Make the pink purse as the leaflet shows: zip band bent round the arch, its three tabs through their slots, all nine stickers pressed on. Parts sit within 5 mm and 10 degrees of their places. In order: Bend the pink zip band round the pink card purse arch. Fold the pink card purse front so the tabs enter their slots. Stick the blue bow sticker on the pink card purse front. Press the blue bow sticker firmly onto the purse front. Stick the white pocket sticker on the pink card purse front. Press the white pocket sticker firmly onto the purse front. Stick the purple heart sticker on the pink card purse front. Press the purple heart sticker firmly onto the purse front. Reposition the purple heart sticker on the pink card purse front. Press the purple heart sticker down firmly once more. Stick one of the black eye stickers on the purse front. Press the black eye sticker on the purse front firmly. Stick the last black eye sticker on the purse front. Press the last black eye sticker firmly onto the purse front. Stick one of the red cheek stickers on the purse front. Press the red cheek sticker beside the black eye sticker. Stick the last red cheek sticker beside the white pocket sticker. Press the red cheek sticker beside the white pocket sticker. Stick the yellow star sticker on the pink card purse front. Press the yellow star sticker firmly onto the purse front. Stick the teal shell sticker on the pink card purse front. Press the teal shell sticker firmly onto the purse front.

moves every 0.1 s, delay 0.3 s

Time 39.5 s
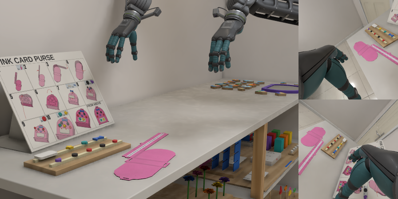C511 R482532616500600501447500415096t515488623i521606624m504606625r487607622e484456724 L556532563500600501553500585096t515512623i521394624m504394625r487393622e658492599

hold
R504500501 L504500502500502500500
R510501502500499500500 L510501506500505500500
R523503504500498500500 L523503512500511500500
R536505507501497499500 L536503518500517500500
R546506509501496499500 L546504523500522500500
R550506510501496500500 L549506525500524500500
R551505510501496500500 L550507526501525500500
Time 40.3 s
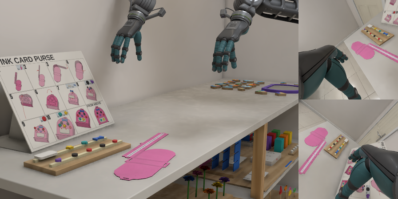C511 R488532618500600501448500414096t515488623i521606624m504606625r487607622e485457725 L562532566500600500562500578096t515512623i521394624m504394625r487393622e665491598

R552506510501496499500 L550508526501525500500
R552508510501495499500 L550508525500524500500e550452482
R551509510501495500500 L550509526500524500500
R551511510500495500500 L548509525501523500500
R551512510500496499500e523518501 L544509523501522499500
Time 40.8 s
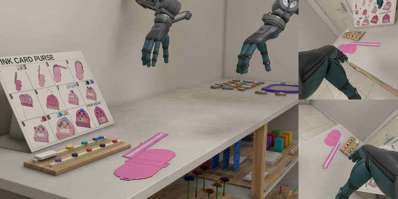C511 R513535623501600502454502411096t515488623i521606624m504606625r487607622e492464728 L587535580499600500590500545096t515512623i521394624m504394625r487393622e696476594

R550513510501496499500 L534507518500517499500
R549514509501496500500 L523505512500512500500
R550514510501496500500 L512503507501506500500
R550514511501496499500 L505501502
R549514510501495499500
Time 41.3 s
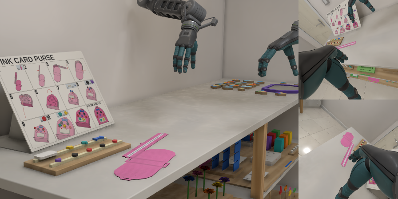C511 R540541628501600503462503408096t515488623i521606624m504606625r487607622e504474729 L608539591500600500600500510096t515512623i521394624m504394625r487393622e712452586

R549515510501495499500e527513498 L500500500500500500500
R547514509501496500500e526512497
R543512509500497500500e524510497
R534509507500497499500e519507498
R522506505
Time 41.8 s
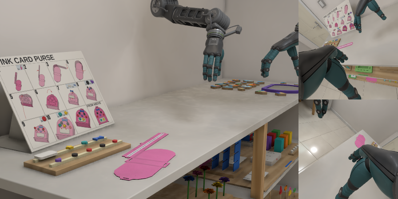C511 R566548633501600505469505405096t515488623i521606624m504606625r487607622e519482729 L610539592500600500600500506096t515512623i521394624m504394625r487393622e713449585

R511503502
hold
hold
hold
hold
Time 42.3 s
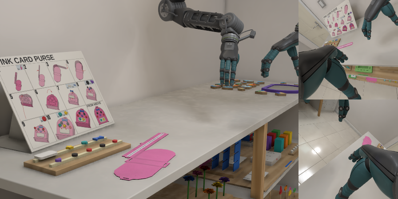C511 R579552636502600505472506404096t515488623i521606624m504606625r487607622e528485728 L610539592500600500600500506096t515512623i521394624m504394625r487393622e713449585

hold
R500503500 L500503500
R500510500e500510499 L500510500e500509500
R500518500e500519499 L500518500e500518500
R500523500e500524499 L500524500e500524500
R500523500e500523499 L500523500e500523500
R500520500e500522500 L500520500e500521499
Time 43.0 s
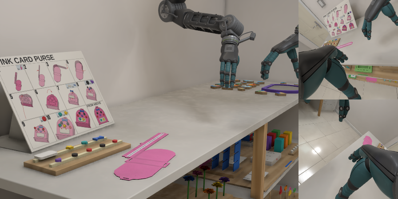C511 R579555636502600505472506404096t515488623i521606624m504606625r487607622e528487728 L610542592500600500600500506096t515512623i521394624m504394625r487393622e713451585

R500513499e500516500 L500512500e501514499
hold
hold
R500500500
hold
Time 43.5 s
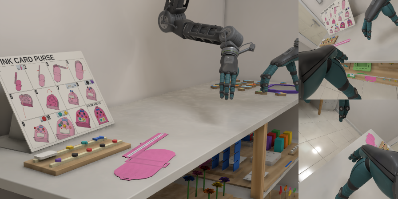C511 R579564636502600505472506404096t515488623i521606624m504606625r487607622e528498728 L610552592500600500600500506096t515512623i521394624m504394625r487393622e713461585

hold
B502500498
B507500492
B515500482
B524500472
B533501463
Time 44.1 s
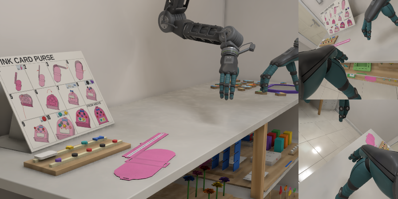C511 R578564635502600505472506404096t515488623i521606624m504606625r487607622e528498728 L610552592500600500600500506096t515512623i521394624m504394625r487393622e713461585

B540502455
B547503447
B554505440
B560509434
B564513430
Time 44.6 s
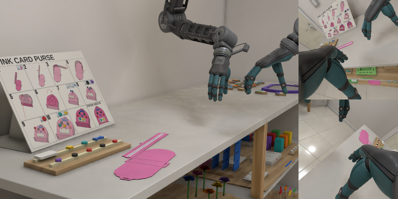C511 R567564626502600505460506408096t515488623i521606624m504606625r487607622e528498724 L592552579500600500600500493096t515512623i521394624m504394625r487393622e697461562

B567516426
B569520423
B570525421
B568529422
B565532423
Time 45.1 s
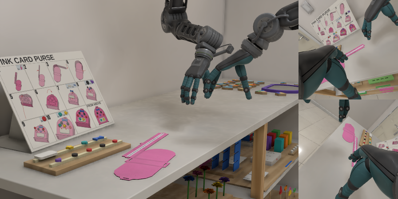C511 R543564606504600504439506421096t515488623i521606624m504606625r487607622e529498712 L556552554500600500595500469096t515512623i521394624m504394625r487393622e655461515

B560534425
B555535429
B549535434
B542534439
B535532446
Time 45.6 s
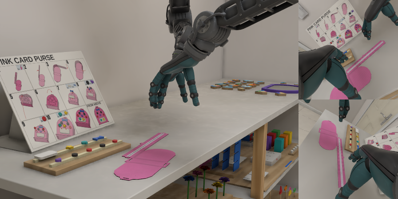C511 R518564585505600503420506441096t515488623i521606624m504606625r487607622e534498691 L517552531500600500583500444096t515512623i521394624m504394625r487393622e600461467

B529528454
B523523462
B517518471
B510513481
B505506491
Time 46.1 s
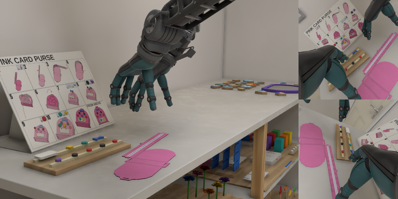C511 R504564571505600502410506458096t515488623i521606624m504606625r487607622e539498672 L492552519500600500570500429096t515512623i521394624m504394625r487393622e558461438

hold
hold
hold
hold
hold
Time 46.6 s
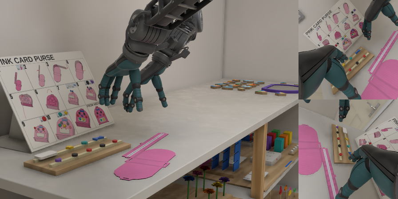C511 R500564569505600502408506462096t515488623i521606624m504606625r487607622e541498666 L486552517500600500567500426096t515512623i521394624m504394625r487393622e545461431

hold
hold
Re504500499
Re516498495
R500499499e528496491
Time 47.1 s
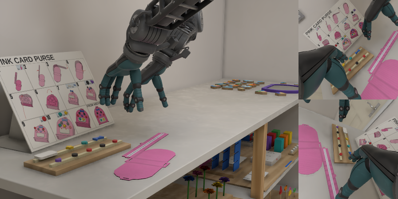C511 R501564569505600502408506462096t515488623i521606624m504606625r487607622e541498666 L486552517500600500567500426096t515512623i521394624m504394625r487393622e545461432

Re533495487
R500500499e534494485
Re534493484
Re531492484
hold
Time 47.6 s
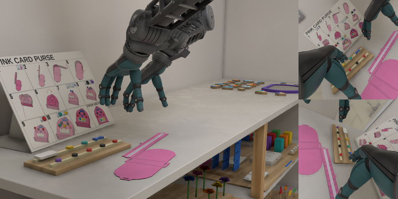C511 R501564568506600502408506462096t515488623i521606624m504606625r487607622e551497662 L486552517500600500567500426096t515512623i521394624m504394625r487393622e545461432

hold
hold
hold
hold
Lm500501500
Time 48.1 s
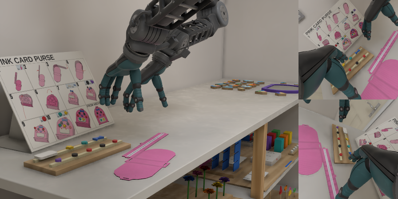C511 R501564569506600502408506462096t515488623i521606624m504606625r487607622e562494657 L486552517500600500567500426096t515512623i521394624m504394625r487393622e545461432

Li498500500m500515500r500508501
Li496500500m500547485r500538496
Li495500500m501555465r502563471
Lm502542453r502554450
Li498500500m502518464r503528454
Lr501505472
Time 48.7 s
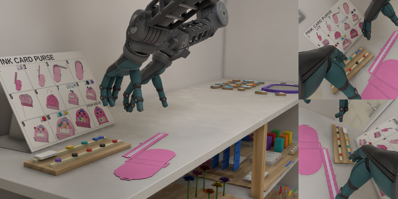C511 R501564569506600502408506462096t515488623i521606624m504606625r487607622e562494657 L486552517500600500567500426086t515512623i518395624m504427619r487418621e545461432

Lm501502494
Lr500500495
Rm500499500 Lm500500499r500500498
Ri498500500m500485500r500492501
Ri496500500m500453485r500462496
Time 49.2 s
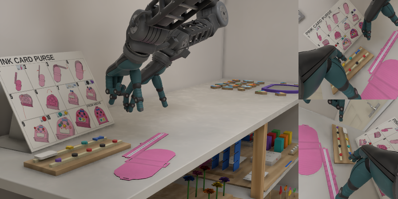C511 R501564569506600502408506462096t515488623i521606624m504606625r487607622e562494657 L486552517500600500567500426072t515512623i516395624m506456575r490460567e545461432

Ri495500500m501445465r502437471
Rm502457453r502446450
Ri498500500m502482464r503472453
Rr501495472
Rm501499494r500500491
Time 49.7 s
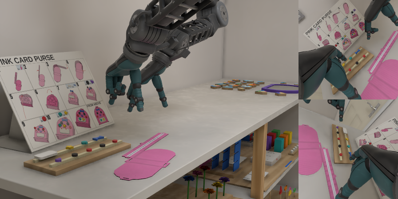C511 R501564569506600502408506462077t515488623i517605624m505554602r488554607e562494657 L486552517500600500567500426072t515512623i516395624m506456574r490460566e545461432

Rr500501496
R499501498t500511501i500489501 L501501500500502500500t500489501i500511501
R498503495500502500500 L503504500500506500500t500488501
R496505490500503500500t500513501i500487500 L507508499500512500500t500490501
R494508486500505500500t500510496i499487489 L511513499500520500500t500495500i500505500
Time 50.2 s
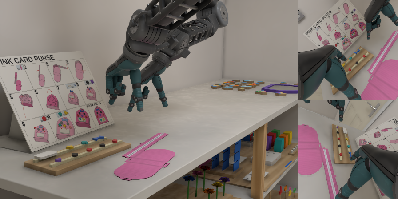C511 R501564568506600502408506462071t515488623i516605624m506544574r490540567e562494657 L486552517500600500567500426071t515512623i516395624m506456574r490460566e545461432

R492510482500506500500t500512490i500486484 L513517499500526500500t500495501i500506501
R491513479500508500500t501513483i501489484 L514518498500529500500t500489501i500513501m500500498r500500498
R490515476500509500500t501509486i501497493e488513472 L515518498500530500500t500499500i499500500m500500501r500499500
R490518474500509500500t500504492i500498498e483513472 L515519499500530500500m500500501r500500501
R489519476500508500500t499502500i500498499r500500499 L515520500500530500500m500500501r500500501
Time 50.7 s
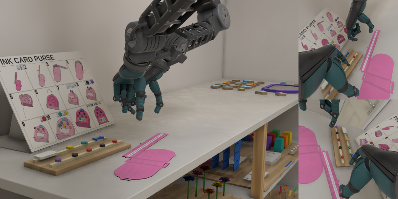C511 R498568562506600502405506469037t515509618i515580613m507544574r490541567e562497649 L491558516500600500541500409050t515498625i516410626m506456574r490460566e539460431

R492520480500507499500t499508500i501491497m500500497r500500497 L516522499500530499500i500498500
R494519484500506500500t500504499i500497499m500500499r500500499 L516525499500529499500
R494517489500504500500t501510496i501493498m500500498r500500498 L513529500500527500500
R496514492499503500500t500497498i499505501m500500502r500500502 L511527500500522500500
R497510494 L508521500500515500500
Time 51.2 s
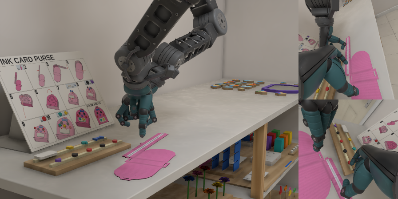C511 R493578550507600501402507484024t515519608i517573607m507544573r490541565e556502633 L499568515500600500489500401050t515497625i515409625m506456574r490460566e530463432

R499506496500501500500t500494501 L504512500500508500500
L502505499
R500501500 L501501499499501500500
hold
L500500500500500500500
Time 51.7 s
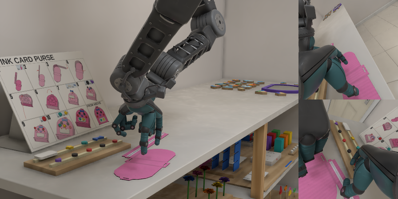C511 R492583546507600501401507488027t516518606i516576607m507544574r490541566e554503627 L503579516500600501461500408050t515498625i515409626m506456574r490460566e525471438

hold
hold
R501508500 L500507500
R501516500 L500515501
R501520500 L500519501
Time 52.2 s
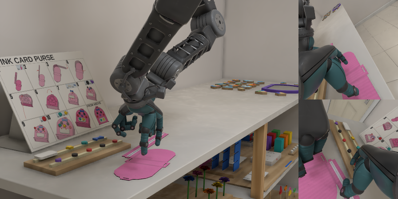C511 R492583546507600501401507488027t516518607i516577607m507544574r490541566e554503626 L503579515500600500461500408050t515498625i515409626m506456574r490460566e524472438

R501519500 L499518501
R501516500 L499515500
R500511500 L500511501
R501509501 L500507500
R502509501 L501504500
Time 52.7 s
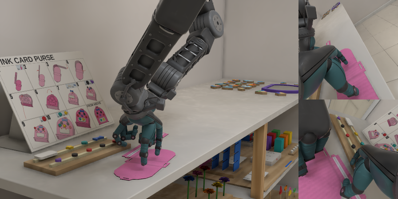C511 R492591546507600501401507487027t516518607i516577607m507544574r490541566e552504625 L503587515500600500461500408050t515498625i515409626m506456574r490460566e524475441

Ri499503504
L501503499
R503508501i499504505
Ri499505505
Ri499506505 Li500499500
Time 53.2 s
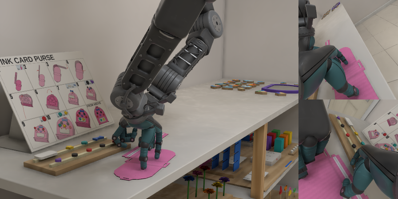C511 R492592546504600500401504488026t516518607i517574605m507544574r490541566e551504624 L503589516500600501461501408050t515498625i515409626m506456574r490460566e523477442

L501504499
Ri499507505 L501505499
Lt499500500
Ri498508506 L501506499
hold
Ri498508505 Lt499499500
Ri499509505 Li500498500
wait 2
R501507501i499509504
R501505501i499510504
R501499500
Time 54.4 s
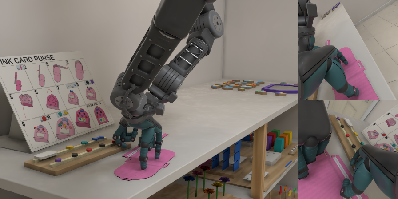C511 R492592546503600500401503488026t516518607i516575608m507544574r490541566e551504624 L503589516500600501461501408050t515498624i515409625m506456574r490460566e523477443

R502494498i499509503 Li500497500
R506492497i499507501 L500505499t499499500
R511492497i500503499 Li500498499
R513495498i501495497 L501506500
R508497499i501493497
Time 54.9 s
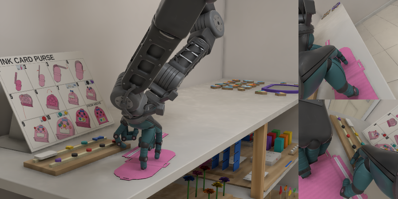C511 R493590545505600500401505488030t516518607i515583612m507544574r490541566e552504624 L503589516500600501461501408050t515497624i515409626m506456574r490460566e523477442

R503499500i501493498
Ri500497499 L501506499
Li500499501
hold
hold
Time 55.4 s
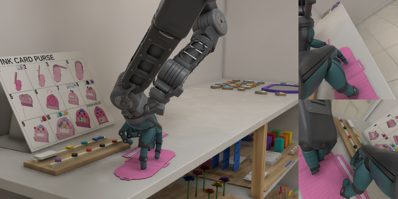C511 R497588544506600501401506488028t516518607i516577608m507544574r490541566e555503624 L503589516500600500461500408050t515497624i515408625m506456574r490460566e523477442

L501507500
Li500499500
R501501502 Lt499501500i501500500
hold
hold
L501506499
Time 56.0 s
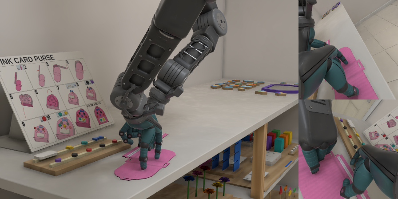C511 R497588544506600501401507488028t516518607i516577608m507544574r490541566e555503624 L503589516500600501461501408050t515497624i515408625m506456574r490460566e523477443

Li500500501
R500500501 L502506499
L504504498
L505504498
L507503497t500496500i500501500
L508503497t501489500i501508500m500500497r500500497
L508503497t502482500i502516500
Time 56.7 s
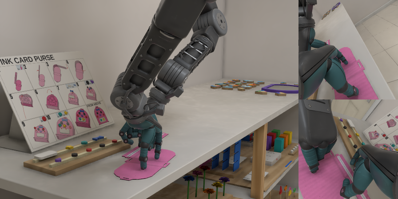C511 R497588544506600501401506488028t516518607i516577608m507544574r490541566e555503624 L503589516500600501461501408050t514497624i514408626m506456574r490460566e524477442

L507503497t502482500i502518501m500500497r500500497
L506503496t502491500i502512500m500500497r500500497
L506503496t501501500i502503500m500500497
L506503495t500508501i501497500m500500497r500500497
L505503496t500510500i501494500m500500497r500499497
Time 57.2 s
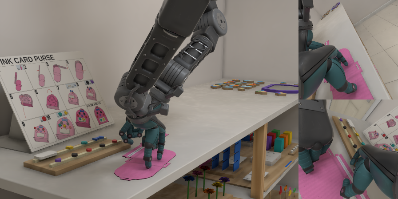C511 R497588545506600501401507488028t516518607i516577608m507544574r490541566e555503624 L506588515500600501461501408033t515484625i514416626m506456571r490460563e525476441

Lt499509500i500493500m500500497
Lt500507500i501493500m500500499r500499500
Lt500505500m500500501r500500502
Lt500506500i500492500m500501508r500502507
R499501499 L502502500i500491499r500501506
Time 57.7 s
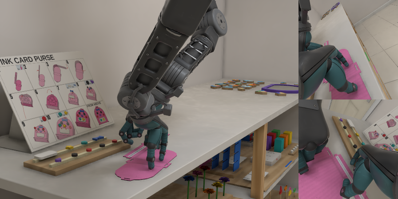C511 R497588544506600501401506488028t516518607i516577608m507544574r490541566e555503624 L507588514500600501461501408038t515490625i515417626m506456567r490459559e526476441

R496502497500499500500 L501499501i500492499m500500506r500500505
R491504494500498500500e486506499 L499497501i501494499
R488505492500497500500e477508500 L496496501i501499500
R489507493e478507500 L494498501499501500500i500502500
R494508496 L493501502
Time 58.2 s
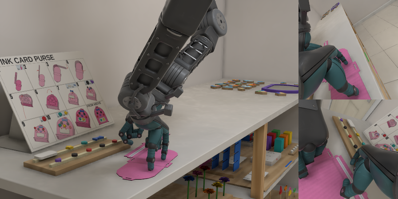C511 R497588544507600501401507487028t516518607i516577608m507544574r490541566e554503624 L508588514500600500461501408050t515498625i515408625m506457574r490460565e526476441

R499509499 L495503502
R500508500 L497503501
R499507500 L498503500
R499505500 L499503500
L500502501
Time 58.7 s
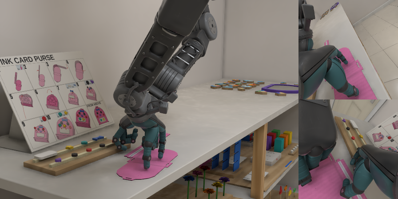C511 R493592541506600501401506484028t516518607i516577608m507544574r490541566e546506623 L505588515500600500460500408050t515498625i515408625m506457575r490459566e525476441

L500502501
hold
hold
L500503500i500501501
L500505500
hold
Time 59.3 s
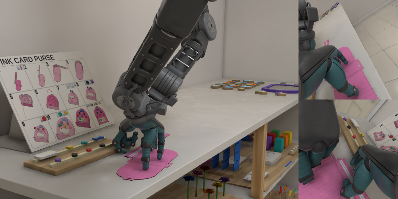C511 R492594541506600501401506484027t516518607i516576608m507544574r490541566e545506622 L505589515500600500460500408050t515498625i515408625m506457575r490459566e524477442

L500506500
hold
L500507500t500499499
hold
hold
L501506501498500501500i500501500
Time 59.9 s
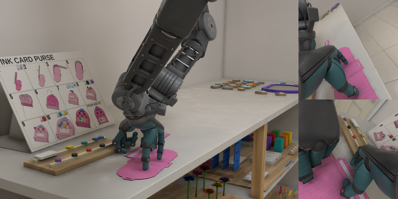C511 R492594541506600501401506484027t516518607i516576608m507544574r490541566e545506622 L505589515501600501460501408050t515498625i515409626m506457575r490459566e524477442

hold
hold
Ri500501500 L500506500t500500501
hold
R501501501500499499500 Li499500500
R503500501
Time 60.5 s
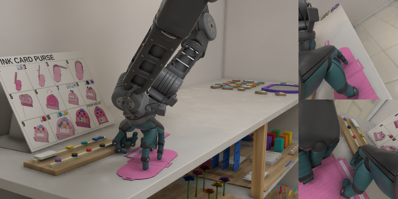C511 R492594541506600501401506484027t516518607i516576607m507544574r490541566e545506622 L505589515501600501460501408050t515498624i515409626m506457575r490459566e524477442

R504500500500499500500 Li499499499
R506500499500499500500
R504500499
R504500500
Ri500499500 Lt499500500
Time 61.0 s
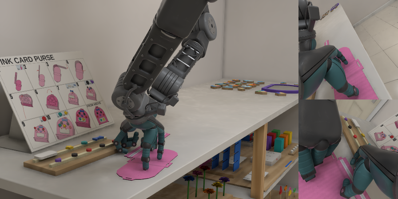C511 R493594541506600501402506483028t516518607i516577607m507544574r490541566e546506623 L505589515501600500460501408050t515498625i515409625m506457575r490459566e524477442

Ri500498500 Li499499501
R502499499i500497500
R502496499i501496500
R503493500
R504491500500500500500i501495499
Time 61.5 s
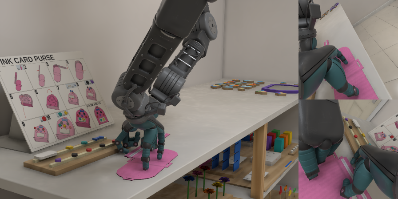C511 R494594541506600501402506483029t516518607i516579608m507544574r490541566e546506623 L505589515501600500460500409050t515497625i515409625m506457575r490459566e524477442

R507490501i501494499 Lt499501499
R510489502500501500500
R513490503i501493498
R514491503500502500500i500499499 Lt500501500
R513493502i500502500
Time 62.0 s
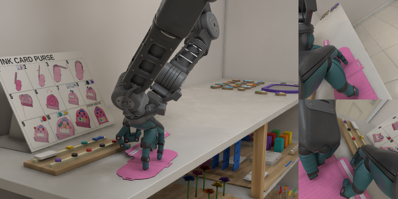C511 R495590541506600501402506484029t516518607i516579608m507544574r490541566e548505624 L505589515501600500460501409049t515497624i515408626m506457575r490459566e524477442

R515496501500502500500i500503501 L500507500
R515498501
R515501501500502500500
R512503500
R511504498 Lt501500500
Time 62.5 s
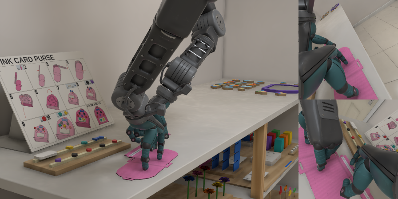C511 R503586541506600500401506487027t516518607i517576608m507544574r490541566e554503626 L505589515501600501460501409050t514498624i515408626m506457575r490459566e524477442

R506499500500499500500
R499491504500497501500
R492483511500495502500e499501519 Li500501500
R488477517500491503500 Lt501500501
R487478520500489504500
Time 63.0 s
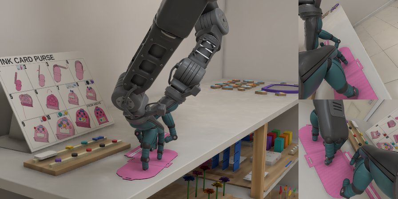C511 R508586541506600500401506487027t516518607i517576608m507544574r490541566e556502625 L505589515501600501460501409050t514498624i515408625m506457575r490459566e524477442

R489483517499490504500
R493490511499493503500
R497495505
hold
hold
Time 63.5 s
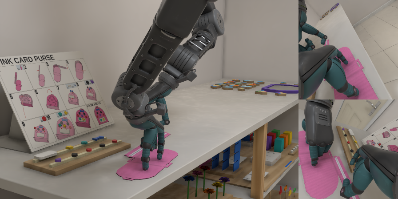C511 R502576548500600500404500472027t516518607i517576608m507544574r490541566e555502638 L505589515501600500460501408050t515498625i515409625m506457575r490459566e524477442

hold
R496506498501503499500 Lt501500499
R491512495501505498500
R487516491500507497500
R486519490500508497500 L501506500
R485520489501509497500
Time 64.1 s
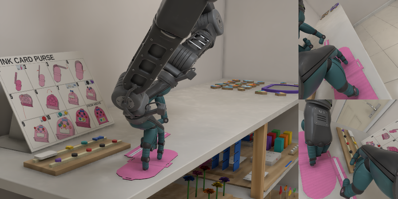C511 R501577549500600500404500472027t516518607i517576608m507544574r490541566e555502639 L505589515501600500460501409050t515498625i515409625m506457575r490459566e524477442

R486519490501508497500 L500507500
R490516493500506498500 L500507500t501499501
R495514497500503499500
R498512500
R499510501
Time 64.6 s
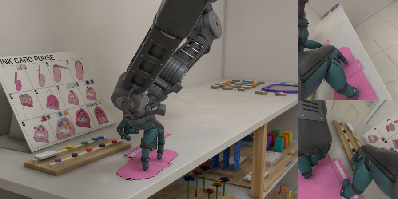C511 R494586543505600500401505485027t516518607i517576608m507544574r490541566e550505627 L505589515501600501460501409051t515498624i515408625m506457575r490459566e524477442

R500510502
R500509501
R500507501
R500504501
R500503501i499501500 Lt500499500
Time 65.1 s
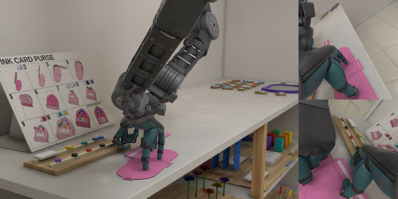C511 R493592542506600500401506488027t516518607i517576608m507544574r490541566e548505623 L505589515501600500460501409050t515498625i515409625m506457575r490459566e524477442

hold
hold
L500506500i499501501
hold
R500501502 L500507500
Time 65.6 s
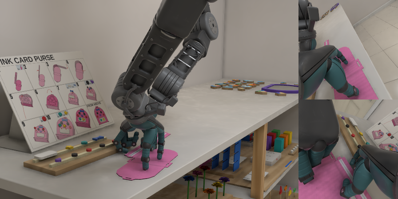C511 R493594542506600500401506488027t516518607i516575607m507544574r490541566e547506622 L505589515501600500460501408050t515498624i515408625m506457575r490459566e524477442

R502500501i499502501
R504500501
R505500500e497501501 Lt501499500
R505501500i500501500e493502503
R503501500e492502503
R503501501i500499500e494502503 Li500501499
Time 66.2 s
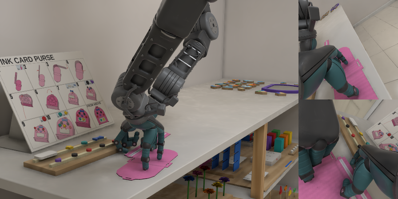C511 R494594541506600500401506488028t516518607i516577608m507544574r490541566e547505622 L505589515501600501460501409050t515498624i515409626m506457575r490459566e524477442

Re496501502
R502499501i500498500 Lt501499500
R502497500i500498500 Lt501499500
R502495500i500497500
R503492500i500496499
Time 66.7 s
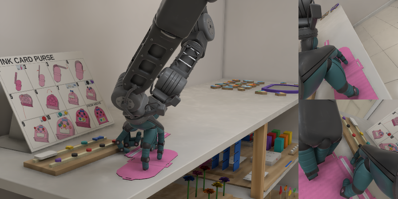C511 R495594541506600500401506488028t516518607i516579608m507544574r490541566e544506624 L505589515501600500460501409050t515498624i515408625m506457575r490459566e524477442

R504490499 Lt501499500
R506490498 Li499502501
R508490497i501496499
R511491496i501495499
R513492496
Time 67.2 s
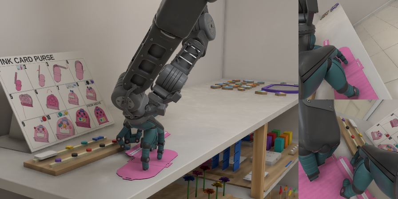C511 R496590541506600500401506488028t516518607i516578608m507544574r490541566e546506625 L504589515501600500460501409051t516498624i515408625m506457575r490459566e524477442

R514495495i501495499 Lt502498501
R515498495
R515501496
R513502496 Li499502500
R511503496i500499500 Li498502500
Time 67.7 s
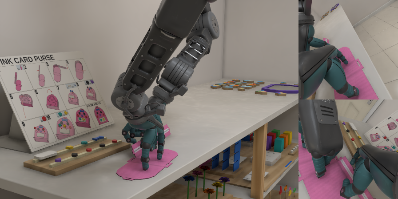C511 R500586539506600500401506488027t516518607i516576607m507544574r490541566e549505625 L504589515501600501459501409050t516498624i515408625m506457575r490459566e524477442

R509503497
R504498501i499500500
R498490506500498501500
R495485513500495502500i500501500
R493483518500493502500e499501527
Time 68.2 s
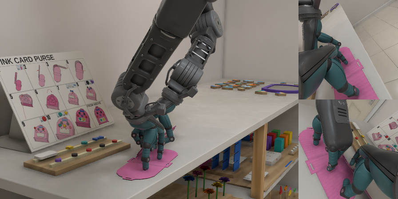C511 R506587536506600500401506488026t516518607i516574607m507544574r490541566e551504623 L505589515501600500459501409050t515498625i515409625m506457575r490459566e524477442

R493483522500492503500i500502501e497501533
R492483523499491504500 Lt503498500i499502501
R495487520499492503500
R497491515500495502500
R499496508500498501500
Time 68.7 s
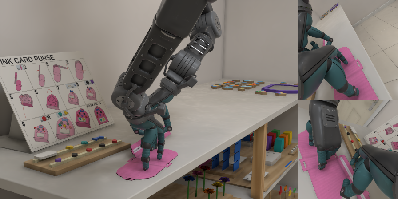C511 R503580543503600500402503479027t516518607i516575607m507544574r490541566e551504633 L505589515501600500459501409050t515498625i515409625m506457575r490459566e524477442

hold
hold
Lt501499500
hold
Rt501498503i499503505m499500504r500499501 Lt501500500i500502500
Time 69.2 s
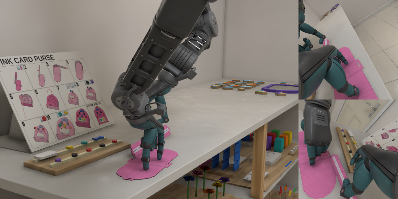C511 R502576549500600499404499472027t516518607i516576608m507544574r490541566e551503642 L505589515501600501459501409049t517497624i515409626m506457575r490459566e524477442

Rt501491512i500512514m499501520r500498513 Li500502499
Rt502480517i502523516m498522542r499509538
Rt498475513i503524510m498555545r497546553
Rt499481504i505515502m499554529r498562540
Rt498489499i504506499m500537508
Rt499495499m500518500r500529500
Ri501501500 Li499502501
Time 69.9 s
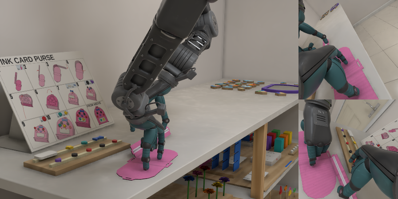C511 R502576549500600499404499472068t517499624i517600625m504564617r489549606e551503642 L505589515501600500460500409050t517498624i515409625m506457575r490459566e524477442

Rr500507499
hold
R500500503500498500500t500512502i500484502m500490500r500489500 Lt500499500
R501501506499495501500i500484501m500488499
R502501511498491502500t500514501i500487501m500489500r500489500
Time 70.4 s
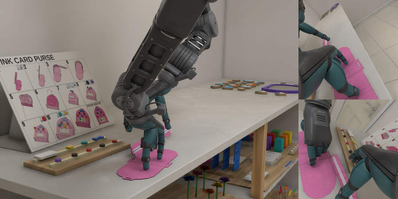C511 R502576549500600499404499472096t515488623i521606624m504606626r488606622e551503642 L505589515501600500460501409050t517498624i515409625m506457575r490459566e524477442

R503501516497487503500t500510500i500491500m500488500r500489500
R504500520496483503500t500509499i500496500m500488500r500489500 Li500502501
R504500523496482504500t500508500m500490500r500490500
R505501523495481504500t500504500i500497500r500495500
R505501522495481504500t500501500i500499500m500499500
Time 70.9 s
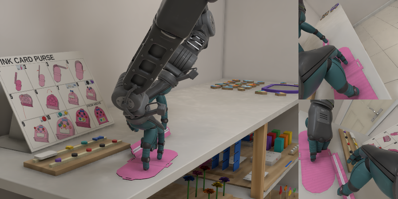C511 R502576552497600497408496460072t515503625i521589626m504592625r488593622e549502650 L505589515501600500460501409050t516498624i515409625m506457575r490459566e524477442

R504501522495481504500t500505500i500497500m500499500
R504501523496481503500t499500500i500501500 Lt500500501
R504501523496481503500t500504500i500497500m500498500
R504501523495482504500t500499500i500499500m500500499 Li500501500
R504501522495482504500m500501500
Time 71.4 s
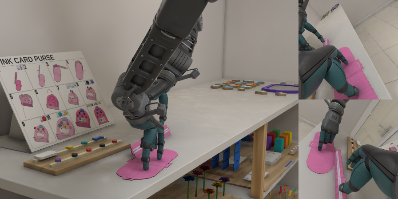C511 R504576563492599487427485433058t515510625i521584626m504583625r488583622e540496669 L505589515501600501460501409050t516498624i515409626m506457575r490459566e524477442

R504501522495481504500m500501500 L500507499
R503500522495481504500
R504501522496481503500 Lt500500499
R503503521496482503500 Li500501499
R502508519495483504500
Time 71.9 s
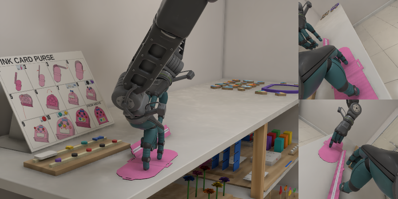C511 R506576573491597476455475415056t515512625i521583626m504582625r488583622e532488683 L505589515501600500460501408050t517498625i515409626m506457575r490459566e524477442

R505514515494486503500
R505519508495492502500e525509487
R507518500e524511484 Li499501501
R513512495499500500500e519508487
R517504493
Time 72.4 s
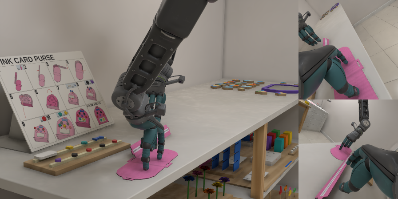C511 R508579583494594465485465408056t515511625i521583626m504582625r488583622e532484687 L505589515501600500460500408050t517498624i515409624m506457575r490459566e524477442

R520494490501500499500
R521489487503499497500 L500507500
R519487484504499495500
R516488483504499494500 Li500501501
R514490486505499493500 Lt500500501
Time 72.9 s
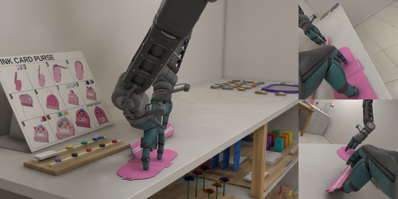C511 R515583580495593463487463408056t515511625i521583626m504582625r488583622e540486682 L505589515501600500460501409050t516498624i515409625m506457575r490459566e524477442

R510492488505499493500
R509493488507498492500e443503486
R513493481509498489500
R511493478511497487500
R510493475512497485500 L500507499
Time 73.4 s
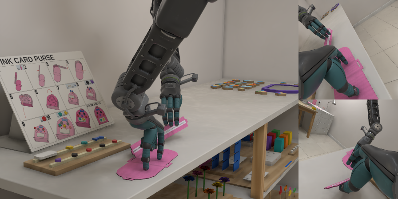C511 R523578572504595470485471405056t515511625i521583626m504582625r488583622e515487683 L505589515501600501460501409050t517498625i515409626m506457575r490459566e524477442

R508494476511498486500
R506495480509499489500
R504497488506499492500
R502498495 Lt500501499
hold
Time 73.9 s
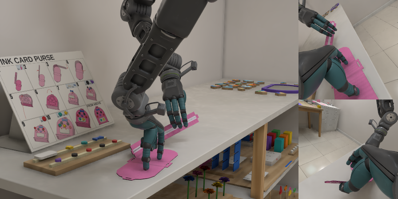C511 R529574561526596488485491402056t515511625i521583626m504582625r488583622e487489666 L505589515501600500460501408050t517497625i515409626m506457575r490459566e524477442

Li500501499
hold
R500500500
hold
R500500499
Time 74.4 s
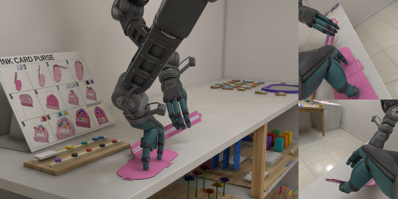C511 R530573558533594493486498401056t515511625i521583626m504582625r488583622e481489660 L505589515501600501460501409050t516498624i515409626m506457575r490459566e524477442

Lt499500500
Li499501501
hold
hold
R501499501501499499500t500503500i500497500m500497500r500497500 Lt500499501i500501501
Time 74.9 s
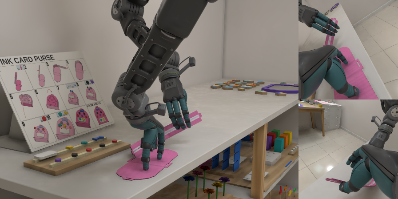C511 R530573557533594493486497401056t515511625i521583626m504582625r488583622e481489659 L505589515501600500460501408051t516498624i515409624m506457575r490459566e524477442

R501499500501498499500t500505500i500496500m500495500r500495500
R501498500i500496500m500495500r500495500
R501498500500498499500t500504500i500495500m500495500r500495500
R501498501500497499500t500504500i500495500m500495500r500495500
R500498500500497499500t500504500i500494500m500495500r500495500
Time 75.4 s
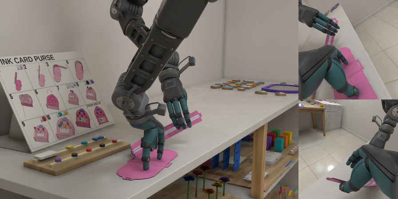C511 R531573557534594494487498401052t515513625i521580626m504580625r488580622e480489658 L505589515501600501460501408050t516498625i515409626m506457575r490459566e524477442

R502499500501498499500t500504500i500494500m500495500r500495500
R502498499501498499500t500505500i500494500m500495500r500494500
R502498500501497499500t500505500i500494500m500495500r500494500
R501498501500497499500t500505500i500493500m500495500r500494500 Lt500500499
R501499500500498499500t500505500i500493500m500495500r500494500
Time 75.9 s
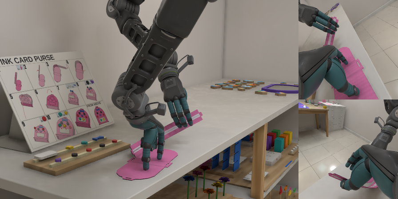C511 R531572557536593496491499400038t515519625i521572626m504572625r488573622e477488656 L505589515501600500460501408050t516498625i515409626m506457575r490459566e524477442

R501499500500498499500t500506500i500493500m500495500r500494500
R501499500t500506500i500493500m500495500r500494500 Li500501500
Rt500506500i500493500m500495500r500494500
Rt500506499i500493499m500495500r500494500
Rt500506499i500493499m500495500r500494500
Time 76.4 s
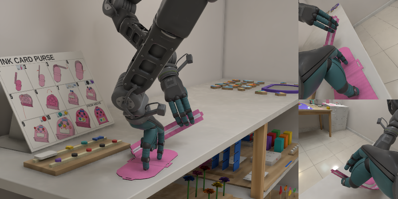C511 R532571556537593498495499400022t515526625i521562626m504564625r488563622e473486653 L505589515501600501460501408050t516498624i515409626m506457575r490459566e524477442

Rt500506500i500494500m500495500r500494500 Lt500500501
Rm500495500r500495499
Rt499504500m500495500
R500500501t500502499i500498499m500500499r500496500
Rt500506498i499495498m500500499r500495500
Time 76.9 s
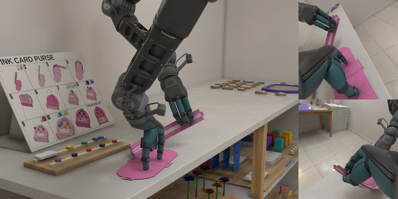C511 R532571556537593498496499400005t516535624i521552626m504557625r488554622e473486653 L505589515501600501460501408050t516498624i515409625m506457575r490459566e524477442

Rt501510497i499493498m500499499r500496500
Rt501512496i499492497m500498499
R500500502
Rt501512496i499491497m500498500r500498499 Li501500500
Rm500499500
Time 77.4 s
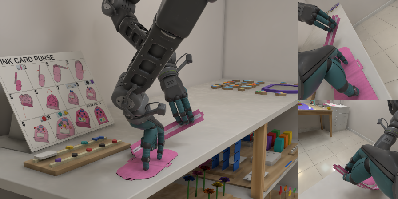C511 R532571556537593498496499400000t515537624i521551626m504554624r488548622e473486653 L505589515501600500460501408050t516498625i515409625m506457575r490459566e524477442

hold
hold
R500500498501504500500
R500501496501508500500 Li500501500
R501501494500513501500 Lt499500499i499501500
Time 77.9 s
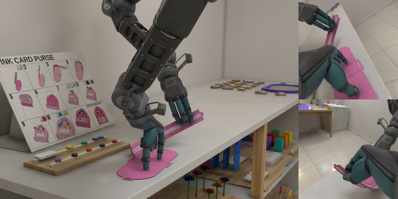C511 R532571557537593498496499400000t515537624i520550626m504551624r487548622e473486653 L505589515501600500460500408050t517498625i516409625m506457575r490459566e524477442

R501502492500517501500
R501502491500520501500
R500502491500520501500
R500502492500520501500
R500503491500520502500e541513505
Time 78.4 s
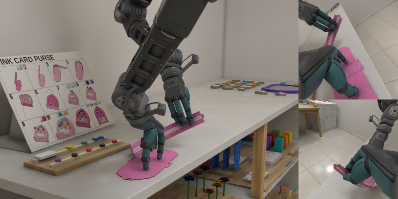C511 R532571553536593491475500403000t515537624i520550626m504551624r487548622e484491658 L505589515501600500460501408050t516498624i515408625m506457575r490459566e524477442

R499503491500520502500
R498503490500520501500 L500507500i500501501
R498504491500520501500
R498504491500520501500 Lt500499501
R498504491501520501500e531508489
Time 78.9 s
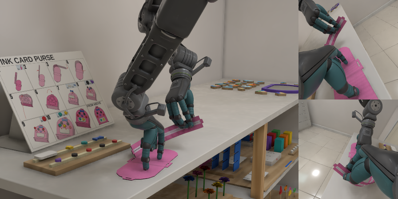C511 R531573548529594479443500418000t515538624i520550626m504551624r487548622e505499663 L505589515501600501460501408050t516498624i515408625m506457575r490459566e524477442

R497504491501520501500t500511497i500492497r501497499e528507487
R496504491500520501500e527507485
R496505492500520501500e526506484
R495505493500520501500
R494505493501520501500 L500506499
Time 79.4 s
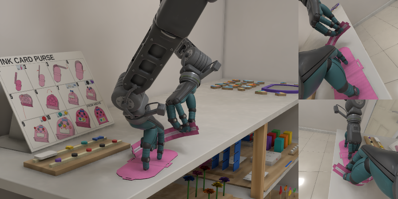C511 R529575543519594472418500443000t515538624i521551626m504551624r487548622e522503658 L505589515501600501460501408050t516498625i515409626m506457575r490459566e524477442

R494505493501520500500 Lt499499500
R494505493500520500500
R494505494500520501500 L500507500
R493505495501520501500e515502476 Li500501500
R493505495501520500500e513501475
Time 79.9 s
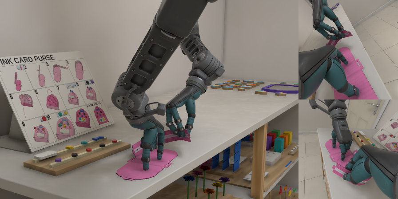C511 R526577538508594468403500476000t515537625i522551626m504551624r487548622e535506649 L505589515501600500460501408050t516497625i515408626m506457575r490459566e524477442

R492505496501520500500e512501475 Li500501500
R494504497501516500500t502511496
R496503498500512500500
R497502500500506501500
hold
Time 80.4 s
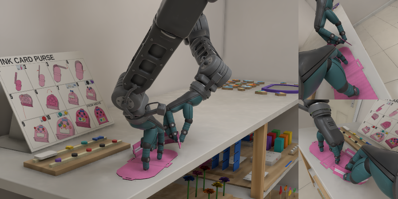C511 R522580536497595469401500511000t514537625i522551626m504551624r487548622e543506637 L505589515501600500460501408050t516498624i515409625m506457575r490459566e524477442

hold
hold
R501505500
R502510499 Li500502500
R502515498
R502517498500501500500
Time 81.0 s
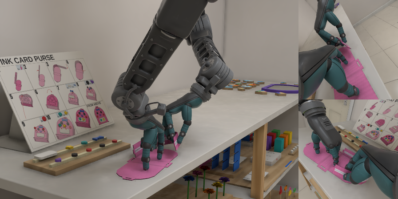C511 R521581535494595469402500518000t515537624i522551626m504551624r487548622e545506633 L505589515501600500460501408050t516498624i515408625m506457575r490459566e524477442

R499513495500504500500
R496507492500507500500t503511497r501496498 Lt500499500
R494503490500508500500e497499480
R494503491500508500500e494500480
R493503492500507500500e493500483
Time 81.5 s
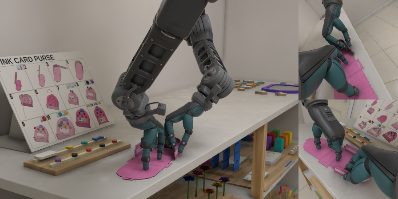C511 R521587534493595469402499520000t515538624i522550626m504551624r487548622e545506628 L505589515501600500460500408050t516498624i515409625m506457575r490459566e524477442

R494502494500506499500e493501487
R495502496r500498499e492501490 Li499502501
R495502497500502500500e492501492
R496502498e494500494
R496502499500501500500e497501496 Li500501501
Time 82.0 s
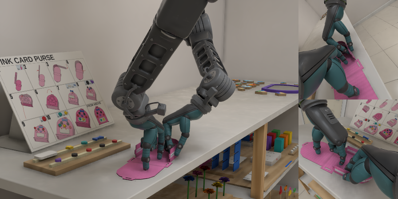C511 R519587529490595470405500533000t516536625i521549625m504551624r488547621e543506619 L505589515501600500460501408050t516498624i515409625m506457575r490459566e524477442

Rt502513496i499495498
Lt500498500
hold
hold
R497505500 Li500500499
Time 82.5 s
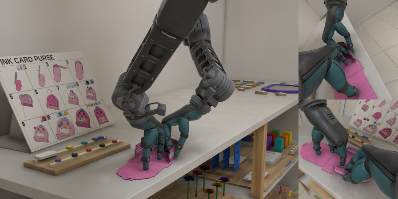C511 R518587528490595471406500535000t515536625i521548625m504551624r487547621e541506618 L505589515501600501460501409050t516498624i515410626m506457575r490459566e524477442

R497508500
R497509500
Rt501514495i499495498r500501501 L500506499t500497500
Lt500497501
R498507500 Li500500501
hold
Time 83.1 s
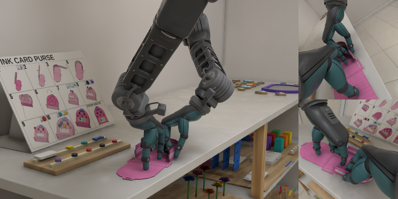C511 R518588528490595471406500534000t515534625i521547625m504551624r488545620e541506617 L505589515501600500460501408051t516498624i515409625m506457575r490459566e524477442

hold
Rr500502502
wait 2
Rr500503502 L499499497t500499500i500498500
L496492493i501498500
Ri500495498 L488490480501500500500t500501500
L479492467503499499500t499502500i500499500
L473497457504499498500i499500500
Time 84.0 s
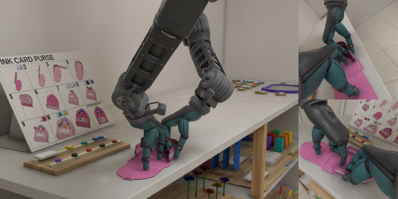C511 R518588528490595471406500534000t515535625i520547624m504551624r488545619e541506617 L505588515501600500460500408049t516497625i515408626m506457575r490459566e524477442

R499507500 L473498457505499498500
R499508500 L477499464504499498500
L484499474503499499500
L491500487t500501500
hold
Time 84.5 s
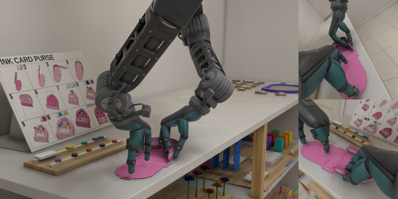C511 R518588528490595471406500534000t515535625i520548625m504551624r489545619e540506617 L495585499502600505461506408052t515499625i515407626m506457575r490459566e525472438

hold
hold
L497506499500502499500t500497499i501504498
L494511499501503499500t500493495i500510488
L494511500t500490488i501512485
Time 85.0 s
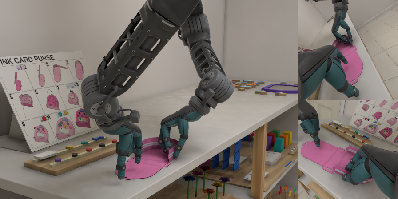C511 R518588528490595471406500534000t515535625i520548625m504551624r489545619e540506617 L490585492503600508462509408053t515499625i515407626m506457575r490459566e524472438

L498508499t501488483i501511485
L500508499t501491486i501503492
L500509500i500503496
L500508501t499496499i500503499m500500499r500500499
L500507501t500499500i500501500m500499500r500501500
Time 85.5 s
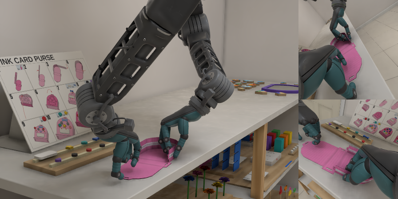C511 R518588528490595471406500534000t515535625i520548625m504551624r489545619e540506617 L489589492504599509459510409032t516486611i516422609m506457575r490459566e522475441

L501505500m500499500
L501503502t500501499m500500501
L502501503
L503501505m500501500
L503501504
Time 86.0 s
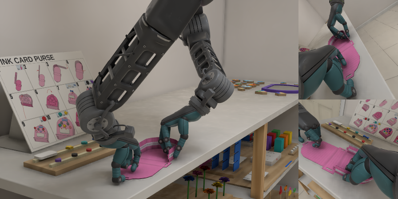C511 R518588528490595471406500534000t515535625i520548625m504551624r489545619e540506617 L489593493504600509459510409027t516482607i516424608m506456574r490460566e522478443

L502501504
L501501503
L501500503
L501499503
L501496502
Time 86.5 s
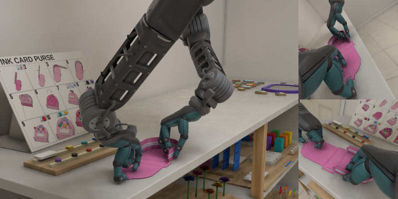C511 R518588528490595471406500534000t515535625i520548625m504551623r489545619e540506617 L490593494504600508459509409028t516483606i516424608m506457574r490460566e522478443

L501490502e499493494
L502484502e500488491
L503477504t500498499
L504472507
L506468512
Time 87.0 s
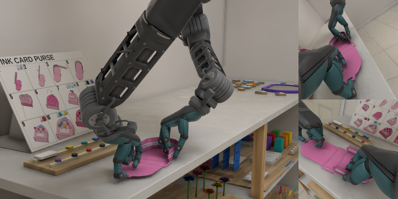C511 R518588528490595471406500534000t515535625i520548625m504551623r489545619e540506617 L490590495504600509459509409029t516484607i516424608m506457574r490460566e522477442

L508467516
L510468521
L510471522t501498499
L510475522
L509481520
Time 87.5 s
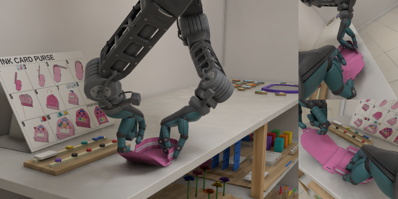C511 R518588528490595471406500534000t515535625i520548625m504551623r489545619e540506617 L492575500504600508459509409027t516483606i516424608m506457574r490460566e525468436

L507487515
L504492507t500501500
L498496493500500500500
L493498479499500501500
L489501465498500501500
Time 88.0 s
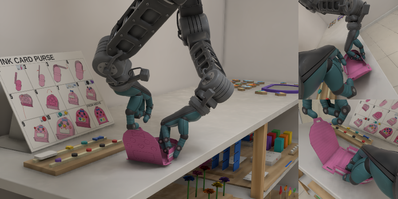C511 R518588528490595471406500534000t515535625i520548625m504551623r489545619e540506617 L497565509504600509459510409026t517481606i516424608m506457574r490460566e526464433

L486505457497500501500t499501500
L485510453497500501500
L486514454497500501500e498496498
L488518455497500501500t500501500e496500500
L487520456497500501500e495503502
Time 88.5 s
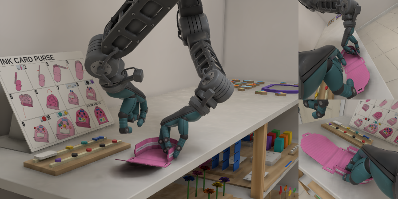C511 R518588528490595471406500535000t515535625i520548625m504551623r489545619e540506617 L492566495503600506459506409027t516482606i516424608m506457574r490460566e528460431

L488522457497500501500
L488524459
L490525462498500501500
L491524467
L493518476
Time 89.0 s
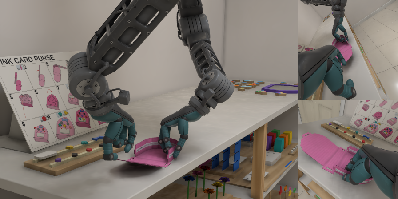C511 R518588528490595471406500535000t515535625i520548625m504551623r489545619e540506617 L485576472501600501459502409027t516483606i516424608m506457574r490460566e526461432

L495511484
L498505492
hold
hold
hold
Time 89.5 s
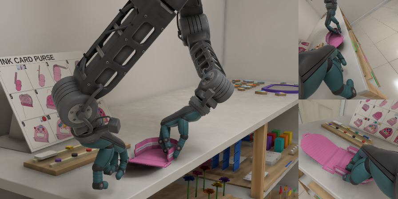C511 R518588528490595471406500535000t515535625i520548625m504551623r489545619e540506617 L482585459500600500459500409027t516483606i516424608m506457574r490460566e523468436

Lt504498501i500497502m500500501
Lt526485504i500481507m499501515r500500506
Lt546465497i502461506m497471545r499492533
Lt548446483i508445492m497419544r495451553
Lt526438470i508456485m499398515r493407533
Lt498445468i508476486m501422487r494407501
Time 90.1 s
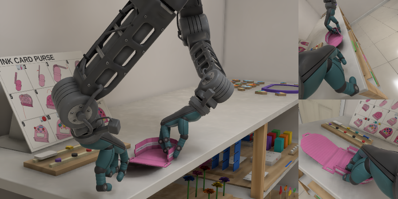C511 R518588528490595471406500535000t515535625i520548625m504551623r489545619e540506617 L482585459500600500459500409025t531476610i516412613m506458584r490461570e522468436

Lt486464478i505492493r496444481
Lt489484489i503495495m500490491
Lt492494498m500493493r500493492
L500504500t495499501r500495494
L503510502
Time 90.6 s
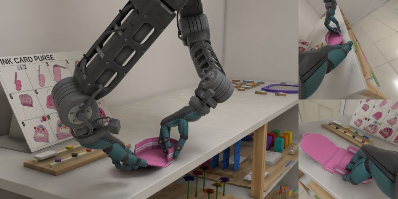C511 R518588528490595471406500535000t515535625i520548625m504551623r489545619e540506617 L482585459500600500459500409027t562399574i526360600m504353608r483361604e522468436

L508515509
L513517520
L516514529t497499500
L516507534t498499500
L516502534t501500500
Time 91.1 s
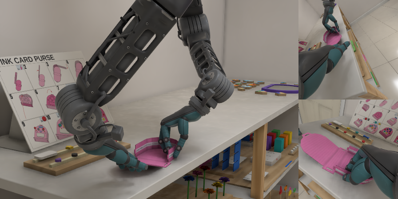C511 R518588528490595471406500535000t515535625i520548625m504551623r489545619e540506617 L484590461500600500459500409030t557397574i527357597m504347602r482356597e522470438

L515500534e502498498
L514500531
L512499527t501500500
L511498524500500500500
L510497521t501501500
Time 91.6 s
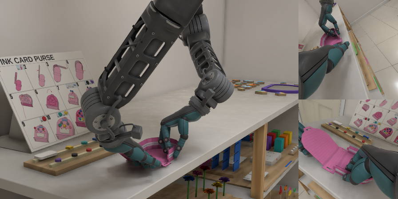C511 R518588528490595471406500535000t515535625i520548625m504551623r489545619e540507617 L492592478500600500459500409029t556396574i527357597m504347602r482356597e525472438

L509496518t499500500
L508494515m500498498
L506493513m500497496
L504494511t498499500
L504496510t501500500
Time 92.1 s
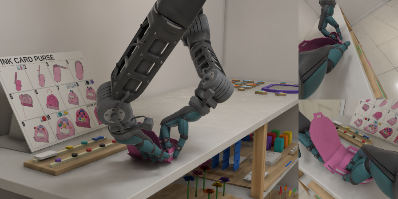C511 R518588528490595471406500535000t515535625i520548625m504551623r489545619e540507617 L497591489500600499459499409029t557397574i527357597m504349604r482356597e526472438

L503497508t501500500m500497497
L503499507t501500500
L503500506m499497496
L503500506t499500500m499496495
Lm499495494
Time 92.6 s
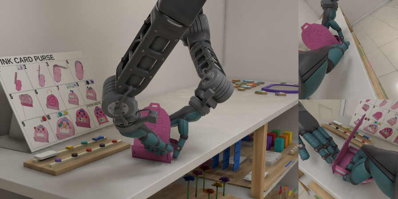C511 R518588528490595471406500535000t515535624i520548625m504551623r489545619e540507617 L499589494500600499459499409028t557396574i527357597m505349604r482356597e526471437

Lm499495495
Lm499495494
Lm499494493
R499506502t501507498i500497499r500502501 L499499502500501500500m498494493
R500502503t500499500i500499500r500499500e495500500 L496497500500502500500m498494492
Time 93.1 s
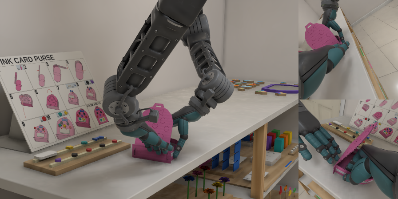C511 R518588528490595471406500535000t515535624i520548625m504551623r489544619e540507617 L500589495500600500459500409028t556396574i527357597m505349604r482356597e526471437

R500500503t500498500i500502500m500502500r500502500e494500501 L493494500500502500500
Rt500496500i500506501m500505500r500505500e497500500 L492494500500502500500m500495493
R502495502t500491500i500516500m500511501r499518502 L492494500500503500500m501498497
R503486505t500478499i501530499m500523502r499528503 L493494501500503500500m501499499
R505477513499502501500t500481499i500527499m500519501 L493494502m501501501
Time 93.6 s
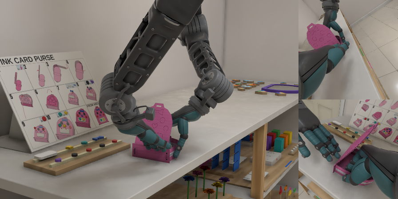C511 R517588528489595471406500535002t515533625i520548625m504552623r489545619e539507617 L498587495500600499457500410030t556396574i527357597m503345600r482356597e526471437

R506472525496505502500t500489499m500516500r500513501 L494494503500501500500
R505476538494506503500t500498500m500508500r500509500 L495493504500501500500
R499485550493507503500i500501500r500507500e500498553 L495493505m500502502
R496500549494506503500 L495492505
R495515539496504502500 L496492505
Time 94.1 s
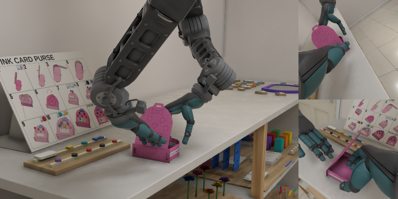C511 R519578535486594468408500539050t515513624i521579625m504576625r488573622e542507626 L495584496500600500454500411030t556396574i527357597m504345600r482356597e524470437

R497524522498502501500 L497492505
R497524507499501501500 L497492505
R496519498 L498494506
R497513495 L501497507
R498507496 L505501510
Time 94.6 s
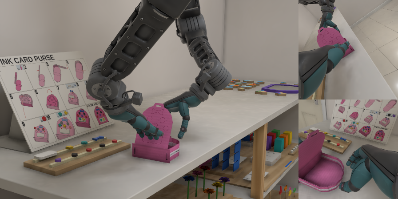C511 R518583554481590462411500545051t515514624i521579625m504579625r488580621e541506645 L493579499500600500454500411029t556396574i527357597m504347602r482356597e523469436

L506503512
L507505512
R500500500t500501500 L506508512
Rt500501500 L506510510e495506505
Rt500501500 L504511508
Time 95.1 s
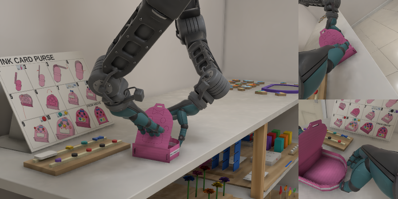C511 R516587552480590462411500546051t515514624i521579625m504579625r488580621e540506641 L494579504500600499454500411029t556396574i527357597m504347602r482356597e523470437

L502511505m501500500
L502511504
L502510502
L501509501
Rt501501500 L500507501
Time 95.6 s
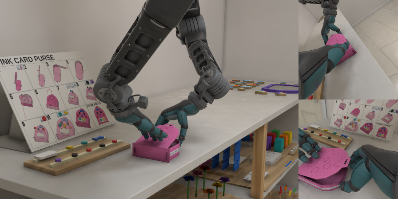C511 R516587552480590462411500545050t515514624i521579625m504579625r488580621e541506641 L496584508501600500454500411030t556396574i527357597m504346602r482356597e521473440

L500507501
L501506501
Lr500501502
Ri501500500 Lm499504505
hold
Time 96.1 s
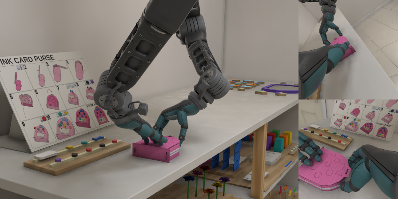C511 R516587552480590462411500545050t514514624i521579625m504579625r488580621e541506641 L496587508501600501454502411031t556396574i527356596m505344598r483355597e521475441

Lm499505506r499501501
R500498501 Lm499505506
R501495503t502502500 L502502501m498505507
R503489508 L502500501m498506507
R506482514e500496519 L502499501m499507508
R504478522501498500500t501500500 L501497502m499505506
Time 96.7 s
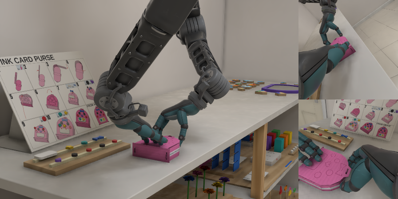C511 R516587552480590462411500545050t514514624i521580625m504579625r488580621e541506641 L496587508501600502454502411031t556396574i527356596m505344598r482355597e521476442

R498479531503496499500t499499500 L500494502m500506507r501499500
R493483539505494499500 L500492503
R488487545506493499500 L500490503
R484489548506492499500e482481546 L499489506m500501501
R482491549507492499500e478478545 L496487511m500497496
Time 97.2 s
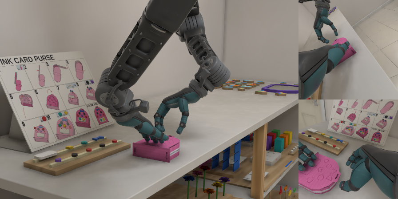C511 R517578561482591463410499543049t516515624i522580625m504579625r488580621e540504653 L497585509501600501454501411029t556396574i527357597m504348604r482355598e521475441

R482491550507491499500 L493487514m500496495
R483492550507491499500 L493486515
R483492550507491499500 L493487516
R483492549507491499500 L491487518
R482491549507492499500e481463534 L490487519
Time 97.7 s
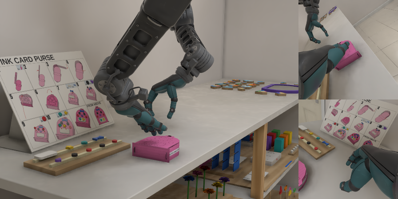C511 R510573586488595471404497529049t515515624i522580625m504579625r488580621e531493676 L496579513500600500454500411029t556396574i527357597m504349604r483355598e520473440

R482491550507492499500e481460531 L490487519
R483492550507491499500e483458528 L491488518
R483492550507491499500 L492489517
R482492550507491499500 L492490515
R483491549507491499500 L492490514
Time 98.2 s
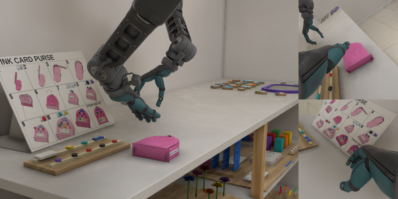C511 R501568612494598482401496513049t515515624i522580625m504579625r488580621e522474695 L491573522500600500454500411029t556396574i527357597m504347602r483355598e516474442

R483492547507492499500 L494492512
R485493543506493499500 L496494509500500501500
R488494535505494499500 L497496506
R492496524504496499500 L498497505
R496498513 L498498503
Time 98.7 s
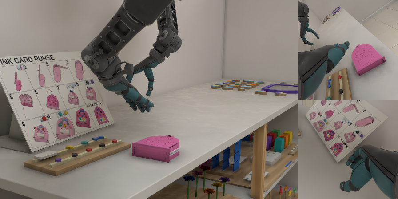C511 R492564638498600494400498497049t515515624i522580625m504579625r488580621e517452706 L487567530501600500454500411029t556396574i527357597m504347602r483355598e513476445

R499499505501499500500
hold
hold
hold
hold
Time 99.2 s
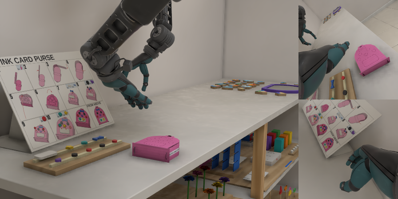C511 R489562649499600499400499490049t515515624i522580625m504579625r488580621e516442708 L486566532500600500454500411029t556396574i527357597m504347602r483355598e511476445

R500501499
hold
R500500499
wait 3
Lt503502501i499502502m500501501
Lt519519512i496509511m500518513r500508507
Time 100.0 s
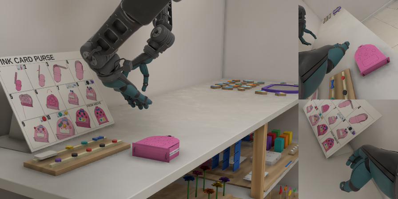C511 R489563649499600500401499490049t515515624i522580625m504579625r488580621e516442708 L486566532500600500454500411029t556396574i527357597m504347602r483355598e511476445

Lt521548530i492520518m500570521r502550523
Lt500576545i490528521m501601490r505592503
Lt457590540i493527517m502585461r507591464
Lt445572522i496519510m501541456r506554451
Lt458543505
Lt481520497m501502493
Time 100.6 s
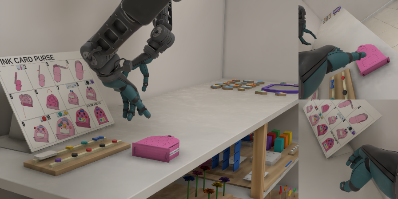C511 R489563649499600500401499490049t515515624i522580625m504579625r488580621e516442708 L486566532500600500454500411030t572453611i518380617m505436613r486428615e511476445

Lt489507498m501500495r500501494
L498501502t493488500i500511501r500500495
L495503506500501500500t495488501i500512501
L489506513500502500500t498488501i500512501
L481510522500503500500t500493497i500512490
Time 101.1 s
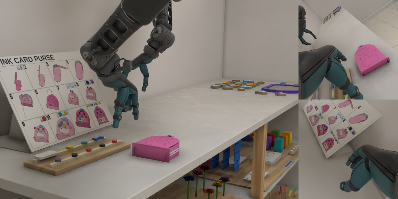C511 R489563649499600500401499490049t515515624i522580625m504579625r488580621e516442708 L486566532500600500454500411070t518511623i515395624m506457576r490460569e511476445

L474513528500503500500t500490490i500513485
L470515532500504500500t501488483i501511483e472516536
L470518532499504500500t500491485i500503492e472515540
L470520533500504500500t500496492i501503497e474514544
L474522529500504500500t499500499i500499500e480513543
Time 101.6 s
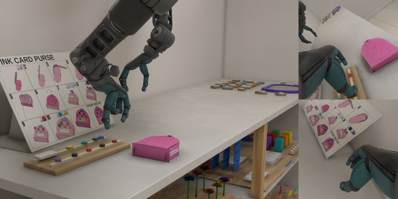C511 R489563649499600500401499490049t515515624i522580625m504579625r488580621e516443708 L477571542500600500450500413038t516491619i515420614m507456575r490460567e505482454

L478522524500503501500t500495500i501506497m500500498r500500498
L484520517500502501500t500497498i500502499m500500499r500500499
L491514510t501492497i501507498m500500499r500500499
L495508505500501500500t501500499i500499501m500500501r500500501
hold
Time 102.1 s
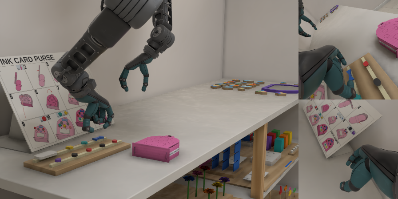C511 R489563649499600500401499490049t515515624i522580625m504579625r488580621e516443708 L464582557500600500444500417027t516483608i516425607m507456574r490460566e493489475

L499501500t500503500
hold
hold
L503502499
L505505498500499500500
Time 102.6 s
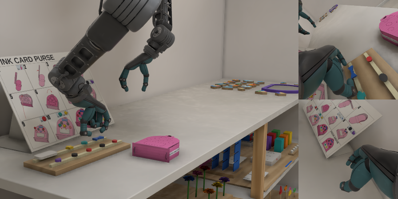C511 R489563649499600500401499490049t515515624i522580625m504579625r488580621e516442708 L462585559500600500443500418026t517481606i516425608m507456574r490460566e492490482

L505508498
L503508499
L501506500
L500504500
hold
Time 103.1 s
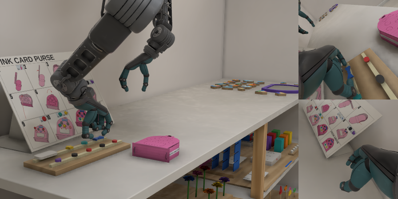C511 R489563649499600500401499490049t515515624i522580625m504579625r488580621e516442708 L464587558500600500444500417026t516482606i516425608m507456574r490460566e493491482

hold
Lt500496500i500505500
L500500501
hold
Lt501497500i501504500
Li501504500
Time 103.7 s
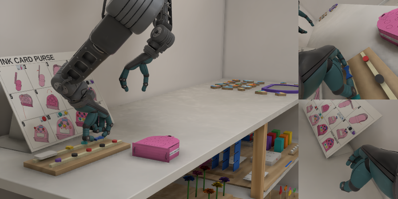C511 R489563649499600500401499490049t515515624i522580625m504579625r488580621e516442708 L464588558500600500444500417024t516480606i517427607m507456574r490460566e493492482

Li500504500
Li499500500
Li500501499m500500499r500500499
Lm500500497r500500497
Lt500498499i501503499
L500498500m500500497r500500497
L501495499500501500500i500503500m500500497r500499498
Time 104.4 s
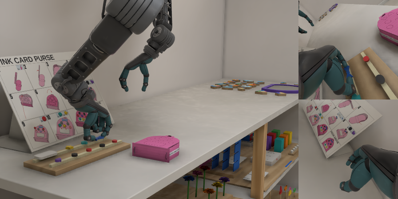C511 R489563649499600500401499490049t515515624i522580625m504579625r488580621e516442708 L464588558500600500444500417018t517477606i517431607m507456574r490460566e493492483

L507490498500507500500m500500497r500499498
L515486497500514500500r500499498
L523485496500520500500
L528486495499525500500
L531489495499527500500
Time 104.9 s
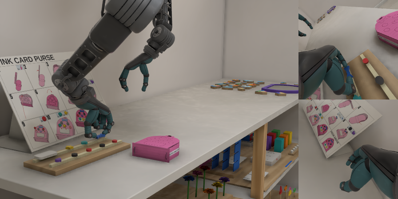C511 R489563649499600500401499490049t515515624i522580625m504579625r488580621e516442708 L466585558500600500439500421017t517476606i517432608m507456569r490459562e493491481

L531492495500527499500e493495500
L533496494500527499500
L532497494499527499500
R500500500 L532499495499527499500
L532500495499527499500
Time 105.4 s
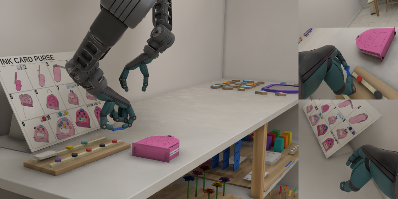C511 R489563649499600500401499490049t515515624i522580625m504579625r488580621e516442708 L481580555500600500411500455017t517476606i517432608m507456568r490459560e491488478

L533500494500528500500
L533501494500528500500
L533502494499527499500
L533504495499526499500
L532505495499524500500
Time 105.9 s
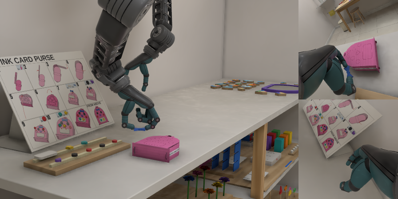C511 R489563649499600500401499490049t515515624i522580625m504579625r488580621e516443708 L498579552499600500400499503017t517476606i517432608m507456568r490459560e489488481

L528505495500522500500
L520504497500516500500e498502511
L512503498500510499500
L505501499
Lt499499500i501503499
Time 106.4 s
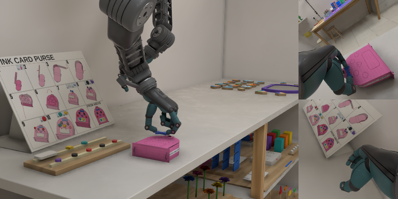C511 R489563649499600500401499490049t515515624i522580625m504579625r488580621e516443708 L514581549500600500411500545017t517476606i517432608m507456568r490459560e489490487

hold
hold
L501502499
L502504497
L501505497
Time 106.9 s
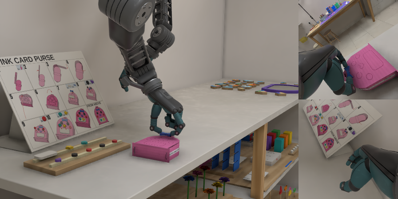C511 R489563649499600500401499490049t515515624i522580625m504579625r488580621e516443708 L516582549500600500413500550017t517476607i518432608m507456568r490459560e489491489

L500504499
hold
hold
hold
L500501499i500501500
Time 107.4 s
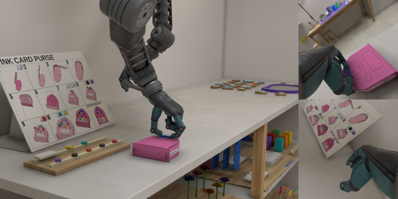C511 R489563649499600500401499490049t515515624i522580625m504579625r488580621e516443708 L516583548500600500413501550017t516476607i518432608m507456568r490459560e489491489

Lt500500501i500501500
L501500499t500502500i500498500
L501498499t500505500i500496500
L499496501500500501500t498507500i499492499m500500501r500500501
L495495504501500503500t500505500i499494500m500500503r500501503
L490495509503500505500t500502500m500500504r500501504
L486495512504500506500m500500504r500501504
L486497512504500506500t500499500
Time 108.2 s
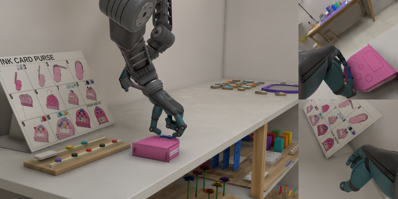C511 R489563649499600500401499490049t515515624i522580625m504579625r488580621e516443708 L516582548499600500413499550025t515482607i517426607m507456569r490459561e489491488

L489501509503500505500
L494504505m500500501r500500501
L498505502
L500505500
L500506499
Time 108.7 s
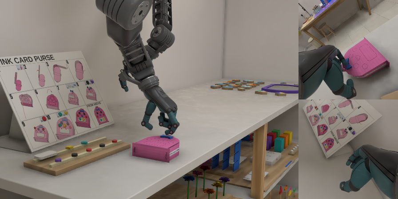C511 R489563649499600500401499490049t515515624i522580625m504579625r488580621e516443708 L510581554490599506414488549027t516482607i517424608m507456573r490460565e487489489

L500506500500500501500i499499501
hold
hold
L500504499i499497504
hold
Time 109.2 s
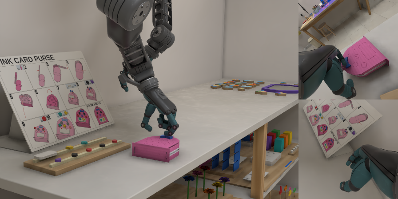C511 R489563649499600500401499490049t515515624i522580625m504579625r488580621e516443708 L510582554490599505414489549026t516482607i517426605m507456574r490460566e487490490

hold
L500502499i498496504
L499500499501499501500i498495504
L494497496500492500500
L488494493500484498500
L482495489500477497500i499497501
L479497488500473496500i500501499
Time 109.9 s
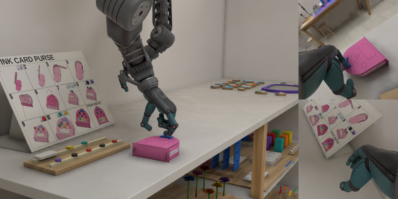C511 R489563649499600500401499490049t515515624i522580625m504579625r488580621e516443708 L509582554490599505414489549026t516482607i516426608m507456574r490460566e487490490

L478498488500471496500i500502498
L478499488500471496500
L478499487500472496500i500502499
L477499488500472497500i500501499
L477499488501471498500e508494479
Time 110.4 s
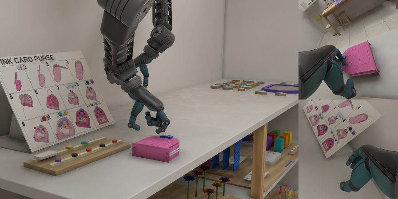C511 R489562649499600500401499490049t515515624i522580625m504579625r488580621e516443708 L501580549494600501401494512027t516482607i516423609m507456574r490460566e489488479

L477501488501471498500
L477501487500471499500
L477501487500472500500
L477501487500472501500
L476501487501471500500
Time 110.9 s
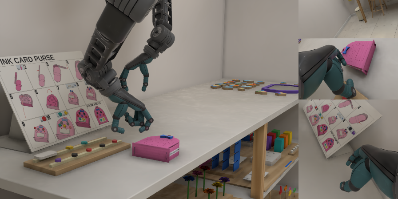C511 R489562649499600500401499490049t515515624i522580625m504579625r488580621e516442708 L489579543500600500408499461026t516482607i516424608m507456574r490460566e494485468

L476501487501471500500
L476501487501471501500
L477501487500472501500
L477501487500472501500e510495487
L476501487500471501500e509495489
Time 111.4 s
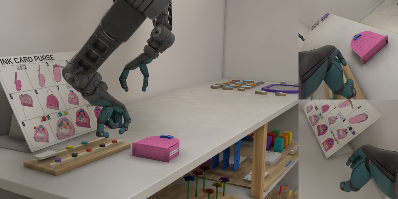C511 R489563649499600500401499490049t515515624i522580625m504579625r488580621e516443708 L476580536501600500439500420026t516482607i516424608m507456574r490460566e501484459

L476501487500471501500e510496490
L476501487501471500500e510497492
L477502488501472500500
L476502487500471501500
L475503487500471501500
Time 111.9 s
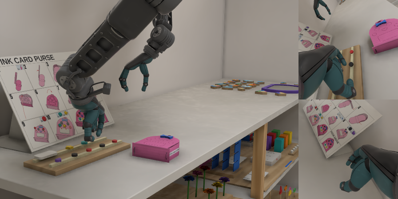C511 R489562649499600500401499490049t515515624i522580625m504579625r488580621e516442708 L464580529500600499487499401026t516482607i516424608m507456574r490460566e507482453

L475504487500471501500
L474505486500472501500
L475505487500472501500
L475506487500471500500
L476506488500473500500
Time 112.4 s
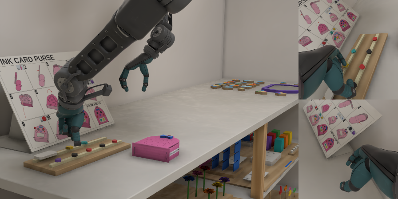C511 R489563649499600500401499490049t515515624i522580625m504579625r488580621e516443708 L451582522500600500538499407026t516482607i516424608m507456574r490460566e511481451

L479506489500476501500
L484504491499482501500
L491503495499489500500
L495501498500495500500
hold
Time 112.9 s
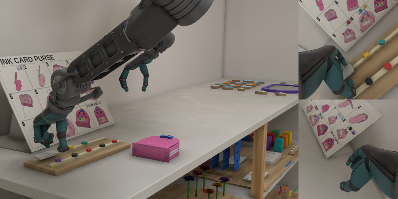C511 R489563649499600500401499490049t515515624i522580625m504579625r488580621e516443708 L438584515500600500576500435026t516482607i516424608m507456574r490460566e517488455

hold
hold
L497501502t500499500
L495502503t500498499i500503499m500500499r500500499
L495503503t500499500i500502500m499500500r500499500
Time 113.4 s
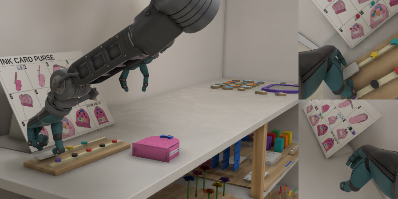C511 R489563649499600500401499490049t515515624i522580625m504579625r488580621e516443708 L436585514500600500582500443026t516482607i516424608m507456574r490460566e519490457

L497505502t500498500i500502500m500500499r500500499
L499505501t501500500i500500501m500500501r500500501
L500503500
L500502500
hold
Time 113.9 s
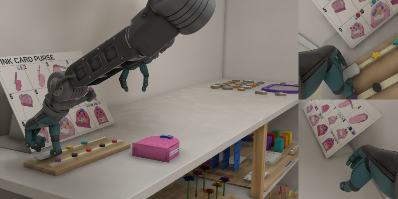C511 R489563649499600500401499490049t515515624i522580625m504579625r488580621e516443708 L434587515500600500582500443024t516480606i516426607m506456573r490460565e517491459

hold
hold
Lt500496500i501505500
hold
Li500505500
Lt500497500i500505500
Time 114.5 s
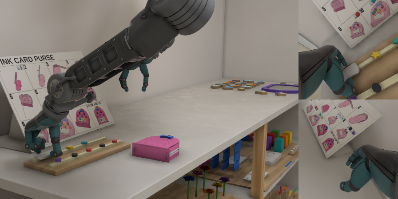C511 R489563649499600500401499490049t515515624i522580625m504579625r488580621e516443708 L434587515500600500582500443024t517480606i516426608m506456574r490460566e517492460

Li500505500
Lt501498500i501505500
Lt500497500i500500499
Lt500501500i500502499
Lt500499499i501503498m500500498r500500498
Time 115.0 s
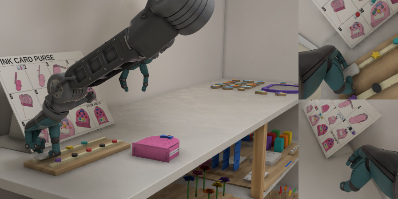C511 R489563649499600500401499490049t515515624i522580625m504579625r488580621e516443708 L434587515500600500582500443015t517475606i517434608m506456574r490460566e517492460

Li501504499m500500497r500500497
Lm500500497
Lm500500497r500500497
Lm500500497
Lr500499498
Lm500500498r500499498
hold
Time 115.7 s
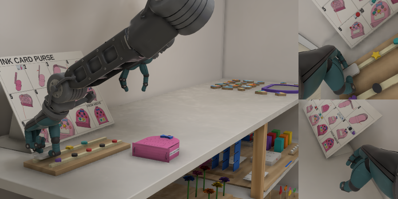C511 R489563649499600500401499490049t515515624i522580625m504579625r488580621e516443708 L434587515500600500582500443015t517475606i518434608m506456571r490460563e517492460

L501500500
L501498500
L502495500500501500500
L508491502500506501500
L517488504500512500500
L530487507500519500500
L538487509500524500500
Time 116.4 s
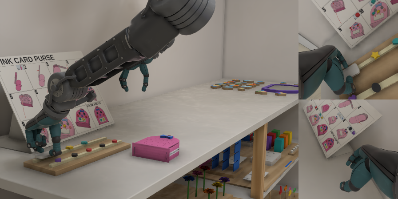C511 R489563649499600500401499490049t515515624i522580625m504579625r488580621e516443708 L434587515500600500582500443014t517475606i518434608m506456568r490459560e517491459

L544490510500527499500
L544492511500527499500
L545495511500528499500
L547497512500528499500
L547499512501528499500
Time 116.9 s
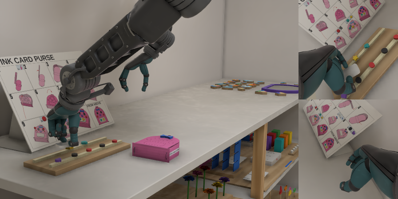C511 R489563649499600499401499490049t515515624i522580625m504579625r488580621e516443708 L450581519500600499558499419014t517475606i518434608m506456568r490459560e516482449

L546500512501528499500
L546500512500528499500
L547501512500527499500
L548503512500527500500
L548504512500527500500
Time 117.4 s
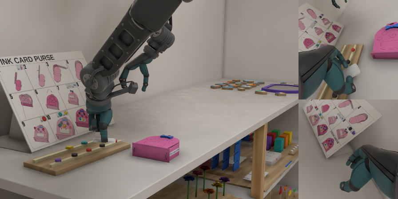C511 R489563649499600500401499490049t515515624i522580625m504579625r488580621e516443708 L474579525500600500513500401014t517475606i518434608m506456568r490459560e515476444

L545505511500525499500
L540505510500522499500e494506507
L529504507500516499500
L517502504499510500500
L508501502
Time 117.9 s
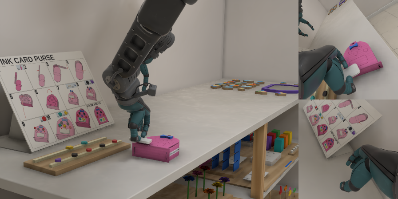C511 R489563649499600500401499490049t515515624i522580625m504579625r488580621e516443708 L498581531499600500466500406014t517475606i518434608m506456568r490459560e516478445

L503501501500501499500
hold
L499500499500500500500
hold
hold
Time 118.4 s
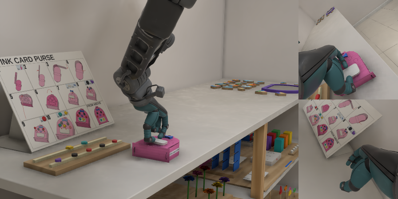C511 R489563649499600500401499490049t515515624i522580625m504579625r488580621e516443708 L507582533500600499450500413014t517475606i518434608m506456568r490459560e514480447

L498502501500498500500
L496503501500495500500
L497504501
L499503500
hold
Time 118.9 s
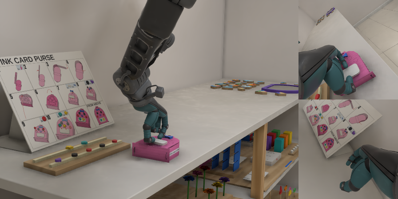C511 R489563649499600500401499490049t515515624i522580625m504579625r488580621e516443708 L507582533500600499451500413014t517475606i518434608m506456568r490459560e514480447

L500502500
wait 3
L500501499t500499500i500501500
L500500498t500501500i500499500
L500498498t500504501i500497500
L499496497499500501500t499506500i499495500
L497495497498501501500i499493500m500500503r500501503
L493495492495502502500m500500504r500501504
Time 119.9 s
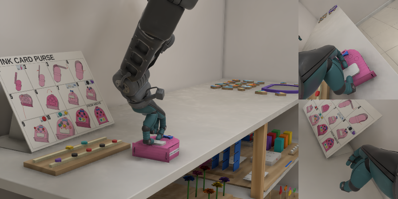C511 R489563649499600500401499490049t515515624i522580625m504579625r488580621e516443708 L506583533500600500454500411015t517475606i518434608m506456568r490459560e515480447

L489496488493503504500m500500505r500501504
L489499487494503504500r500500503
L492502490495503503500
L496504495m500500501
L499504499
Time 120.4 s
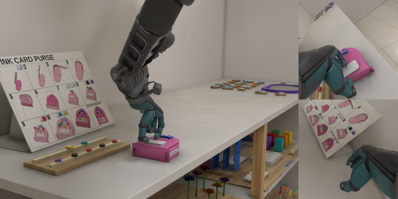C511 R489563649499600500401499490049t515515624i522580625m504579625r488580621e516443708 L503581530497600493452493413024t517481606i517426608m506456572r490460564e514478446

L500506500
L500507499i499499501
hold
hold
Li499497504
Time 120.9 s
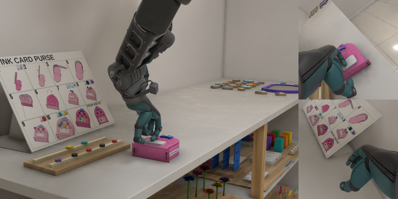C511 R489563649499600500401499490049t515515624i522580625m504579625r488580621e516443708 L501582527494599490450488414024t517481606i517427606m506456574r490460566e513478446

Li499496504
hold
L499503498i498495504
L498501498i498495505
L490497495500500499500
L479493491503500498500i499496504
L463493484505501497500i499497502
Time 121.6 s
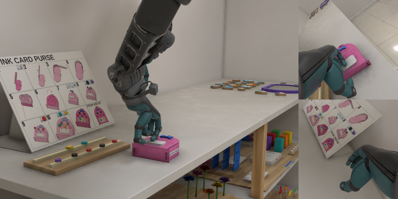C511 R489563649499600500401499490049t515515624i522580625m504579625r488580621e516443708 L501582527494599490450489414024t516481606i517428606m506456574r490460566e513478446

L454495480506502496500i500501499
L448498479505502497500i501503497
L448500480503502498500
L449501480501502499500
L448503480e478502515
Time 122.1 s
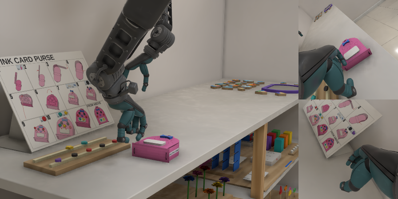C511 R489563649499600500401499490049t515515624i522580625m504579625r488580621e516443708 L488579521499600496448496415026t517481606i516423611m506456574r490460566e509475445

L449505480500502500500e476503519
L450507480e476505523
L454509482500502500500
L460510484
L470508488
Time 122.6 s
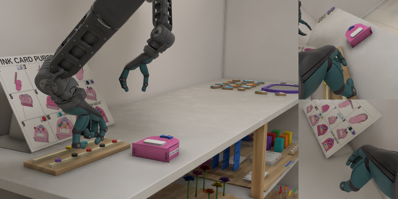C511 R489563649499600500401499490049t515515624i522580625m504579625r488580621e516443708 L461581511500600500445500416025t517481606i516426608m506456574r490460566e499476452

L481506492
L492504496
hold
hold
hold
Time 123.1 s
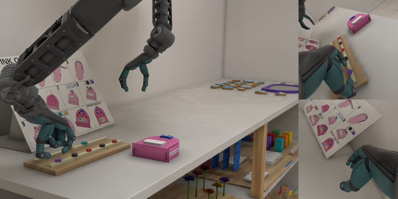C511 R489563649499600500401499490049t515515624i522580625m504579625r488580621e516443708 L443585504500600500444501417025t517481606i516426608m506456574r490460566e490480465

hold
L502502504t500496500i500505500
L503504507
L504506508i500505500
L503508505i500503500
L501507502t500498500
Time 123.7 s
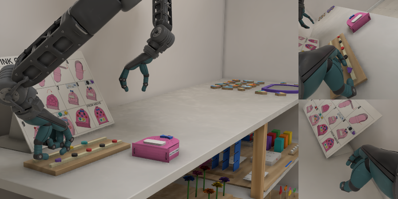C511 R489563649499600500401499490049t515515624i522580625m504579625r488580621e516443708 L443585504500600500444500417024t517480606i516427608m506456574r490460566e490480466

L500505501t501497500
Lt500500499i500503499
Lt500499499m500500497r500500498
Lr500500497
Lt500499500m500500497
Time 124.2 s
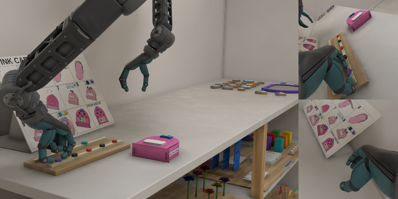C511 R489563649499600500401499490049t515515624i522580625m504579625r488580621e516443708 L444588506500600500444500417016t517475607i517432608m506456574r490460566e489482469

Li500498501m500500503r500500502
L500501500
hold
hold
L500500501t501496501i500504501
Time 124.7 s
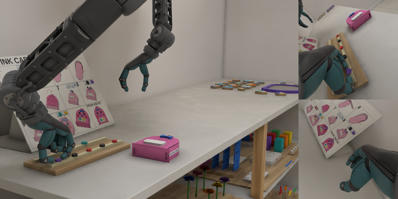C511 R489563649499600500401499490049t515515624i522580625m504579625r488580621e516443708 L444589506500600500444500417014t517474606i517435607m506456571r490460563e490482469

L500499501
L500499501i500505500
Lt500497500i500505500
Lt500497500i501505500
Li500500499
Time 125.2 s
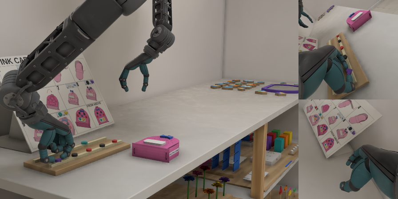C511 R489563649499600500401499490049t515515624i522580625m504579625r488580621e516443708 L444588506500600500444500417009t517471607i518437608m506456575r490460566e489482469

Lt500501499i500501499m500500499
Lt500500498i500502498m500500497r500500498
Lt500499499i500504499r500500497
Lm500500497
L500498500m500500497r500500497
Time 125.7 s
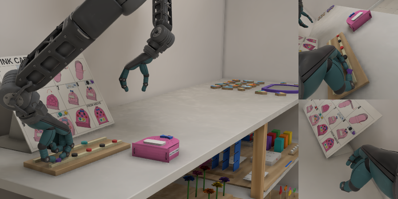C511 R489563649499600500401499490049t515515624i522580625m504579625r488580621e516443708 L444588506500600500444500417007t517469607i518439608m507456574r490460566e490482469

L502495501500501500500m500500497r500499498
L508491504500506500500t500498499i500503499r500499498
L517487508500512500500
L527486514500519500500e501490485
L535486518500524500500
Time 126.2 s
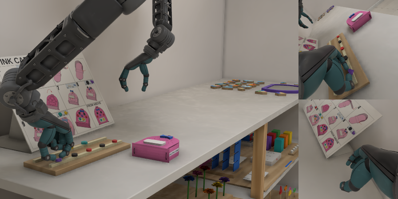C511 R489563649499600500401499490049t515515624i522580625m504579625r488580621e516443708 L444587507500600500443500418005t517469606i518441608m507456569r490459562e490482468

L539489521500527499500
L541491521500528499500
L542495522500528499500
L542497522499527500500
L542499522499527499500e494502510
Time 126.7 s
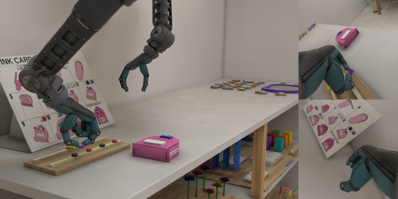C511 R489563649499600500401499490049t515515624i522580625m504579625r488580621e516443708 L460580515500600500416500446004t517468606i518441608m507456569r490459561e491478461

L542500522500527499500e493503513
L542500522500528499500e493506516
L543501523500528500500e494509519
L544502523500527500500
L543504523500527499500
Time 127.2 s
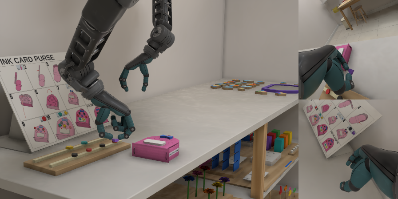C511 R489562649499600500401499490049t515515624i522580625m504579625r488580621e516442708 L482579526500600500400500492004t517468606i518441608m507456569r490459561e489478464

L542506522499525499500
L536506520499522500500
L527504514500516500500
L516502508500510500500
L507501503
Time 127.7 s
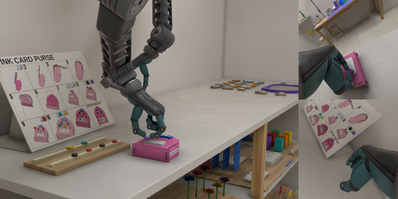C511 R489563649499600500401499490049t515515624i522580625m504579625r488580621e516443708 L505581538500600499408500539004t517468606i518441608m507456569r490459561e487484476

hold
hold
hold
L502501501
L504503501
L505504501
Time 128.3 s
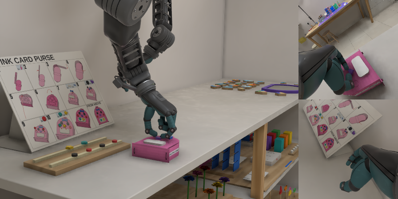C511 R489563649499600500401499490049t515515624i522580625m504579625r488580621e516443708 L511582541500600499413500550004t517468606i518441608m507456569r490459561e487487483

L503504501
L501503501
L501503501
hold
hold
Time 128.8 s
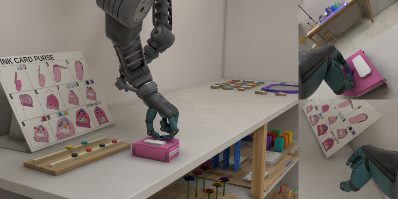C511 R489563649499600500401499490049t515515624i522580625m504579625r488580621e516443708 L512583541500600499413500550004t518468606i518441608m507456569r490459561e488488483

Lt500499500i500502500
Lt500496501i500503501m500500506r500501505
Lt500503501i499492501m500500502
Lt500508501i499488500m500500502
Li499489500m499500502
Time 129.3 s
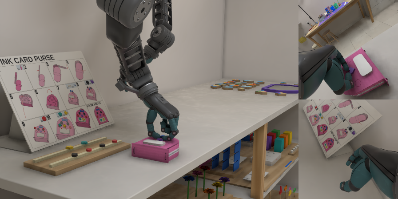C511 R489563649499600500401499490049t515515624i522580625m504579625r488580621e516443708 L513584541500600499413500550001t517467606i519444607m507456569r490459561e488489484

hold
Lm500500502
hold
hold
L500499500
L499497500
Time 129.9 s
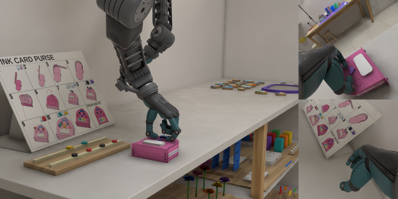C511 R489563649499600500401499490049t515515624i522580625m504579625r488580621e516443708 L513584541500600499413500550014t518474607i518433608m506457574r490460566e488489484

L498495500501500501500
L496494501501500502500
L492495503503500504500
L487496504504500506500
L488498504504500506500
L490501503503500505500
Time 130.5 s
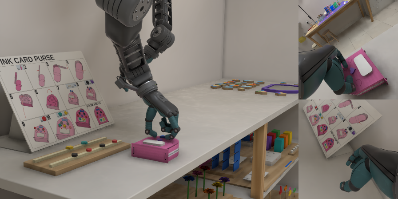C511 R489563649499600500401499490049t515515624i522580625m504579625r488580621e516443708 L512582542499600500413499550014t518474607i518433608m506457574r490460566e488488483

L495504502501500503500
L498505501
L500505501
L500506500i499499501
L499506500
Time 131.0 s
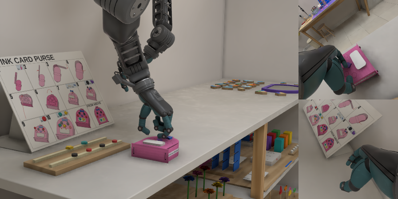C511 R489563649499600500401499490049t515515624i522580625m504579625r488580621e516443708 L506582543490599505414488549014t518474607i518433608m506457574r490460566e486486481

L499505501501500501500i499498503
L499505501i499497503
Li499497504
L499504501i499496504
L499500500i499496505
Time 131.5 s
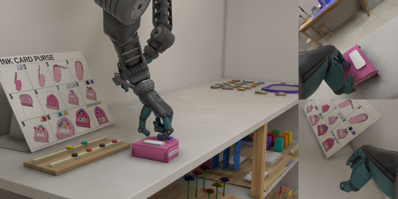C511 R489563649499600500401499490049t515515624i522580625m504579625r488580621e516443708 L506583543490599505414489550013t518474607i518434605m506457574r490460566e487487482

L500495499i498495505
L501493499
L502492499
L501494499i501502498
hold
Li501503498
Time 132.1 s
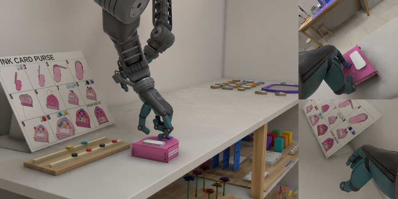C511 R489563649499600500401499490049t515515624i522580625m504579625r488580621e516443708 L506581543489599505414488549016t518474607i516430610m506457574r490460566e486486481

L500500500
hold
L502502498498503498500
L505504495497506496500e496500508
L508506493496509494500
L508507492496510493500
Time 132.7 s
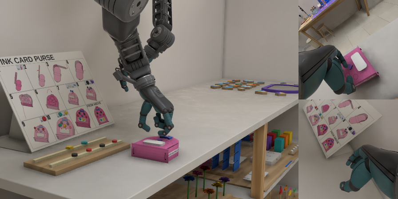C511 R489563649499600500401499490049t515515624i522580625m504579625r488580621e516443708 L507579543489599506414488549014t517474607i517433608m506457574r490460566e486485480

L507509493496508494500
L505509496498505497500
L502507499499502499500
L500504500
L499502500
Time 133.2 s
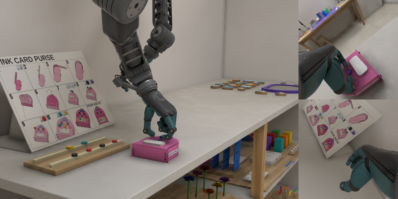C511 R489563649499600500401499490049t515515624i522580625m504579625r488580621e516443708 L510582539499600500421499561014t518474607i517433608m506457574r490460566e485486484

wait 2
L500501500t500496499i500505500
L500500500
Lt500496500
Lt500497500i501504500
Li501505500
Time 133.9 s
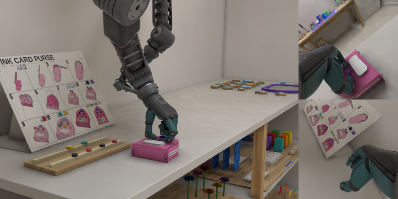C511 R489563649499600500401499490049t515515624i522580625m504579625r488580621e516443708 L511584539500600499422501563013t517474607i518434607m506457574r490460566e486487486

Lt500502500
Lt500501500i499500500
Lt500499499i500500499m500500498r500500498
Lt500497499m500500497r500500497
Lt500497499i500502499m500500497
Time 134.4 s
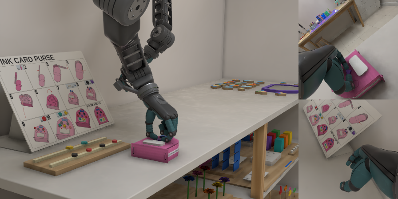C511 R489563649499600500401499490049t515515624i522580625m504579625r488580621e516443708 L511584539500600499422500563007t517471606i519441608m506457574r490460566e486487486

L500498500m500500497r500500497
L501495501500499500500m500500497r500499498
L501489502500494500500i500503499
L502487503500490500500
L502495502500489500500r500500499
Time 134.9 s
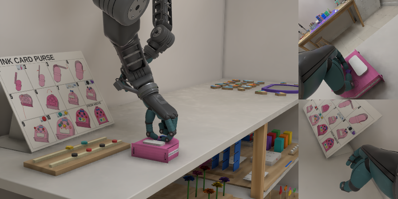C511 R489563649499600500401499490049t515515624i522580625m504579625r488580621e516443708 L511584539500600500422500563005t517468606i518440608m507457570r490460562e486487485

L502505502500491500500
L501507501
hold
L500501500
hold
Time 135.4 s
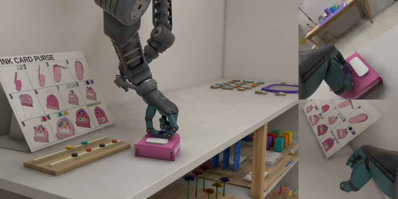C511 R489563649499600500401499490049t515515624i522580625m504579625r488580621e516443708 L512582540500600499413500550005t518468606i518440608m507457568r490459560e487487482

hold
L500501500
L500503500
L501505500
L501505500
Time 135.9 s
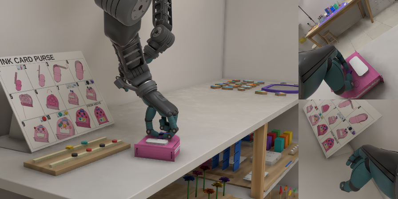C511 R489563649499600500401499490049t515515624i522580625m504579625r488580621e516443708 L512582540500600499413500550005t518468606i518440608m507457568r490459560e487487482

L500504500
L500504500
hold
hold
hold
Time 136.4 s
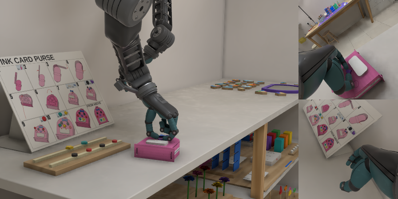C511 R489563649499600500401499490049t515515624i522580625m504579625r488580621e516443708 L512584540500600499413500550005t518468606i518440607m507457568r490459560e487488483

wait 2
L500502500500498500500
L500502500500496500500
L501502501500496500500
L501502501500496500500
L501502501500496500500
L501502501501496500500
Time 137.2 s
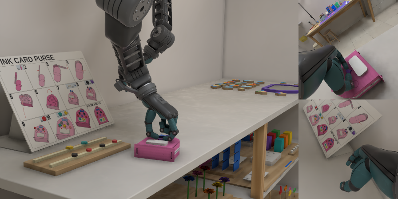C511 R489563649499600500401499490049t515515624i522580625m504579625r488580621e516443708 L512584540500600499412500547005t517468605i518439607m507457568r490459560e488488483

L501502501501496500500
L501502501500496500500
hold
hold
hold
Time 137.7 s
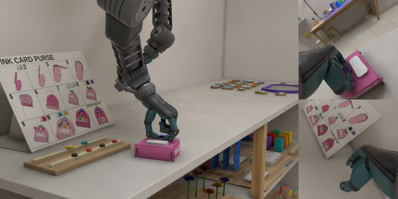C511 R489563649499600500401499490049t515515624i522580625m504579625r488580621e516443708 L512584541500600500409500541005t517468605i518439607m507457568r490459560e489488481

L501501501t500499501i501505498
L501501501500499500500t500498500i501506497m500499498r500499499
L501501501500498500500m500500497r500499498
L501501501500497500500m500500497r500499497
L501501501501496500500m500500497
L501502501501495500500r500499498
L501502501500495500500
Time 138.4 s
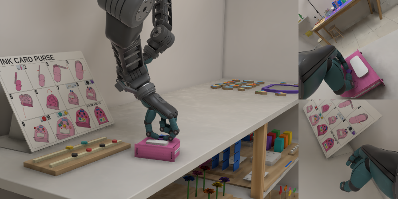C511 R489563649499600500401499490049t515515624i522580625m504579625r488580621e516443708 L512584541500600499408500538005t518468606i518440607m507456566r490458559e489488481

L501502501500496500500m500499499
L501502501500496500500
L501501501500496500500
hold
hold
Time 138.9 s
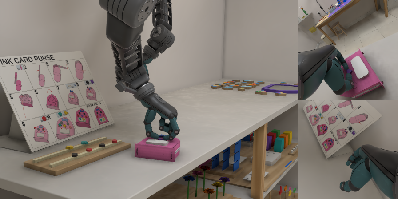C511 R489563649499600500401499490049t515515624i522580625m504579625r488580621e516443708 L512584541500600500405500531005t518468606i518440607m507455563r490457556e490488479

L500500500
hold
hold
hold
L500500500
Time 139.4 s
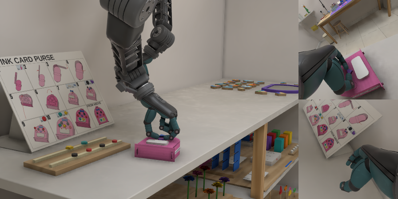C511 R489563649499600500401499490049t515515624i522580625m504579625r488580621e516443708 L512583541500600499404500528005t518468606i518440607m507455563r490457556e490488478

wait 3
Li501505498r500500499
Lt500499499i501502499
Lt500501500i500499500r500500501
Lt500503501i500498500r500500501
Lt500505501i499495500
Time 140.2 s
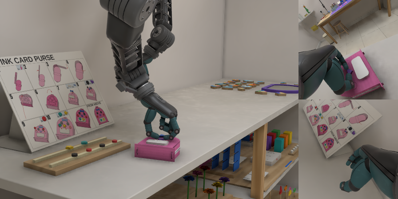C511 R489563649499600500401499490049t515515624i522580625m504579625r488580621e516443708 L512583541500600499404500528005t518468606i518440607m507455563r490457556e490488478

Lt500505501i499494500m500501503r500501502
Lt499503499i499495500m500501507r500501505
Lm500502507r500501505
Lm500500506r500501505
Lm500500504r500501504
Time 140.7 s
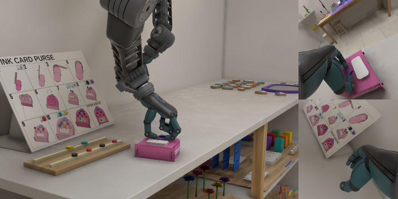C511 R489563649499600500401499490049t515515624i522580625m504579625r488580621e516443708 L512583541500600499404500528013t518473607i518435607m507456565r490457558e490488478

Lm500500503r500501504
L500501500500502500500
L500502500500506500500m500500501r500501501
L500502500500509500500
L500501500500510500500
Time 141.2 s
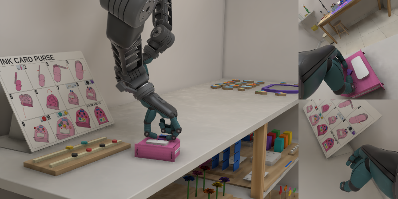C511 R489563649499600500401499490049t515515624i522580625m504579625r488580621e516443708 L512583541500600499404500529014t517474606i517433607m507457573r490459565e490488478

L500500499500510500500
L499500498500509500500
L500500499500507500500i500499501
hold
L500500500
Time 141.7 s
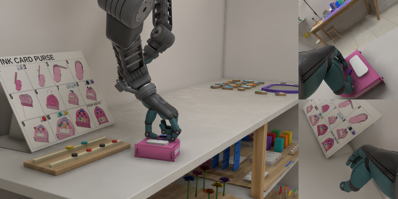C511 R489563649499600500401499490049t515515624i522580625m504579625r488580621e516443708 L512584541500600500410500543014t517474606i517433607m507457574r490460566e489488481

hold
Lt501499500i500501500
Lt500495500i500505500
L500500499500501500500
L500499499500502500500t500496500i500505500
Li501505500
Li501505500
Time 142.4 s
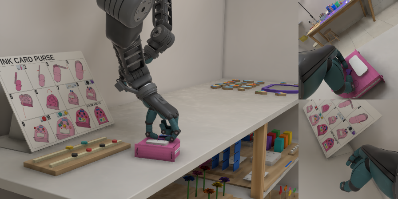C511 R489563649499600500401499490049t515515624i522580625m504579625r488580621e516443708 L512584541500600500412500547010t517471606i518435608m507457574r490460566e488488482

Lt500503500i500501500
Lt500500499i500501499m500500499r500500499
Lt500498498i500502498m500500497r500500497
Lt501496499i501504498
Lm500500497r500500497
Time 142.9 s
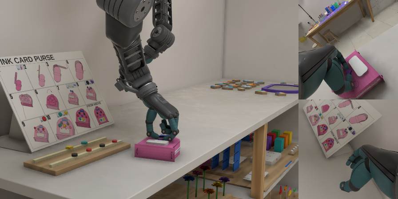C511 R489563649499600500401499490049t515515624i522580625m504579625r488580621e516443708 L512584540500600500413500549007t517470606i518440608m507457574r490460566e488488482

L500501500498500498500m500500497r500500497
L499500500496500494500t500499500i500503499m500500497
L499500501495500491500m500500497r500499498
L499500501495499490500t500499499i500504498r500499498
L499500501494499490500i501505498m500499498
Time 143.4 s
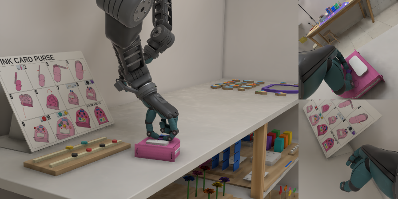C511 R489563649499600500401499490049t515515624i522580625m504579625r488580621e516443708 L512584541502600498413502549005t518468606i518440608m507457569r490460561e488488483

L499499501494500489500m500499498r500499498
L499499501494500489500
L498499501494500489500i501504498
L498498501494500490500t499500500i500503499m500500501
L499499500494500491500i500503498r500500501
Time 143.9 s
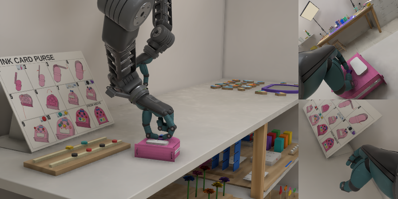C511 R489563649499600500401499490049t515515624i522580625m504579625r488580621e516443708 L512583541520597489415523547005t518468606i518440608m507456566r490458558e488490490

L500499500496500494500i501504498
L500498500t500499500
L501498500501500501500t500497499i501505498
L501498500503500505500m500500499r500500499
L501498499504498509500t500498499i500503499m500501500r499500500
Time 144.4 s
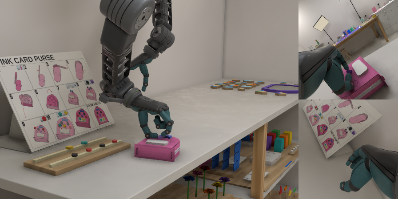C511 R489563649499600500401499490049t515515624i522580625m504579625r488580621e516443708 L512582540533592481419539545005t517468606i518440608m507456566r490458559e488492497

L502498499506496512500m500500501r500500501
L503499499507494514500
L503500500508492516500e500491472
L503502500507492515500
L502503500506494513500
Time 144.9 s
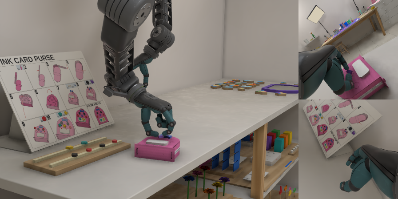C511 R489563649499600500401499490049t515515624i522580625m504579625r488580621e516443708 L512581541521597488413524544005t517468607i518440608m507456567r490458559e488490490

L501503500505496508500
hold
hold
L500500501500500500500
hold
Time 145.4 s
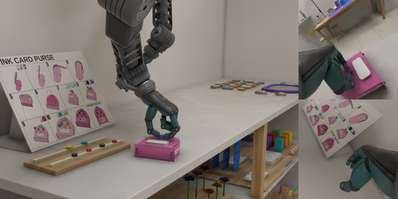C511 R489563649499600500401499490049t515515624i522580625m504579625r488580621e516443708 L513582541500600500406500535005t517468607i518440608m507456567r490458560e489487479

hold
L500501500
L500503500
L500504500
L500504499
hold
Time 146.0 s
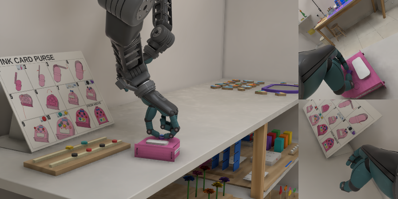C511 R489563649499600500401499490049t515515624i522580625m504579625r488580621e516443708 L512582541500600500406500535005t517468607i518440608m507456567r490458560e489487479

hold
L500500500
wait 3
Lt500499499m500500501r500500501
L500501500i500501500
L500502499t500501500i500499500m500500499r500500499
Lt500504501i500497500m500500499r500500499
Lt500506501i500495500
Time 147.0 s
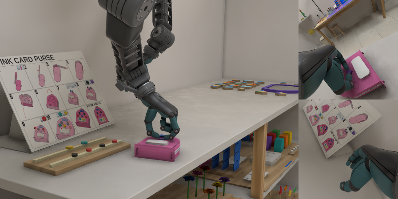C511 R489563649499600500401499490049t515515624i522580625m504579625r488580621e516443708 L512583541500600500406500535005t517468607i518440608m507456567r490458560e489488480

Lt500507500i499492500m500501503r500501503
Lt500503499i499495500m500501505r500501505
Lt500500499m500500506r500501505
hold
L500498500m500500503r500500502
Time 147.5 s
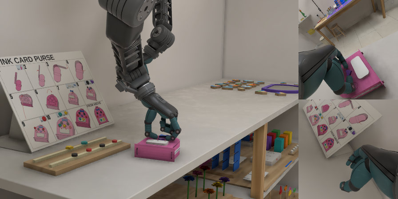C511 R489563649499600500401499490049t515515624i522580625m504579625r488580621e516443708 L512583541500600500406500535015t517475607i518434608m507456568r490459561e490488479

L500497500
L499496500500500501500
L496495501501500502500
L492495503502500505500
L488497505502500507500
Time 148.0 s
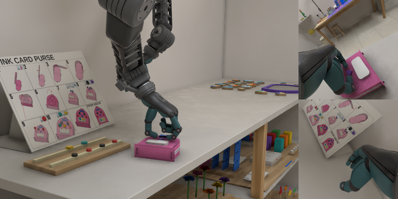C511 R489563649499600500401499490049t515515624i522580625m504579625r488580621e516443708 L512583541500600500406500535014t517474606i517432608m507457574r490459566e489488479

L488499505502500507500
L490501505502501506500
L494503502
L498505501501500501500
L500506500
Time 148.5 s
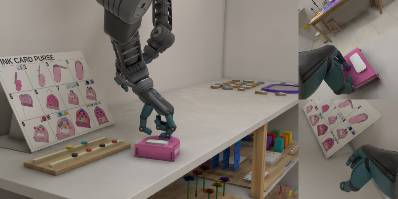C511 R489563649499600500401499490049t515515624i522580625m504579625r488580621e516443708 L507581543491600503407490535014t517474606i517432608m507457574r490459566e488486478

L500507500
hold
hold
Li499497503
Li499497504
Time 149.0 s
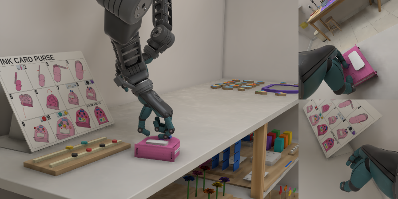C511 R489563649499600500401499490049t515515624i522580625m504579625r488580621e516443708 L507583543489599504407489535013t517474606i518434605m507457574r490459566e488486479

Li499496504
L499503500i499496505
L498500500500499501500
L490496499500493498500i499495505
L481493499499486495500
L470493497499478493500
L464496496499473493500i500502498
L461500495500471495500i500503497
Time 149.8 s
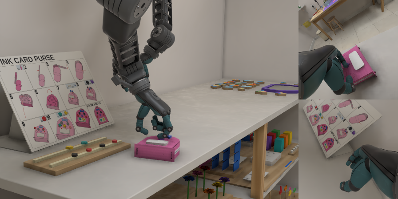C511 R489563649499600500401499490049t515515624i522580625m504579625r488580621e516443708 L504581543491600503405491529015t517474606i517430610m507457574r490459566e488486478

L461502496500470498500
L460503496500470499500
L459505496500470500500e502498494
L460509496501472501500e501499497
L464511496501475501500
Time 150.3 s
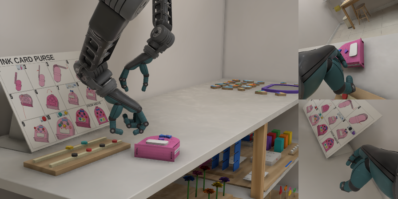C511 R489562649499600500401499490049t515515624i522580625m504579625r488580621e516442708 L486580541500600499402500481015t517474606i517432608m507457574r490459566e489484473

L473510497500481501500
L483508498500488501500
L492504500500494500500
hold
L499500500
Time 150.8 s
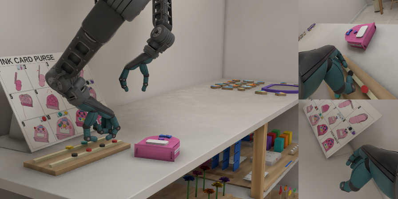C511 R489563649499600500401499490049t515515624i522580625m504579625r488580621e516443708 L468585539500600499419500442014t517474606i517432608m507457574r490459566e490485473

hold
hold
L504502501
L507504502
L508506502
L505507502
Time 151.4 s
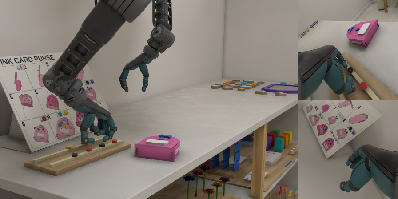C511 R489563649499600500401499490049t515515624i522580625m504579625r488580621e516443708 L466585539500600499421500439014t517474606i517432608m507457574r490459566e490485473

L503507501
L501505501
L500503500
hold
hold
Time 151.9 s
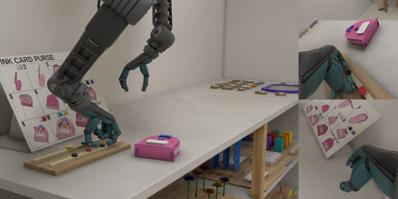C511 R489563649499600500401499490049t515515624i522580625m504579625r488580621e516443708 L469588540500600499421500439014t517474606i517432608m507457574r490459566e491487474

L500500500500500501500t500496500i500504501
hold
Li500505500
L499500499t500498500i500505500
Lt500498500i500505500
Lt500498500i500505500
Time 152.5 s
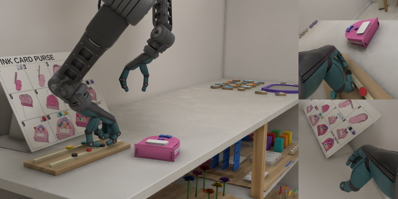C511 R489563649499600500401499490049t515515624i522580625m504579625r488580621e516443708 L469588540500600499421500439010t517471607i518436608m507457574r490459566e492487474

Lt500497500i500505500
Lt500501500i500501500
Lt501499499i501501499m500500498r500500499
L500500500m500500497r500500497
L500498500t501497499i501503499m500500497
L502494500500501500500i500503499m500500497r500500497
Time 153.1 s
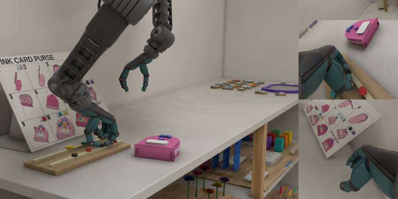C511 R489563649499600500401499490049t515515624i522580625m504579625r488580621e516443708 L469588540500600499421499439005t517469607i518441608m507457574r490459566e492487474

L511488501500507500500t500498499m500500497r500500498
L523483501500515500500
L536482503500523499500
L544485503500527499500e496494496
L548490503500529499500
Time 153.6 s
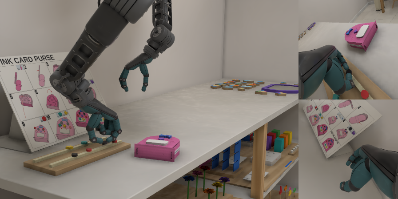C511 R489563649499600500401499490049t515515624i522580625m504579625r488580621e516443708 L472585540500600499417499444004t518468607i518442608m507456569r490459562e492486472

L549495503499530500500
L550499504499530500500
L550502504500530499500
L548505503500528499500
L544506502499525499500
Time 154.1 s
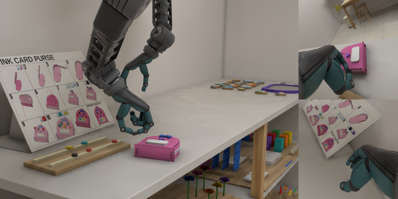C511 R489563649499600500401499490049t515515624i522580625m504579625r488580621e516443708 L496579542499600499400499491003t518467606i518441608m507457569r490459561e490484471

L533506502499518500500
L521504502500511500500
L509502500500505500500
hold
hold
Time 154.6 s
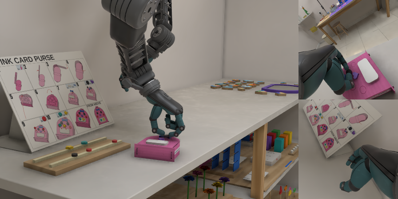C511 R489563649499600500401499490049t515515624i522580625m504579625r488580621e516443708 L517582543499600499405500532003t518467606i518441608m507457569r490459561e491489479

L500500500
hold
L501503500
L501505500
L501505500
L500503500
L500502500
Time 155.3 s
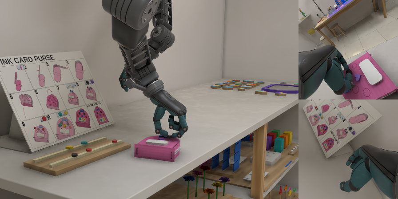C511 R489563649499600500401499490049t515515624i522580625m504579625r488580621e516443708 L519582543500600500406500535003t518467606i518441608m507457569r490459561e492490480

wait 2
Lt499500500i500502499
L500501499t500500501i500501500
L500500499t500502500i500498500
L500498499t500505501i500495500
L499496500500500501500t500508501i499492500m500500501r500500501
L496495502501500502500t499504500m500500503r500500503
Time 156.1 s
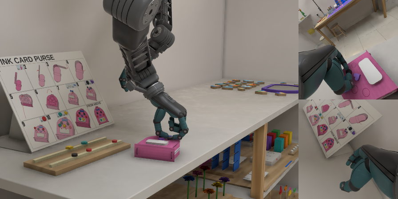C511 R489563649499600500401499490049t515515624i522580625m504579625r488580621e516443708 L519583543500600500406500535004t518467606i518441608m507457569r490459561e492490480

L491495504502500504500m500500504r500500504e493495500
L488496506503500507500m499500504
L488499507503500507500
L491502505502500505500
L495503503501500503500m500500501
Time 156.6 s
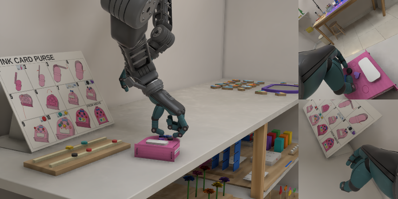C511 R489563649499600500401499490049t515515624i522580625m504579625r488580621e516443708 L516581544495600501406495535014t517473606i517433608m507457572r490459565e491489480

L498504501r500501501
L500506500
L499507500
hold
Li499498503
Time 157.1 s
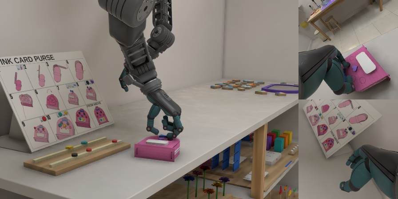C511 R489563649499600500401499490049t515515624i522580625m504579625r488580621e516443708 L513582546489599504407488535013t517473606i518434607m506457574r490460566e489488480

L498505500i499498504
hold
Li499497505
L498503500
L497500499i499496505
L490497496500494499500i499496505
L481494491500488497500
L469494484499481495500
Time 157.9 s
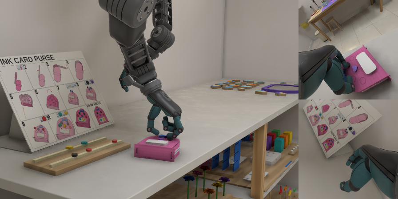C511 R489563649499600500401499490049t515515624i522580625m504579625r488580621e516443708 L513582546490599503407489535013t517473606i518434606m506457574r490460566e489488480

L462495481499475494500i500501498
L458497479500472494500i500502497
L457499478500472496500
L456501478500472498500i500501498
L456502478500472499500i500501499
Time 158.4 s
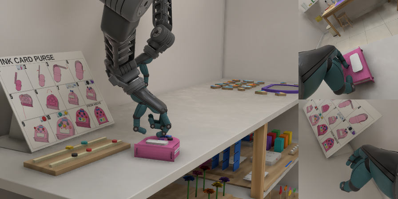C511 R489562649499600500401499490049t515515624i522580625m504579625r488580621e516443708 L502580540496600500401496511014t517473606i517431611m506457574r490460566e490485473

L456503477501472500500
L456503477501472500500e504493488
L455505477500472500500
L454507478500472501500
L458509479500474501500
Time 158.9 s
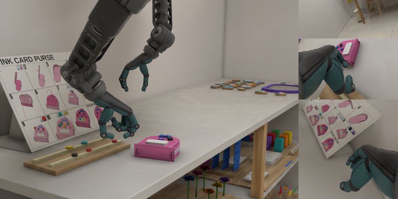C511 R489562649499600500401499490049t515515624i522580625m504579625r488580621e516442708 L479580529500600499408500461013t517473606i517433608m506457574r490460566e493481463

L463509480500477501500
L472508486500484501500
L483506492500490501500
L493503497
hold
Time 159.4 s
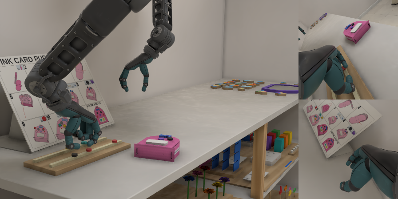C511 R489563649499600500401499490049t515515624i522580625m504579625r488580621e516443708 L457584518500600500436500423013t517473606i517433608m506457574r490460566e494481462

L500500500500500500500
L500500500
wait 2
L501502503
L502504506
L502507506
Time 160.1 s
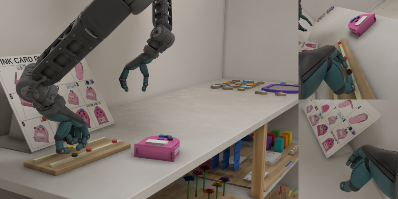C511 R489563649499600500401499490049t515515624i522580625m504579625r488580621e516443708 L452585515500600500443500418013t517473606i517433608m506457574r490460566e494482463

L502508503
L501506500
L500504500
hold
hold
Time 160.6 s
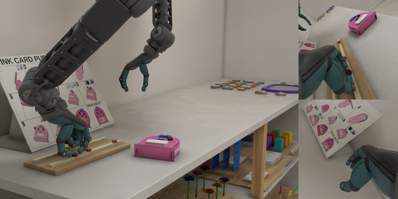C511 R489563649499600500401499490049t515515624i522580625m504579625r488580621e516443708 L453588517500600500443500418013t517473606i517433608m506457574r490460566e494483465

hold
L500500500t500496500i500504501
L500499500
Lt501496500i501505500
Lt501497500i501505500
Li501505500
Lt500502500i500505500
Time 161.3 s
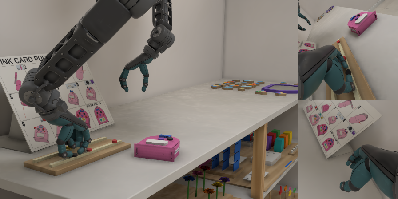C511 R489563649499600500401499490049t515515624i522580625m504579625r488580621e516443708 L453588517500600500443500418009t517471606i518436608m506457574r490460566e494483466

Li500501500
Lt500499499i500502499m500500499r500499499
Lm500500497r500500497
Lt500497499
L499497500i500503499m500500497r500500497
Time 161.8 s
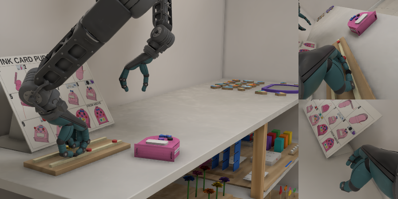C511 R489563649499600500401499490049t515515624i522580625m504579625r488580621e516443708 L453588517500600500443500418006t518470606i518441608m506457574r490460566e494483466

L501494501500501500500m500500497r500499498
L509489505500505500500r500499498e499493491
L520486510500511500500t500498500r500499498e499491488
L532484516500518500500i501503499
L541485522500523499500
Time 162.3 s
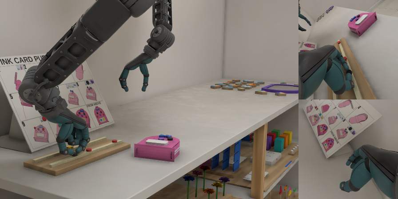C511 R489563649499600500401499490049t515515624i522580625m504579625r488580621e516443708 L453587518500600500442500418004t518468606i518442608m506457570r490459562e494483465

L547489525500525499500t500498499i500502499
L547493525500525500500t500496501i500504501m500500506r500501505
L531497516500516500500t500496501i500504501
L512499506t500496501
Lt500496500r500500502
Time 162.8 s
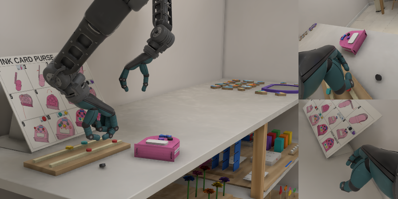C511 R489563649499600500401499490049t515515624i522580625m504579625r488580621e516443708 L472580527500600500417500444000t518465606i519445607m506457569r490459561e494480461

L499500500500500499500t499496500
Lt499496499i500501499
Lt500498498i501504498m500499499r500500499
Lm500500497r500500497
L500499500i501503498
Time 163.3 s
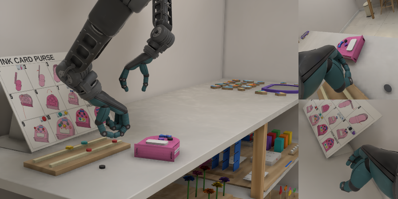C511 R489563649499600500401499490049t515515624i522580625m504579625r488580621e516443708 L478579530500600500412500452000t517460607i519447609m506457574r490460566e494481462

L500497500t500503500i499497500m500500499r500500499
L499495497t500509501i498489500m500500502r500500502
L496493487t500512501i498485500
L492495475500501500500t500510500
L488507464
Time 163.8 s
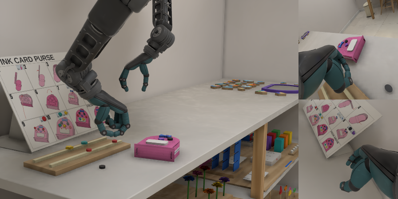C511 R489563649499600500401499490049t515515624i522580625m504579625r488580621e516443708 L478578531500600500412500452000t517461606i519447608m506457572r490460564e494481462

L487520460
L489529464t500501500
L492529473500501500500
L494522483
L497514491
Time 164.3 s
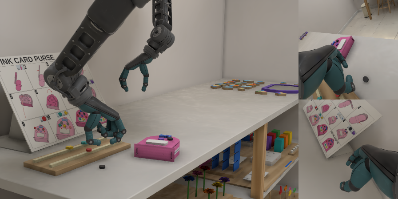C511 R489563649499600500401499490049t515515624i522580625m504579625r488580621e516443708 L473582515500600500412500453013t517473606i517433608m506457574r490460566e496479457

L498506496
L500502499
hold
hold
L503502502
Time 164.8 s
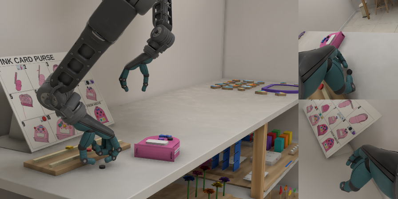C511 R489563649499600500401499490049t515515624i522580625m504579625r488580621e516443708 L471590509500600500411500454013t517473606i517433608m506457574r490460566e496482461

L505505503
L505507503
L502508502
L500506501
L500504500
hold
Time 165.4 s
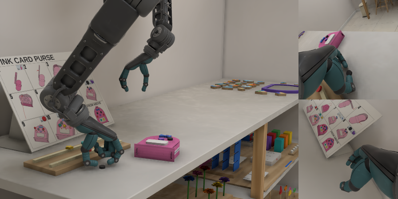C511 R489563649499600500401499490049t515515624i522580625m504579625r488580621e516443708 L472593510500600500411500454013t517473606i517433608m506457574r490460566e497483461

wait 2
L500499500t500495500i500504500
hold
L500499499i500505500
Lt500498500i500505500
hold
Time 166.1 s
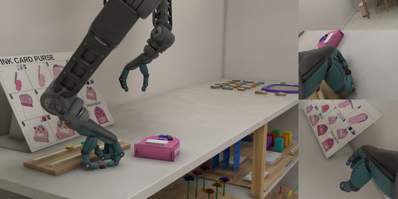C511 R489563649499600500401499490049t515515624i522580625m504579625r488580621e516443708 L472594510500600500411500454012t517472606i517434607m506457574r490460566e497484463

Lt500502500i501505500
Lt500504500i500503500
Lt500499499i500501499m500500499r500500499
Li500500499m500500497r500500497
Lt500496499i500501499
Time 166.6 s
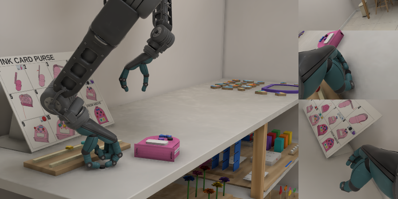C511 R489563649499600500401499490049t515515624i522580625m504579625r488580621e516443708 L472594509500600500411500454005t517468607i518440608m506457574r490460566e497483462

L500498500m500500497r500500497
L501495501i500503499m500500497r500499498
L501490500e498493493
L500486500
L499483500r500500499
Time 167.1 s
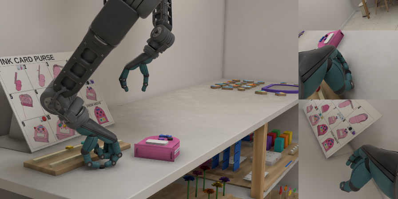C511 R489563649499600500401499490049t515515624i522580625m504579625r488580621e516443708 L472593509500600500411500454004t517468606i518441608m506457571r490459563e497483462

L503481502500501500500
L510479510500504500500
L518479519500508500500
L527485529500512499500
L534491535500515499500
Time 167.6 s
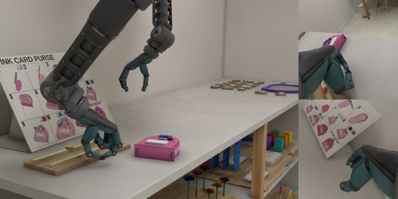C511 R489563649499600500401499490049t515515624i522580625m504579625r488580621e516443708 L473586510500600500411500454003t517468606i518441608m507457569r490459561e497479457

L537496539500516500500e492508515
L538498540500516500500
L537500538500515500500
L537502538500515500500
L535505536500514500500
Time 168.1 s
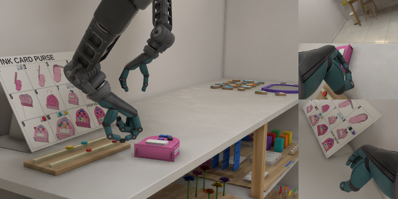C511 R489563649499600500401499490049t515515624i522580625m504579625r488580621e516443708 L487579524500600500403500474003t517468606i518441608m507457569r490459561e496480459

L530506532500512500500
L522506522500508499500
L513504513500505499500
L506502506
hold
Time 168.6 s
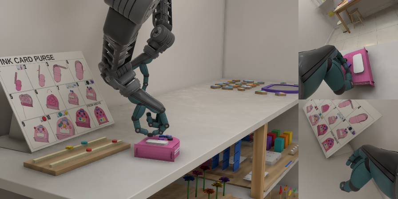C511 R489563649499600500401499490049t515515624i522580625m504579625r488580621e516443708 L505580543500600500400500500003t517468606i518441608m507457569r490459561e493487472

L500500500
hold
hold
L500503499
L500505498
L501505498
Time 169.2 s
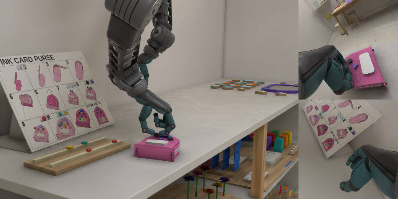C511 R489563649499600500401499490049t515515624i522580625m504579625r488580621e516443708 L509582547500600500400500504003t517468606i518441608m507457569r490459561e493489476

L500504499
hold
L500502500
hold
hold
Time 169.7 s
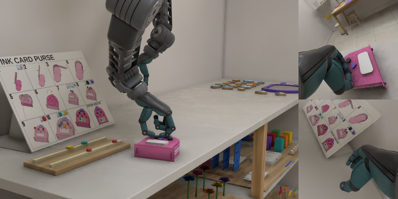C511 R489563649499600500401499490049t515515624i522580625m504579625r488580621e516443708 L509583546500600500400500504003t517467606i518441608m507457569r490459561e493490477

L500501500i500501500
L500500500t500499500i500501500
L500499500t500502500i500498500
L500497500500500501500t500505502i500495500
L498495500t500507501i499492500m500500501r500500501
L496495501500500503500t500504500m500500503r500501503
L491495503500500505500m500500504r500501504
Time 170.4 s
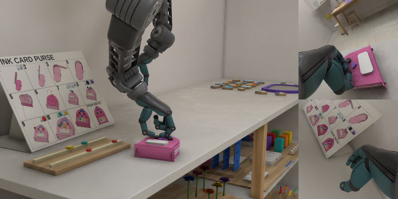C511 R489563649499600500401499490049t515515624i522580625m504579625r488580621e516443708 L509583546500600500400500504004t517468606i518441608m507457569r490459561e493490476

L488497503501500507500m500500504r500501504
L487499503501500507500
L490502502500500506500
L495503502500500504500m500500501
L498505501
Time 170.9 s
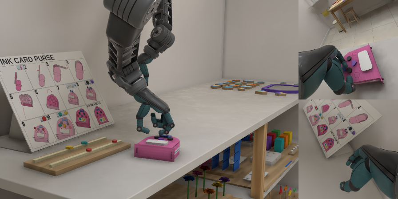C511 R489563649499600500401499490049t515515624i522580625m504579625r488580621e516443708 L505581547494600500400494504013t517473607i517433608m506457572r490460564e492488476

L500506500
L500506500
hold
hold
Li499498503
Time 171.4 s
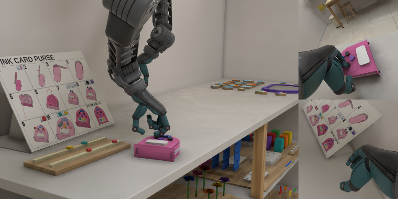C511 R489563649499600500401499490049t515515624i522580625m504579625r488580621e516443708 L503582548488599501401488504013t517473607i518434606m506457574r490460565e492488476

Li499497504
hold
L499502499
L497499499500499500500i499496505
L489495495500493497500i499496504e497494493
L479492490501485494500
L467493484501478493500
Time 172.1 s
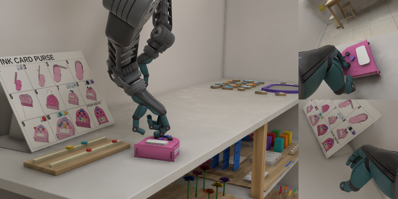C511 R489563649499600500401499490049t515515624i522580625m504579625r488580621e516443708 L503582548488599501401488504013t517473607i517434607m506457574r490460565e492489476

L461496481501473493500i501502498
L458499480501471495500
L457501480501470498500i500502498
L456504479501470500500i500501499
L456506479501470500500
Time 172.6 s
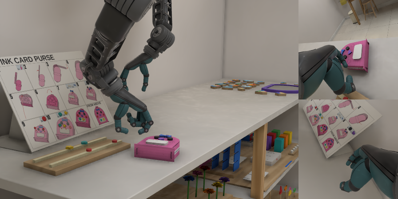C511 R489562649499600500401499490049t515515624i522580625m504579625r488580621e516443708 L489579541499600499405499470014t517473607i517432609m506457574r490460565e492485470

L458509480500472500500e503498494
L462511482500475501500e501499498
L471510487500482501500
L482508491500488501500
L491504497
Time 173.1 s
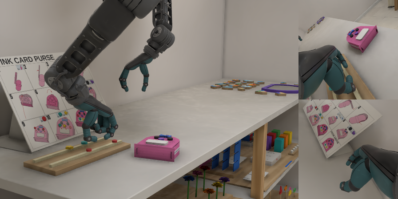C511 R489563649499600500401499490049t515515624i522580625m504579625r488580621e516443708 L466582531501600500432500427013t517473607i517433608m506457574r490460565e496483463

hold
L500500500500500500500
hold
L501500500
L503502502
L504505504
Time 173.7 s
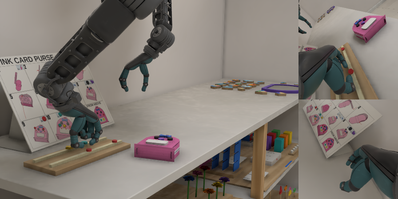C511 R489563649499600500401499490049t515515624i522580625m504579625r488580621e516443708 L459585527500600500444500417013t517473607i517433608m506457574r490460565e496484464

L504507504
L502507502
L501506500
L500504500
hold
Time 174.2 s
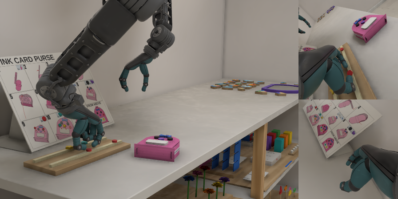C511 R489563649499600500401499490049t515515624i522580625m504579625r488580621e516443708 L461587529500600500444500417013t517473607i517433608m506457574r490460565e496485465

hold
L500501500
hold
Lt500495500i500505501
L500499500
L500498499
Lt500502500i501505500
L500499500t500504500i501506500
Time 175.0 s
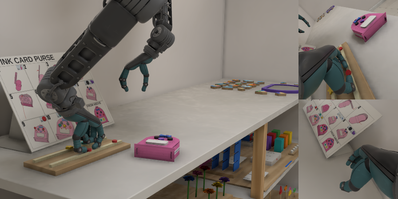C511 R489563649499600500401499490049t515515624i522580625m504579625r488580621e516443708 L461588529500600500444500417012t517473607i517434607m506457574r490460565e497486466

Li501506500
Li501506500
Li501506499
Lt500498499i500502498
Lt500496499i500501498m500500498r500499498
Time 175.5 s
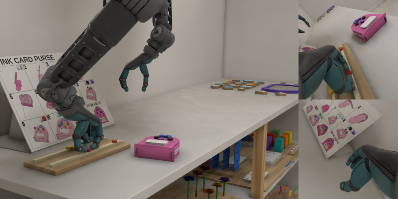C511 R489563649499600500401499490049t515515624i522580625m504579625r488580621e516443708 L461588529500600500444500417007t517472607i519443609m507457574r490460565e497485465

Li500501499m500500497r500500497
L500498501m500500497
L501496502m500500497r500500497
L507490503500499500500m500500497
L515485504500498500500r500499498
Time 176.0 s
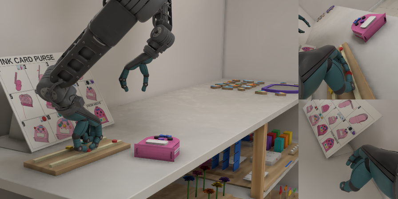C511 R489563649499600500401499490049t515515624i522580625m504579625r488580621e516443708 L461588528500600500444500417005t517471607i519445608m507457572r490459564e497485465

L527482508500496500500
L538483513500495500500
L545488516501494500500e518494480
L548494517501494500500
L548499517500494500500
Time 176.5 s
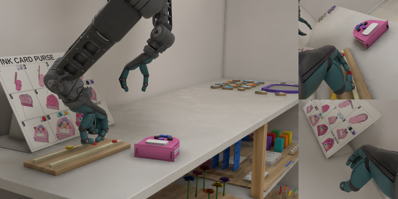C511 R489563649499600499401499490049t515515624i522580625m504579625r488580621e516443708 L467582531500600500446500416004t517470607i519445608m507457569r490459561e500483459

L548502516500494500500
L544505515501495500500
L536506512501496500500
L526506510500497499500
L516504506500498500500
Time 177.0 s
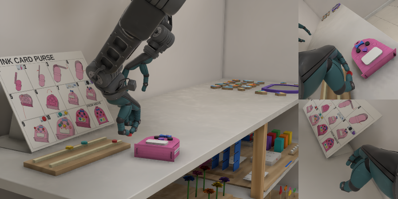C511 R489563649499600500401499490049t515515624i522580625m504579625r488580621e516443708 L491579539500600499455499410004t517470607i519445608m507457569r490459560e509482452

L507502503
hold
hold
L499501502
L498502503
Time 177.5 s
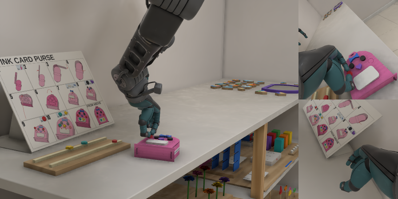C511 R489563649499600500401499490049t515515624i522580625m504579625r488580621e516443708 L503581543500600500460500408004t517470607i519445608m507457569r490459560e515485452

L498504503
L498504502
L499504501
L500502500
hold
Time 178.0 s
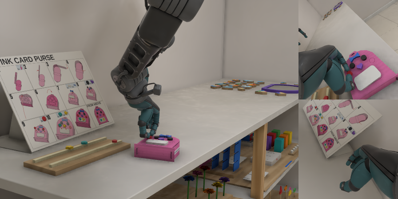C511 R489563649499600500401499490049t515515624i522580625m504579625r488580621e516443708 L502582544500600500460500408004t517470607i519445608m507457569r490459560e515486453

hold
Li500502499
Lt500499500i500501500
Lt500501500i500499500
Lt500504500i500497500
Lt500506500i500494500
Lt500504500i499488500m500500502r500501503
Lt500499500i499491500m500500504r500501504
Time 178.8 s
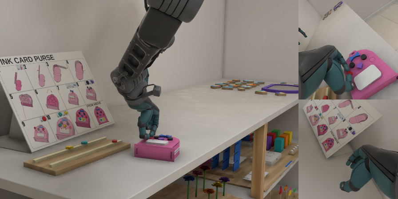C511 R489563649499600500401499490049t515515624i522580625m504579625r488580621e516443708 L502583544500600500460500408004t517470607i519445608m507457569r490459560e514486454

Lm500500504r500501504
Lm500500503r500500503
L500499500m500500502
L500497500
L499495498499500500500
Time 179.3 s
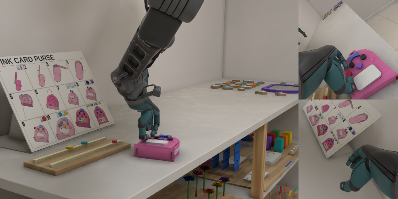C511 R489563649499600500401499490049t515515624i522580625m504579625r488580621e516443708 L502583544500600500460500408013t517473607i518433608m507457572r490460564e514486454

L497495496498500501500
L494496491495500502500
L492497487493499503500
L493498488493500503500
L495501490494500502500
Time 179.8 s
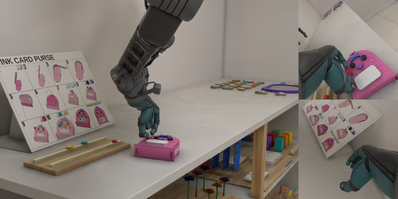C511 R489563649499600500401499490049t515515624i522580625m504579625r488580621e516443708 L502581544499600499460499408012t517473607i518433608m507457574r490460566e514485453

L497503495497500501500
L499505498
L501506500
L501506500
hold
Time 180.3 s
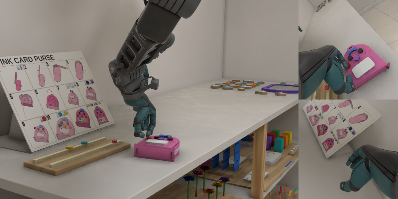C511 R489563649499600500401499490049t515515624i522580625m504579625r488580621e516443708 L499581538495599489460488409012t517473607i518433608m507457574r490460566e514484452

hold
Li499498502
Li499497502
Li498497503
L500502498
L499499499i498496503
L491495503503502499500
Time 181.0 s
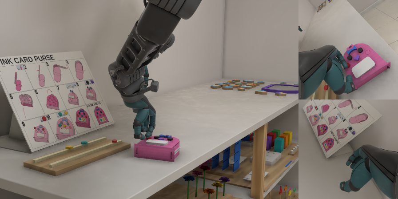C511 R489563649499600500401499490049t515515624i522580625m504579625r488580621e516443708 L499582538496599490460489409011t517472607i518435606m507457574r490460566e514484452

L481491508507505497500i499497502
L466493516508508496500i500501500
L458500521506510497500i500502499e468506526
L458507523503509498500
L464512519501508499500i500501499
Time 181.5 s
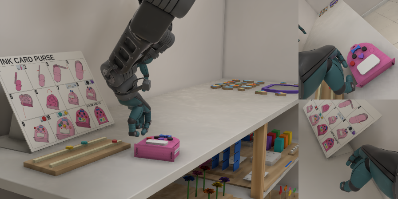C511 R489563649499600500401499490049t515515624i522580625m504579625r488580621e516443708 L494580540498600496456495410013t517472607i517431609m507457574r490460566e512484452

L476512513500505500500
L486509507500503500500
L494505502
hold
L500500500
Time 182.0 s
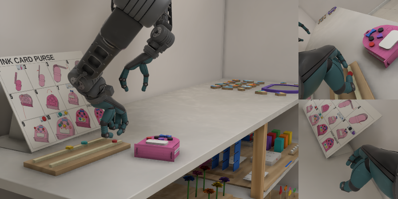C511 R489562649499600500401499490049t515515624i522580625m504579625r488580621e516443708 L476584550500600500445501417012t517472607i517433608m507457574r490460566e498488467

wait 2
L502502502
L504505503
L505507503
L503508501
L501507500
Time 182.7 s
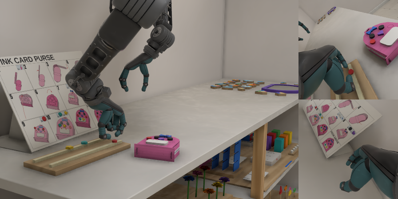C511 R489563649499600500401499490049t515515624i522580625m504579625r488580621e516443708 L476585550500600500444500417012t517472607i517433608m507457574r490460566e498489469

L500504500
hold
L500501500
hold
hold
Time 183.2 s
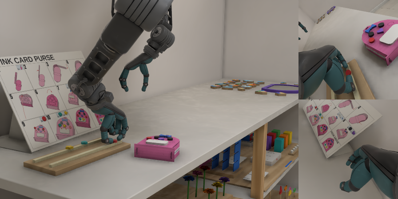C511 R489563649499600500401499490049t515515624i522580625m504579625r488580621e516443708 L477588551500600500444501417012t517472607i517434607m507457574r490460566e498490471

L500499500t500496500i500505501
L499498500
Lt500496500i500505500
Li501506499
Lt500498500i501506500
Lt500502500i501505500
Lt500501499i500501499
Lt500498498i500501498m500500499r500500499
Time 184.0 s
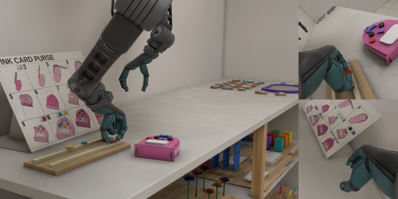C511 R489563649499600500401499490049t515515624i522580625m504579625r488580621e516443708 L477588551500600500444500417005t517468607i518439608m507457574r490460566e498490471

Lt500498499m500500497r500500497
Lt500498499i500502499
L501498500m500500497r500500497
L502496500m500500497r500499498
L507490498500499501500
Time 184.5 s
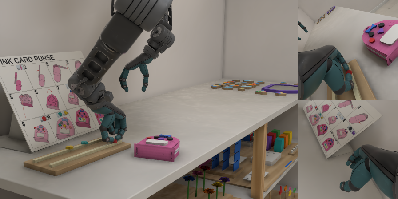C511 R489563649499600500401499490049t515515624i522580625m504579625r488580621e516443708 L477588551500600500444500417003t517468606i518442607m507457573r490460565e498490471

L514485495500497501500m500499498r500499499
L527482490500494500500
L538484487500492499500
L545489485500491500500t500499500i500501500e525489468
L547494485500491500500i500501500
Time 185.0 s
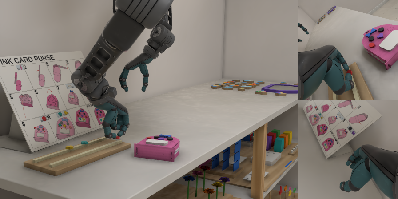C511 R489563649499600500401499490049t515515624i522580625m504579625r488580621e516443708 L479584550499600500445500416003t517468606i518443607m507457569r490459561e500488466

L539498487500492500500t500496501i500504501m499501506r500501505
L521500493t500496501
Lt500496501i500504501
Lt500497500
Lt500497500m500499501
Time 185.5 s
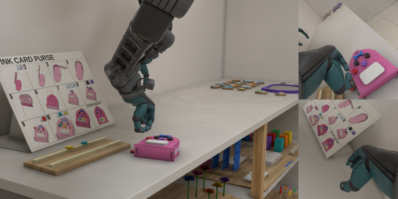C511 R489563649499600499401499490049t515515624i522580625m504579625r488580621e516443708 L500579543500600500459500409000t517466606i519445607m507456569r490459562e512483452

Lt500500499i500497500
L497500500t500511500i498485499
L492501499
L482505498500499500500
L473510497500498500500
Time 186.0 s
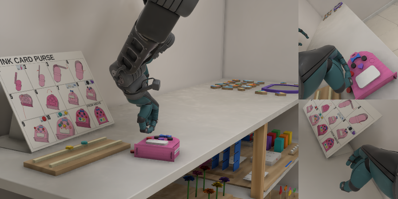C511 R489563649499600500401499490049t515515624i522580625m504579625r488580621e516443708 L502579543500600500459500409000t517461607i519448609m506457574r490459566e513483451

L474517497
L482524498500499500500
L490524499
L495517500
L498509500
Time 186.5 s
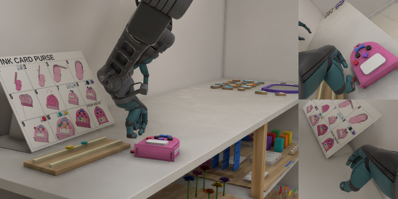C511 R489563649499600500401499490049t515515624i522580625m504579625r488580621e516443708 L492583542500600500461500408013t517473607i517433608m506456574r490459566e510485454

hold
hold
hold
L501502502
L502504505
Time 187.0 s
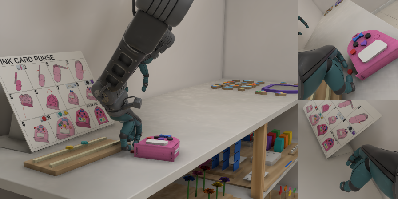C511 R489563649499600500401499490049t515515624i522580625m504579625r488580621e516443708 L490590542500600500462500408013t517473607i517433608m506456574r490459566e509488458

L502507505
L501508503500499500500
L501506501
L500504500
hold
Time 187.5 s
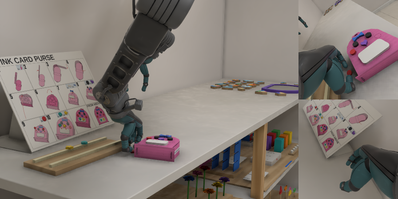C511 R489563649499600500401499490049t515515624i522580625m504579625r488580621e516443708 L490592543500600500462500408013t517473607i517433608m506456574r490459566e509489460

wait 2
L500499499t500495500i500504501
L500497499
Li500505500
Lt500498500i501506500
Li501506500
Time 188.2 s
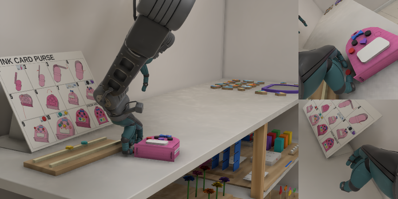C511 R489563649499600500401499490049t515515624i522580625m504579625r488580621e516443708 L490594543500600500462500407012t517472607i517434608m506456574r490459566e509490461

Lt500503500i501505500
Lt500504500i501506500
Lt500499499i500502499
Lt500496499i500502498m500500497r500500498
L500499500i500501498r500500497
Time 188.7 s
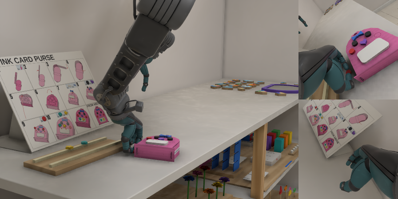C511 R489563649499600500401499490049t515515624i522580625m504579625r488580621e516443708 L490593543500600500462500407004t517468607i518441609m506456574r490459566e509489460

L500498500m500500497
L500495500m500500497r500500497
L500491500
L500486500m500500498r500499498
L501483499
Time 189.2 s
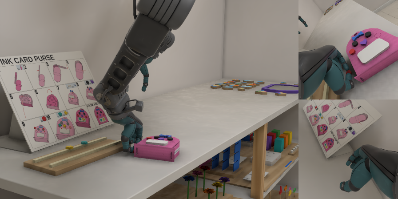C511 R489563649499600500401499490049t515515624i522580625m504579625r488580621e516443708 L490593543500600500462500407003t517467607i518442608m506456571r490459563e509489460

L503481499
L513478497501499500500
L524478495501498500500
L539485492500496499500
L547493491500496500500
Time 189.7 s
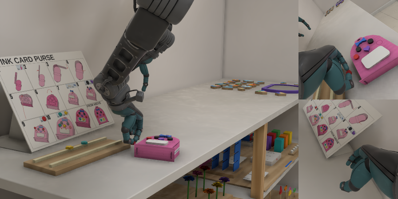C511 R489563649499600500401499490049t515515624i522580625m504579625r488580621e516443708 L491585543500600500462500407003t517467607i518442608m506456569r490458561e510486456

L548501491500496500500e524493485
L541505492500496500500
L529506495
L518505496
L508503498
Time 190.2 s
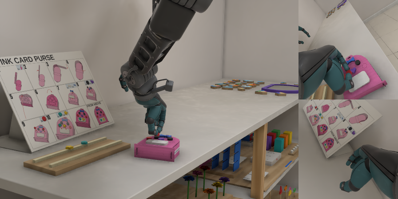C511 R489563649499600500401499490049t515515624i522580625m504579625r488580621e516443708 L510579539500600500468500405003t517467607i518442608m506456569r490458561e520481447

L502502499
hold
hold
L500503500500499500500
L500505500
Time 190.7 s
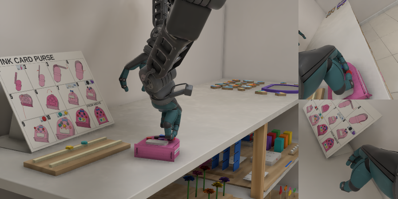C511 R489563649499600500401499490049t515515624i522580625m504579625r488580621e516443708 L518581537500600500470500405003t517467607i518442608m506456569r490458561e525481445

L500506501
L500504501
hold
hold
L500500500t500499499i500502499
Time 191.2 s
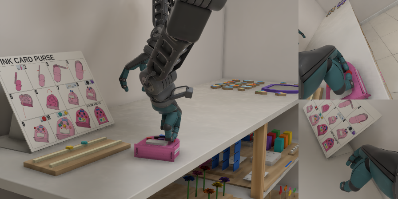C511 R489563649499600500401499490049t515515624i522580625m504579625r488580621e516443708 L518583537500600500471500404003t517467607i518442608m506456569r490458561e525482446

Lt500500501i500501500
L500498500t500502500i500498500
L500497500t500505502i500495500
L499495498499500500500t500507500i499491500m500500501r500500501
L498494496498500501500m500500502r500501503
L496496492495500502500m500500504r500501504
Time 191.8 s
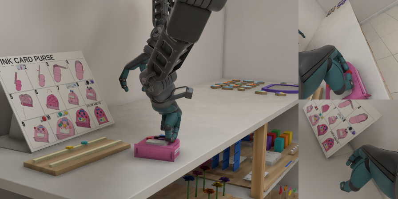C511 R489563649499600500401499490049t515515624i522580625m504579625r488580621e516443708 L518583537500600500471500404003t517467607i518442608m506456569r490458561e525482446

L494498488493500502500t500501499m500500504r500501504
L494500488493500502500m500500503
L495502490494500502500m500500502
L498504495
L499504499
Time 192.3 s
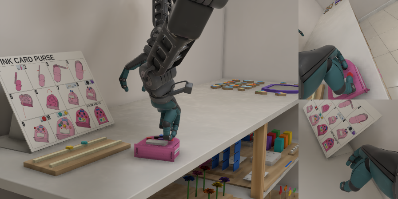C511 R489563649499600500401499490049t515515624i522580625m504579625r488580621e516443708 L517581534498600494471493405014t517474607i517433608m506456572r490460565e526480444

L500505500
L501505500
L501504500
hold
hold
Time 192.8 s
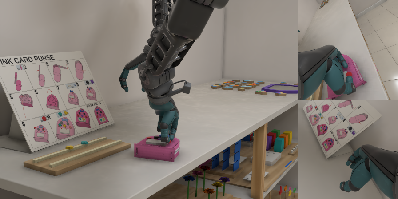C511 R489563649499600500401499490049t515515624i522580625m504579625r488580621e516443708 L516582531496599489471488405014t518474606i517433608m506456574r490460566e526480444

hold
Lt499500501
hold
hold
Lt499499500
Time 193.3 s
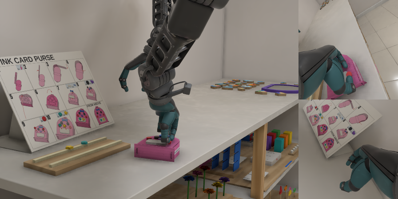C511 R489563649499600500401499490049t515515624i522580625m504579625r488580621e516443708 L516582532496599490471489405014t518474606i517434607m506456574r490460566e526481444

Lt500498500
hold
L500502499
L500501499
L500499499
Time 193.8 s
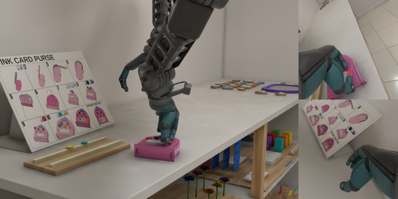C511 R489563649499600500401499490049t515515624i522580625m504579625r488580621e516443708 L516582532496599490471489405013t517474607i517434607m506457574r490460566e526481444

L500496499i499499501
L500493500
L500492500i500501500
L500493500i500501499
L500495500
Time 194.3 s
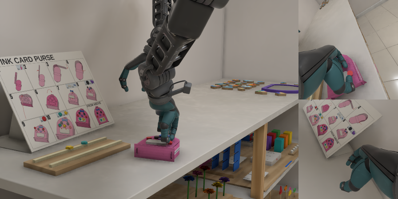C511 R489563649499600500401499490049t515515624i522580625m504579625r488580621e516443708 L516582531496599489471488405013t517473607i517433608m506456574r490460566e526480444

L500497500
L500498500
hold
hold
hold
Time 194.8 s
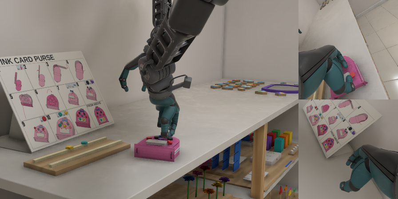C511 R489563649499600500401499490049t515515624i522580625m504579625r488580621e516443708 L516579531496599489471488405012t517472607i517434608m506456574r490460566e527479443

Rt500499500
Rt500495501i499506501m500492497r500496499
Rt500486501i497515501m500478485r500482491
Rt500478500i495519500m501469466r501462469
Rt500479498i495517498m502474455r502465452
Ri496512497m502487470r502480460
Rm501496487r501497476
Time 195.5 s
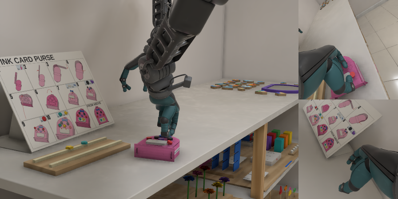C511 R489563649499600500401499490056t515506625i520590627m504563616r488567616e516443708 L516578531496599489471488405012t517472607i517434608m506456574r490460566e527479443

Rm500499494r501501491
Ri500501500r500501495
Rt500499500
hold
Rt500502501i500498501
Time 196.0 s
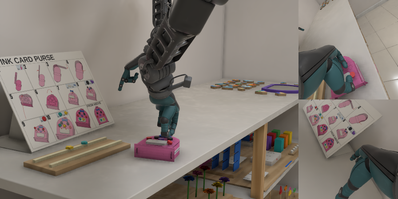C511 R489563649499600500401499490071t515488623i515605624m506543576r490540568e516443708 L516578531496599489471488405012t517472607i517434608m506456574r490460566e527479443

R502499495500498500500t500513502i500488502 L498496500
R505499488501496501500t500513501 L496490499
R510498473502491501500t500512500i500487499 L487482498
R515497459503487501500t500508496i500489492 L477476496501500499500
R518496451504484502500t500510490i500488486 L464476496503500499500
R520495447504482502500t501512483i501489484 L456480496504500499500
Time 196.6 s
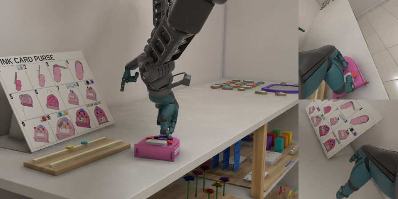C511 R490562647499600500401499487056t515498625i515596626m506543574r490540566e516443708 L515576531496599489471488405012t517472607i517434608m506456574r490460566e527478442

R520495446504481502500i501490490 L451484498504500498500
R520495446504481502500t501510491i502490495 L450486499504500498500
R520496446504481502500t500510497i501491499e502538482 L453488498504500498500
R521495446504481502500t501510499i501495500e501538479 L459489497504500499500
R520495446504482502500t500502499i500496500e501539476 L468492498504500499500
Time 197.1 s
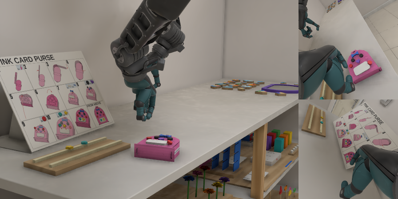C511 R499560623495600506408497460030t516515610i516577609m506543574r490540566e518458704 L497566530498600494470493405012t517472607i517434608m506456574r490460566e519473440

R521496446504482502500t500499500e502539472 L479495499
R520498446504482502500t500499500e502540468 L490498500
R519499446504482503500t500503500e502539464 L496499500
R517504446504484503500t500501500e501539459
R516508445504485503500t500502499i500497499m500500499r500500499e500536454
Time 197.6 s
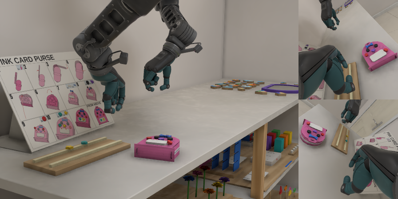C511 R509557595488599511426498432017t517524606i517567608m506543574r490540566e519478692 L478561529500600500470500405012t517472607i517434608m506456574r490460566e512472442

R513512445504487504500t500500499i500499500m500501500r500500501e501533450
R512515446504488504500t500503499i500497499r500500499e502529448
R511518446504489504500t501502500i500501500r500500501e502526448
R510518447503489505500m500500501e501521447
R508518450503490504500e501516450
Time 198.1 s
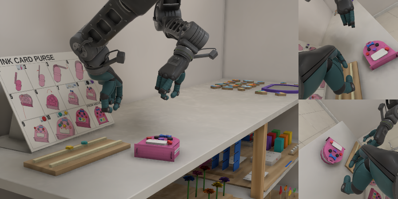C511 R517560567478597514448501415014t517526606i517566607m506543573r490540566e520497670 L477561529500600500470500405012t517472607i517434608m506456574r490460566e511472442

R507519456503491504500e501511454
R503519466503493503500
R499519476501495502500
R495518488500497500500
R493516498
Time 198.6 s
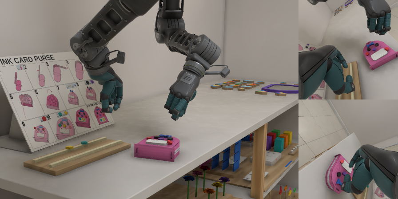C511 R521569540468593516464504407012t518528606i518566607m506544574r490540567e521507643 L477561529500600500470500405012t517472607i517434608m506456574r490460566e511472442

R494512502500499500500
R496508502
R498504500
R499501500
hold
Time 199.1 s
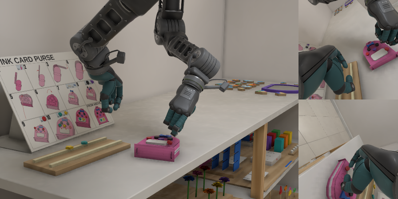C511 R519578534466593516469505405012t518528606i518567607m506543574r490540567e520508636 L477561529500600500470500405012t517472607i517434608m506456574r490460566e511472442

hold
R499502500499501500500
R497503499498500501500
R496505499497500501500
R496505499497500501500
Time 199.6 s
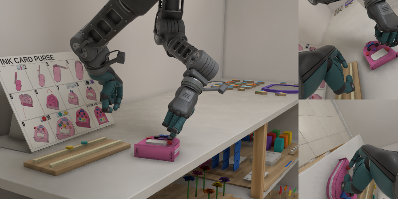C511 R519578534466593515470504405012t518528606i518567607m506543574r490540567e520508636 L477561529500600500470500405012t517472607i517434608m506456574r490460566e511472442

R497505500
R498504500
hold
R500501500
hold
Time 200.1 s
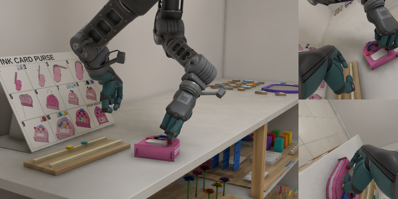C511 R517581534464593512469500405012t518528606i518567607m506543574r490540567e519508637 L477561529500600500470500405012t517472607i517434608m506456574r490460566e511472442

hold
R500501500
R499501500
R499501500
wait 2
R500500501i500500501
R500499501
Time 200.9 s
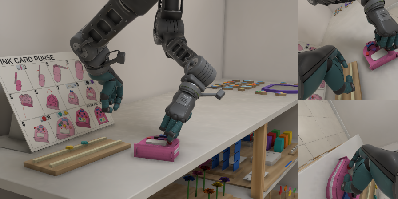C511 R517582534464593512469500405012t518528606i518566607m506543574r490540567e519508637 L477561529500600500470500405012t517472607i517434608m506456574r490460566e511472442

R501498500
R502497499i499500500
R503496499
R503495499
R502496499
R501497499
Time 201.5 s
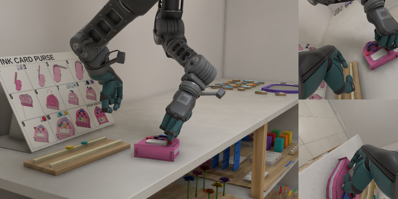C511 R517581534464593512469500405012t518528606i517567608m506543574r490540567e519508637 L477561529500600500470500405012t517472607i517434608m506456574r490460566e511472442

hold
hold
hold
R502494501498500499500
R503486504496500498500e495498512
R504478512491499497500e492495527
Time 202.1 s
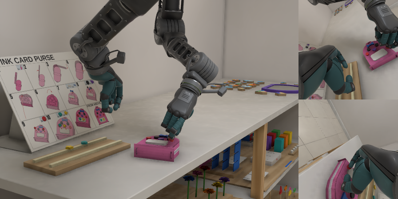C511 R518579533464593512469500405012t518528606i517567608m506543574r490540567e520508637 L477561529500600500470500405012t517472607i517434608m506456574r490460566e511472442

R503474520487498496500e490491541
R502479532484497495500e489485554
R499486539482496494500e489479560
R496492544481496494500e491473561
R495495545481496495500e496469557
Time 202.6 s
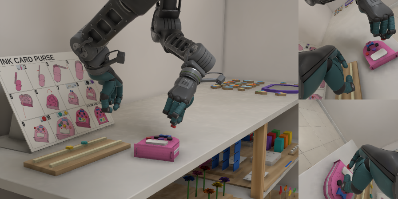C511 R520570539469595497471488405012t518528606i517567608m506543574r490540567e517506647 L477561529500600500470500405012t517472607i517434608m506456574r490460566e511472442

R496498542483496496500
R497502539484495496500
R498506537486495496500
R498510537487495497500e482481518
R499511534488496498500e473486509
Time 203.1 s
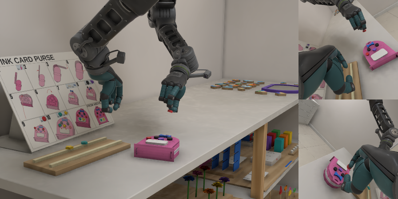C511 R518566559478591466475461411012t518528606i517567608m506543574r490540567e514493675 L477561529500600500470500405012t517472607i517434608m506456574r490460566e511472442

R498509526490497498500
R500506516493498498500
R501504507
hold
R500500500
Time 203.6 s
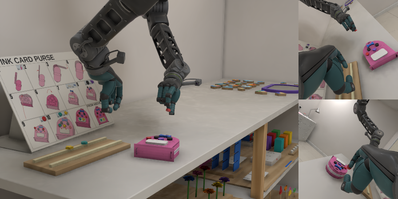C511 R517570574485583446479444420012t518528606i517567608m506543574r490540567e507484684 L477561529500600500470500405012t517472607i517434608m506456574r490460566e511472442

hold
Rt500500501i500501500
Rt515503504i499509504m500500505r500500501
Rt536524500i498532510m498515536r500498517
Rt546543488i505563498m497561551r497527548
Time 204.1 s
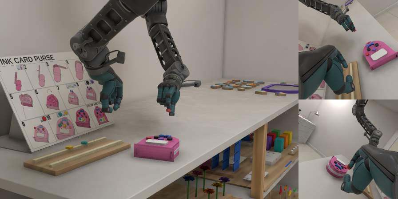C511 R518571575485582445479443421012t518528606i517567608m506543574r490540567e505484684 L477561529500600500470500405012t517472607i517434608m506456574r490460566e511472442

Rt534557474i508561488m498603523r493579546
Rt504557467i508542480m500590495r493599516
Rt489539475i507516487r496578484
Rt487518489i504507493m501514489
Rt492505498m501506494r500512489
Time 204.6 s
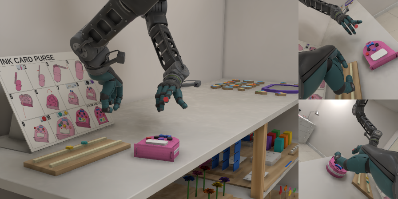C511 R518571575485582445479443421037t570575593i522633607m503622623r485588622e505484684 L477561529500600500470500405012t517472607i517434608m506456574r490460566e511472442

Rm500505496
Rm500504497
Rm500502498
R500503502 L503500502501499500500
R500507505 L507500506503498500500
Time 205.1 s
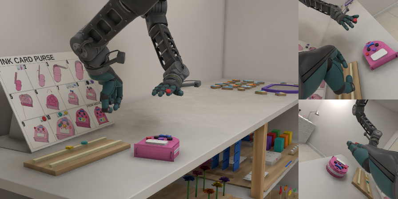C511 R518571575485582445479443421029t556604574i527644597m504652603r483645598e505484684 L477561529500600500470500405012t517472607i517434608m506456574r490460566e511472442

R501514510 L515500514505497499500
R502521517 L525501523508496498500
R502528522 L533501531511494498500
R503532524 L537501535513493498500
R503532523 L537500535513492498500
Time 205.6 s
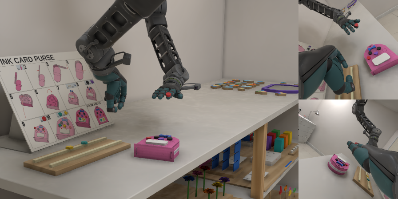C511 R518575578485582445479443421030t555604574i527644597m504653602r483645598e505484684 L481561533501600505473505404012t517472607i517434608m506456574r490460566e513473442

R502530522 L537500535513492497500
R502524518 L536502533512493497500
R501516512 L532503531511494498500e512513509
R501508507 L527505528509495499500
R500503503 L521507524507496499500
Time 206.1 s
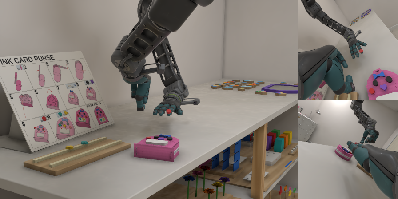C511 R519590590486582444480442421030t555604574i527644597m504653602r483645598e505489679 L500561552503596527487527405012t517472607i517434608m506456574r490460566e522479444

R500501501 L518510520505497499500
L514511517504498500500
L511512516503499500500
L510512516503499500500
L509511515
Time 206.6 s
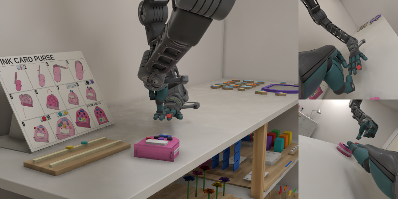C511 R519594592486582444480443421030t555604574i527644597m504653602r483645598e506490677 L512564565503592539495539408012t517472607i517434608m506456574r490460566e527486449

L509511513502499500500
L507509510
L505506506
L503503503501500500500
L501501501
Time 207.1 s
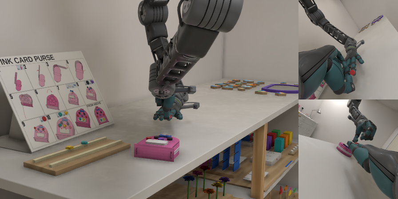C511 R519594592486582445480443421030t555604574i527644597m504653602r483645598e506490677 L517570573502590543496543410012t517472607i517434608m506456574r490460566e531492456

hold
hold
hold
hold
L499501502501500500500
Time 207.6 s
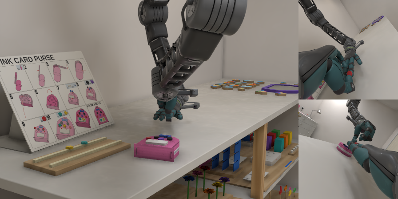C511 R519594592486582445479443421030t555604574i527644597m504653602r483645598e506490677 L518571574502590544496544410012t517472607i517434608m506456574r490460566e533493458

L499502504503500500500
L499504505
L500505504502500500500
L499504503
hold
L500501501
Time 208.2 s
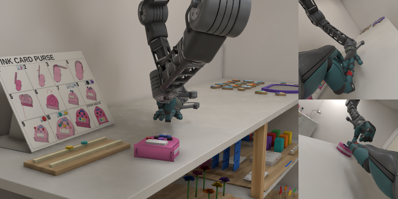C511 R519594592486582445479443421030t555604574i527644597m504653602r483645598e506490677 L517572575502589546496547412012t517472607i517434608m506456574r490460566e535495459

hold
hold
hold
L501500499t501495499i501505500
L502500499
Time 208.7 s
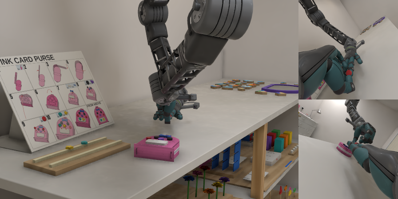C511 R519594592486582445479443421030t555604574i527644597m504653602r483645598e506490677 L517574576502588547496547412012t517472607i517434608m506456574r490460566e536496461

hold
Lt500498500i500505500
Li500505500
Lt500499500i500505500
Lt500497500i501505500
Ri500501499 Lt500500499i500502499
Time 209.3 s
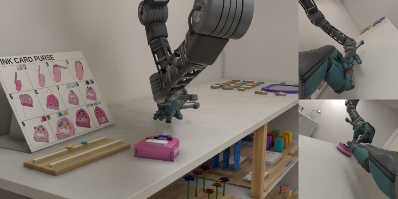C511 R519594592486582445479443421030t555604574i527644597m504653602r483645598e506490677 L517574576502588547496547412004t518467606i518440608m506456574r490460566e536496461

Lt500498498i500503498m500500497r500500497
hold
Ri500499500 Lt501496499i501504498m500500497
Ri500500499 Lm500500497r500500497
Lm500500497
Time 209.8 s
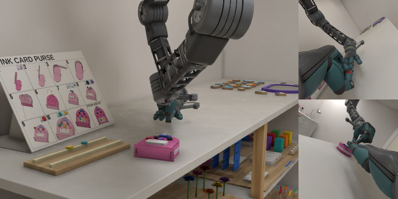C511 R519594592486582445480443421030t555604574i527644597m504653602r483645598e506490677 L517573576502588547496547412003t517467606i518442608m506456573r490460564e536496461

Ri500500499 Lm500500497r500500497
Ri500500501
Ri500501500 Lm500500498r500499499
Ri500500501
Ri500499501 L500499500498500500500
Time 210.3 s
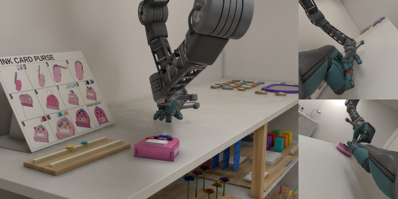C511 R519594592486582445480443421029t555604574i527643597m504653602r483645598e506490677 L517573576502588547496547412003t518467607i519442608m506456568r490460560e536496461

Ri499497502 L500499500497500500500
Ri499498502 L499499500495500500500
Ri500501499 L500499499494500500500e473494495
L499497498494500501500
L500496499493500501500e490497498
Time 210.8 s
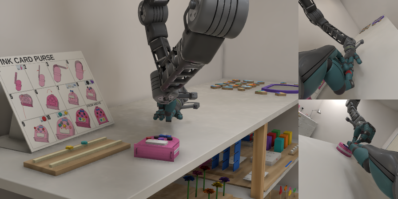C511 R519594592485582444480443421028t555604574i526641599m504653602r483645598e506490677 L518573576502589545496545411003t518467607i519442608m506456566r490459559e534495460

L502495500493500500500
L499495499493499500500
L499496497494499500500
L499497497496500500500
hold
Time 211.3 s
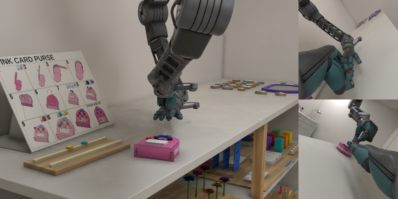C511 R519594592485582445479443421029t555604574i527644597m504653602r483645598e506490677 L518572575501594534496534406003t518467607i519442608m506456566r490459559e527493459

hold
hold
R500497504 L501499493497502500500
R500494509502501499500 L501498484494504501500
R500488518504503498500 L501497469490508502500
R501483525505504498500 L502498457487511502500
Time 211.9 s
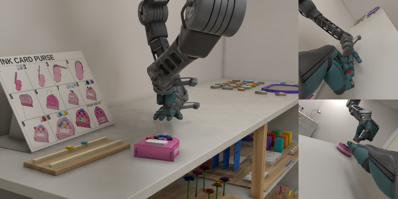C511 R519594592486582445479443421029t555604574i527644597m504653602r483645598e506490677 L517571574501596529496530405003t518467607i519442608m506456566r490459559e533494459

R500479531506504498500 L501504449486512502500
R500478533507504498500 L501513448488511501500
R501477534507505498500 L500521453491508501500
R501477534507505498500 L500525459493506501500
R501479531506504498500 L500520471495504501500
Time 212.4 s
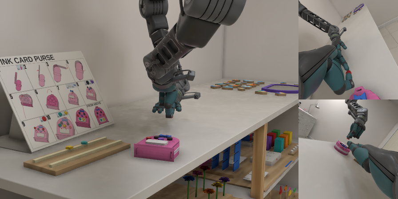C511 R519587602485586451474449418029t555604574i527644597m504653602r483645598e506482687 L518570557501599512481512403003t518467607i519442608m506456566r490459560e531487450

R500483526505503498500 L500513482497503501500
R500488518504503499500 L500506491
R501492512503502499500
hold
hold
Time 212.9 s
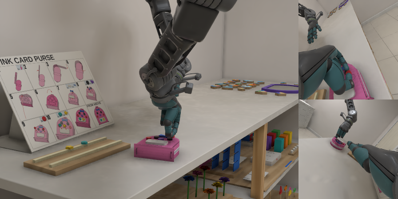C511 R520577619486592463466460415029t555604574i527644597m504653602r483645598e509465699 L518580538500600501471501404003t518467607i519442608m506456566r490459560e529482445

hold
R500500500
L500500501500500499500
L499501501499500496500
L498503500497500493500
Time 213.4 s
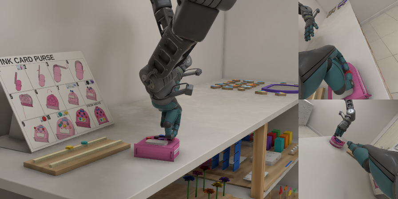C511 R520575622486593466465463414029t555604574i527644597m504653602r483645598e510462701 L518581537500600500471500404003t518467607i519442608m506456566r490459560e529481445

L498504500497500492500
L499504501498500493500
L500503500
L500502500
R500500500
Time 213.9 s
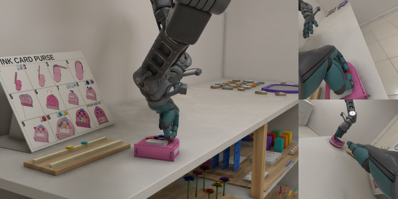C511 R520575623486593466465463414029t555604574i527644597m504653602r483645598e510462701 L518582537509600498471500404003t518467607i519442608m506456566r490459560e526483447

L500501500
hold
hold
Lt500497498i500503499
Lt500499500i500501500
Lt500501500i500499500
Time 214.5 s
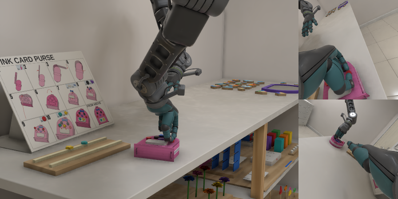C511 R520575623486593466465463414029t555604574i527644597m504653602r483645598e510462701 L518583537511599497471500404003t518467607i519442608m506456566r490459560e525484448

Lt500504500i500497499
Lt500506500i500494500
Li499492500m500500504r500501503
Li499494500m500500506r500501505
Lm500500506r500501505
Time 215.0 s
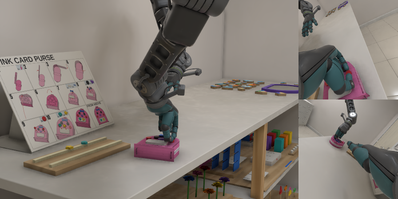C511 R520575623486593466465463414029t555604574i527644597m504653602r483645598e510462701 L518583537511599497471500404006t518469607i518441608m506456566r490459560e525484448

Lm500500504
L500498500r500500502
L500497500t499500499
L499495498499500501500m500500501
L499495496498500503500
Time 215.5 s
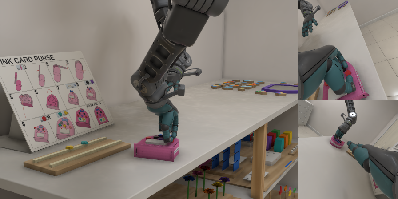C511 R520575623486593466465463414029t555604574i527644597m504653602r483645598e510462701 L518583537511599497471500404013t518473607i517433608m506457573r490460565e525484448

L497496492497500506500
L496498488495500509500
L496500489495500509500
L497502491496501507500
L498504495498501504500
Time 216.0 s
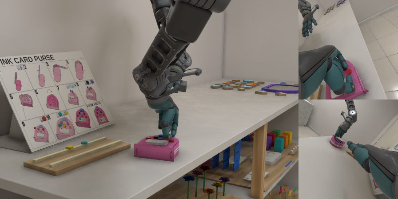C511 R520575623486593466465463414029t555604574i527644597m504653602r483645598e510462701 L517581535505600494471495404013t517473606i517433608m506457574r490460566e526482446

L499505498
L500505500
L500505500
L500505500
Li499498502
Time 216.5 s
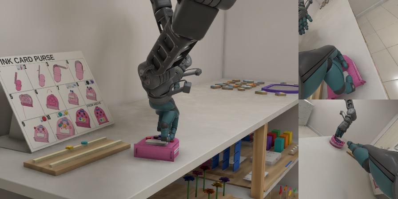C511 R520575623486593466465463414029t555604574i527644597m504653602r483645598e510462701 L516582531496599489471488405013t517473606i518434607m506457574r490460566e529481444

Li499497503
L500504498
L500503498i499496504
L500502498i498495504
L499499498
L492496498500497500500i498495504
L482493499503494500500i499495503
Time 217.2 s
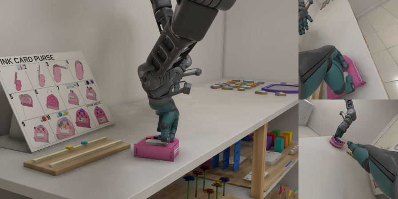C511 R520575623486593466465463414029t555604574i527644597m504653602r483645598e510462701 L516582532497599490471489405012t517473606i518436606m506457574r490460566e529481445

L467493499506491499500
L455495498507488498500i500502498
L448497499506486499500
L447499500504485499500i501503498
L448501500503485500500
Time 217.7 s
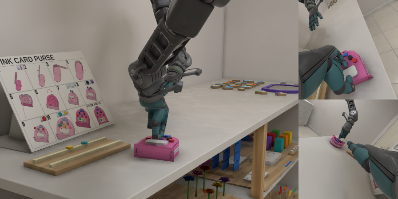C511 R520575623486593466465463414029t555604574i527644597m504653602r483645598e510462701 L506580531498600495480494402015t517473606i516430610m506457574r490460566e527479443

L448501500501486500500
L448502500500486500500
L448503501500486500500
L448505500500486500500
L450507500500487501500
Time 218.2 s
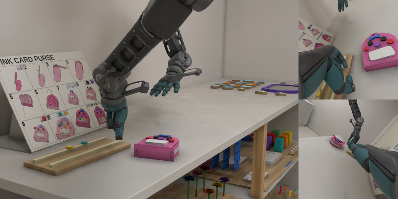C511 R520575623486593466465463414029t555604574i527644597m504653602r483645598e510462701 L479579531500600500505500400013t517473606i517433608m506457574r490460566e520481446

L453508500500488501500
L461509500500490501500
L471507500500492501500
L482505500500495500500
L492502500
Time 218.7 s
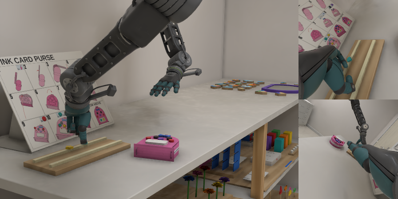C511 R520575623486593466465463414029t555604574i527644597m504653602r483645598e510462701 L454583531500600500528500404013t517473606i517433608m506457574r490460566e512486454

hold
hold
hold
hold
L499502502
L498504504
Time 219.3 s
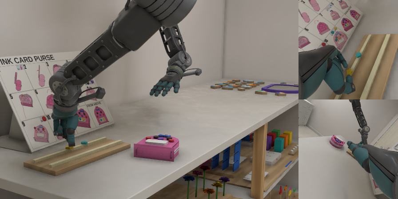C511 R520575623486593466465463414029t555604574i527644597m504653602r483645598e510462701 L447585531500600500534500406013t517473606i517433608m506457574r490460566e508488459

L498505505
L499506504
L500505502
L500504500
hold
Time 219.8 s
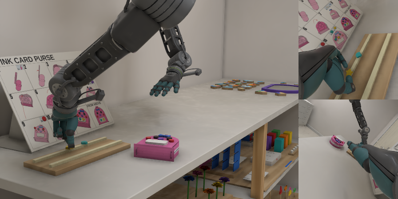C511 R520575623486593466465463414029t555604574i527644597m504653602r483645598e510462701 L446586533500600500534500406013t517473606i517433608m506457574r490460566e508489460

hold
hold
Lt500496501i500505500
hold
Lt501496500i501505500
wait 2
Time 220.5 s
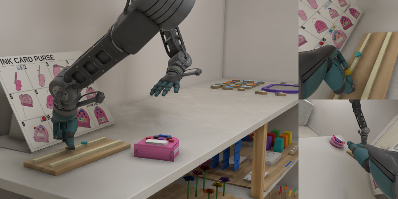C511 R520575623486593466465463414029t555604574i527644597m504653602r483645598e510462701 L446587533500600500534500406012t517473606i517434608m506457574r490460566e508489461

Lt500501499i500503499m500500499
Lt500498498i500505497m500500497r500500497
Lt500497498i501506497
Lt500494498m500500497
Li501506498m500500497r500500497
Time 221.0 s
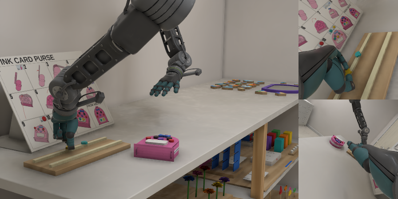C511 R520575623486593466465463414029t555604574i527644597m504653602r483645598e510462701 L446587533500600500534500406008t518470606i518438608m506457574r490460566e508489461

Lm500500497
Lm500500497r500500497
L500501501
Lm500500497r500500497
hold
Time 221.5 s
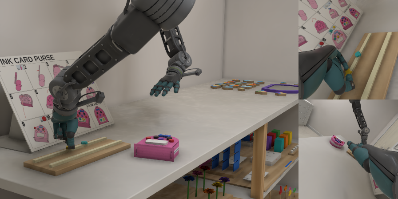C511 R520575623486593466465463414029t555604574i527644597m504653602r483645598e510462701 L446587533500600500534500406007t518470607i518439608m506457569r490460561e508489461

Lm500500497r500499498
hold
L500500501
L502497501500501500500m500499498r499499499
L505492500500503500500
L514487499500509500500
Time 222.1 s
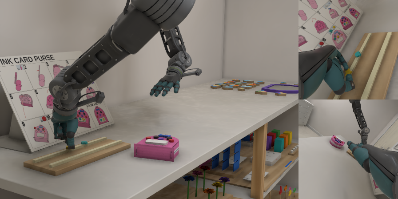C511 R520575622486593466465463414029t555604574i527644597m504653602r483645598e510462701 L446587533500600500534500406007t518470607i518439608m506457564r490459557e508489461

L528484498500518500500m500499500r500499499
L541485499500526500500e504487482
L547488499500529500500
L548491499500530500500
L549494499500530499500
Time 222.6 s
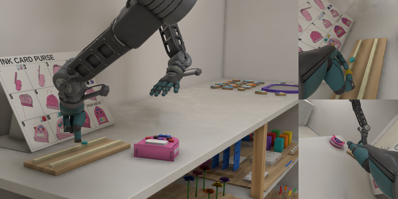C511 R520575623486593466465463414029t555604574i527644597m504653602r483645598e510462701 L455582533500600500517500401007t518469607i518439608m506455563r490458556e509487457

L550497499500530499500t499496498
L550498499500530499500
L550500499500530499500
L551501499499529499500
L550502499499528500500
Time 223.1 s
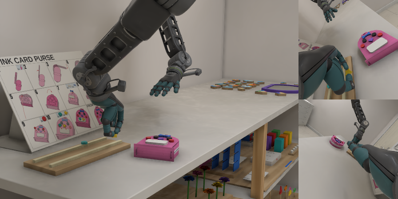C511 R520575623486593466465463414029t555604574i527644597m504653602r483645598e510462701 L480578532499600500464500407008t518469607i518439608m506455563r490457556e512482451

L547503499500527500500e498502502
L539504499500522499500t500497497i501505497e497502504
L526503500500515499500
L515502501500508499500
L506501500t499497498i501506497
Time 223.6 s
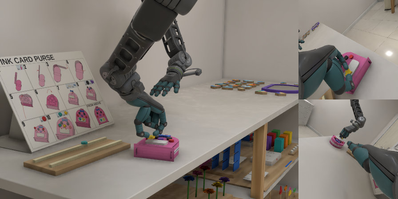C511 R520575623486593466465463414029t555604574i527644597m504653602r483645598e510462701 L505579532499600501423500436008t517469607i518439608m506455563r490457556e513482450

Lt499496498i501507497
hold
hold
L500503501500504500500
L500505501500508500500
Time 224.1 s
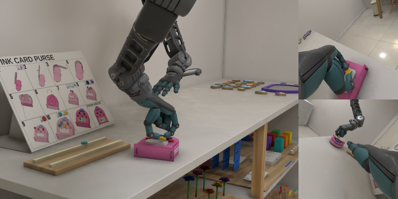C511 R520575623486593466465463414029t555604574i527644597m504653602r483645598e510462701 L511579532500600500417500444007t518469607i518438608m506455563r490457556e513483451

L500505502
L500504500
hold
hold
L500501499t500497498i501505497
L500500499t500499499i500502499
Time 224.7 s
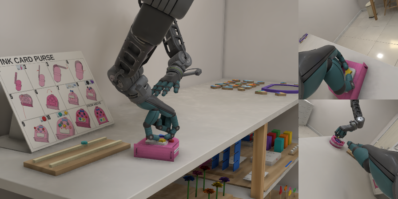C511 R520575623486593466465463414029t555604574i527644597m504653602r483645598e510462701 L511581532500600501413501450007t517469607i518438608m506455563r490457556e511484453

L500498500t500501500i500499500
L500497500t500504500i500497500
L498495499499500501500t499506500i499494500
L496495498498499503500i499494500m500501505r500502504
L492496497497496505500m500501506r500503506
L489499496496494506500m500500506r500503507
L488501495496495506500m500500506r500501506
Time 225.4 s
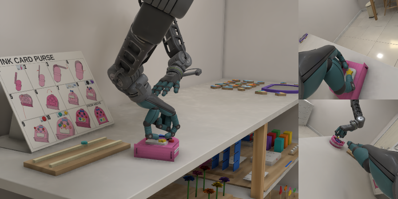C511 R520575623486593466465463414029t555604574i527644597m504653602r483645598e510462701 L511580532500600500413500450012t517473607i518435608m506455563r490457556e511484453

L491502497497496505500m500501505
L495504498m500501504r500499503
L499505499500499501500
L499506500
L499506500
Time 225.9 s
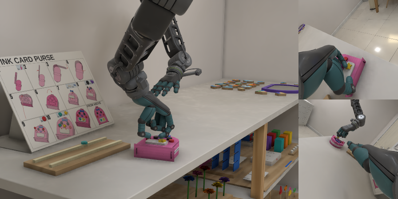C511 R520575623486593466465463414029t555604574i527644597m504653602r483645598e510462701 L506579530491599494418489444016t517475607i517432608m506456572r490460564e511482451

L499506499
hold
Li499497503
hold
Li499496504
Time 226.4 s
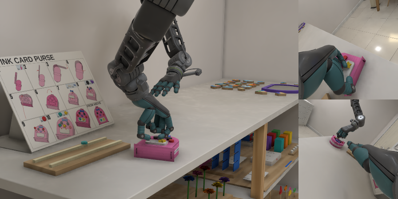C511 R520575623486593466465463414029t555604574i527644597m504653602r483645598e510462701 L506581530491599494418489443015t517475607i518433606m506457574r490460566e512483452

L499502499
L498500499499499501500
L493497500501493500500i499496504
L487494503503486498500
L482495504506479496500
L480497505507475495500i500501499
L479499505507474495500i500502498
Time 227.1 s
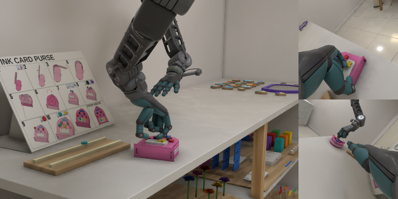C511 R520575623486593466465463414029t555604574i527644597m504653602r483645598e510462701 L504580530492600494422490438017t517475607i517430610m506457574r490460566e512482451

L478499506507474496500
L478501506506473497500
L478501506506472498500i500501499
L478502506505472499500
L477502506504473500500e507501498
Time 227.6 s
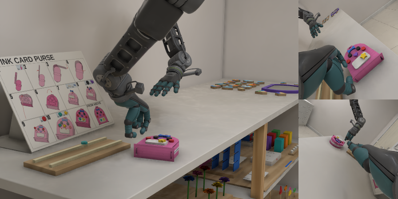C511 R520575623486593466465463414029t555604574i527644597m504653602r483645598e510462701 L493578533501600504456504410017t517475607i517431608m506457574r490460566e516481448

L477502507504473500500
L477501507504472501500
L478502508504472501500
L477502508503472501500
L476503509503472501500
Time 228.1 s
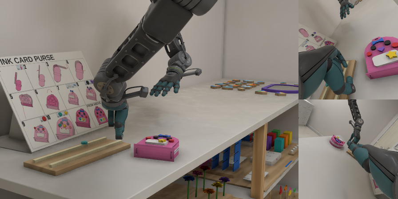C511 R520575623486593466465463414029t555604574i527644597m504653602r483645598e510462701 L481579537499599512504512401016t517475607i517431608m506457574r490460566e520482448

L477504509504473501500
L477506509504473502500
L476507509503472502500
L476510509502471502500
L478512507501473502500
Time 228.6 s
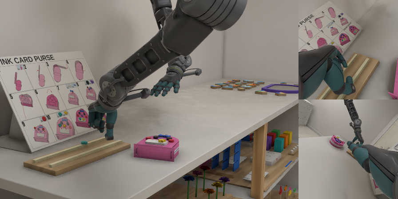C511 R520575623486593466465463414029t555604574i527644597m504653602r483645598e510462701 L469581541491598516550518416016t517475607i517431608m506457574r490460566e531490453

L485512504500481502500
L492510501500490501500
L497507500499496501500
L499504500
hold
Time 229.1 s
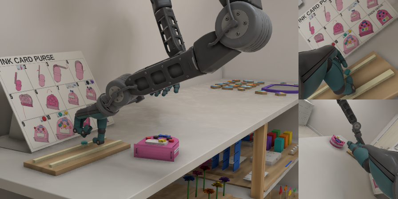C511 R520575623486593466465463414029t555604574i527644597m504653602r483645598e510462701 L458586544482597514580523444016t517475607i517431608m506457574r490460566e552503479

hold
Lt501500500
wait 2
L496499501498501497500t501500500
L492498502495502493500
L489499502493502490500
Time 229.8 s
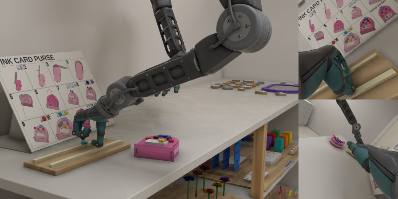C511 R520575623486593466465463414029t555604574i527644597m504653602r483645598e510462701 L457587544481597512581522445016t517475606i517431608m506457574r490460566e553504483

L490500502492501488500
L495502501493501490500
L498502501496500494500
L500502500498500498500
hold
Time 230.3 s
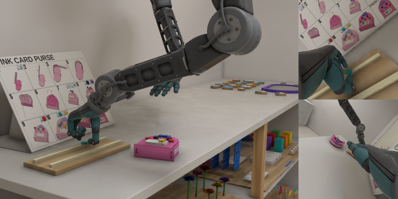C511 R520575623486593466465463414029t555604574i527644597m504653602r483645598e510462701 L454587544495600504581507442016t517475606i517431608m506457574r490460566e547506487

hold
hold
Lt500495500i501505500
L501501501
Li501505500
Lt500498500i500505500
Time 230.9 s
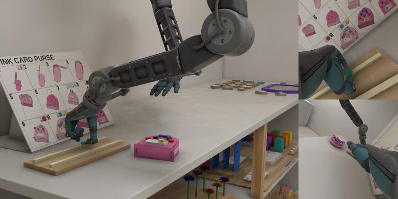C511 R520575623486593466465463414029t555604574i527644597m504653602r483645598e510462701 L454588544500600500581500442016t517475606i517431608m506457574r490460566e545507489

Li500505500
Lt500503500i501505500
Lt500504500i501505500
Lt500499499i500501499
Lt500496499i500501499m500500498r500500498
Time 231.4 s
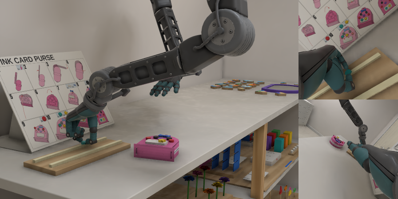C511 R520575623486593466465463414029t555604574i527644597m504653602r483645598e510462701 L454588544500600500581500442007t517470607i518439608m507457574r490460566e545507489

L501500499m500500497r500500497
L500498500i500502499m500500497
L501495500500501500500m500500497r500500497
L507490498500506500500m500500497
L516485496500512500500r500499498
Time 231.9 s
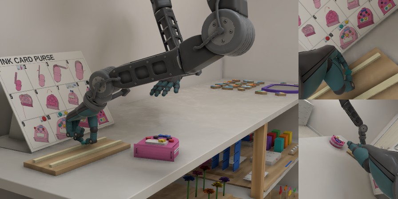C511 R520575623486593466465463414029t555604574i527644597m504653602r483645598e510462701 L454588544500600500581500442006t517470606i518440608m507456572r490460564e546507489

L524484494500519500500
L531485493500525500500
L534489492500527499500e492482456
L536492492500527499500
L536495493500527499500
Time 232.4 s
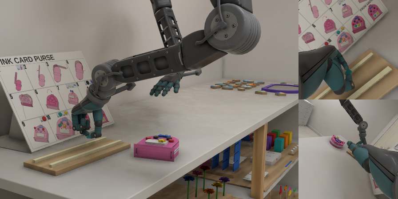C511 R520575623486593466465463414029t555604574i527644597m504653602r483645598e510462701 L460582543499600500571500430006t517469606i518440608m507456568r490459561e546504479

L536497493500528500500
L536499492501528500500
L537500493501527499500
L537501492500527499500
L537502493500527499500
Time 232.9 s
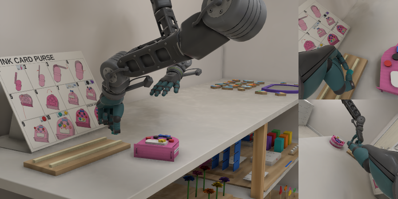C511 R520575623486593466465463414029t555604574i527644597m504653602r483645598e510462701 L478578540499600499530500405005t517469606i518441608m507457568r490459561e542495459

L535504493500525499500
L531505494500522499500
L522504496500516500500
L514502498500510500500
L506501499t500498500i500502500
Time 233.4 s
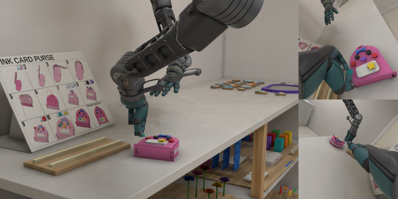C511 R520575623486593466465463414029t555604574i527644597m504653602r483645598e510462701 L497579536500600500483500401005t517469606i518441608m507457568r490459561e538488451

hold
Lt500496501i500504501m500500506r500501505
Lt500495501
Li500504500
L500500500t500496500i500503500
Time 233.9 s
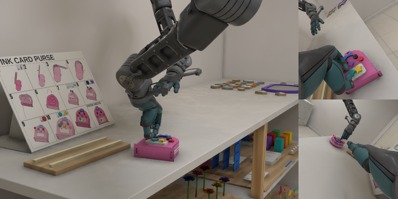C511 R520575623486593466465463414029t555604574i527644597m504653602r483645598e510462701 L504580535500600500467500405002t517467606i519444607m507457568r490459561e537488450

L501500500500501500500t500508500i499488500
L502500499500504500500t500513501i498484500
L502500499500506500500
L502500498500508500500t500506500
L503499498500508499500t500502499
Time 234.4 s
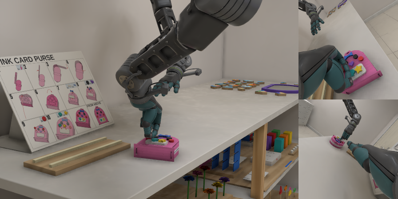C511 R520575623486593466465463414029t555604574i527644597m504653602r483645598e510462701 L504580535500600500467500406000t518463607i519446608m507457574r490460566e537488450

L502500499500506499500
L502500500500503500500
L501501500
L501502499
L500504499
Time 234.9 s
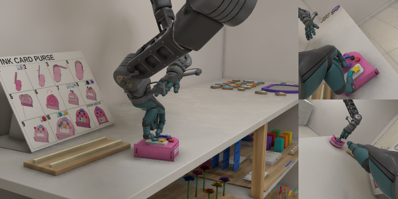C511 R520575623486593466465463414029t555604574i527644597m504653602r483645598e510462701 L505580534500600500456501410016t518475607i517432608m507457574r490460566e535488451

L499504500
L500504501
L500503500
L500502500499501500500
hold
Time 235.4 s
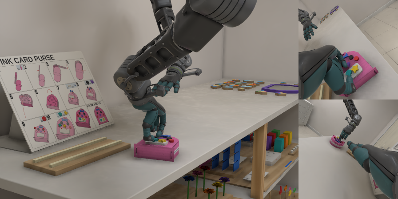C511 R520575623486593466465463414029t555604574i527644597m504653602r483645598e510462701 L506581534500600500455500411016t518475607i517432608m507457574r490460566e535488451

L499500500500500500500
hold
hold
L501499500500499500500t500495500i501505500
L501499500500498500500
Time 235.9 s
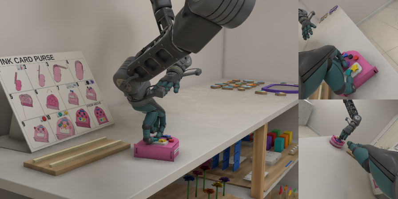C511 R520575623486593466465463414029t555604574i527644597m504653602r483645598e510462701 L506582534500600500455500411016t518475607i517432608m507457574r490460566e535489452

Li501505500
Lt500498500i500505500
Li500505500
Lt500498500i500505500
Lt500497500i501505500
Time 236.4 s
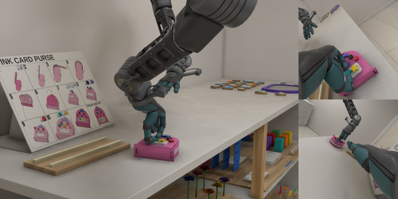C511 R520575623486593466465463414029t555604574i527644597m504653602r483645598e510462701 L506582534500600500456500410009t518471607i518436608m507457574r490460566e535488451

Lt500500499i500502499
Lt500499498m500500497r500500498
Lr500500497
L500500500503500499500t500497499i500503499m500500497
L500499500505500497500m500500497r500500497
L500498499506500497500
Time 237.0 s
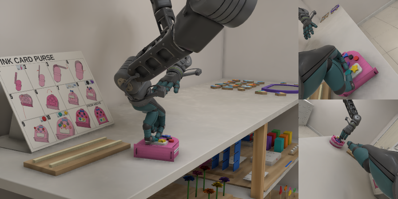C511 R520575623486593466465463414029t555604574i527644597m504653602r483645598e510462701 L506582534500600500456500410006t517470606i518441608m507457573r490460565e535488451

L499498499504500498500
L499498500500497500500
L497499502497494501500
L497499503495492502500
L496500502495492503500
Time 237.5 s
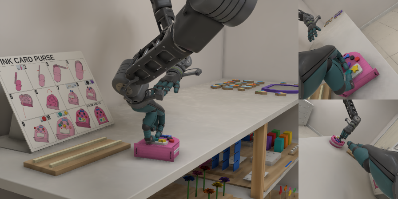C511 R520575623486593466465463414029t555604574i527644597m504653602r483645598e510462701 L506581534503600507457508410005t517468607i518440609m507456569r490460561e535488451

L497500501497495502500
hold
hold
hold
L500499500i501504498m500500499r500499499
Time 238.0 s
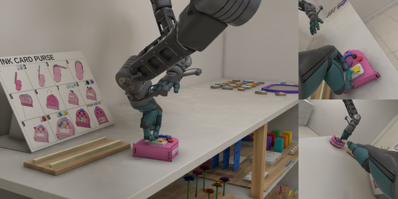C511 R520575623486593466465463414029t555604574i527644597m504653602r483645598e510462701 L504581534500600500467500406005t517468607i518440609m507457569r490460561e537488450

L500498500
L499498500500499500500
L498499501500498500500
L498500501500497500500
L498500501
hold
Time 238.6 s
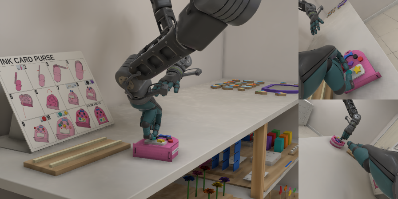C511 R520575623486593466465463414029t555604574i527644597m504653602r483645598e510462701 L504580535500600500467500406005t518468607i518440609m507456568r490459560e537488450

hold
hold
L500501500
L500502500
L500503501
hold
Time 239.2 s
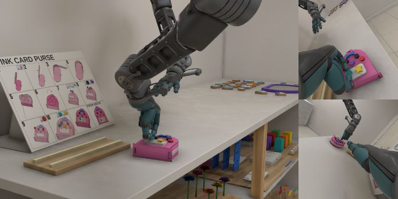C511 R520575623486593466465463414029t555604574i527644597m504653602r483645598e510462701 L503580535500600500470500405005t518468607i518440609m507457568r490459560e537488450

L500501500
hold
hold
hold
Lt500499499i500503498
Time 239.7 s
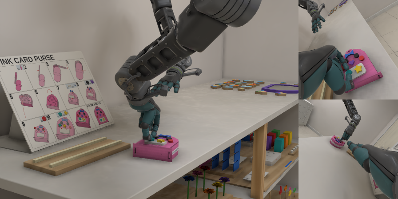C511 R520575623486593466465463414029t555604574i527644597m504653602r483645598e510462701 L503581535500600500470500405005t518468607i518440609m507457568r490459560e537488451

Lt500499500i500501500
Lt500501500i500499500
Lt500504501i500497500
Lt500506501i500494500
Lt500506501i499491500m500500503r500501503
Lt500503499i499494499m500500504r500501504
Lm500500505r500501504
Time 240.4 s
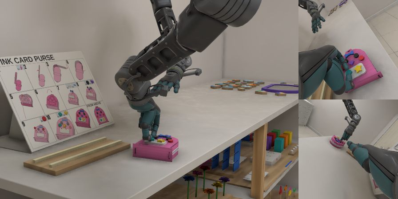C511 R520575623486593466465463414029t555604574i527644597m504653602r483645598e510462701 L503581535500600500470500405006t517470607i518440609m507457568r490459560e537488451

Lr500500503
hold
hold
L500499500m499500501
L500497500
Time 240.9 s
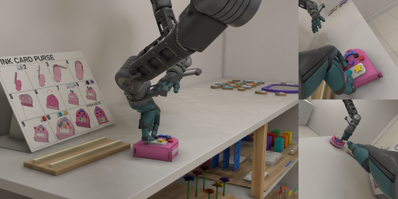C511 R520575623486593466465463414029t555604574i527644597m504653602r483645598e510462701 L503581535500600500470500405016t518475607i517432608m507457573r490460565e537488451

L499495498499501500500
L498495496497502501500
L495496492495504502500
L492498489493506502500
L492500488493506502500
L494501491494504502500
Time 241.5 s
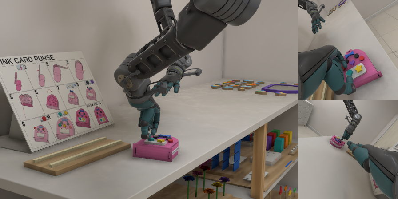C511 R520575623486593466465463414029t555604574i527644597m504653602r483645598e510462701 L503579534499600499468499405016t518475607i517432608m506457574r490459566e537487450

L497503495
L499505499499501501500
L500506500500501500500
L501505500
L501505499
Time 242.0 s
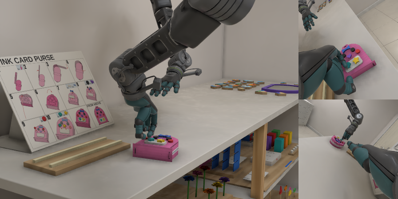C511 R520575623486593466465463414029t555604574i527644597m504653602r483645598e510462701 L499579529496599489461488409016t518475607i517432608m506457574r490459566e534487450

Li499498502
hold
Li499497503
Li499497504
L501501498i499496504
L500498499i499496504
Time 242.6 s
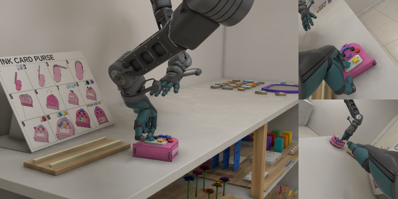C511 R520575623486593466465463414029t555604574i527644597m504653602r483645598e510462701 L499581529496599490461489409015t518475607i518433606m506457574r490459566e534488451

L496491499i499496503
L490484500501500500500
L479476499504500499500i500500499
L470472498505500497500i501502498
L467472499506500497500
L469475500505499497500
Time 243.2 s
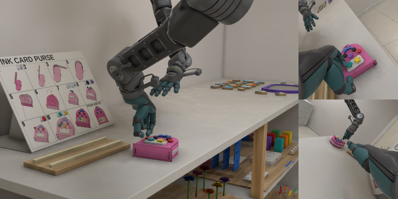C511 R520575623486593466465463414029t555604574i527644597m504653602r483645598e510462701 L498577529496599490461489409017t518475607i516429610m506457574r490459566e533487449

L477482500504500498500
L485489500503500499500
L494495500
hold
hold
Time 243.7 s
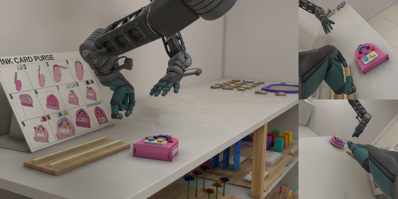C511 R520575623486593466465463414029t555604574i527644597m504653602r483645598e510462701 L483564529500600499461499408016t517475607i517431608m506457574r490459566e526484448

hold
hold
hold
hold
hold
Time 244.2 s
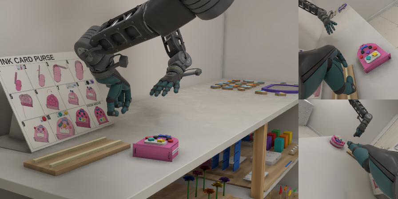C511 R520575623486593466465463414029t555604574i527644597m504653602r483645598e510462701 L482563529500600500461500408016t517475607i517431608m506457574r490459566e525484448

hold
hold
hold
hold
hold
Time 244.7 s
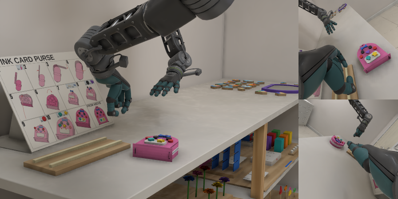C511 R520575623486593466465463414029t555604574i527644597m504653602r483645598e510462701 L482563529500600500461500408016t517475607i517431608m506457574r490459566e525484448

done
